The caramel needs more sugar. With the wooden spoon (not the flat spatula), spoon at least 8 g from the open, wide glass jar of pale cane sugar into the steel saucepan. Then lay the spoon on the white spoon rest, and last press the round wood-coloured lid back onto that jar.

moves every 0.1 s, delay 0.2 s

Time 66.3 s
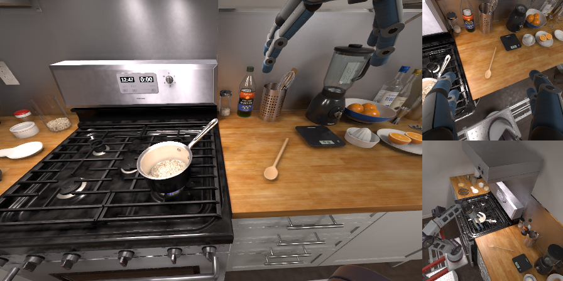C537 R541507319528580553594487469126t518426647i518574647m482574647r482426647e568480207

hold
B500501500
B500504500
B500509500
B500515500
B501520500
B501525500
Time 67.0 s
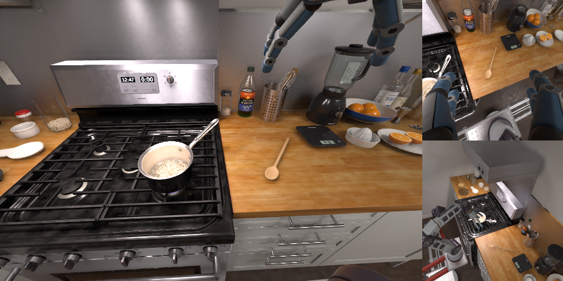C537 R541507319528580553594487469126t518426647i518574647m482574647r482426647e568480207

B501529500
B501534500
B501538500
B500542500
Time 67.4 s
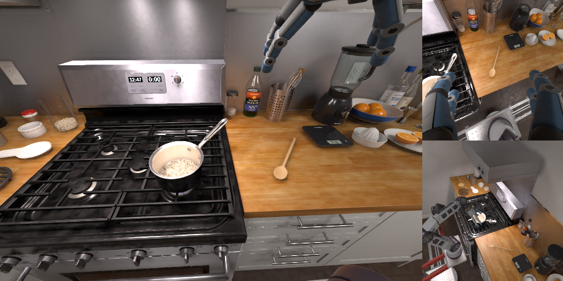C537 R542507319528580553594487469126t518426647i518574647m482574647r482426647e568480207

B501546500
B502551499
B502555499
B501558500
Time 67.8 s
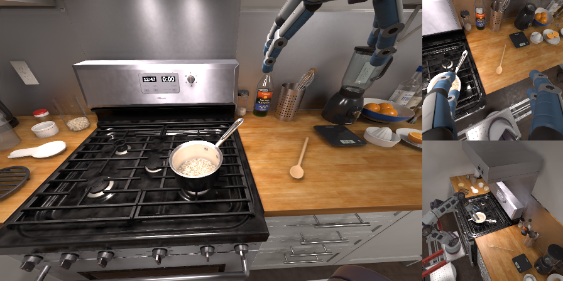C537 R541507319528580553594487469126t518426647i518574647m482574647r482426647e566480207

B501561500
B501564500
B502568500
B502570500
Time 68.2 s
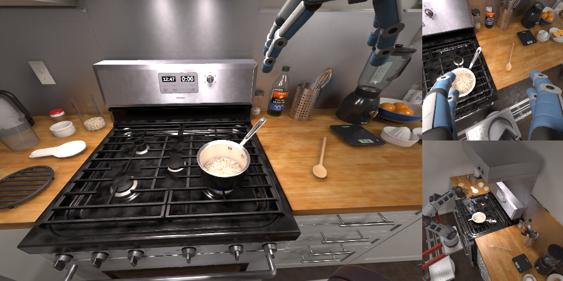C537 R541507319528580553594487469126t518426647i518574647m482574647r482426647e568480207

B502573500
B501575499
B501577499
B502578500
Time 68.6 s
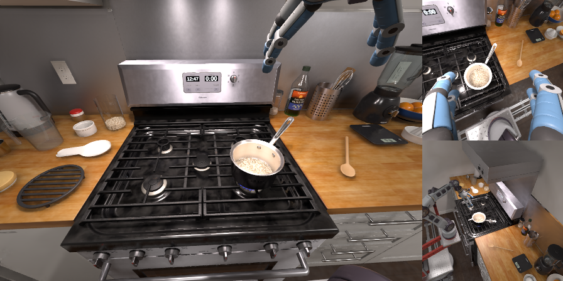C537 R542507319528580553594487469126t518426647i518574647m482574647r482426647e568480207

B502579500
B502580500
B502581499
B502582500
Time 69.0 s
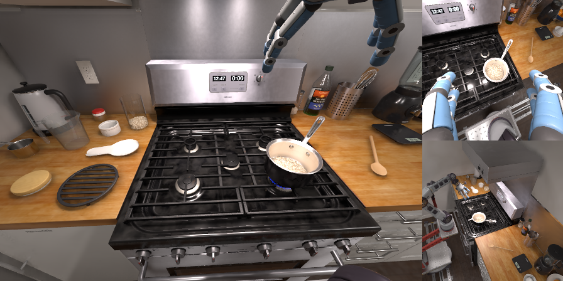C537 R541507319528580553594487469126t518426647i518574647m482574647r482426647e568480206

B501582500
B501581500
B502581499
B502580500
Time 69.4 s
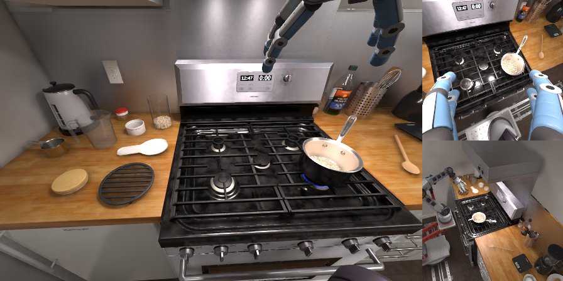C537 R541507319528580553594487469126t518426647i518574647m482574647r482426647e568480206

B502579500
B502577500
B501576499
B501574500
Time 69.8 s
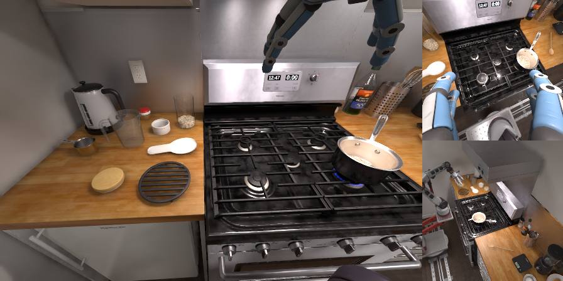C537 R542507319528580553594487469126t518426647i518574647m482574647r482426647e568480207

B502571500
B502569500
B501566499
B501563500
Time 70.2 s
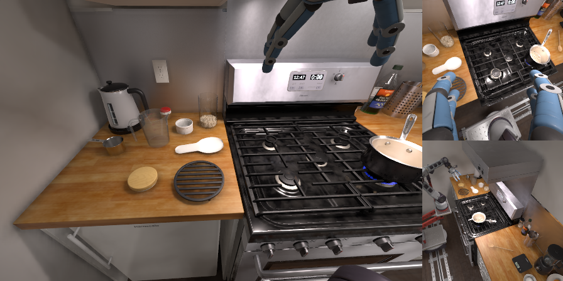C537 R542507319529580553594487469126t518426647i518574647m482574647r482426647e568480206

B501559500
B501556500
B501553499
B501549500
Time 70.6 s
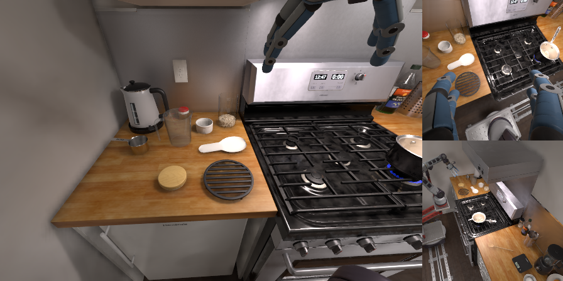C537 R542507319529580553594487469126t518426647i518574647m482574647r482426647e568480206

B501544500
B501540500
B500536500
B500531500
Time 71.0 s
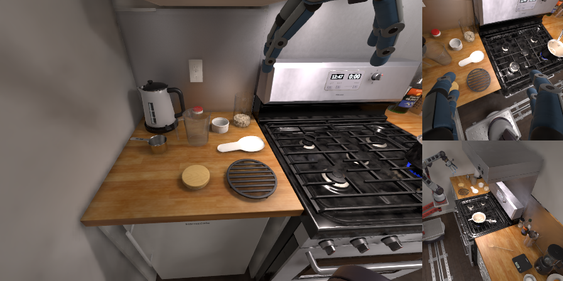C537 R542507319529580553594487469126t518426647i518574647m482574647r482426647e568480207

B501526500
B501521500
B500517500
B500512500
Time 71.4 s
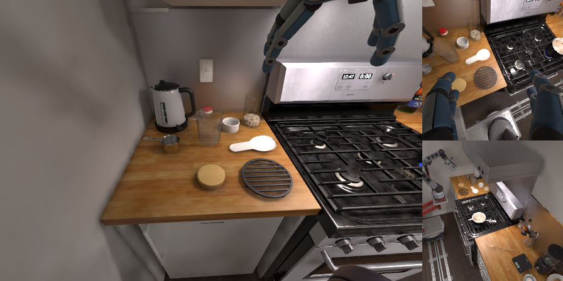C537 R542507319529580553594487469126t518426647i518574647m482574647r482426647e568480206

B500507500
hold
hold
hold
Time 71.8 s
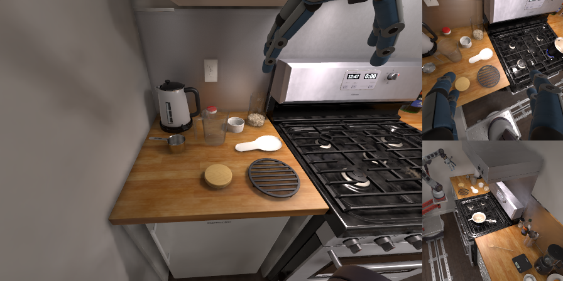C537 R542507319529580553594487469126t518426647i518574647m482574647r482426647e568480206

R499501506500501500500t500503500i500498500m500498500r500502500
R497501514501502500500t500505500i500495500m500495500r500505500
R495503524501503500500
R493504532502503500500t500502501i500496501m500496501r500504501
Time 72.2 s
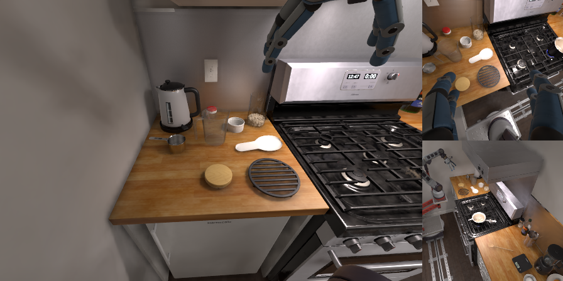C537 R541507320529580553594487469126t518427647i518573647m482573647r482427647e568479207

R492507543502504500500t500511503i500484504m500484504r500516504
R492509551503505500500t500501500i500499500m500499500r500501500
R492513556503505500500t500504501i500492502m500492502r500508502
R493516557503505500500t500495498i500507497m500507497r500493497
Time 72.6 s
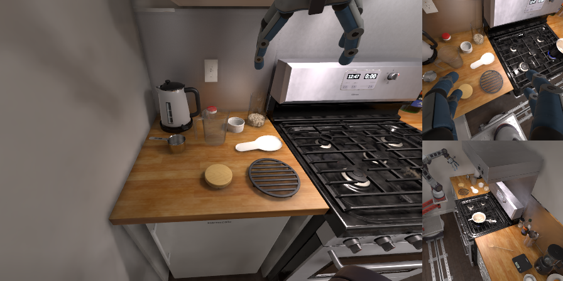C537 R539509332531579554593488464116t518433648i518566648m482566648r482435648e561475216

R495520558503505501500
R496523557503505501500
R499526555503504501500
R500528554503504501500
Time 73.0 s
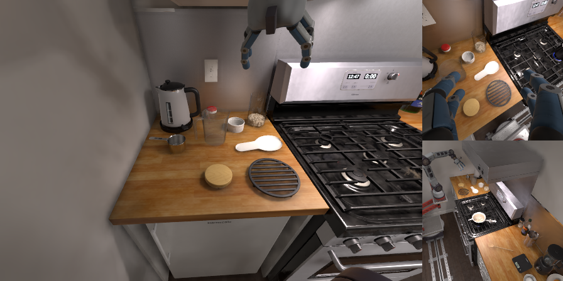C537 R536515355535577553590489457116t518433647i518565648m482565648r482435648e550469235

R502530552503504501500
R503532550503503501500
R505534548502503501500
R507537547502503502500
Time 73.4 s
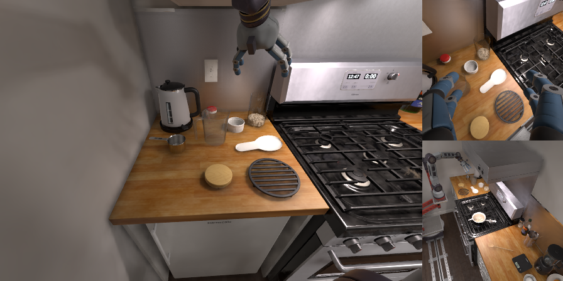C537 R536524375537576554587492452120t518432647i518568646m482568646r482433646e543469255

R508540546502503502500
R509541543502503502500
R510543541501503502500
R511543538501503503500
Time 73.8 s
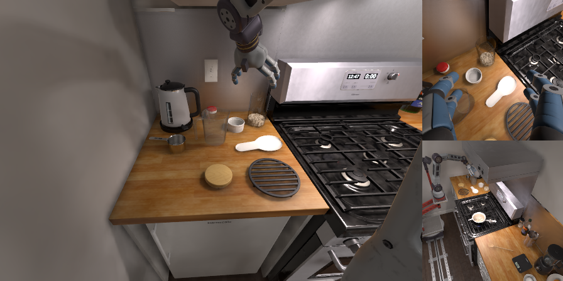C537 R539538394538576554585495448120t518432647i518568646m482568646r482432646e538472275

R511540533501502502500
R509535527501502502500
R507527520
R505520514500501501500
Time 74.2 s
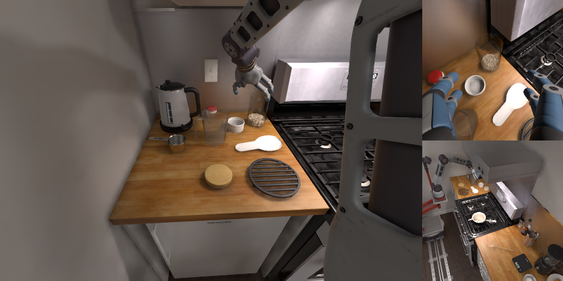C537 R543557412538576553583498444120t518432647i518568646m482568646r482432646e536478292

R503510507
hold
hold
hold
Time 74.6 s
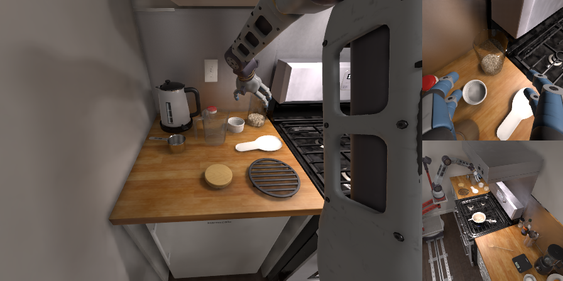C537 R545566419537577552582500442120t518432647i518568646m482568646r482432646e536482300

R503503504
R507507509
R512513516
R514516520
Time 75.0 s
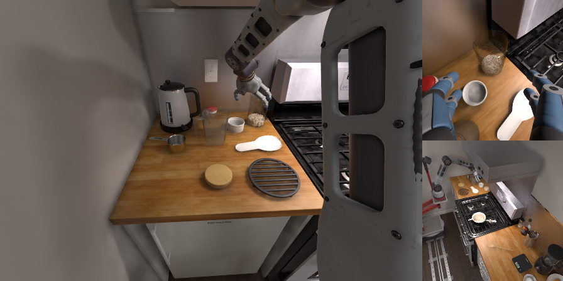C537 R546566420537577552582500442120t518432647i518568646m482568646r482432646e536483301

R517520525
R518520526
R518519525501500500500
R517517523
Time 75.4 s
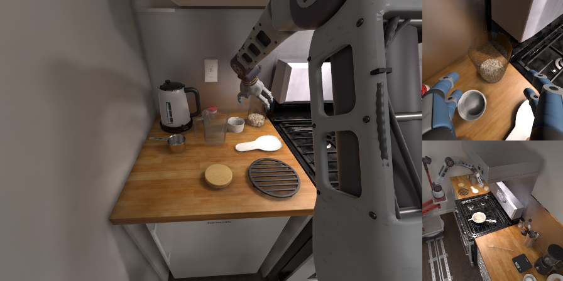C537 R552573428537577552582500442120t518432647i518568646m482568646r482432646e538487309

R514514521
R513512519
R512509516
R510508514
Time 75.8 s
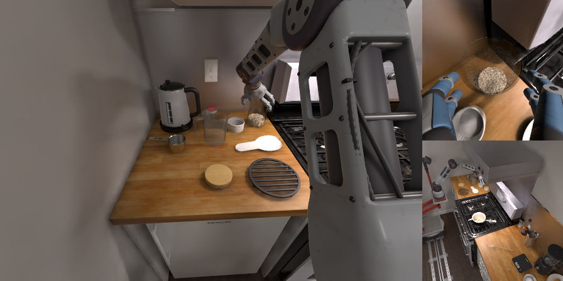C537 R559580438537577552582500442120t518432647i518568646m482568646r482432646e540494318

R508506511
R505504507
R502502504
hold
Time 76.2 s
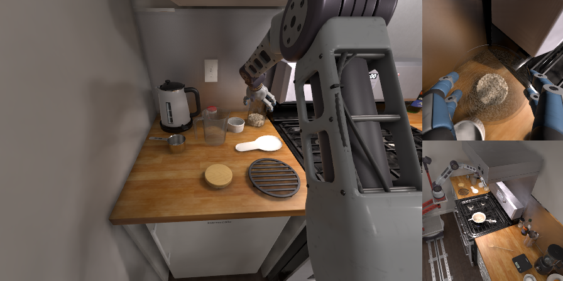C537 R562583443537577552582500442120t518432647i518568646m482568646r482432646e542499323

R500500500
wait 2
Rt500504500i500496500m500496500r500504500
Rt500508500i500493500m500493500r500507500
Rt500510500i500490500m500490500r500510500
Rt500509500i500489500m500489500r500511500
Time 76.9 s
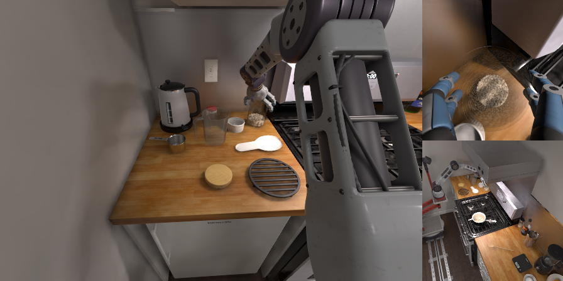C537 R563583443537576553582500442115t518434647i518565647m482565647r482435647e542500324

Rt500507500i500489500m500489500r500511500
Rt500505500i500495500m500495500r500501500
Rt500501500i500495500m500499500
Rt500502501i500488501m500487501r500514501
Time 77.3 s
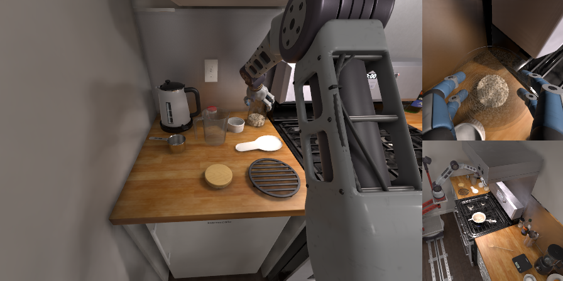C537 R563583443537576553582500442093t518445647i518553646m482554646r482444646e542500323

Rt500512501i500476499m500475499r500528499
Rt500520501i500467497m500465497r500537497
Rt500520500m500467496
hold
Rr500536497
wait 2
R500494496
R501487491
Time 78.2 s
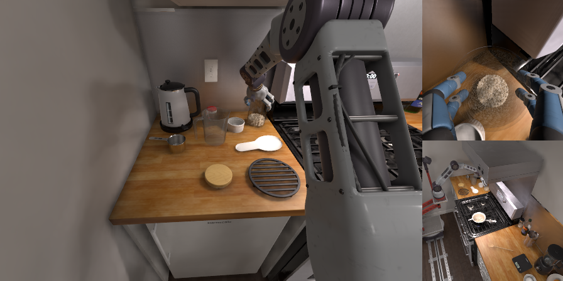C537 R563583443537576553582500442089t518445647i518550647m482552647r482445646e542500324

R501477481
R502471473
R501468462
R502470457
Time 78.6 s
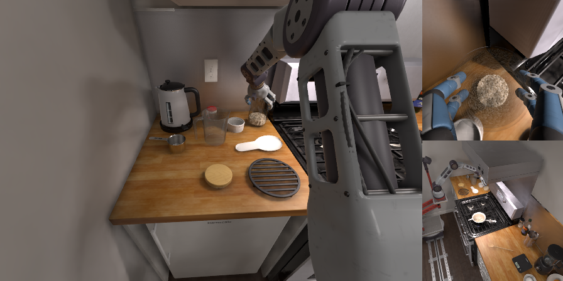C537 R563579440537576552582500442089t518445647i518550647m482552647r482445646e543496320

R502471453500500501500
R503472453
R503471451499499501500
R503472450498497500500
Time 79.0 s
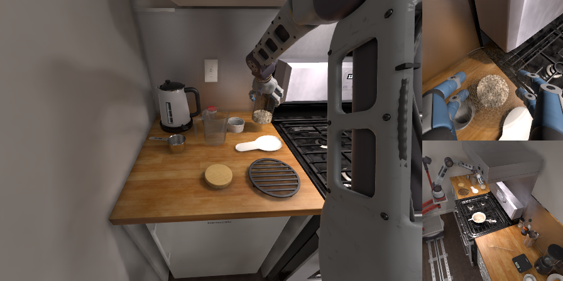C537 R564569426537576553582500442089t518445647i518551647m482552647r482445646e543484304

R504474451497493501500
R506478454496489502500
R508481463495484503500
R508484472496481503500
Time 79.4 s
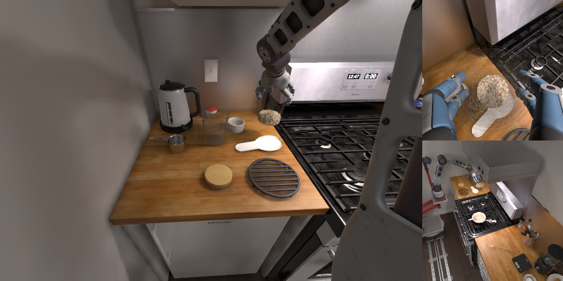C537 R565558404534578553584500446089t518445647i518550647m482552647r482445646e545474283

R508482479500479502500
R508479482503479500500
R511477481503479499500
R514479480501479499500
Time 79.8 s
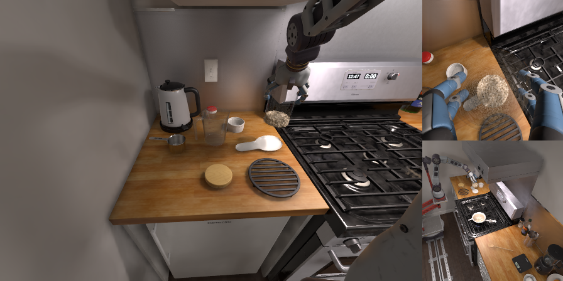C537 R567552392520581555594501465089t518445647i518551647m482552647r482445646e547470267

R515482477499479499500
R514485476497478500500
R510485477498478501500
R507483481500479501500
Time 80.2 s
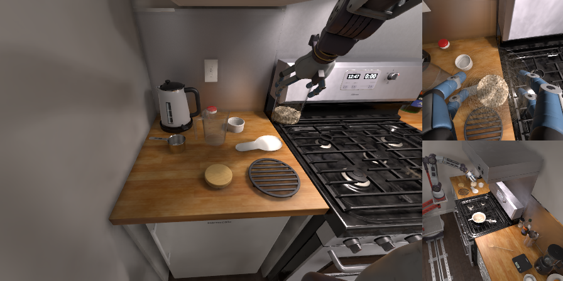C537 R571544384504579561600500493089t518445647i518551647m482552647r482445646e547469257

R503481486502481501500
R502482490504484501500
R501487493503489501500
R500491495502493501500
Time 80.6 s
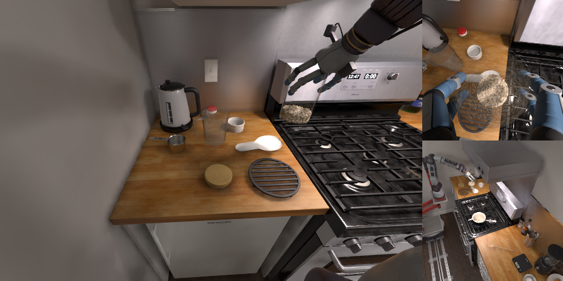C537 R575537375484579559597501526089t518445647i518551647m482552647r482445646e548468254

R500494497501496501500
R501495498501497500500
R500497499501498500500
R500498499
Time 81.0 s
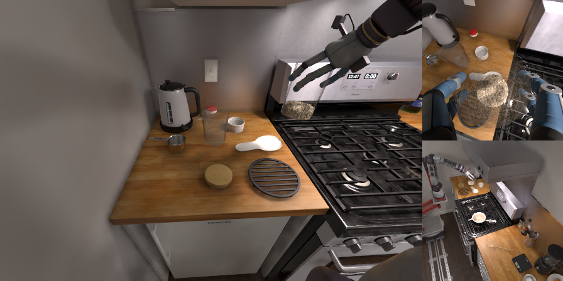C537 R574533373476577559593501537089t518445647i518551647m482552647r482445646e548468254

hold
hold
B500499500
B500496500
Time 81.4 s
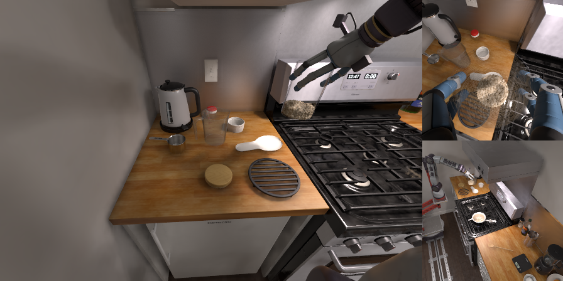C537 R574533373475577559592500539089t518445647i518551647m482552647r482445646e548468254

B500490500
B500483500
B500477500
B499472500
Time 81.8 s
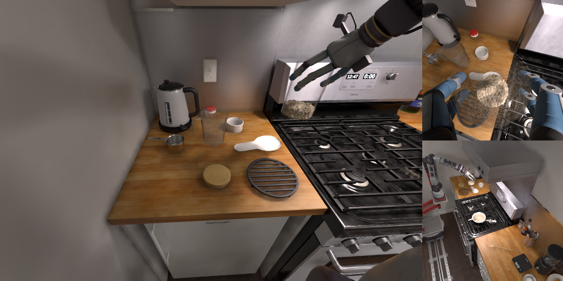C537 R575533373475577559592500539089t518445647i518551647m482552647r482445646e547468254

B499467499
B499461499
B499456499
B499451500
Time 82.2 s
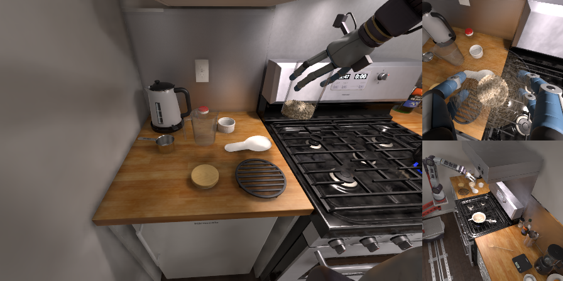C537 R575533373475577559592500539089t518445647i518551647m482552647r482445646e546468253

B500447500
B499443500
B499439499
B499435499
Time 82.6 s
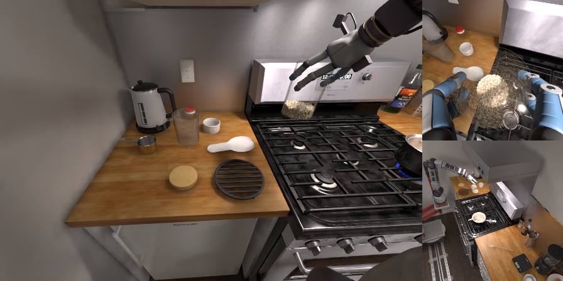C537 R575533373475577559592500539089t518445647i518551647m482552647r482445646e545468253

B499431499
B499428500
B499426500
B499424499
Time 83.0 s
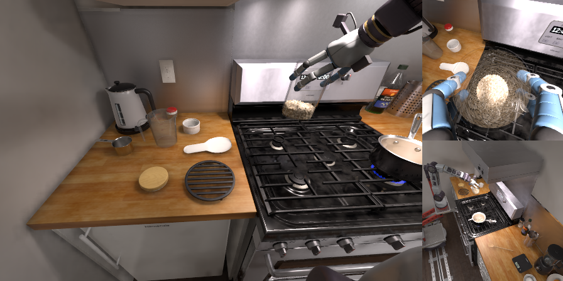C537 R575533373475577559592500539089t518445647i518551647m482552647r482445646e548468254

B499422499
B499421499
B499420499
B499419499
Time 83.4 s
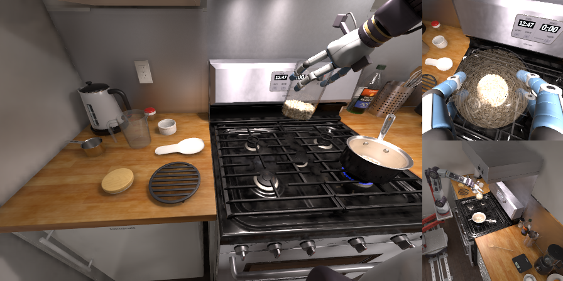C537 R575533373475577559592500539089t518445647i518551647m482552647r482445646e544468253

B499419499
B499420500
B499421500
B499422499
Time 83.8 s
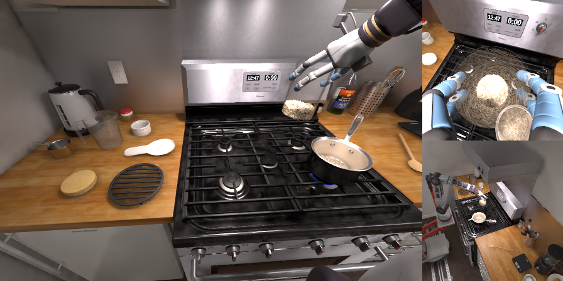C537 R574533373475577559592500539089t518445647i518551647m482552647r482445646e544468253

B500423499
B500425499
B499428499
B499431499
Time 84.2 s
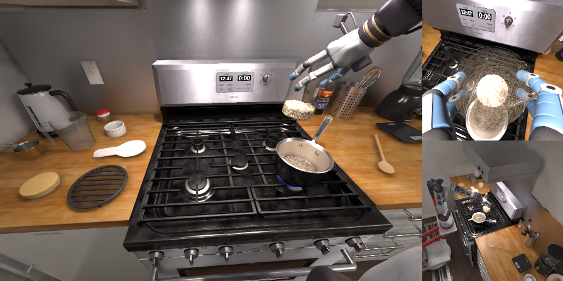C537 R574533373475577559592500539089t518445647i518551647m482552647r482445646e544468253

B500434500
B500437500
B499441499
B499446499
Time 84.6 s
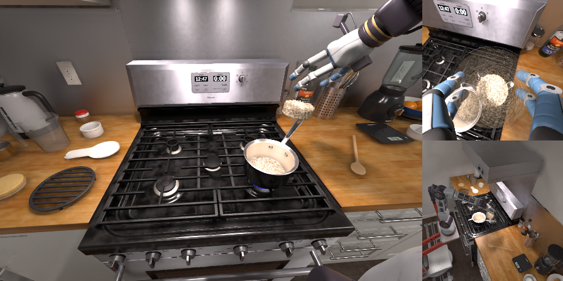C537 R574533373475577559592500539089t518445647i518551647m482552647r482445646e545468253

B500450500
B500455500
B500460500
B500465499
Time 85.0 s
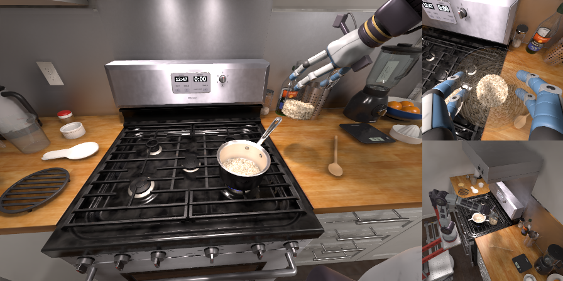C537 R574533373475577559592500539089t518445647i518551647m482552647r482445646e545468253

B500471499
B500476499
B500482500
B500487500
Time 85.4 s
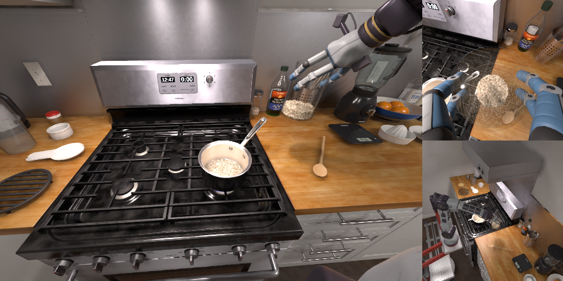C537 R574533373475577559592500539089t518445647i518551647m482552647r482445646e546468254

hold
hold
hold
hold
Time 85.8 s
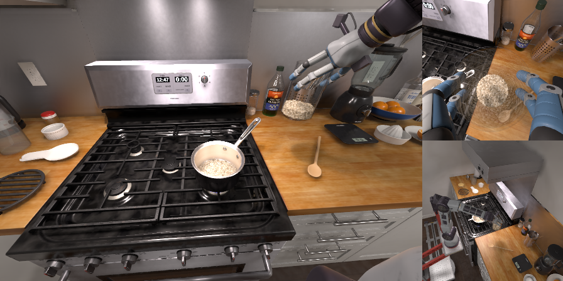C537 R574533373475577559592500539089t518445647i518551647m482552647r482445646e548468254

hold
R501506500
R501515500
R502527500
R502535499
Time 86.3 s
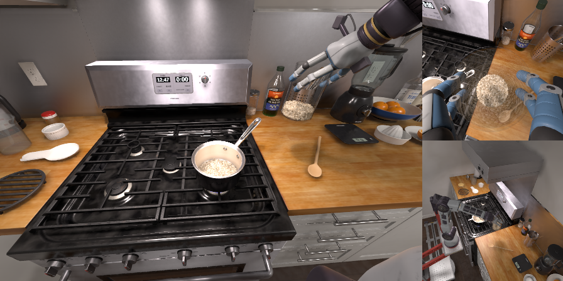C537 R575535373475577559592500539089t518445647i518551647m482552647r482445646e548468254

R502544500
R502549500
R503551500500499500500
R503550500
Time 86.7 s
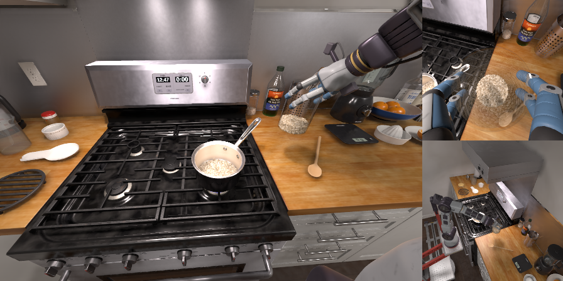C537 R575550373475577559592500539089t518445647i518551647m482552647r482445646e550469258

R503547500
R502542499
R501533499
R500524499
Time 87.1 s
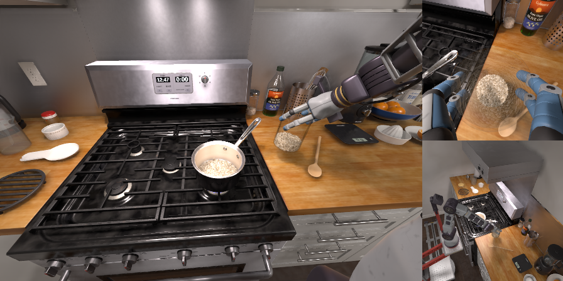C537 R577571374474577559592500540089t518445647i518551647m482552647r482445646e555470267

R500516499
R500510499
hold
R500500500
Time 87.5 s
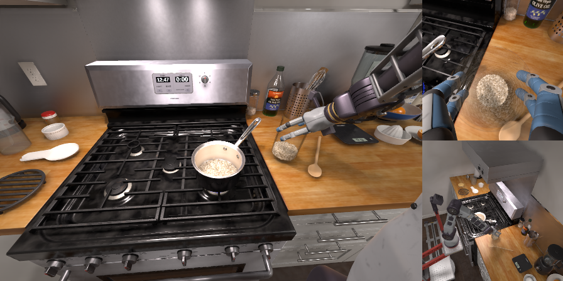C537 R577580374474577559592500540089t518445647i518551647m482552647r482445646e558472273

hold
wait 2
R500500499
R500502499
R500504499
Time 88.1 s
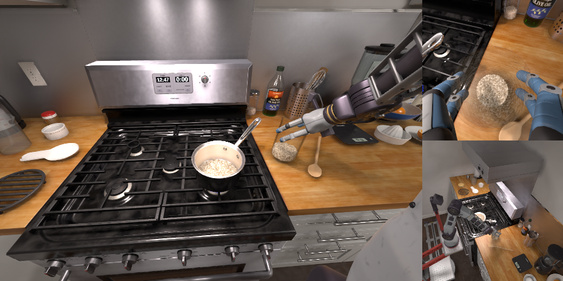C537 R577581374474577559592500540089t518445647i518551647m482552647r482445646e559472274

R500505500
R500505499
R500505499
R500498500
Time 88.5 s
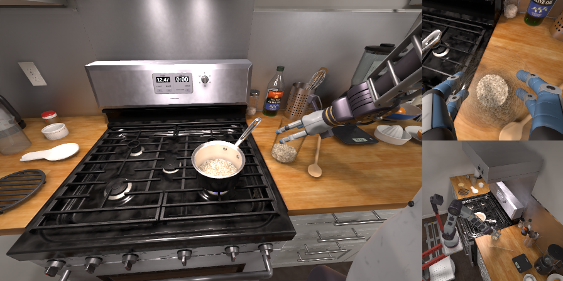C537 R577583374474577559592500540089t518445647i518551647m482552647r482445646e559473275

R500498500
hold
hold
hold
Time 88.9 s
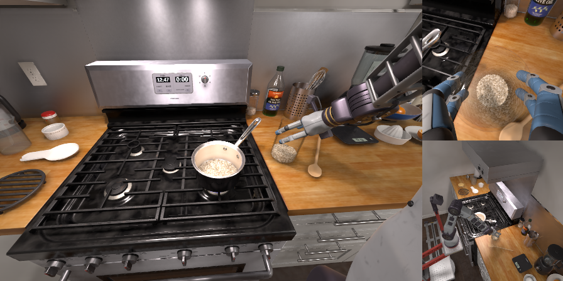C537 R577583374474577559592500540089t518445647i518551647m482552647r482445646e559473275

hold
R500500500t500516501i500470497m500469498r500533499
Rt500511502i500478500m500478501r500527501
Rt500502503i500496504m500494504r500509504
Rt500491502i500510503m500508503r500492503
Rt500485500i500522499m500521499r500485500
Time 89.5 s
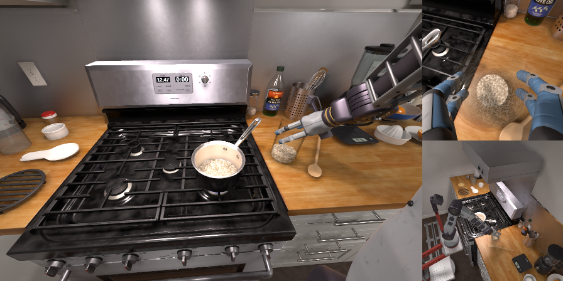C537 R577583374474577559592500540091t518444647i518551647m482552647r482445647e559473275

hold
Rt500494499m500514497r500488497
Rt500498499
Rt500497499
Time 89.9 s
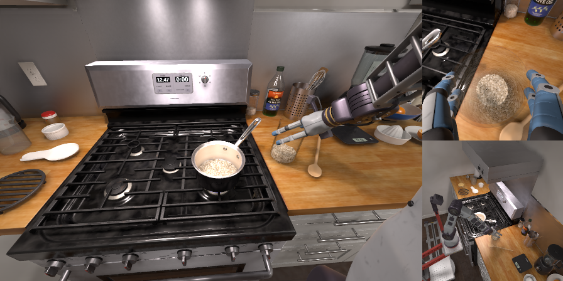C537 R577583374474577559592500540126t518429648i518571648m482571648r482431648e559473275

R501498500t500496498
R501489498t500496499
R502477495t500499500
R503464493t500501501
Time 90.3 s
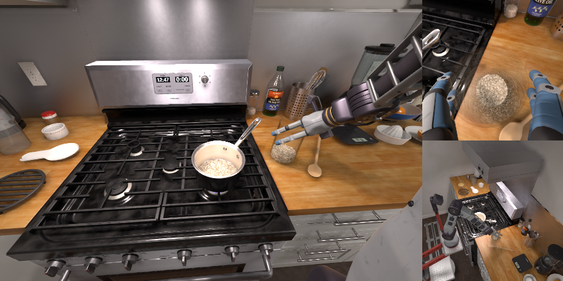C537 R577583374474577559592500540126t518425646i518573647m482574647r482426647e559473275

R504459492
R504459492
R503467493t500501500
R502480496
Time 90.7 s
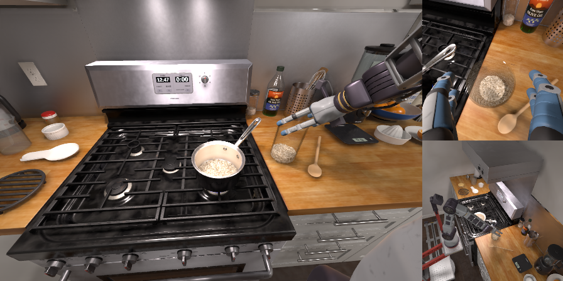C537 R578569371474577559592500540126t518425647i518573647m482574647r482426647e555470266

hold
hold
hold
R500500501
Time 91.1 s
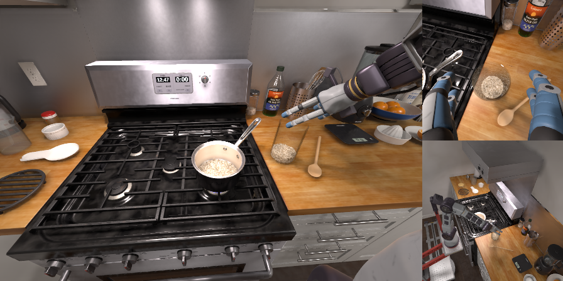C537 R579562369474577559592500540126t518426647i518573647m482574647r482426647e552469261

R503499505497501501500t500504500i500497500m500496500r500504500
R507499511494503503500t500507500i500493500m500493500r500507500
R512499518491505506500t500510500i500491500m500490500r500510500
R516498522489506507500t500510500i500490500m500490500r500510500
R520499523486508507500t500509499i500490499m500490499r500511499
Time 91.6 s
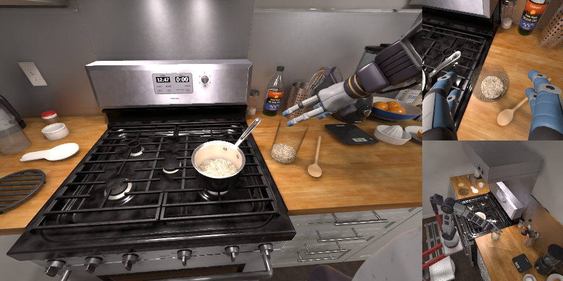C537 R579561370474578557592502539126t518429647i518571647m482571647r482429647e554470264

R523500523485510505500t500506499i500490499m500490499r500511499
R525502522484512504500t500505500i500490500m500490500r500511500
R526503520484513503500t500506500i500490500m500490500r500510500
R527504517484514501500t500507500i500489499m500489498r500511497
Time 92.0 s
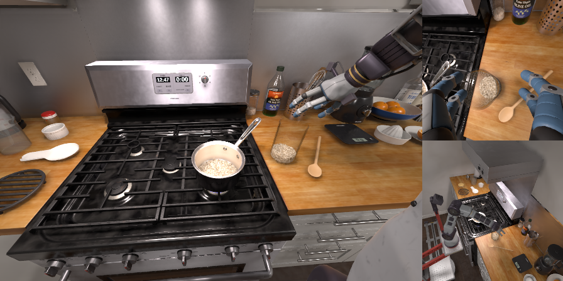C537 R587561379472585545595518526099t518442646i518557647m482557647r482444646e561473276

R528504515485515500500t500508500i500489494m500488494r500512493
R528504514485516498500t500508500i500489490m500488489r500511489
R529505512486516497500t500508497i500490486m500489486r500510487
R528505511487516496500t500508494i500490489m500490490r500510491
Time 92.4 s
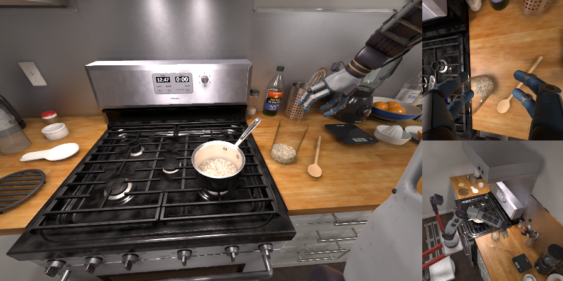C537 R598563386477593530597524503077t518450646i518543645m482543644r482458643e568479289

R528505509488516496500t500508490i500490493m500491494r500510495
R528504509488517495500t500509488i500490497m500491498r500509498
R529505508489518494500t500510490i500497499m500497499r500503499
R527507507490518493500t500509494i500496500m500496500r500503500
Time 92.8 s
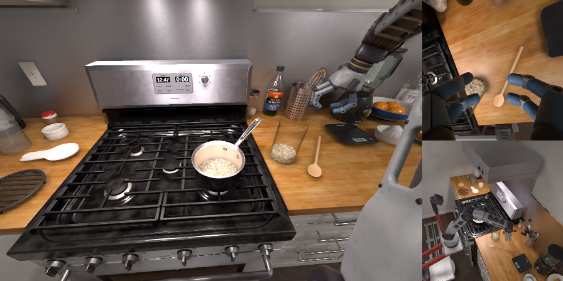C537 R610564390486598516596518477053t518461640i518530631m482529631r482471631e574486300

R525513505491516493500t500508498
R519527504493512494500t500506499
R512542503495508496500t500495502i500498499m500497499r500503499
R505547501498504498500t500502500i500499500m500499500r500501500
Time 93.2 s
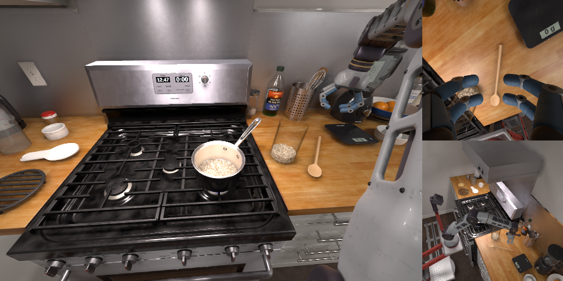C537 R620567392495600505589507455037t518471631i518525630m482524630r482476630e579494308

R501544500t500503500m500501500
R500534499i500500501m500501501
R500526500r500499500
R500513500
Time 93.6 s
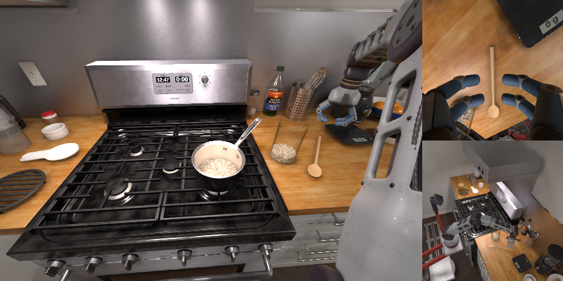C537 R625584393500600500584500446032t518475631i518523630m482522630r482478630e581499314

hold
hold
hold
R500507500
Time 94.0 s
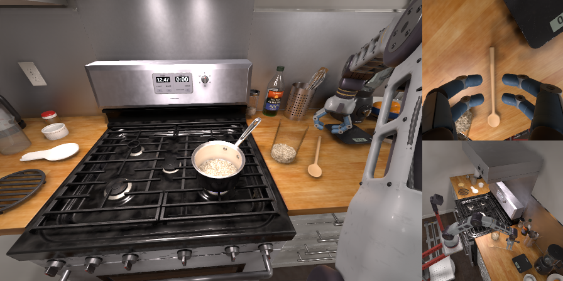C537 R625591393500600500584500446030t518477631i518523631m482523631r482477630e582500315

R500514499
R500525499500501500500
R501531499
R501535499
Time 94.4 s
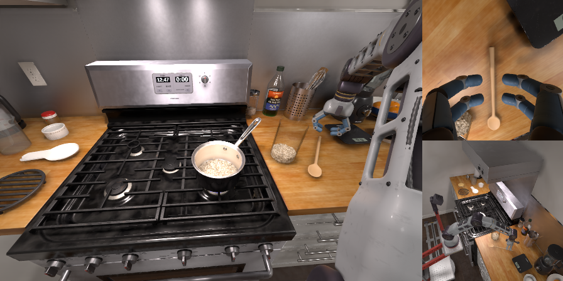C537 R625595393500600500584500446030t518477631i518523631m482523631r482477630e582501315

R501532499
R500524500
R500515500
R500507500
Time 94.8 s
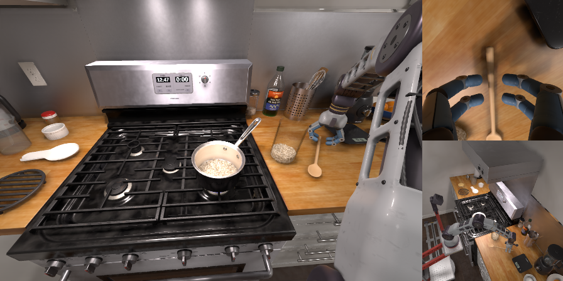C537 R625608393500600500584500445030t518477631i518523631m482523631r482477630e584505318

hold
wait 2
R500501500
R500503500
R500504500
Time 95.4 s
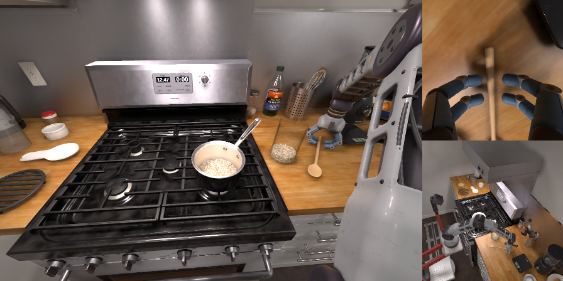C537 R625611393500600500584500445030t518477631i518523631m482523631r482477630e585506319

R500505500
R500505500
R500505500
R500504500
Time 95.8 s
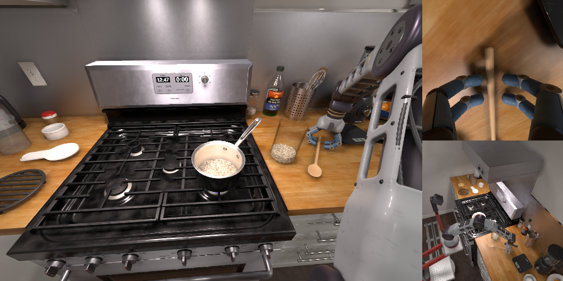C537 R625612393500600500584500445030t518477631i518523631m482523631r482477630e585507320

R500505500
R500500500
hold
hold
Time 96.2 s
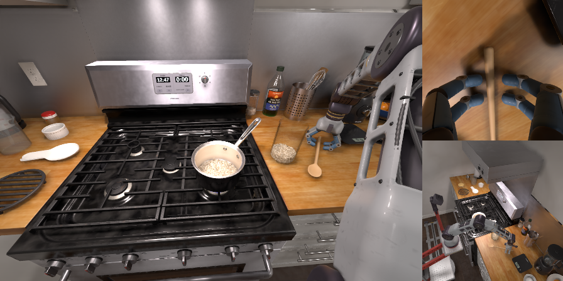C537 R625614393500600500584500445030t518477631i518523631m482523631r482477630e585507320

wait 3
Rt500501500i500499500m500499500
Rt500504500i500496500m500495500r500504500
Rt500505500i500495500r500505500
Ri500495500m500495500
Rt500503500i500495500m500495500r500505500
Rt500502500i500495500m500495500r500505500
Rt500503500i500495500m500495500r500505500
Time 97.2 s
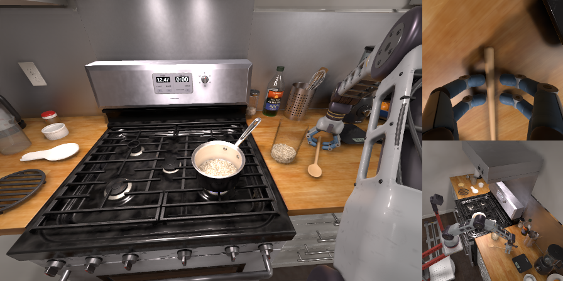C537 R625614393500600500584500445021t518482631i518518631m482518631r482481630e585507320

R499501500t500503500i500495500m500495500r500505500
R499502500t500504500i500495500m500495500r500505500
Rt500504500i500499500m500499500r500499500
R500503500t500500499i500499499m500498499r500502499
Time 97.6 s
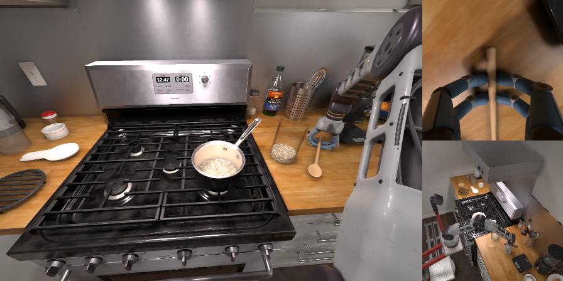C537 R625614393500600500584500445012t518485631i518513631m482513631r482486631e585507320

Rt500502498i500495497m500494497r500506497
R500502500t500504497i500491495m500490495r500510495
R500501500t500506497i500489495m500489494r500511494
hold
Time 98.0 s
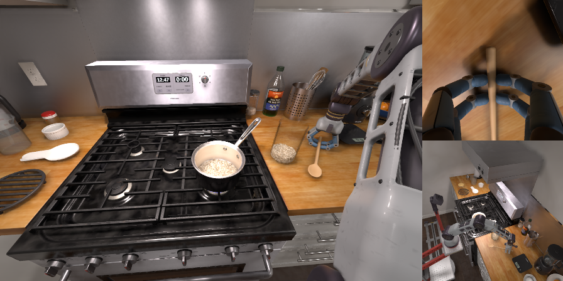C537 R625614393500600500584500445010t518486630i518512630m482512631r482487631e585507320

Ri500491496
Rm500491495
hold
hold
R500494500t500507496i500489494m500488494r500513493
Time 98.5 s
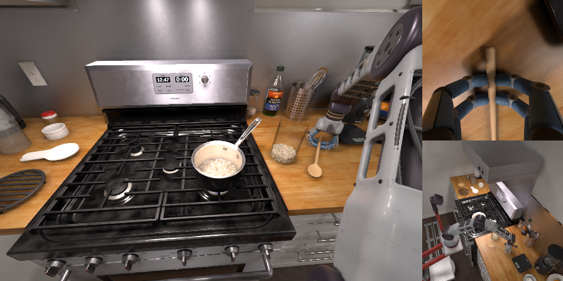C537 R625614393500600500584500445008t518487630i518511630m482511630r482487630e585507320

R500486500t500512493i500482488m500481488r500520487
R498474502501499500500t500514490i500478484m500478484r500524483
R496466504502498500500m500478484
R491455507505496500500t500514491i500479485r500523484
R487446510508494500500i500479486
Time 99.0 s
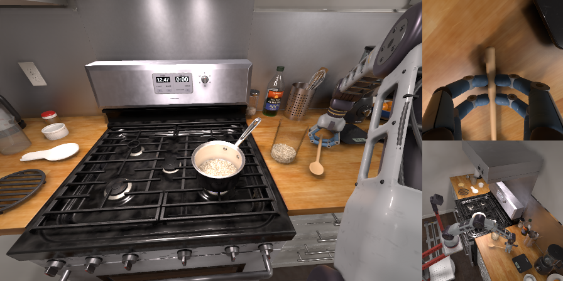C537 R625609393500600501584500445007t518487629i518510629m482510630r482488630e584505319

R483439511511492500500
R481436512512491500500
R480434511512490500500
R478434510512489500500
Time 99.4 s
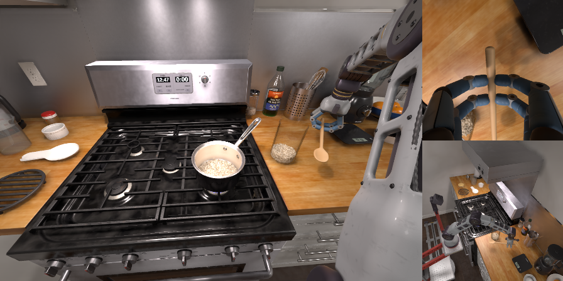C537 R620588397500599511588505452006t518488629i518510629m482510630r482488630e579496311

R475436510512488500500
R471438510513487501500
R465443511513484502500
R460447511513481503500
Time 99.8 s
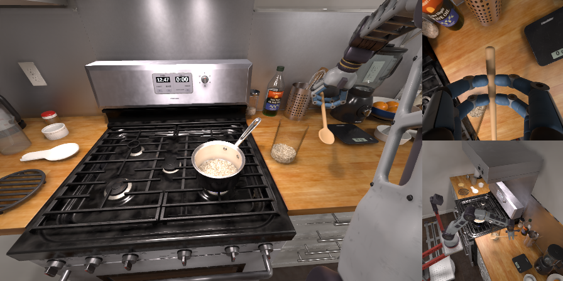C537 R613565401498597525593511465006t518488629i518510629m482510630r482488630e571486301

R453455512513478504500
R449463510513475505500
R447473507512473505500
R446480505511473505500
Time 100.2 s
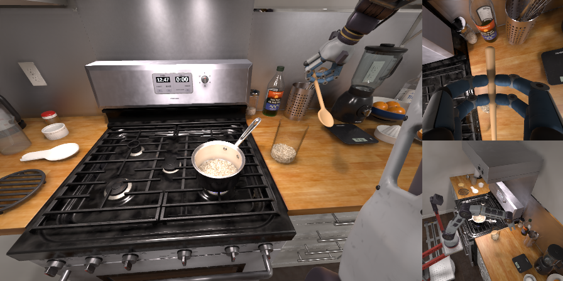C537 R595540406486590542598518495006t518488629i518510629m482510630r482488630e565481294

R447483500511473505500
R449484496511473505500
R453484490511472505500
R456485487510472505500
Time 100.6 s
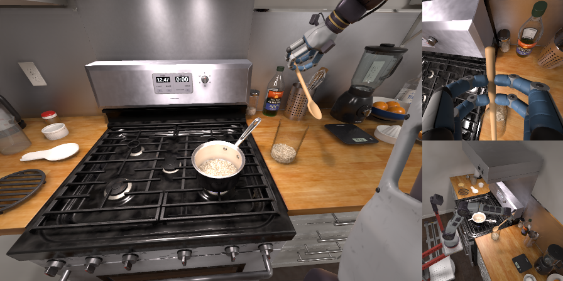C537 R572530408464581546592521534006t518488629i518510629m482510630r482488630e562479291

R460485483510473505500
R464487481510473505500
R471491478510475505500
R478500479508478505500
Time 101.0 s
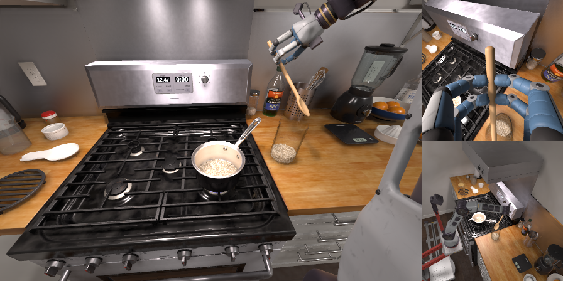C537 R554524403443572540570518569006t518488629i518510629m482510630r482488630e559478289

R489515481506484504500
R499530485505490503500
R506538489504495504500
R510537491502498504500
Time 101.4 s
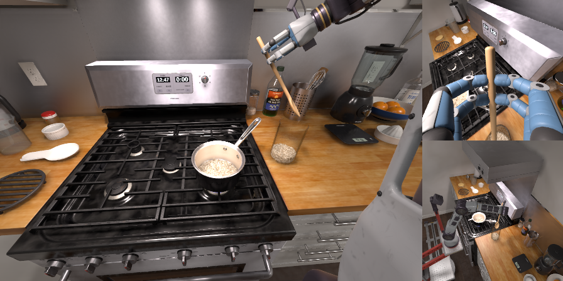C537 R544522395430565529548512587006t518488629i518510629m482510630r482488630e559477288

R513531492502500505500
R513523492503501505500
R511516494503500504500
R507509496502500503500
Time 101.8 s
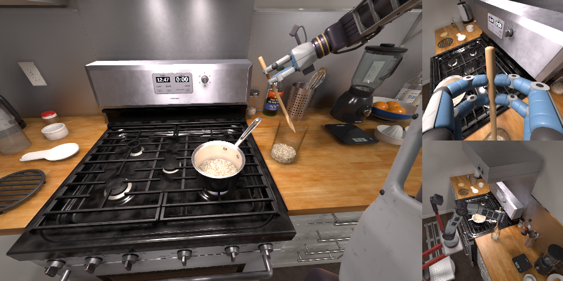C537 R547538390424558528541510591006t518488629i518510629m482510630r482488630e561478289

R504504498
R501501499500500500500
R500500500
hold
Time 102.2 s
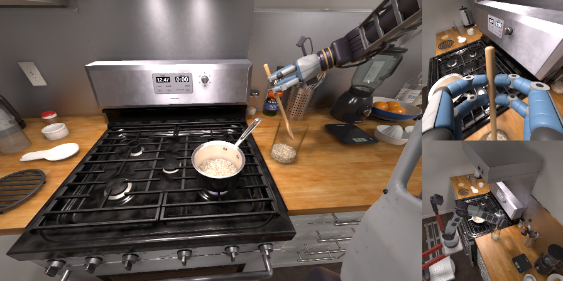C537 R550542389421554530541509591006t518488629i518510629m482510630r482488630e563478289

hold
R503500498502501502500
R507501496504503504500
R512502493507505507500
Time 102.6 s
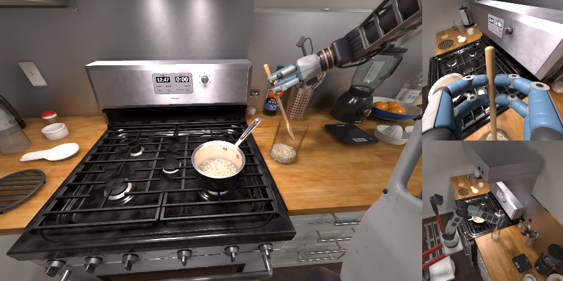C537 R550542389421554530541509591006t518488629i518510629m482510630r482488630e563478289

R515504491509506509500
R516507491510507510500
R513509492509507509500
R510512493506505506500
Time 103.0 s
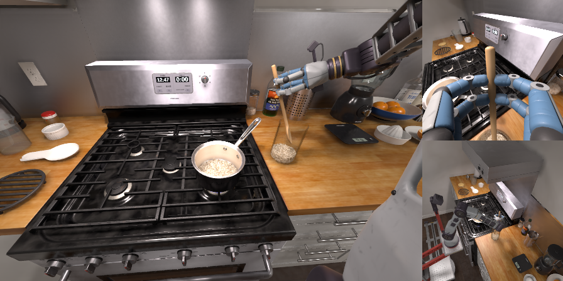C537 R555543386419542540546504589006t518488629i518510629m482510630r482488630e565477286

R508514494503502504500
R506517496
R505518497
R505518497
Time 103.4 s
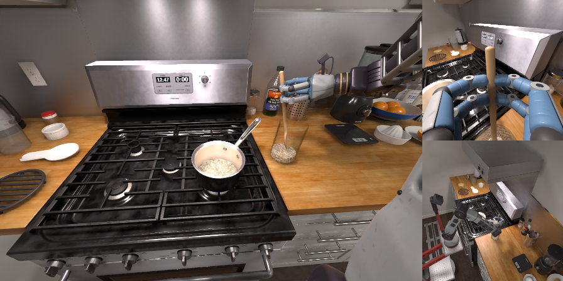C537 R559548384418532548551502586006t518488629i518510629m482510630r482488630e568478286

R504518497
R502514499499500498500
R500509500497500495500
R499504501496500494500
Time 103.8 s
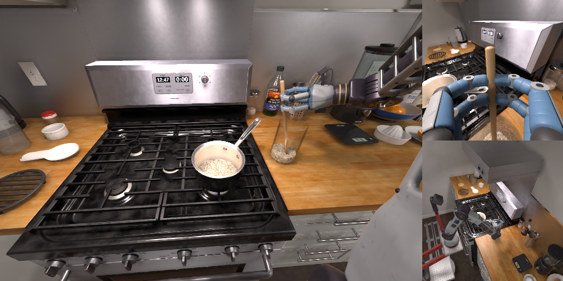C537 R561555383418532548551502586006t518488629i518510629m482510629r482488630e571480288

R498503501496500494500
R498501501497500494500
R498500501497500494500
R500497500497500495500
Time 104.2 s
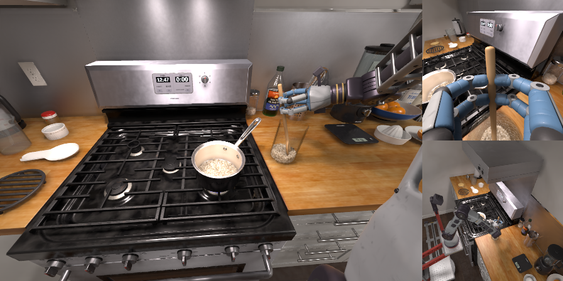C537 R560557383421540546551502586006t518488629i518510629m482510630r482488630e570479288

R500495500497500495500
R496491502497500494500
R491489505496500493500
R488487507495500493500
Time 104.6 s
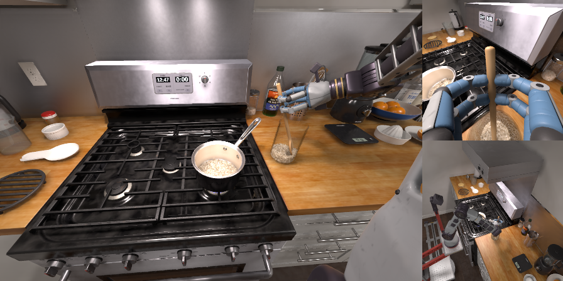C537 R560556383424547545551501586006t518488629i518510629m482510630r482488630e568478286

R487488508495500492500
R485490509494500491500i500479487r500523483
R484493510494500490500
R483495511493499488500
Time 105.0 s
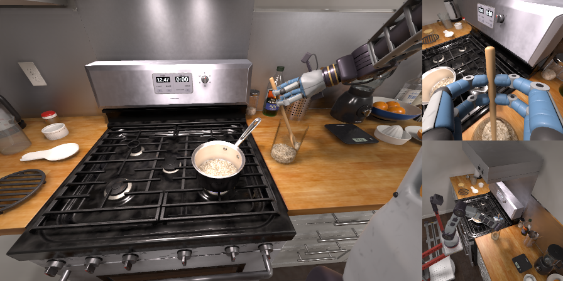C537 R555552386429557541551502586006t518488629i518510629m482510630r482488630e563476284

R482497511493499487500
R482500511492500486500
R482504511491500486500
R482507511491500486500
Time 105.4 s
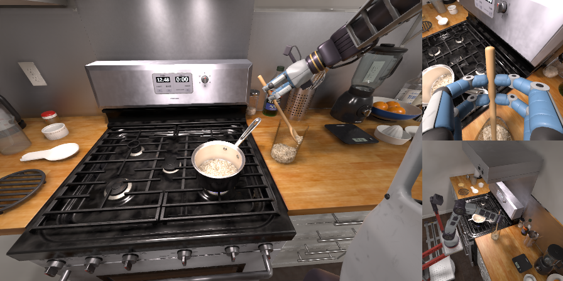C537 R549550390439571535551502586006t518488629i518510629m482510630r482488630e558475284

R482510510491500485500
R483511509492500485500
R484514510492500485500
R485515510491500485500
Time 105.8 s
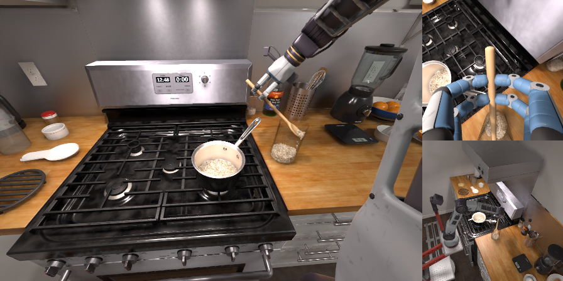C537 R543553394452584527552502586006t518488629i518510629m482510630r482488630e554477288

R484517509491500485500
R486518508491500485500
R488518506491500486500
R491516506492500487500
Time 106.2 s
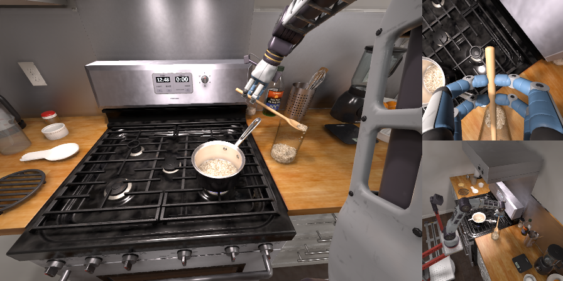C537 R536560398473595515552502585006t518488629i518510629m482510630r482488629e549480296

R492512505493500488500
R493506504494500490500
R493503503494500491500
R492500502496499493500
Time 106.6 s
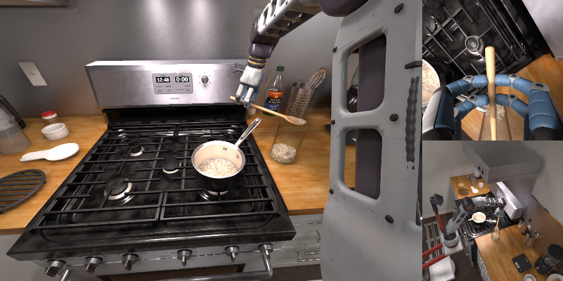C537 R533566400490599504553502585006t518488629i518510629m482510630r482488629e544484304

R488500502497499494500
R481499499498500497500
R473500496498500498500
R467500494
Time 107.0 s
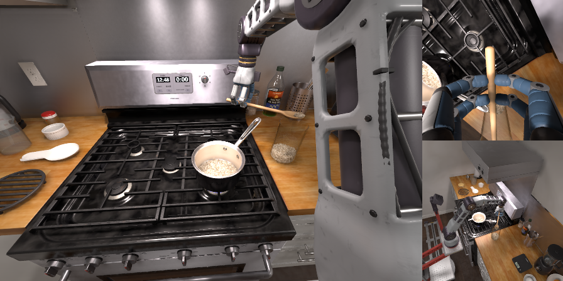C537 R530566400499600499553502585006t518488629i518510629m482510630r482488629e540487309

R464500493499500498500
R460501490
R456500487499500499500
R450500483
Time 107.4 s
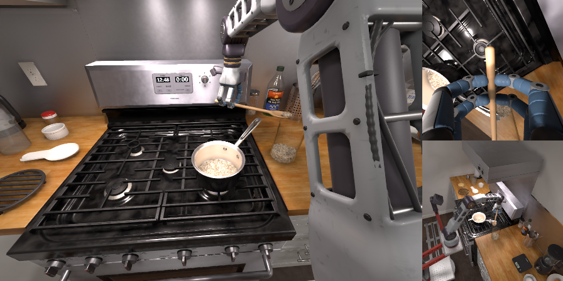C537 R516566398501600497553502585006t518488629i518510629m482510630r482488629e534488309

R445500479
R441500476
R440500474
R441501474
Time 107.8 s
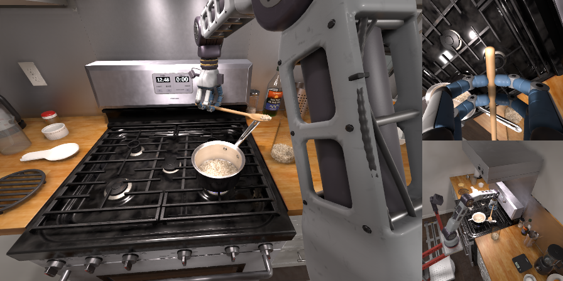C537 R496566391502600496553502585006t518488629i518510629m482510630r482488629e526488306

R444502475500500500500
R449504478
R453506480
R462506483
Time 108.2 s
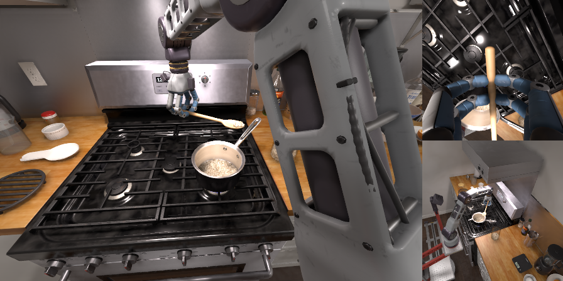C537 R475567382502600497553502585006t518488629i518510629m482510630r482488629e517487302

R470505487
R481503492
R488503495
R495501498
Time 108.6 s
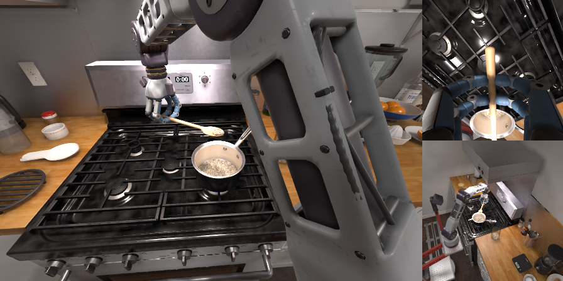C537 R458569374502600497553502585006t518488629i518510629m482510630r482488629e509489301

hold
R500500500
hold
hold
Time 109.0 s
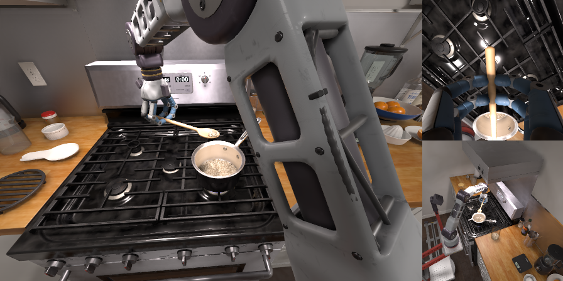C537 R455570374502600496553502585006t518488629i518510629m482510630r482488629e508490301

R501498500500500502500
R501497499500500505500
R502494498500499509500
R502492497500499512500
R506488495500499516500
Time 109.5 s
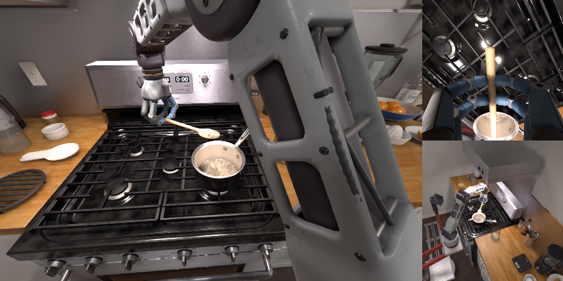C537 R456569373499600496553504585006t518488629i518510629m482510630r482488629e509489300

R508487494500499519500
R511485494500498521500
R511484493501497522500
R512482492501496521500
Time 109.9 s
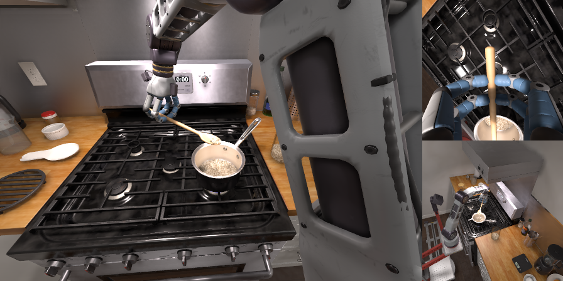C537 R457565372478598496549514586006t518488629i518510629m482510630r482488629e517483295

R512481490501496520500
R512481490502495519500
R514480489502495519500
R516481490502495519500
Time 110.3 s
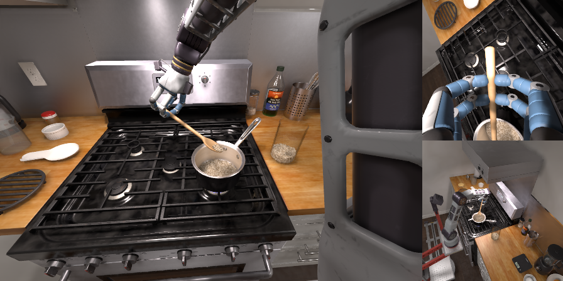C537 R461558368451587496539526588006t518488629i518510629m482510630r482488629e527478288

R518483490502495519500
R519485489502495518500
R520487490502495517500
R518490492502496514500
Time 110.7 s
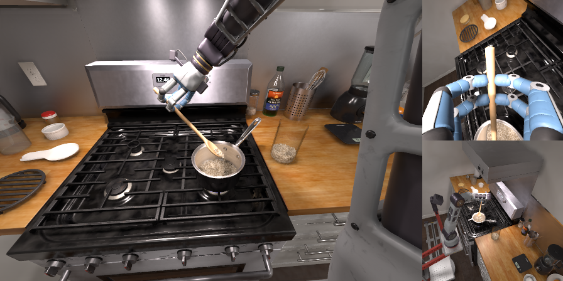C537 R466550364430572495525531592006t518488629i518510629m482510630r482488629e535474282

R515492495501497511500
R510495496501498507500
R506496498501498505500
R502492498
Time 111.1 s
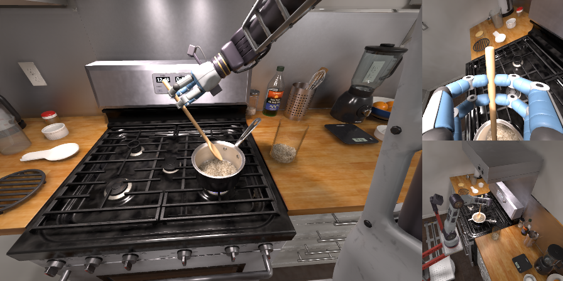C537 R473545360418556492513532594006t518488629i518510629m482510629r482488629e539473280

R500488500501501501500
R496479502501503498500
R493471506502505495500
R494461510503507493500
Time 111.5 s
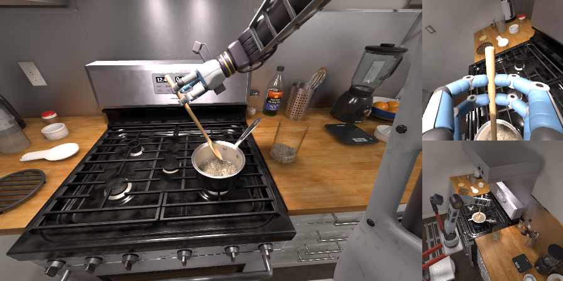C537 R474542360415553492511531594006t518488629i518510629m482510629r482488629e540473279

R501456513504509492500
R522462520505510493500
R543473525506510494500
R560486529506509496500
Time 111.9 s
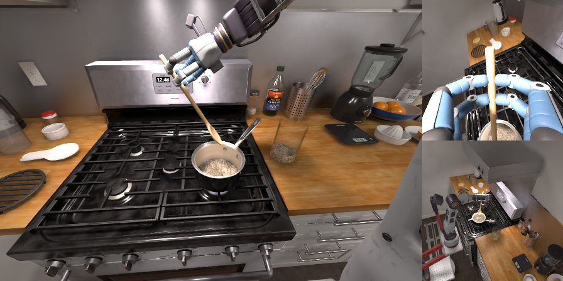C537 R473528363420560502522526594006t518488629i518510629m482510629r482488629e540471272

R564493528506508497500
R567498528506507497500
R567499526506507497500
R568499527506507497500
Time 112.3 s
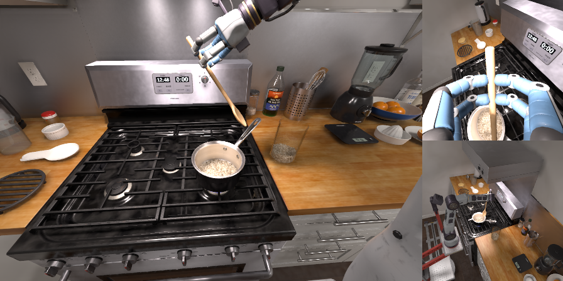C537 R494520374425564517535517592006t518488629i518510629m482510629r482488629e544471271

R567499527506507498500
R567501527505507498500
R563505524505507498500
R552518517505506498500
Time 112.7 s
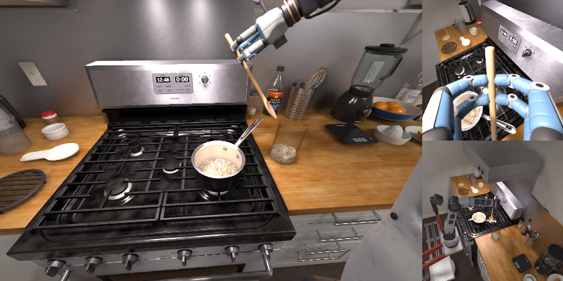C537 R521520385429564529544508589006t518488629i518510629m482510629r482488629e550472275

R538531507504504500500
R524539499503502502500
R516539495502501503500
R512533492503500504500
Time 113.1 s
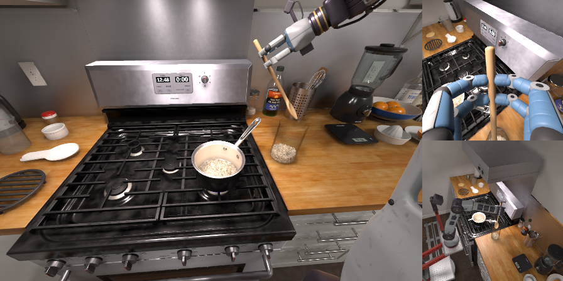C537 R541524392433564538551502586006t518488629i518510629m482510629r482488629e556474280

R513525491503500505500
R511516492503500505500
R507510496502500503500
R503504498
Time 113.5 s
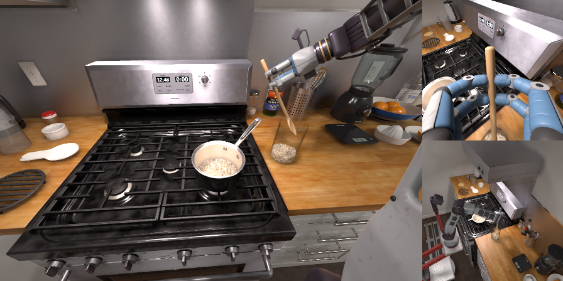C537 R549539390429558541551502586006t518488629i518510629m482510629r482488629e559475282

hold
hold
R500500500
hold
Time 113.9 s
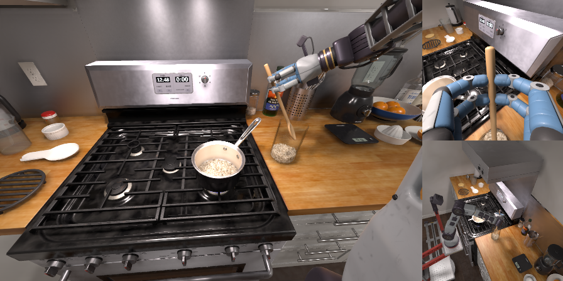C537 R551542389428555542551501586006t518488629i518510629m482510629r482488629e560475282

R502501499501500502500
R505501497502500505500
R510503494504500508500
R513505491506500511500
R515508491508500512500
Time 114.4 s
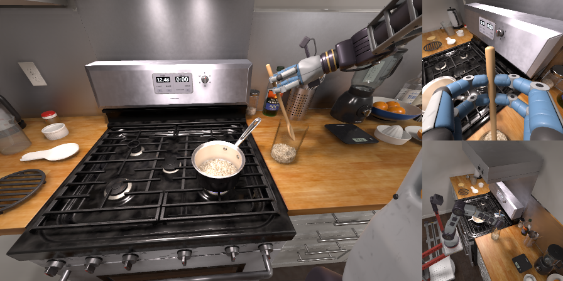C537 R552542388425551543551502586006t518488629i518510629m482510629r482488629e561475282

R515510491508500512500
R512513493505500509500
R509516495503500505500
R506518496501500502500
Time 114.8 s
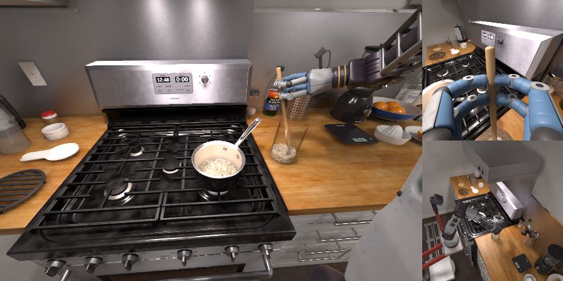C537 R558545385419534547551501586006t518488629i518510629m482510629r482488629e566477284

R506519496
R504517497
R503516498499500498500
R501513499498500496500
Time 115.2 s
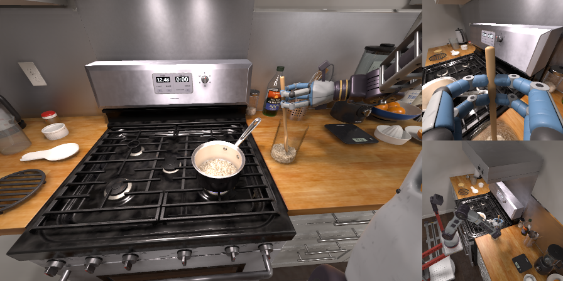C537 R560552383418531548551501586006t518488629i518510629m482510629r482488629e570479288

R500509500497500495500
R498505501496500494500
R498502501496500493500
R499499501496500494500
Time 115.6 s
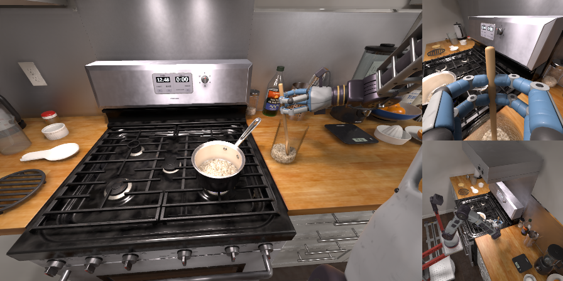C537 R561557383419536547551502586006t518488629i518510629m482510630r482488629e571480289

R500499500497500495500
R499496501497500495500
R497492502497500495500
R494489504496500494500
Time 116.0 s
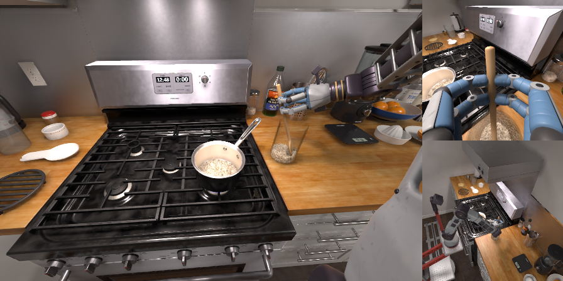C537 R560557383422544545551502586006t518488629i518510629m482510630r482488629e569479287

R490488506496500493500
R487488507495500492500
R485489509495500491500
R484491510494500490500
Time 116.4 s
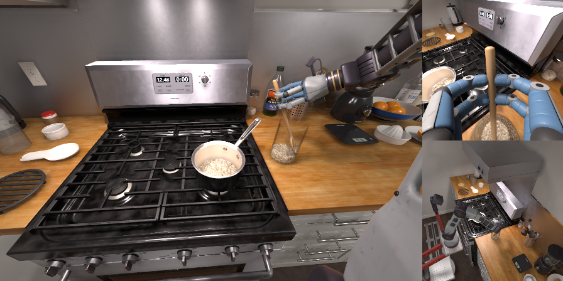C537 R558553385426553543551502586006t518488629i518510629m482510630r482488629e565477285

R483493511493500489500
R482496511492500487500
R481500511492500486500
R481503511492500486500
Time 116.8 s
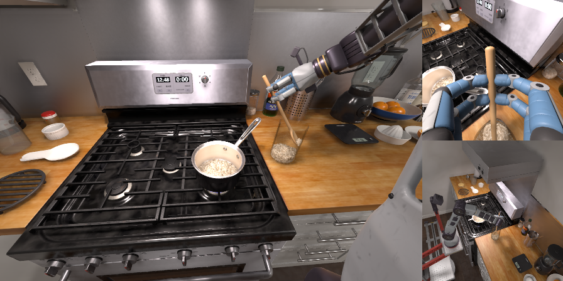C537 R551550389434566538551502586006t518488629i518510629m482510630r482488629e560476284

R482506511491500485500
R482509511491499485500
R483512510491499485500
R484514510491500485500
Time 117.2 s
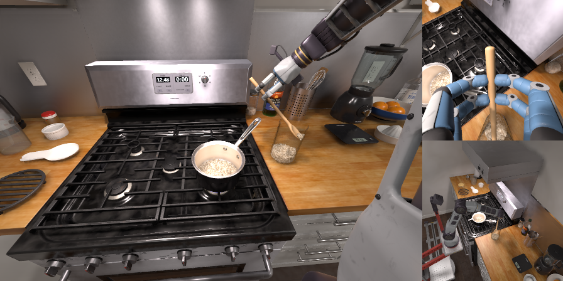C537 R544552393449581529552502585006t518488629i518510629m482510630r482488629e555476286

R483515510491500484500
R484516510491500484500
R485518509491500485500
R488519507491500486500
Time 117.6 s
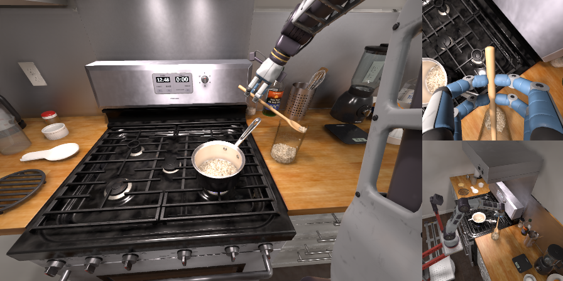C537 R539557396464591519552502585006t518488629i518510629m482510630r482488629e550479293

R490518505492500486500
R492513504493500488500
R492507504494500489500
R493502504494500491500
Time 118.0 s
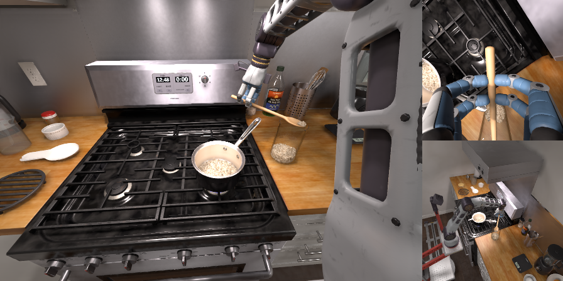C537 R534565399486599507553502585006t518488629i518510629m482510629r482488629e545483302

R491499503495500492500
R487499501496500494500
R479500498
R472501496499500498500
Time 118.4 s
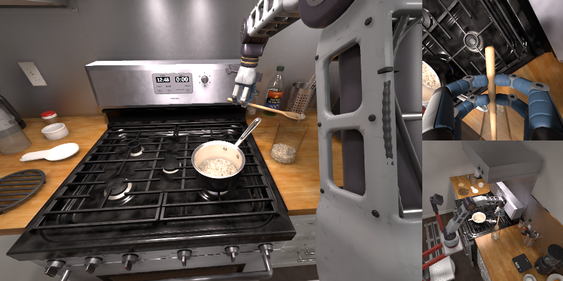C537 R531566401498600499553502585006t518488629i518510629m482510629r482488629e541487308

R468500494
R463500492499500499500
R459500489499500499500
R452501486
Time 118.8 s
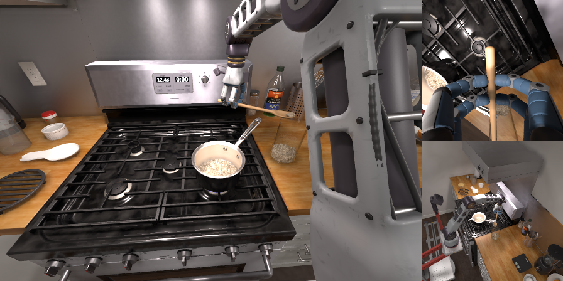C537 R520566399500600498553502585006t518488629i518510629m482510629r482488629e536488309

R447500482499500499500
R442499478
R439500475
R439500473
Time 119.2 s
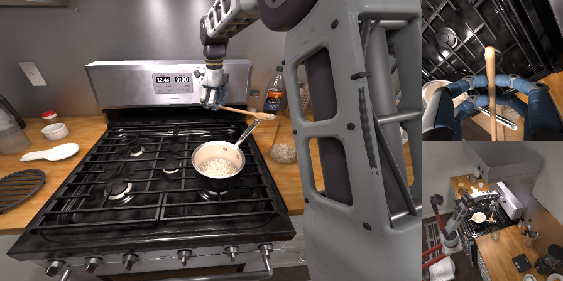C537 R500566393502600496553502585006t518488629i518510629m482510629r482488629e528488307

R441502474
R445503476
R448505478
R455505480
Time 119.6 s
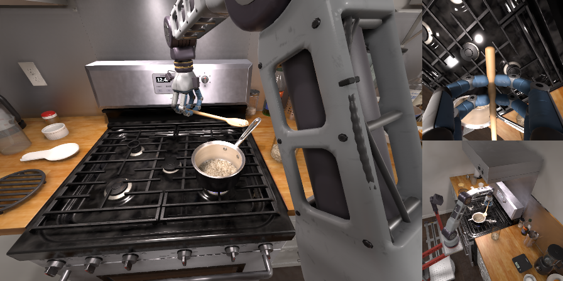C537 R476567382502600497553502585006t518488629i518510629m482510629r482488629e518487303

R464506484
R475505489
R484503493
R491501496
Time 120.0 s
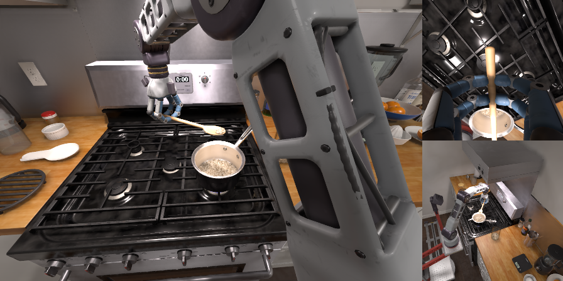C537 R459569375502600496553502585006t518488629i518510629m482510629r482488629e510489301

hold
hold
hold
R501499500500499502500
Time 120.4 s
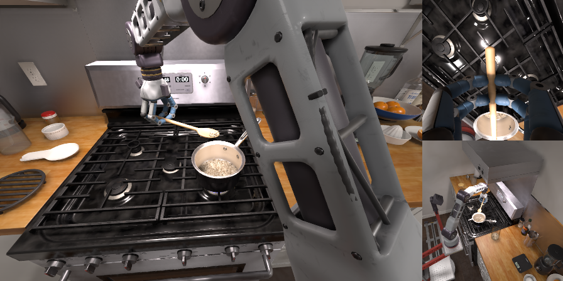C537 R455569374502600496553502585006t518488629i518510629m482510629r482488629e508490301

R501497499500499505500
R502494497500499509500
R503491496500500513500
R506488495501499517500
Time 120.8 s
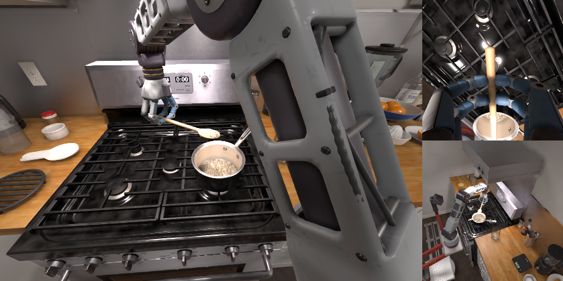C537 R456569373497600496552505585006t518488629i518510629m482510629r482488629e509489300

R509487495501498520500
R511485494500498521500
R512484493500497521500
R512482491501496521500
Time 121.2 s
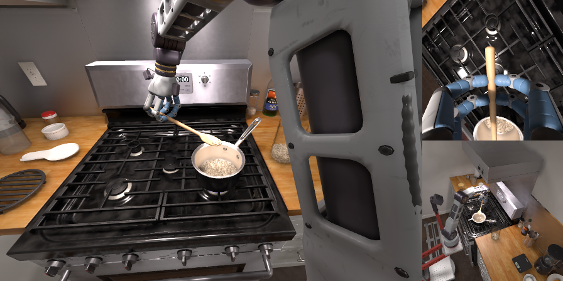C537 R457565372477597497549514586006t518488629i518510629m482510629r482488629e518483295

R512480490502495520500
R513480490502495520500
R514481489502495519500
R517482489502495519500
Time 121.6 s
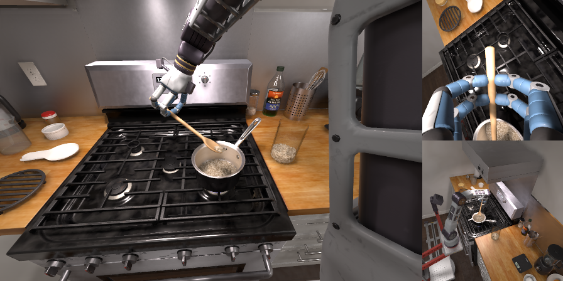C537 R461556368448585496537526589006t518488629i518510629m482510629r482488629e528477288

R518483489502495519500
R520485490502495518500
R520487491502495517500
R517490493502496514500
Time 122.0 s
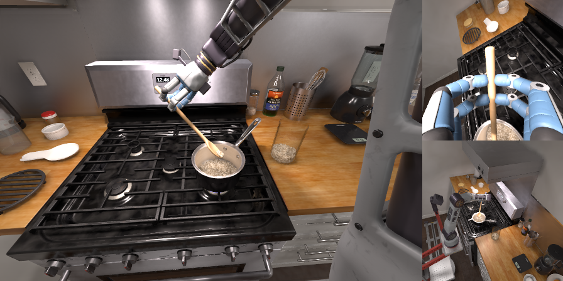C537 R468549363427569495523531592006t518488629i518510629m482510629r482488629e535474282

R513493495501497510500
R508495496501498507500
R506496498
R502493499
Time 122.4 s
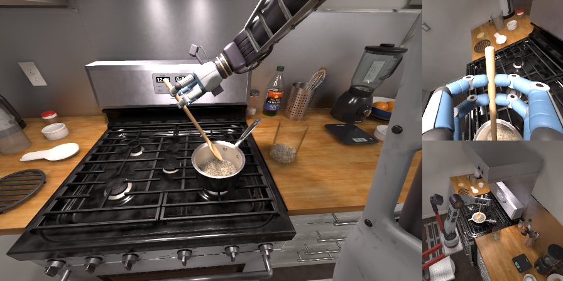C537 R474545360417555492512532594006t518488629i518510629m482510629r482488629e540473280

R498488501501501499500
R492483504501504495500
R486478507502506491500
R477479509505505486500
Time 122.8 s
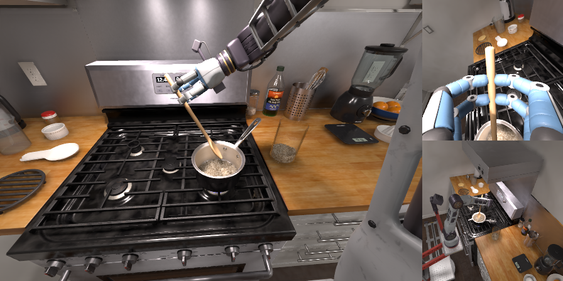C537 R474541360416554493512531594006t518488629i518510629m482510629r482488629e540473279

R470483510508503483500
R464495508512499482500
R462506506514495482500
R462517504515492482500
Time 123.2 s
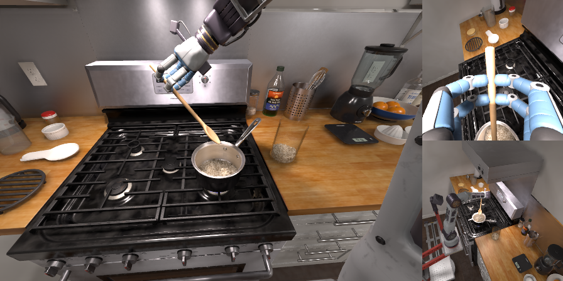C537 R465534364428570503523520595006t518488629i518510629m482510629r482488629e538472274

R464523504515491482500
R467527504515490482500
R470531505515490482500
R474534505516490482500
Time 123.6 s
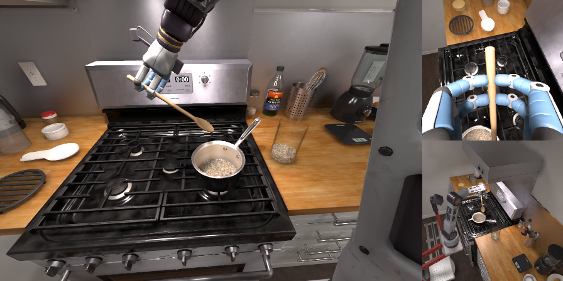C537 R450541366447584512514495599006t518488629i518510629m482510629r482488629e530473277

R477537506516490482500
R481538508515490482500
R484538510514491483500
R488535510513492485500
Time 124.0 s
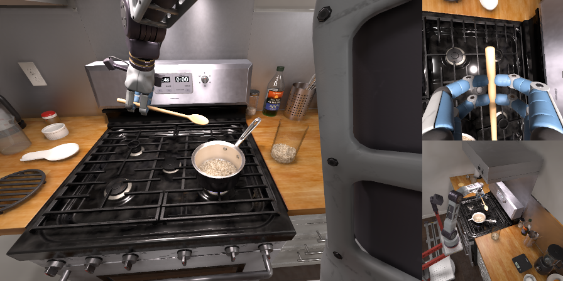C537 R441556369467591525496473596006t518488629i518510629m482510629r482488629e520477281

R492530509511493487500
R496523508509494490500
R497517506506496493500i500479486m500478485r500523485
R499511504504498496500
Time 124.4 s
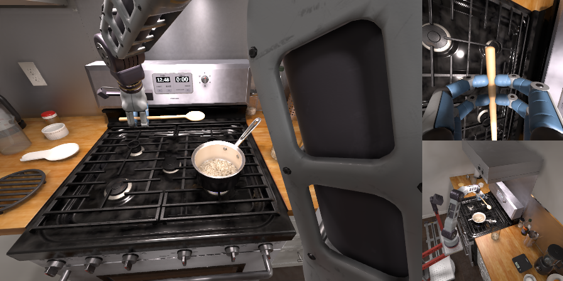C537 R436569374482591537479460589006t518488629i518510629m482510629r482488629e510481286

R500507502502499497500
hold
R500501500
R500500500501500500500
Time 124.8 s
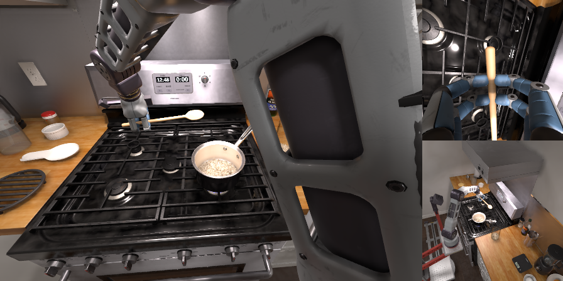C537 R436573375486590541474457586006t518488629i518510629m482510630r482488629e507483287

hold
hold
hold
B500502500
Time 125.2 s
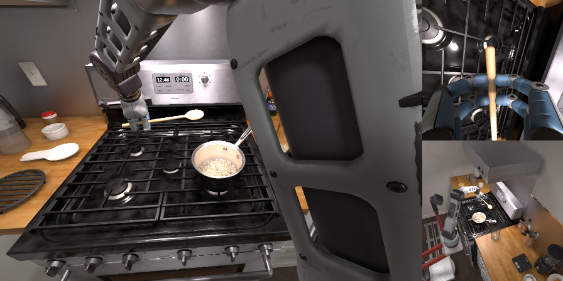C537 R436573375486590542474456586006t518488629i518510629m482510630r482488629e507483287

B500507500
B500515500
B500524500
B500533500
B500541500
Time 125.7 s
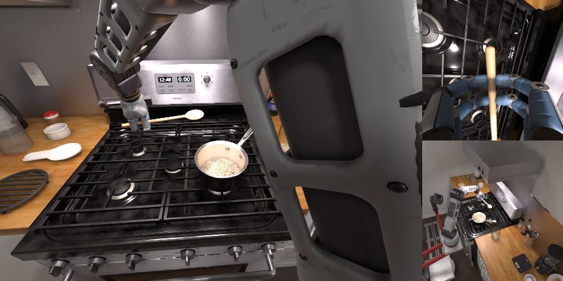C537 R436573375486590542474456586006t518488629i518510629m482510630r482488629e508483287

B500548501
B500554501
B500559500
B500565500
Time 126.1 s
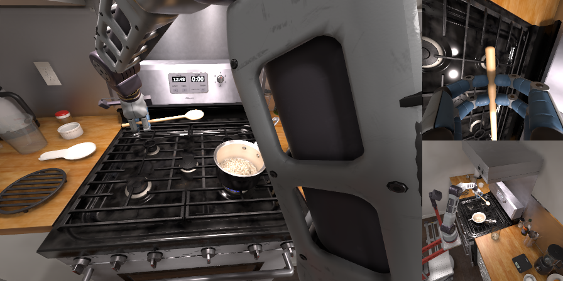C537 R436573375486590542474456586006t518488629i518510629m482510630r482488629e509483287

B500569500
B500573501
B501575501
B501577501
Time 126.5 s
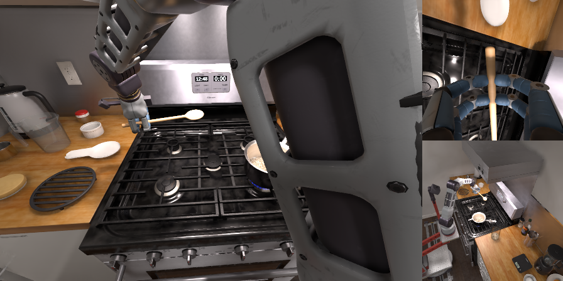C537 R436573375486590542474456586006t518488629i518510629m482510630r482488629e510483287

B500577500
B500577500
B501575500
B501573501
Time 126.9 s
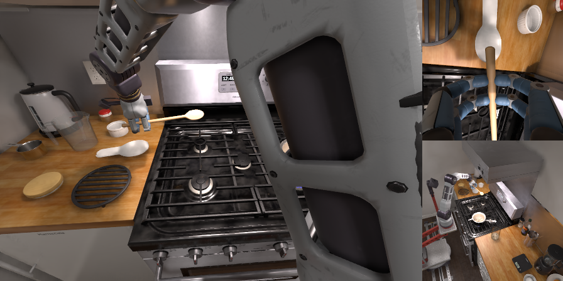C537 R436573375486590542474456586006t518488629i518510629m482510630r482488629e510483287

B500570501
B500566500
B500561500
B501555500
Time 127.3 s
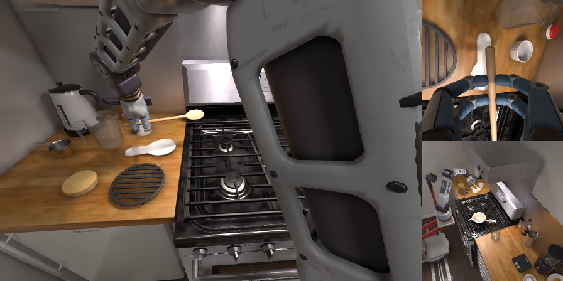C537 R436573375486590542474456586006t518488629i518510629m482510630r482488629e510483287

B501548501
B500541500
B500533500
B500526500
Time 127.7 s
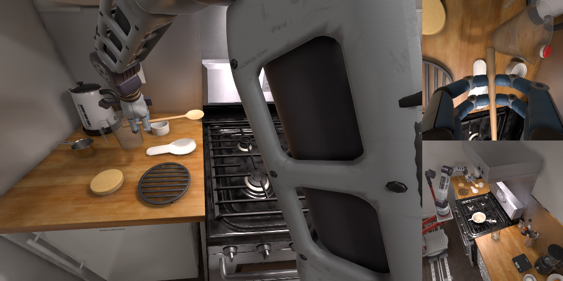C537 R436573375486590542474456586006t518488629i518510629m482510630r482488629e509483287

B500517500
B500509500
hold
hold
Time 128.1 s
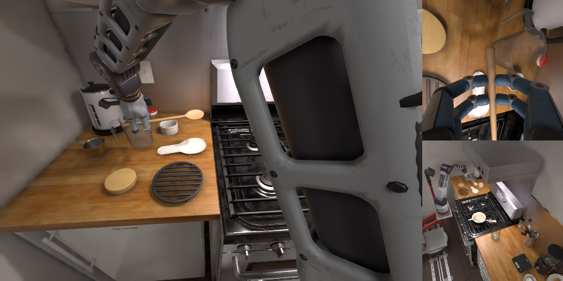C537 R436573375486590542474456586006t518488629i518510629m482510630r482488629e507483287

hold
hold
R500507500499500500500
R500516500497500499500
R500530500495500498500
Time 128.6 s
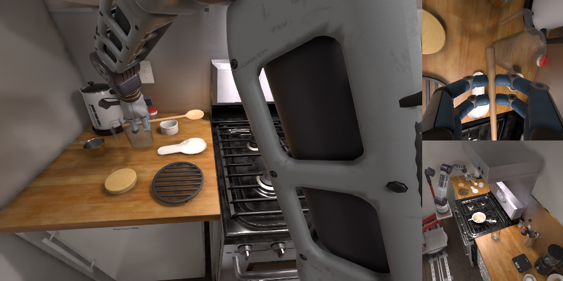C537 R436573375486590542474456586006t518488629i518510629m482510630r482488629e507483287

R499539499494499498500
R499547499493499498500
R500549499492499497500
R500547499493500498500
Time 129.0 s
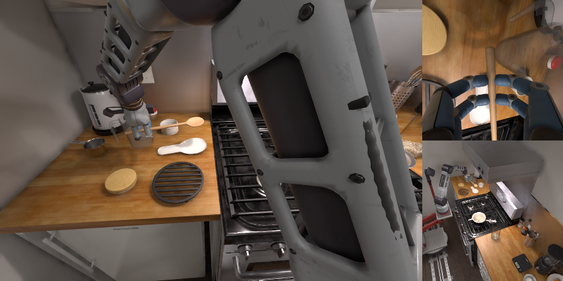C537 R436583375488592537473461588006t518488629i518510629m482510630r482488629e503487291

R500541499495500499500
R500532499
R500525500
R500517500
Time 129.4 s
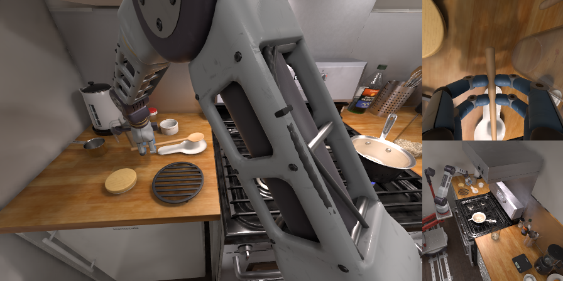C537 R436602374490595528471470591006t518488629i518510629m482510630r482488629e497494299

R500512500
R500506500
hold
hold
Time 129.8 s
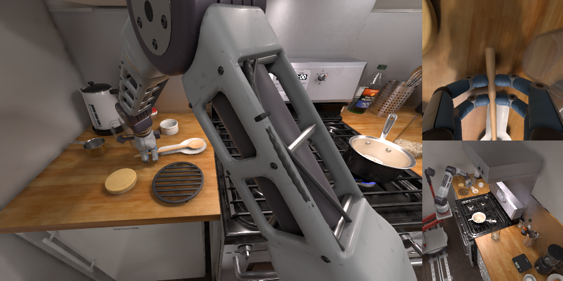C537 R436610374490596527471471591006t518488629i518510629m482510630r482488629e495497301

hold
Rt500507496i500488494m500488494r500513494
Rt500500501i500499500m500499500r500501500
Rt500499500i500499500m500499500r500501500
Ri500500499m500500499r500500499
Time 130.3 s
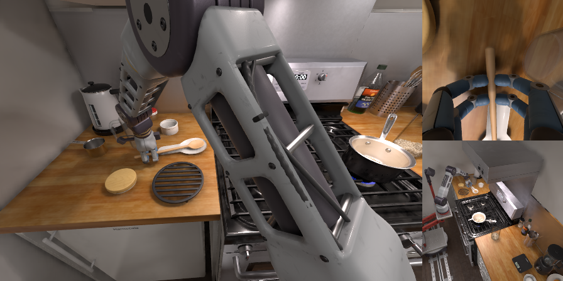C537 R436611374490596527471471591007t518487630i518510630m482511630r482488630e495497301

Rt500500499i500500499m500500499r500500499
Rt500499499i500501499m500500499r500500499
Rt500495499i500505499m500504499r500496499
Rt500494500i500507500m500507500r500495500
Rt500497500r500495500
Rt500500501i500503501m500504501r500498501
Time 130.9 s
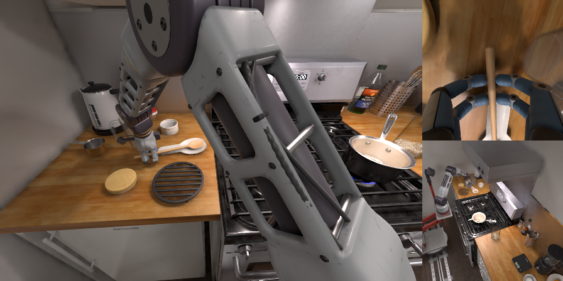C537 R436611374490596527471471591013t518484630i518513630m482513630r482485630e495497301

hold
hold
R501493498t500498500i500502500m500502500r500498500
R501485496t500495500i500506500m500505500r500495500
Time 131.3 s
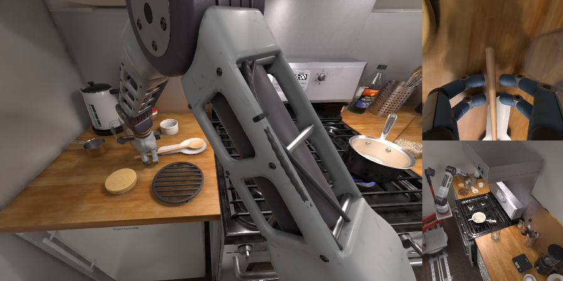C537 R436611374490596527471471591021t518481630i518518630m482519630r482481630e495497301

R502473492t500491501i500509500m500508500r500491500
R502467490500501500500t500490501i500511500m500511500r500489500
R500462486499506501500t500489504i500512504m500512504r500488504
R496465485497512501500t500489507i500512508m500512508r500488508
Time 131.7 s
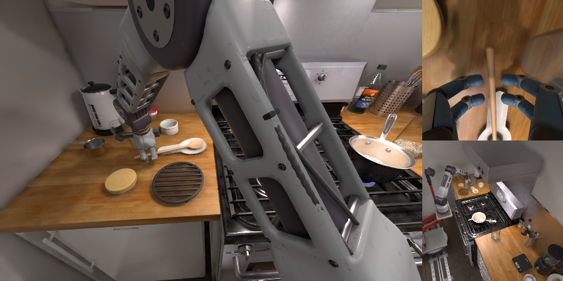C537 R436605373490596527471471591031t518476631i518523631m482523631r482477631e497494299

R493472485496516502500t500489511i500511511m500511511r500490511
R491481487496518502500t500491512i500507511m500507511r500493511
R491486488496519503500t500491508i500511508m500511508r500489508
R491487488496519503500t500491504i500511505m500511505r500488505
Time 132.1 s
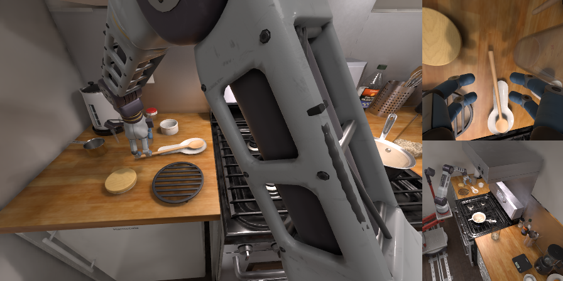C537 R435592367492596526484473595060t518462639i518538638m482538638r482462638e500489292

R491487487496518503500t500489501i500512502m500512502r500488502
R490489487496518502500t500488500i500511501m500511501r500489501
R490491487496519502500t500487500i500511500m500512500r500489500
R490493486496519502500t500488500i500512500m500512500r500488500
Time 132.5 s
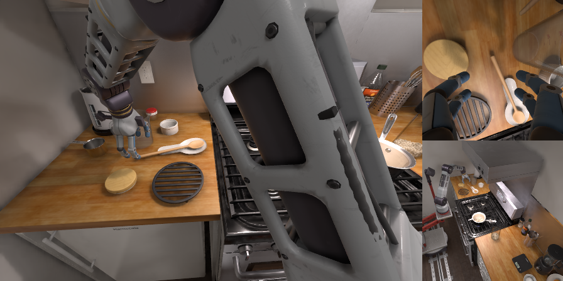C537 R432587362493597523508478597082t518452647i518550647m482550647r482450647e499488290

R491496485496518503500t500490500i500512500m500512500r500488500
R492498485497518503500t500491499
R492500485497518503500
R492502483496519503500t500499500
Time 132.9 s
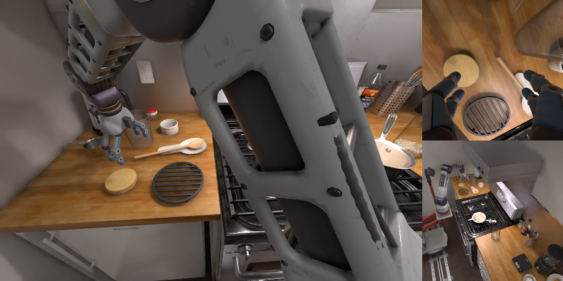C537 R428583356496598518536485592116t518434647i518566647m482566647r482434647e498488288

R493505483496519503500
R493506483496518502500t500501500
R493505483496518502500
R493505483496518503500
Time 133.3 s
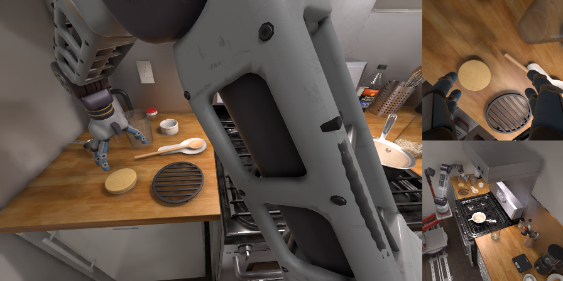C537 R425584349496599514559491580124t518430647i518570647m482570647r482430647e496488286

R494504485497516503500
R495505488497513502500
R496503491498510501500
R497502494498507501500
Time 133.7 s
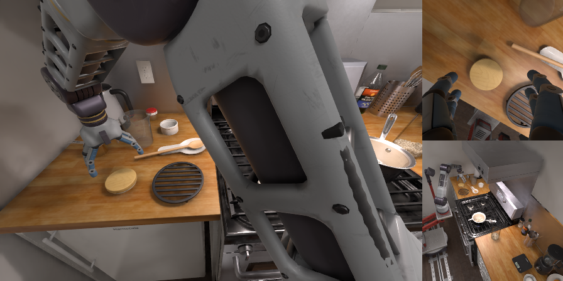C537 R422586343495599510577497564124t518430646i518570647m482570647r482430647e495488285

hold
R500501499
R500500500500500500500
hold
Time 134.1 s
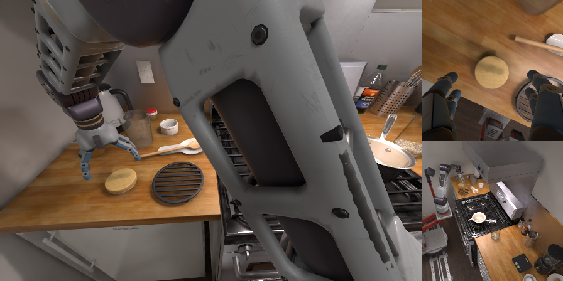C537 R420587340494599508584500555124t518430646i518570647m482570647r482430647e494488284

hold
R500506499t500504500i500498499m500498499r500502499
R500513499t500505500i500496499m500496499r500504499
R500522499
R499527499t500502501i500496501m500496501r500504501
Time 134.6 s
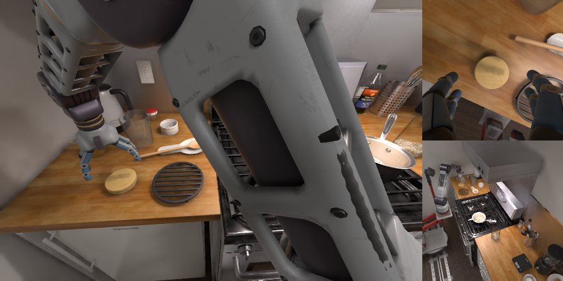C537 R420588340494600508584500555120t518432647i518568647m482569647r482431647e494488284

R499530498t500509502i500486503m500486503r500514503
R500529498501500500500t500500499i500499500m500499500r500501500
R500524499t500502501i500493501m500493501r500507501
R500519500t500495499i500506498m500506498r500494498
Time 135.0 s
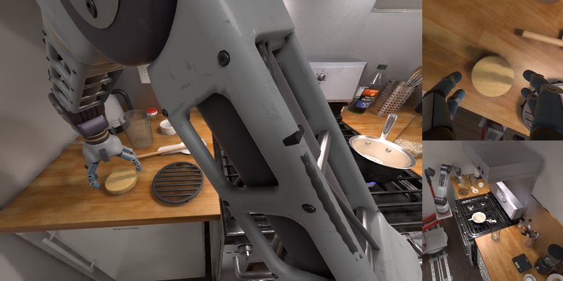C537 R420599339494600508584500555104t518439648i518560648m482560648r482440648e491491286

R500513500i500505499r500495499
R501509500
R500505500
hold
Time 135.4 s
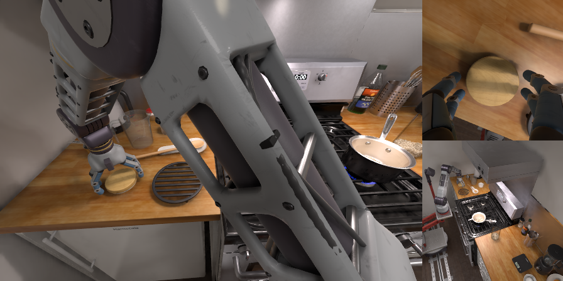C537 R420606339494599509584500555112t518435647i518563647m482563647r482437647e489493288

Rm500501500
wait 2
Rt500505500i500497500m500496500r500503500
Rt500508500i500494500m500492500r500507500
Rt500511500i500491500m500489500r500509500
Rt500509500i500489500m500489500r500511500
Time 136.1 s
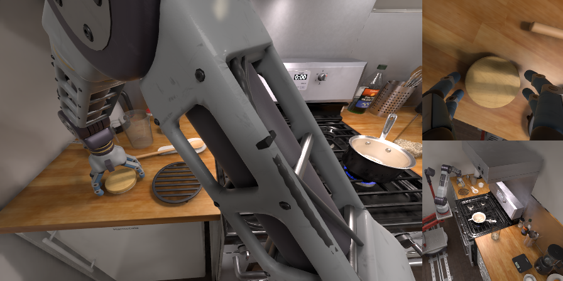C537 R420607339494599509584500555112t518436647i518564647m482564646r482436647e488494288

Rt500506500i500489500m500494500r500511500
Rt500504500i500496500m500494500r500504500
Rt500494500i500499500m500498500
Rt500501501i500489501m500488501r500510501
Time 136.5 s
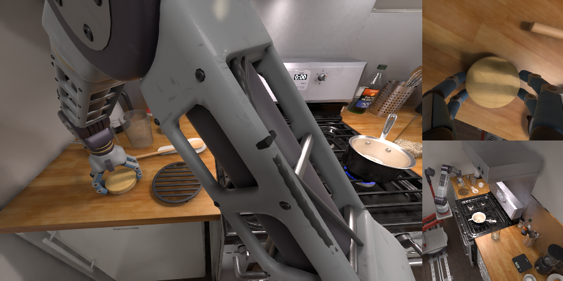C537 R420607339494599509584500555092t518447647i518554647m482553646r482447647e488494288

Rt500509501i500479500m500480500r500520500
Rt500516500i500473498m500473498r500528498
Ri500475498
Rt500514500r500528498
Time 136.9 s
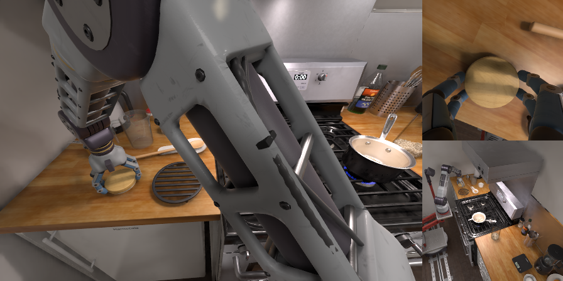C537 R420607339494599509584500555089t519446647i518551647m482549647r482447647e488494288

hold
hold
Rm500476498
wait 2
R500493500
R500484500
R500471500
R501463501
R508455507500501500500
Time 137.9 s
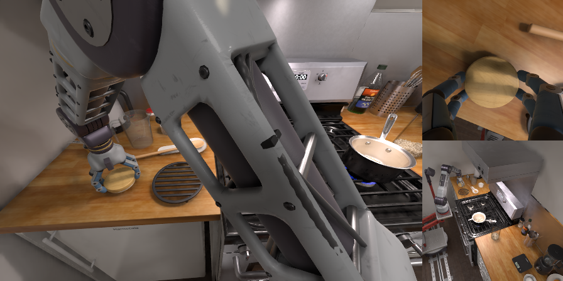C537 R420604339494599509584500555088t519446647i518550647m482548647r482448647e489493287

R517455515
R533462526499501500500
R545473535499502500500
R555481540
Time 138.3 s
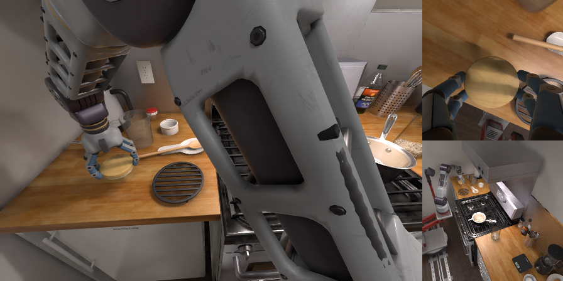C537 R423588342494599509584500554088t519446647i518550647m482548647r482448647e496488285

R557485540500502499500
R559487537500502499500
R559488533500502499500
R559487528500502499500
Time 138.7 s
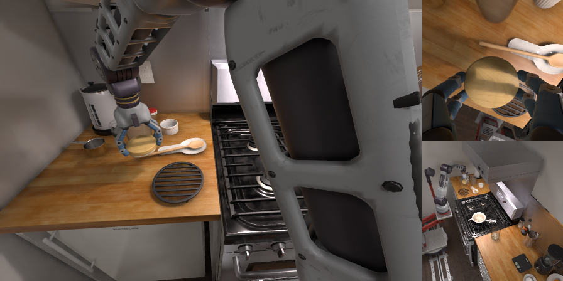C537 R444579356494599508585500552088t519446647i518550647m482548647r482448647e508483288

R559488526500502499500
R562488523499502500500
R565488521499502500500
R564487517500502500500
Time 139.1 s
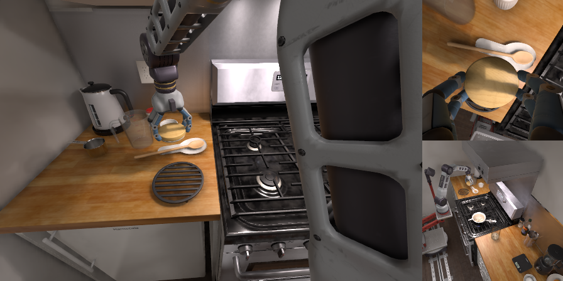C537 R468574368495600508587500550088t519446647i518550647m482548647r482448647e519480289

R562488513500502499500
R564488509500502499500
R568488507500502499500
R567488503500502500500
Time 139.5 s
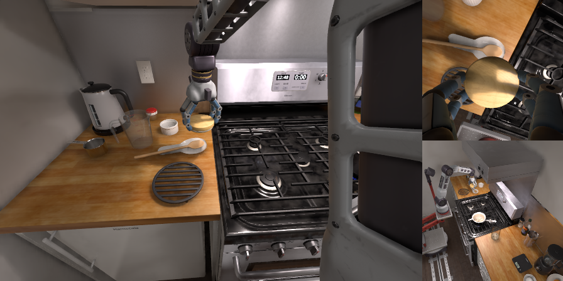C537 R493569375495600508588501548088t519446647i518550647m482548647r482448647e529477288

R564489500500502500500
R564489496500502500500
R567488492500502500500
R566489488500502500500
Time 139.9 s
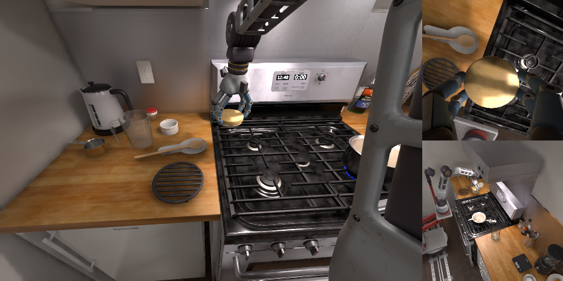C537 R520564377495600508589501545088t519446647i518550647m482548647r482448647e539475284

R562489486500502499500
R562490482501502499500
R563489478501502500500
R559490475500502500500
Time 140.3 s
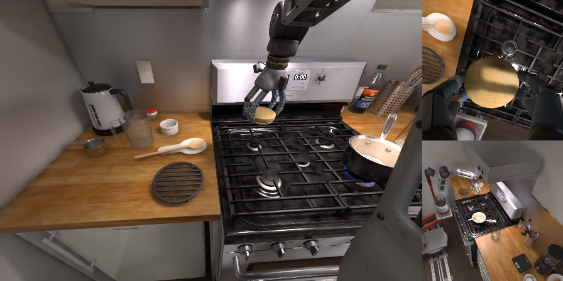C537 R546560372495600508590501543088t519446647i518550647m482548647r482448647e546472277

R550491476500502500500
R539493480500502499500
R530494485
R519497491
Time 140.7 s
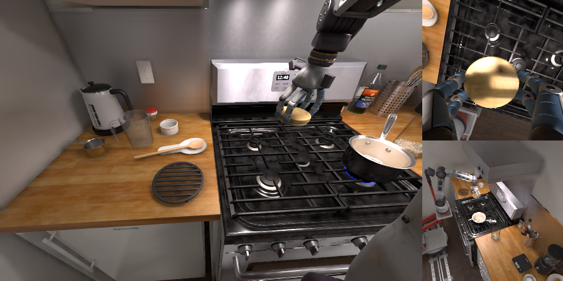C537 R570556363495599509592501540088t519446647i518550647m482548647r482448647e550471269

R511498494
R504499497
hold
hold
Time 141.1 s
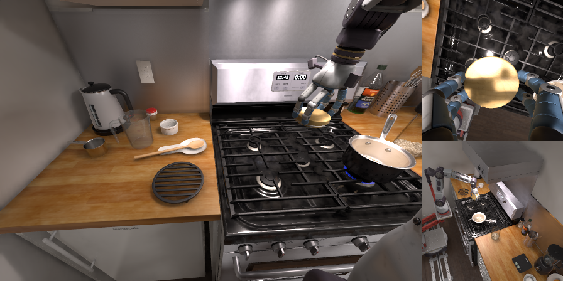C537 R579554358495599509592501539088t519446647i518550647m482548647r482448647e551470267

R500500501
hold
B500498500
B500493500
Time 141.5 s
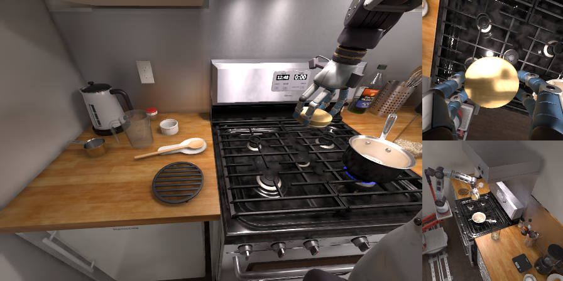C537 R579554358496599509592500539088t519446647i518550647m482548647r482448647e551470267

B500485500
B500476500
B500468500
B500461500
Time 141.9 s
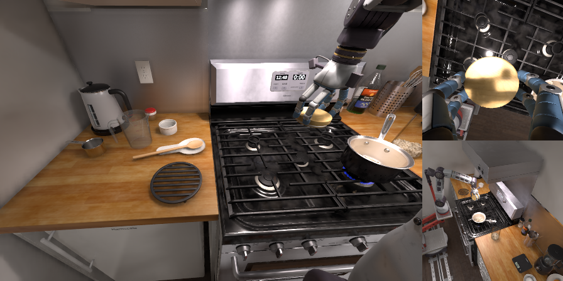C537 R579554358496600509592500539088t519446647i518550647m482548647r482448647e552470267

B499454500
B499447501
B500441501
B500437500
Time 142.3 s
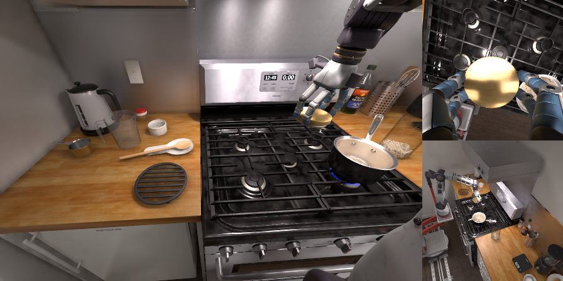C537 R579554358496600509592500539088t519446647i518550647m482548647r482448647e552470267

B499433500
B499429500
B499425501
B499423500
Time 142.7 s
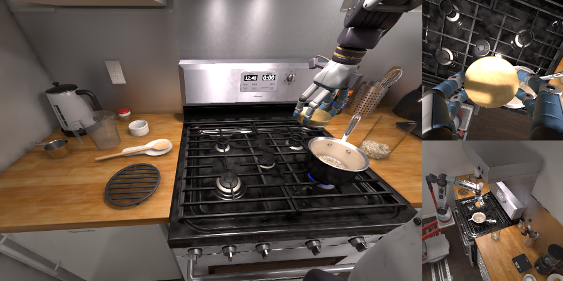C537 R579554358496600509592500539088t519446647i518550647m482548647r482448647e551470267

B500423501
Rt499514501i501476499m501476498r501528498 B500423500
Ri501476499m501476498r501528498 B499424501
Ri501476499m501476498r501528498 B498425500
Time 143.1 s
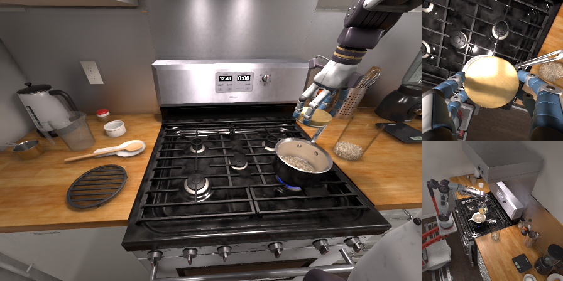C537 R579554358496600509592500539088t519446647i518550647m482548647r482448647e551470267

Ri501476498m501476497r501528498 B499428500
Ri501476498m501476497r501528498 B500431500
Ri501476498m501476498r501528498 B500436501
Ri501476498m501477498r501528498 B499441501
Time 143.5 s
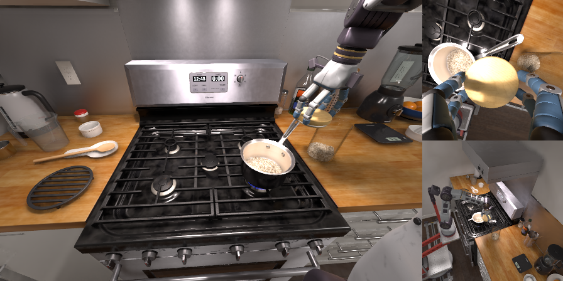C537 R579554358496599509592500539088t518446647i518550647m482548647r482448647e551470267

Ri501476498m501477498r501528498 B499447500
Ri501476499m501477498r501528498 B499453500
Ri501476499m501476498r501528498 B499460500
Ri501476498m501476498r501528498 B500467500
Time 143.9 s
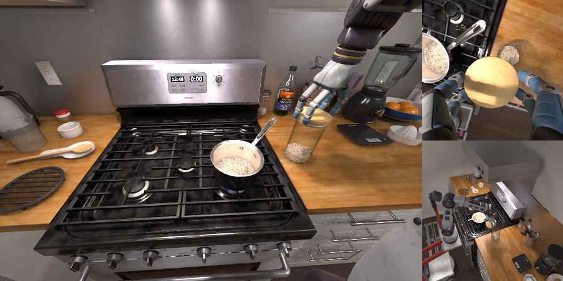C537 R579554358496599509592500539088t518446647i518550647m482548647r482448647e551470267

Ri501476498m501477498r501528498 B500475500
Ri501476498m501477498r501528498 B500483500
Ri501476498m501477498r501528498 B500492500
Ri501476498m501476498r501528498
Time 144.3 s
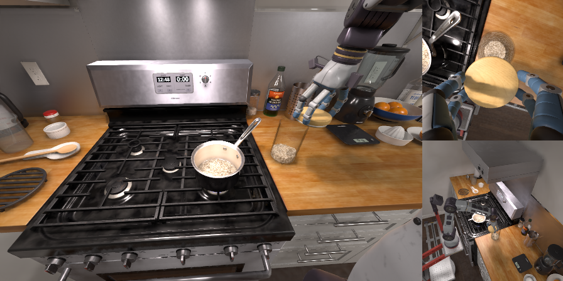C537 R579554358496600509592501539088t518446647i518550647m482548647r482448647e551470267

Ri501476498m501476498r501528498
Ri501476498m501477498r501528498
Ri501476499m501477498r501528498
Ri501476499m501477498r501528498
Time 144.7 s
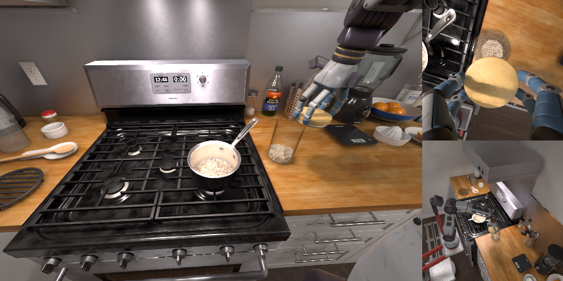C537 R579554358496600509592500539088t518446647i518550647m482548647r482448647e551470267

Ri501476498m501477498r501528498
Ri501476498m501476498r501528498
Ri501476498m501476498r501528498
Ri501476498m501477498r501528498
Ri501476498m501477498r501528498
R499500502i501476498m501477498r501528498
R497502507i501476498m501476498r501528498
R494505513i501476498m501476498r501528498
R492508521i501476498m501477498r501528498
R490509526i501476498m501477498r501528498
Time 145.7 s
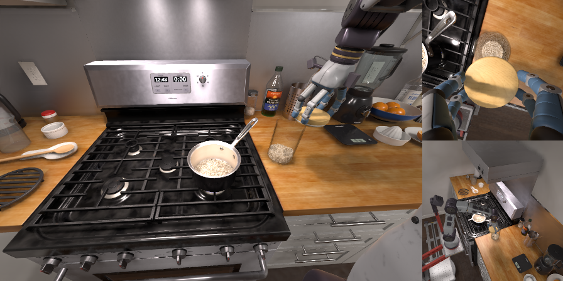C537 R578555360496600509592500539088t518446647i518550647m482548647r482448647e552470268

R489511527i501476498m501477498r501528498
R490513523501500500500i501476498m501477498r501528498
R493516516i501476498m501476498r501528498
R497516508i501476498m501476498r501528498
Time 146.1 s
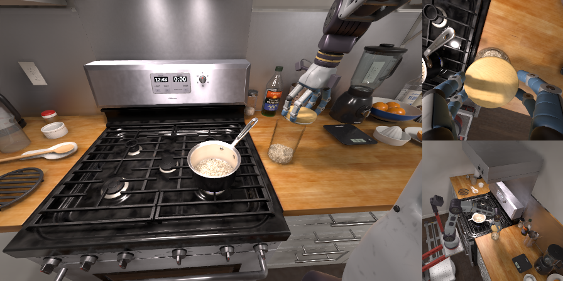C537 R574559370496600509592500539088t518446647i518550647m482548647r482448647e553472276

R499513502i501476498m501477498r501528498
R500509500i501476498m501477498r501528498
Ri501476498m501477498r501528498
R500502500i501476498m501477498r501528498
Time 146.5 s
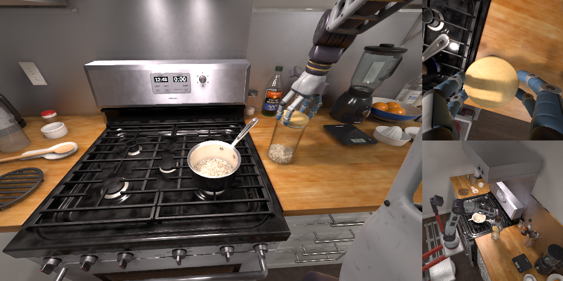C537 R573564373496599509592500539088t518446647i518550647m482548647r482448647e553474281

hold
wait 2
R500501500
R500502500
R500503500
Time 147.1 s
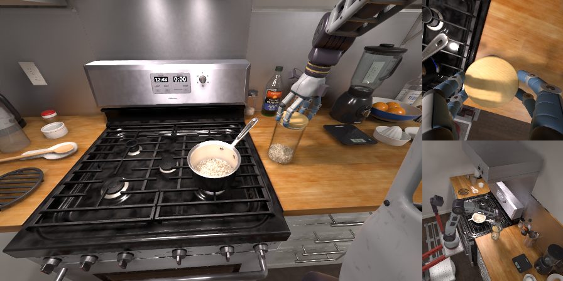C537 R573565373496599510592500539088t518446647i518550647m482548647r482448647e553474281

R500504500
R500504500
R500504500
R500504500
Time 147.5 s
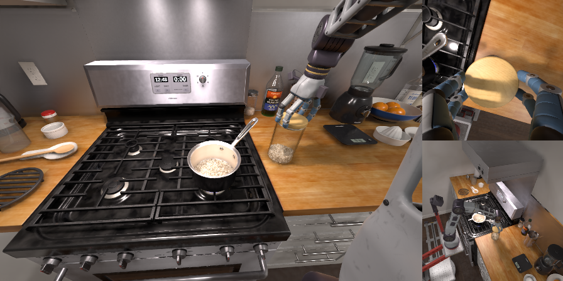C537 R573567373496599510592500539088t518446647i518550647m482548647r482448647e553474281

R500504500
R500504500
R500504500
R500500500i501477498m501477498r501528498
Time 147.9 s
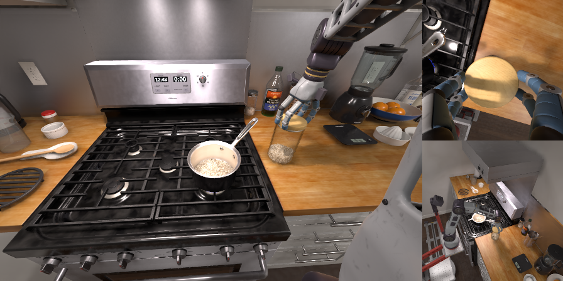C537 R573568373496599510592500539088t518446647i518550647m482548647r482448647e554474282

Ri501477499m501477498r501528498
hold
hold
Ri501476498m501477498r501528498
hold
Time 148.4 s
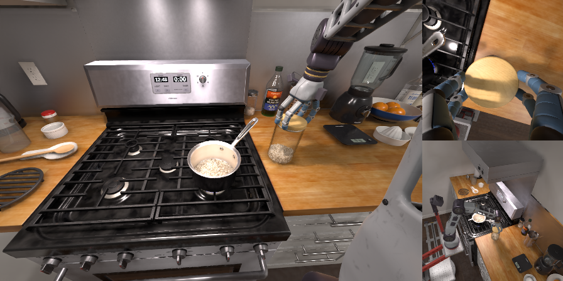C537 R573568373496599510592500539090t519445647i518551647m482549647r482447646e554474282

Rt500509500i501483499m501483499r501520499
Rt500503500i500495500m500495500r500506500
Rt500499500i500501500m500501500r500499500
hold
Rt500499500i500501500m500501500
Rr500500501
Rt500497500i500503500m500503500r500497500
Rt500496500i500504500m500505500r500496500
Rm500504500
Rt500500499m500505500r500499500
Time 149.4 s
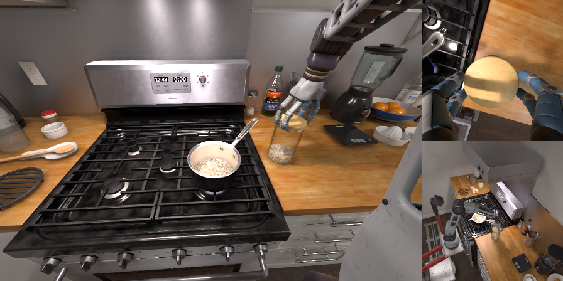C537 R573568373496599510592500539096t519442647i518554647m482551647r482444647e554474282

Rt500502500m500503500r500501500
Ri500501500
Rt500502500
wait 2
R500490500497501499500t500502500i500499500m500498500r500502500
R500482501495501497500t500505500i500495500m500495500r500505500
R500483502494500497500t500508500i500492500m500491500r500508500
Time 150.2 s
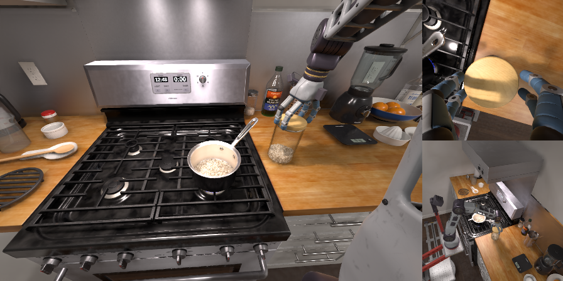C537 R573568373496599510592500539098t519443647i518557647m482557647r482443647e554474282

R500490501493500497500t500510500i500489500m500489500r500510500
Rt500508500i500489496m500489496r500511497
Rt500506499i500489492m500489492r500512492
R500501500t500505497i500496497m500495496r500505497
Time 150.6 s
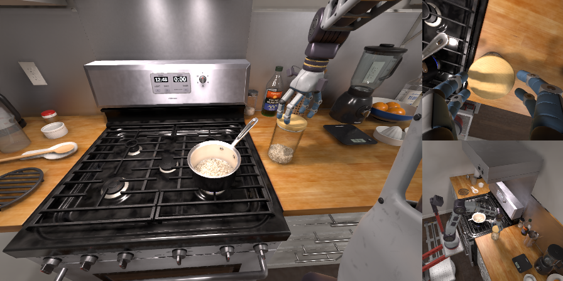C537 R573562373499600502592500539083t519451647i518549647m482549647r482450647e553475284

R499503501t500505494i500497496m500497496r500504495
R499504500t500501498i500496497m500497497r500504497
R500505500t500503502i500489495m500490496r500511495
R500504500t500502497i500500499m500501499r500500499
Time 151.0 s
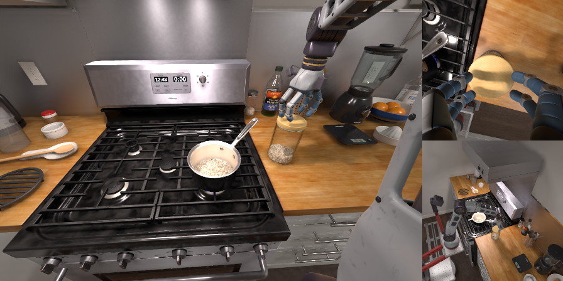C537 R573562373500600500592500538065t519459644i518540642m482539641r482460641e553475285

R500505500t500505498i500497500m500497500r500503500
Rt500499497i500505501m500505501r500495501
Rt500500497
hold
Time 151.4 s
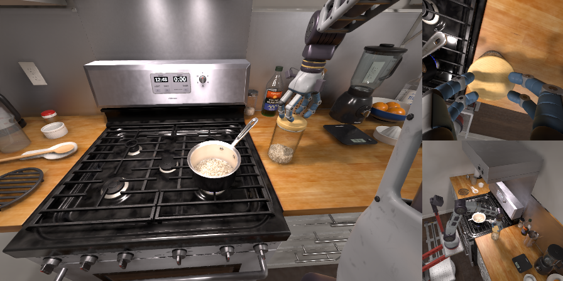C537 R573564373500600500592500538056t519462641i518535638m482535638r482466638e553475285

hold
R500502500
R500504500
R500507500
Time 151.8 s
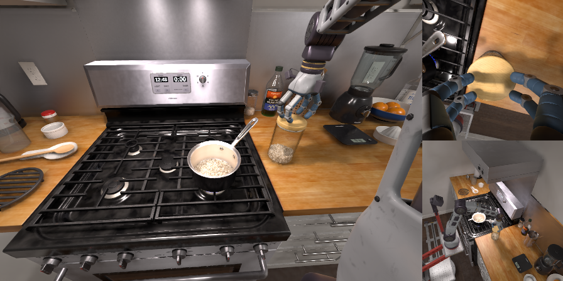C537 R573565373500600500592500538059t518462638i518537639m482537639r482463639e553475285

R500507500
R500507500
R500509500
R500511500
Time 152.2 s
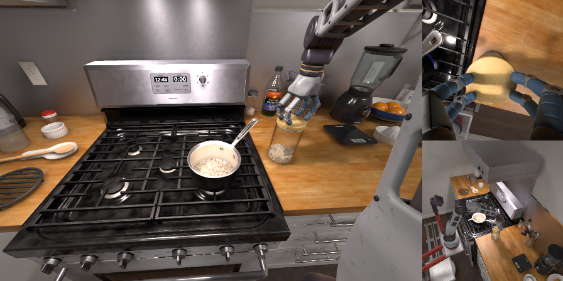C537 R573567373500600500592500538059t518462638i518538638m482537638r482462638e553476286

R500513500t500500501i500501501m500501501
R500516500r500500501
R500518500
R500520500m500502502
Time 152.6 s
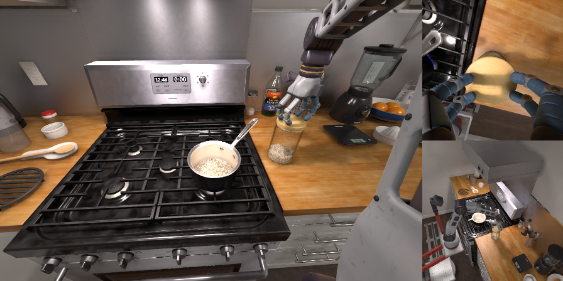C537 R573567374500600501592500538060t518462638i518537638m482537638r482462638e553476286

R500521500t500500502r500500502
Ri500502502
R500521500m500502503
Ri500502503r500500503
Rt500500503
hold
Rt500501502i500502503m500503503
R500522500m500503504
R500500501499500500500t500500503i500504505m500504505r500498505
R500493501t500498507i500508510m500508510r500494510
R500487500t500494507i500513510m500514510r500488510
R501487498504500501500t500489506i500512506m500511506r500490505
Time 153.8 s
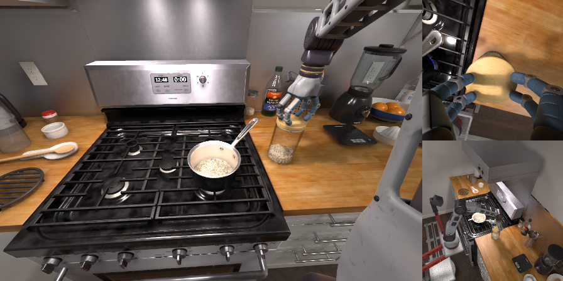C537 R573567373500600501592500538059t518462639i518538639m482538639r482462640e553475286

R501490498508500503500t500488502i500509501m500508501r500492500
R501495497510500504500t500488500i500507498m500506498r500492498
R501498498510500504500t500488499i500508498m500508498r500490498
R501498497510500504500t500488500i500509499m500510499r500489499
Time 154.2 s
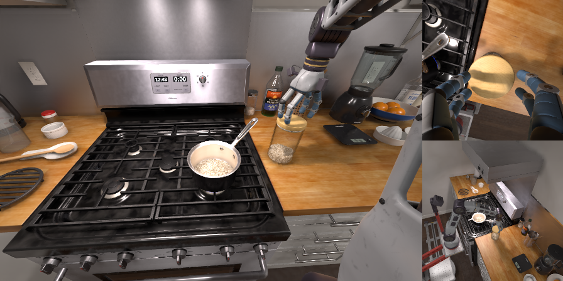C537 R573562373498600506592500538085t518451647i518552649m482552649r482450648e553474282

R501499497510500505500t500490500i500510499m500510499r500489499
R501499497510500505500m500507500r500493500
R501500498510500504500t500497500
R501500498511500504500t500499500i500501500
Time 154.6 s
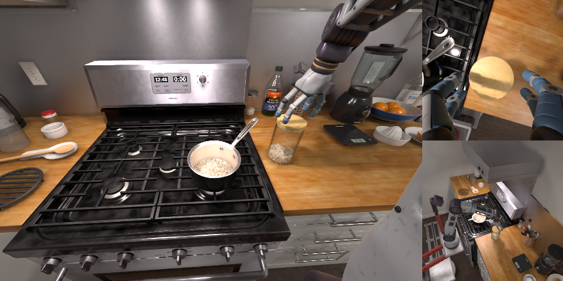C537 R573561372492598519592500538110t518437647i518562647m482563647r482438647e553472274

R501500498511500504500
R501499497510500504500
R501500497510500504500
R501500497510500505500
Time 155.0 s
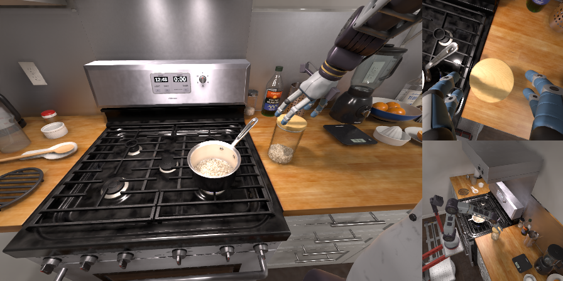C537 R573561372486593533592500539116t518434646i518566646m482566647r482434647e552470268

R501501497510500505500
R500504498511500505500
R500509498511500505500
R501518498511500505500
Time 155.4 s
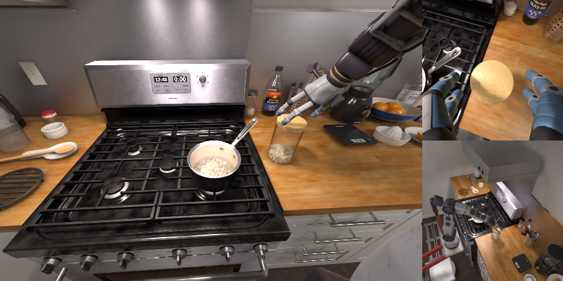C537 R574561371481587546592500539116t518434646i518566646m482566647r482434647e551470263

R501527498510500504500
R501533498509500503500
R500533499507500503500
R500532499506500503500
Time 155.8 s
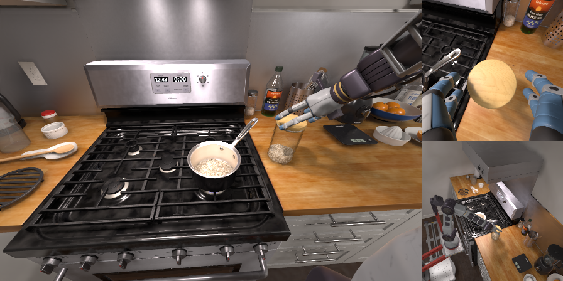C537 R574567371475578558592500539116t518434646i518566646m482566647r482434647e553470263

R500528499505500502500
R500521499504500501500
R500513500503500501500
R500506500
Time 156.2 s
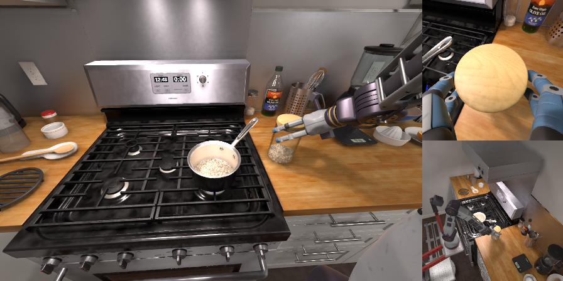C537 R574580371472571565592500539116t518434646i518566646m482566647r482434647e557471270

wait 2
Rt500503500i500498500m500499500r500502500
Rt500506500i500494500m500495500r500505500
Rt500509500i500491500m500492500r500509500
Rt500510500i500490500m500490500r500510500
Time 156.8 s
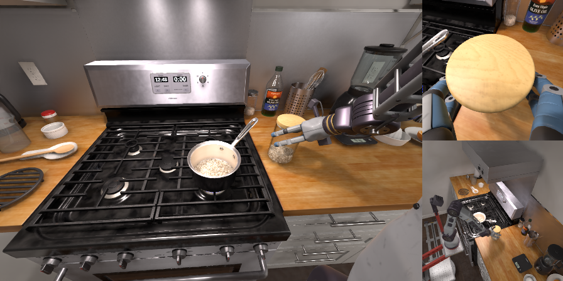C537 R574583371472569567592500539115t518434646i518566646m482566647r482434647e559472272

Rt500508500i500489500m500489500r500511500
Rt500502500i500489500m500489500r500511500
Rt500493500i500499500m500491500r500505500
Rm500496500r500501500
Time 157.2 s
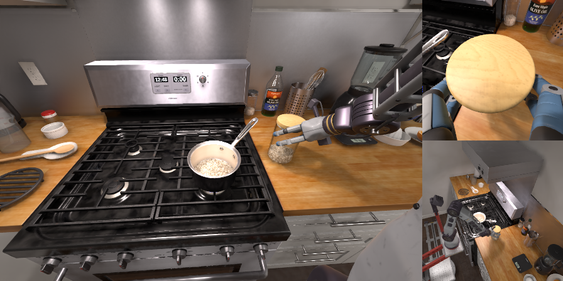C537 R574583371472569567592500539095t518444646i518555646m482555647r482445647e559472272

Rt500503501i500492501m500495500r500507500
Rt500516501i500479500m500482499r500520499
Rt500525500i500467497m500470496r500532496
Rt500523500i500464496m500467496r500536496
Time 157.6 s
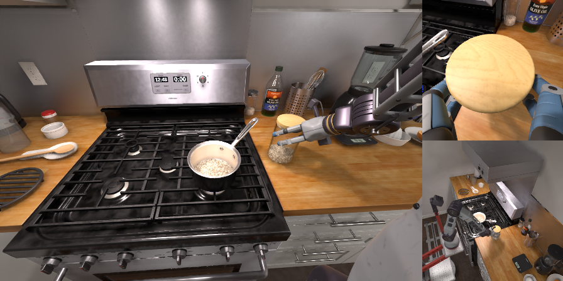C537 R574583371472569567592500539096t518441647i518553647m482549647r482448646e559472272

hold
Ri500464496r500534496
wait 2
R500494500
R500486500
R499475500
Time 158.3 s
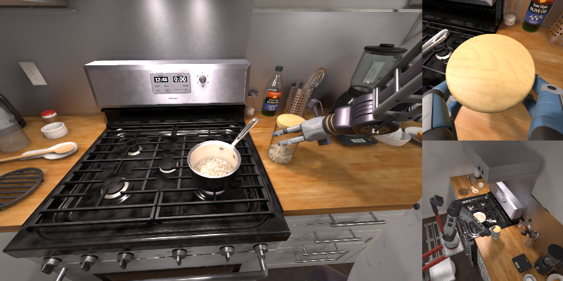C537 R574583371472569566592500539092t519445647i518552647m482548647r482450646e559472272

R498467500500499500500
R493458500501498500500
R487453501501497500500
R479451500501496501500
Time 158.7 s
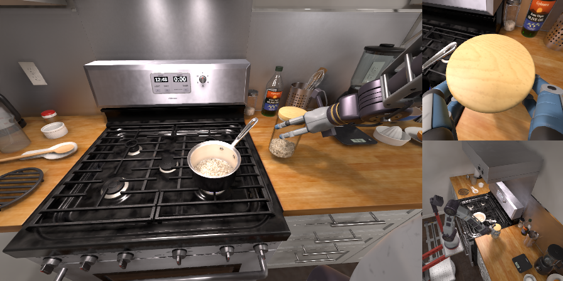C537 R573573370472570566592500540092t519445647i518552647m482548647r482450646e556470267

R473452501501494501500
R470452501501493501500
R469453502501493500500
R471456502501494500500
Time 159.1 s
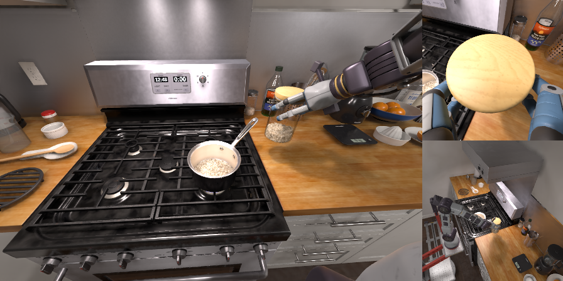C537 R564554371467569565589500545092t519445647i518552647m482548647r482451646e549469256

R474461501501495501500
R480469501500496501500
R486477501500497501500
R491485501501498501500
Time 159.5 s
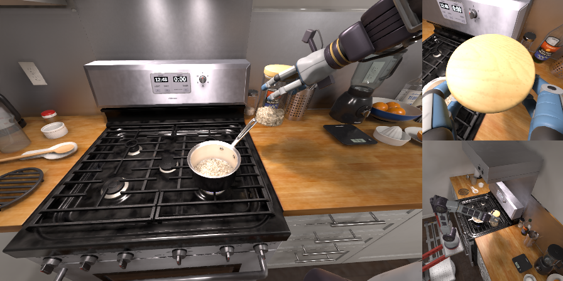C537 R552538371462569562585500552092t519445647i518552647m482548647r482450646e545468248

R494490500501498501500
hold
R500497500
hold
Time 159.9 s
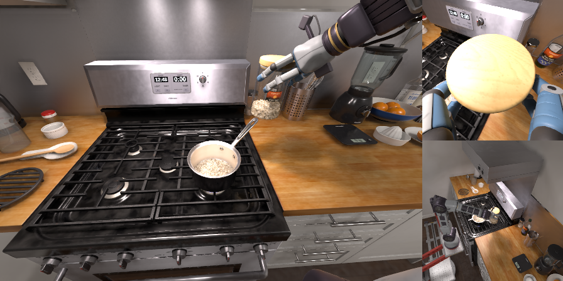C537 R549533371460568561584500555092t519445647i518552647m482548647r482450646e544468247

hold
B500502500
B500506500
B500513500
B500521500
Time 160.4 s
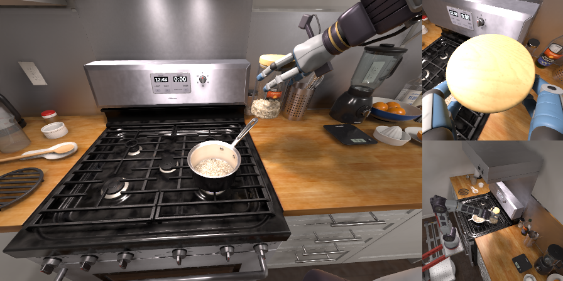C537 R549533371460568561584500555092t519445647i518552647m482548647r482451646e545468247

B500530500
B500537500
B501543500
B501549501
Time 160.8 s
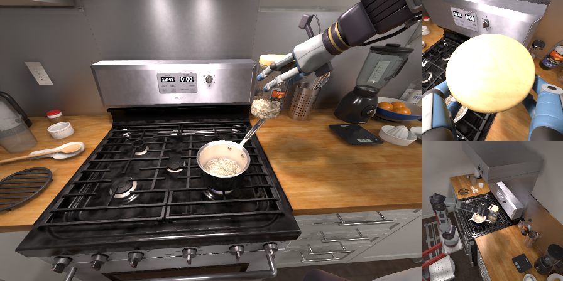C537 R549533371460568561584500555092t519445647i518552647m482548647r482451646e546468247

B501555501
B501560501
B501565500
B501569500
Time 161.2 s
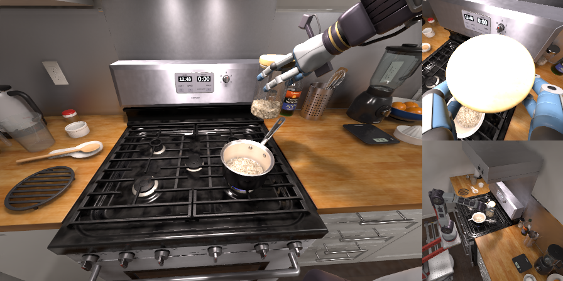C537 R549533371460568561584500555092t519445647i518552647m482548647r482451646e547468247

B501572500
B501574500
B501576500
B501578501
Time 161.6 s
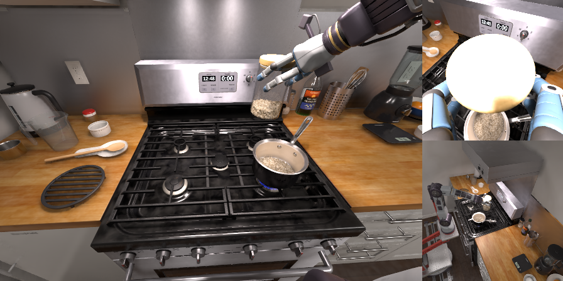C537 R549533371460568561584500555092t519445647i518552647m482548647r482451646e548468247

B501579501
B501579501
B501577500
B502575500
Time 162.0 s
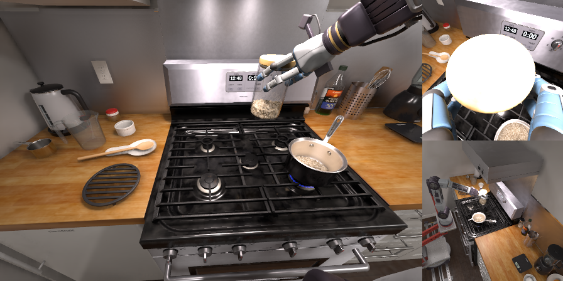C537 R549533371460568561584500555092t519445647i518552647m482548647r482451646e548468247

B502572500
B501569501
B500566501
B501561500
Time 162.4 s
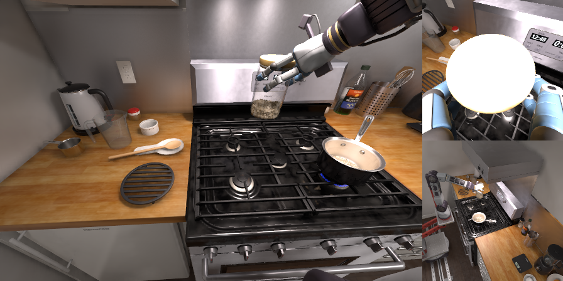C537 R549533371460568561584500555092t519445647i518552647m482548647r482451646e548468247

B502556500
B501550500
B500544500
B501537500
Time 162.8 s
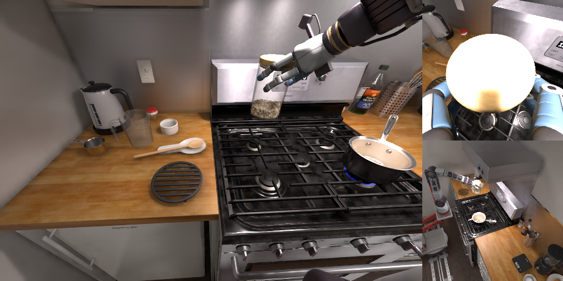C537 R549533371460568561584500555092t519445647i518552647m482548647r482451646e547468247

B501530500
B500523501
B500515500
B500507500
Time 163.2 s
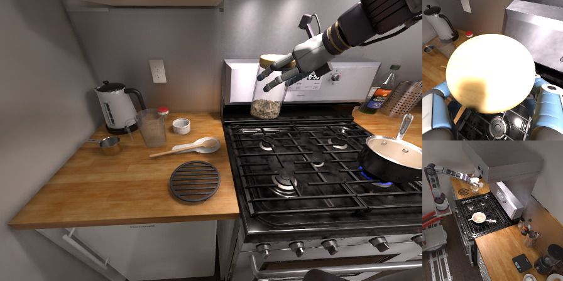C537 R549533371460568561584500555092t519445647i518552647m482548647r482451646e546468247

hold
hold
hold
hold
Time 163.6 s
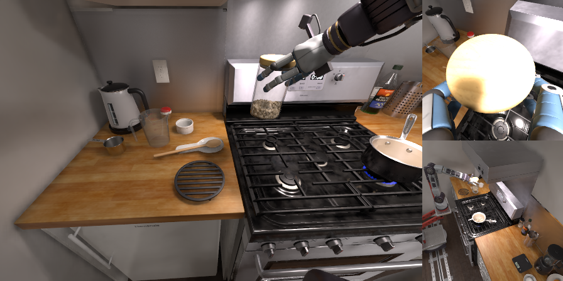C537 R549533371460568561584500555092t519445647i518552647m482548647r482451646e544468247

R499502500499501500500
R498506501497503499500
R496512502494505498500
R494515503491507497500
R492519504490509496500
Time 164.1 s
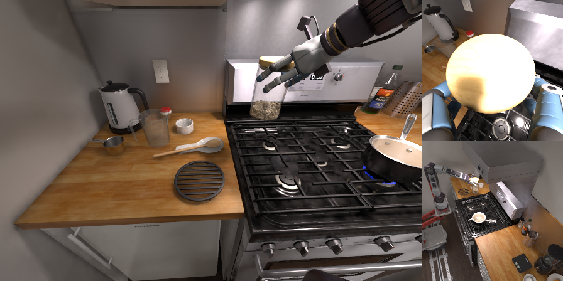C537 R548534372461570560585501553092t519445647i518552647m482548647r482451646e545468247

R491520506490510496500
R490520508491511495500
R489519510492511494500
R486516513495512493500
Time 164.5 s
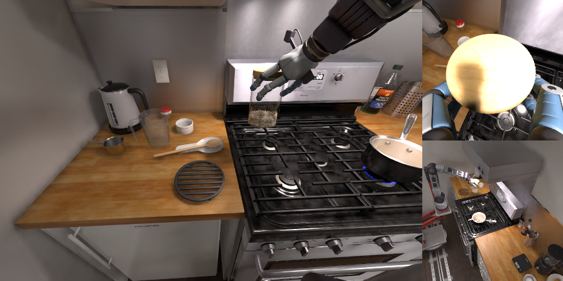C537 R546542373471579555590503543092t519445647i518552647m482548647r482451646e545468250

R483514517497513494500
R476510521501514494500
R469508523504513495500
R463504524508511497500
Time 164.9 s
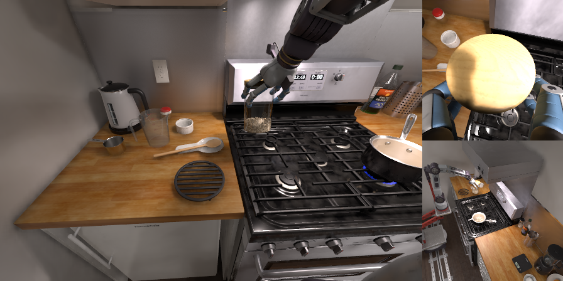C537 R541550379487585551596498527092t519445647i518552647m482548647r482451646e545469257

R460501523509508500500
R458498520510506502500
R457497517509504503500
R456497514509502504500
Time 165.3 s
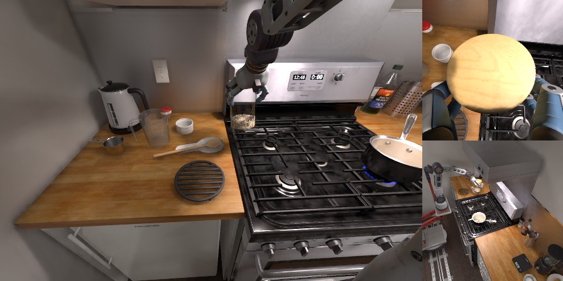C537 R527552389500581559599492511092t519445647i518552647m482548647r482451646e542470265

R456498513508500505500
R460503518507500505500
R466510527506500504500
R476518536505500503500
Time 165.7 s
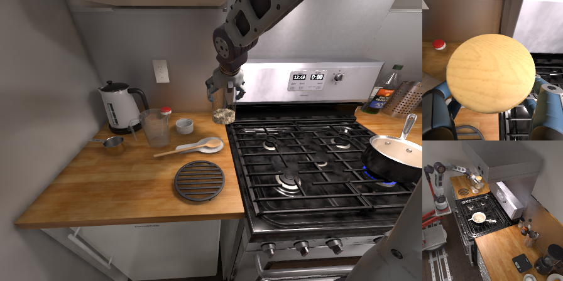C537 R510552396498573568600496507092t519445647i518552647m482548647r482451646e538471270

R484522540
R492525544
R495526545
R498527545
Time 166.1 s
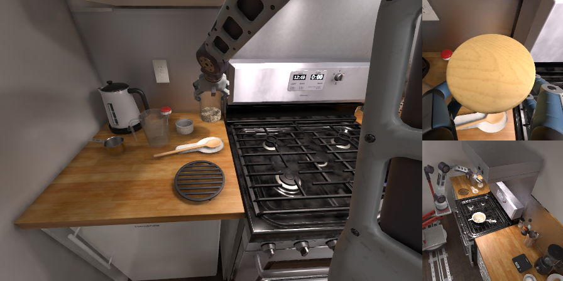C537 R499558409495569572600500507092t519445647i518552647m482548647r482451646e532475284

R498526543
R499526537
R499525529
R500521520
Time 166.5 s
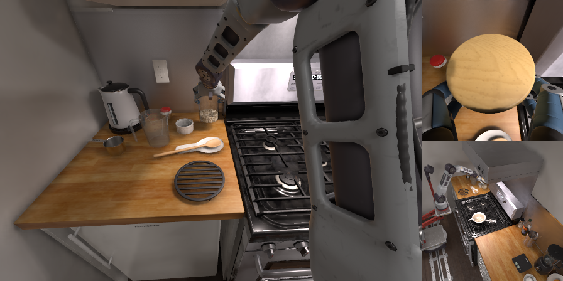C537 R497568425495569572600500507092t519445647i518552647m482548647r482451646e527485302

R500517513
R501512506501500501500
R500508503
R501503501
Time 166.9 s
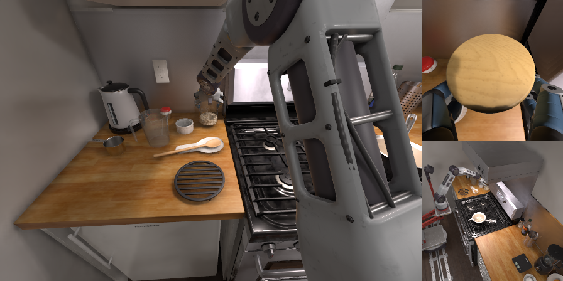C537 R496579437495569573600500507092t519445647i518552647m482548647r482451646e525492312

R500499501
hold
hold
hold
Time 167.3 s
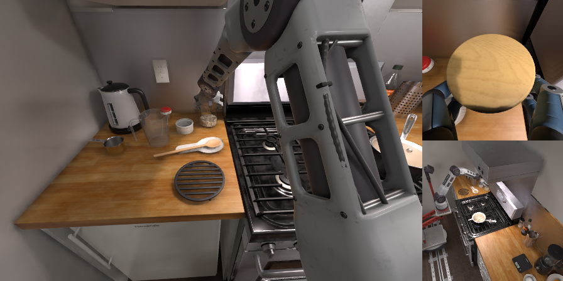C537 R496581438495568573600500507092t519445647i518552647m482548647r482451646e524493314

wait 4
R501499499
R501501499
R500503500
R500505500
R500505499
R500498499
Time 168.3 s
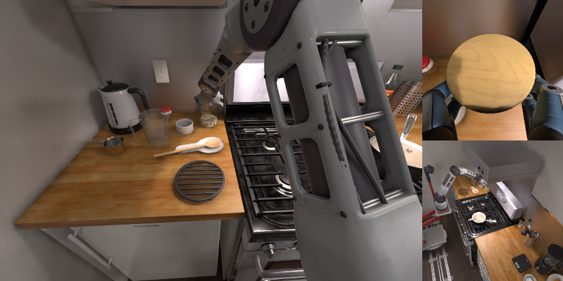C537 R496582438495568573600500507092t519445647i518552647m482548647r482451646e524494314

hold
hold
hold
hold
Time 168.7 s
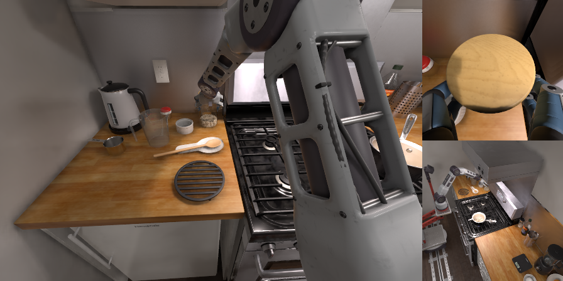C537 R496582438495568573600500507092t519445647i518552647m482548647r482451646e524494314

hold
R501500500t500513500i500478499m500480498r500521499
Rt500502500i500496500m500497500r500504500
Rt500499500i500501500m500501500r500499500
hold
Rt500499500i500500501m500500501
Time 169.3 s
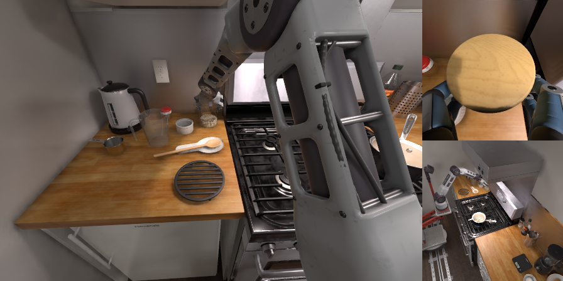C537 R496582438495568573600500507093t519444647i518553647m482548647r482450646e524494314

R500500500i500501500m500501500r500499500
Rt500496500i500503500m500504500r500496500
Rt500494500i500507500m500510500r500491500
Rt500493500i500509500m500513500r500488500
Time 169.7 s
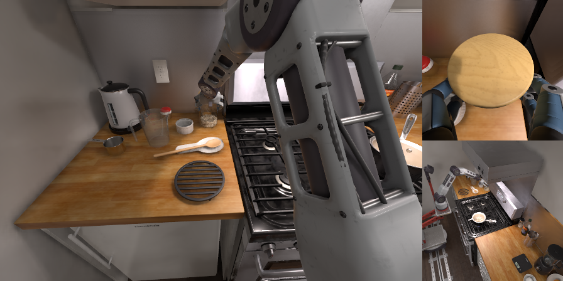C537 R496582438495568573600500507097t519442647i518555647m482550647r482448646e524494314

Rt500496500
Rt500499500i500503500
Rm500502499
hold
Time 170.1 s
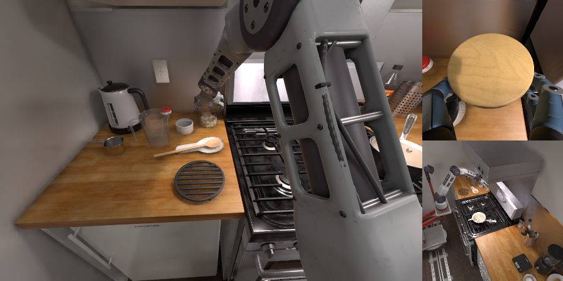C537 R496582438495568573600500507113t519435647i518564647m482563647r482436646e524494314

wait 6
R500501500
hold
hold
hold
R500496493t500498500i500502500m500502500r500498500
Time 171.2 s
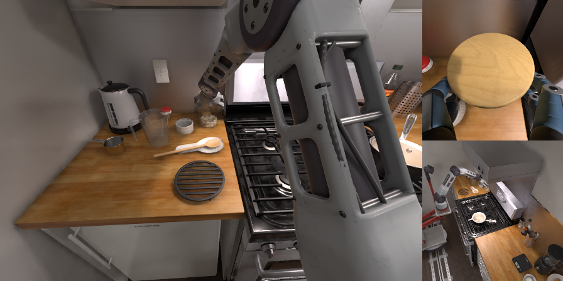C537 R496583438495568573600500507112t519436647i518564647m482564646r482436646e524494314

R501492485
R502487476
R503484470
R503479463
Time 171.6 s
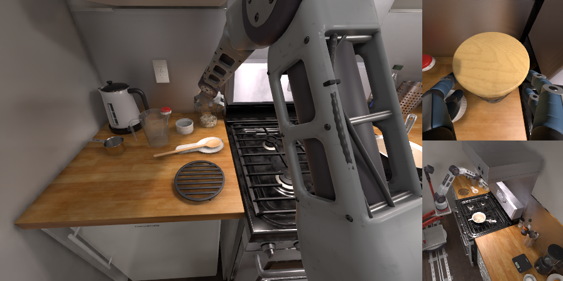C537 R496581435495568573600500507116t519434647i518566647m482565646r482435646e525492312

R503476458
R503471455
R504466452
R504463450
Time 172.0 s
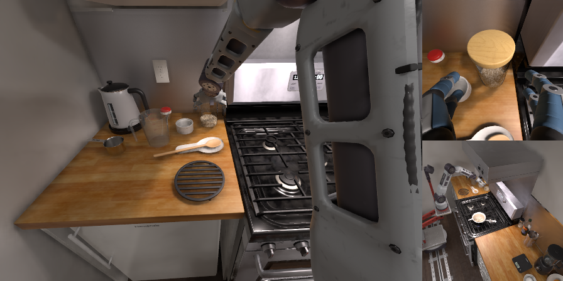C537 R498572419495568573600500507117t519434647i518566647m482566646r482434646e527483299

R504462449
R503463452
R503465455499500499500
R502472463
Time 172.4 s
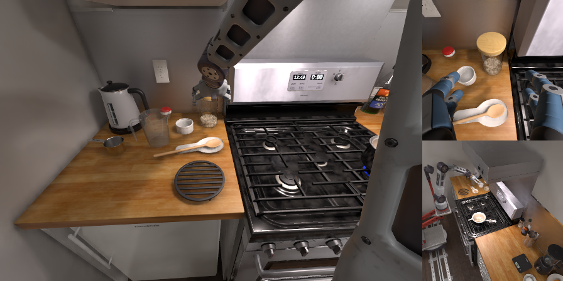C537 R499557399495568573600500507117t519434647i518566647m482566646r482434646e533473278

R502478472
R501487482
R501491489
hold
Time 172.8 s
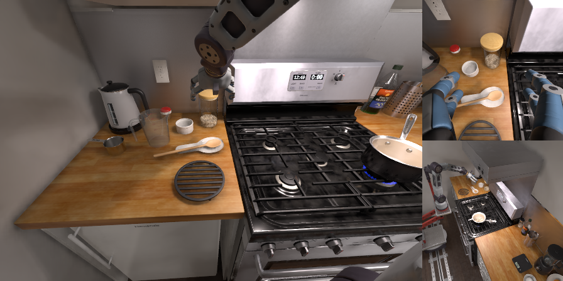C537 R500546385495568573600500507117t519434647i518566647m482566646r482434646e539469261

hold
hold
hold
hold
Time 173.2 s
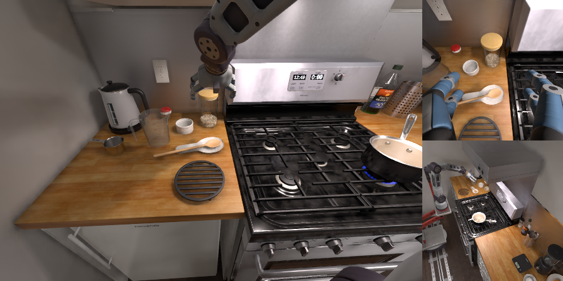C537 R500545383495568573600500507117t519434647i518566647m482566646r482434646e541469258

hold
hold
hold
hold
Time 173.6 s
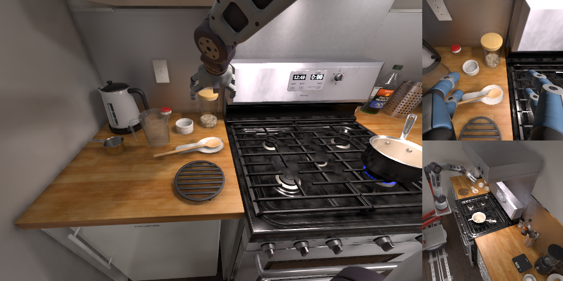C537 R500545383495568573600500507117t519434647i518566647m482566646r482434646e540469258

hold
hold
hold
hold
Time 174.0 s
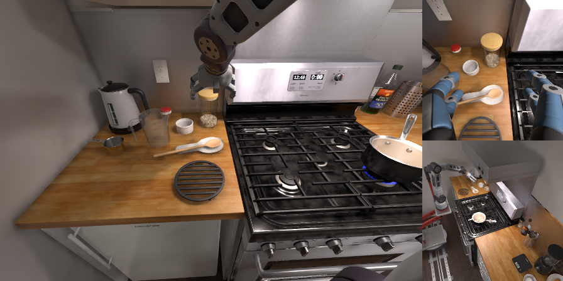C537 R500545383495568573600500507117t519434647i518566647m482566646r482434646e540469258

done
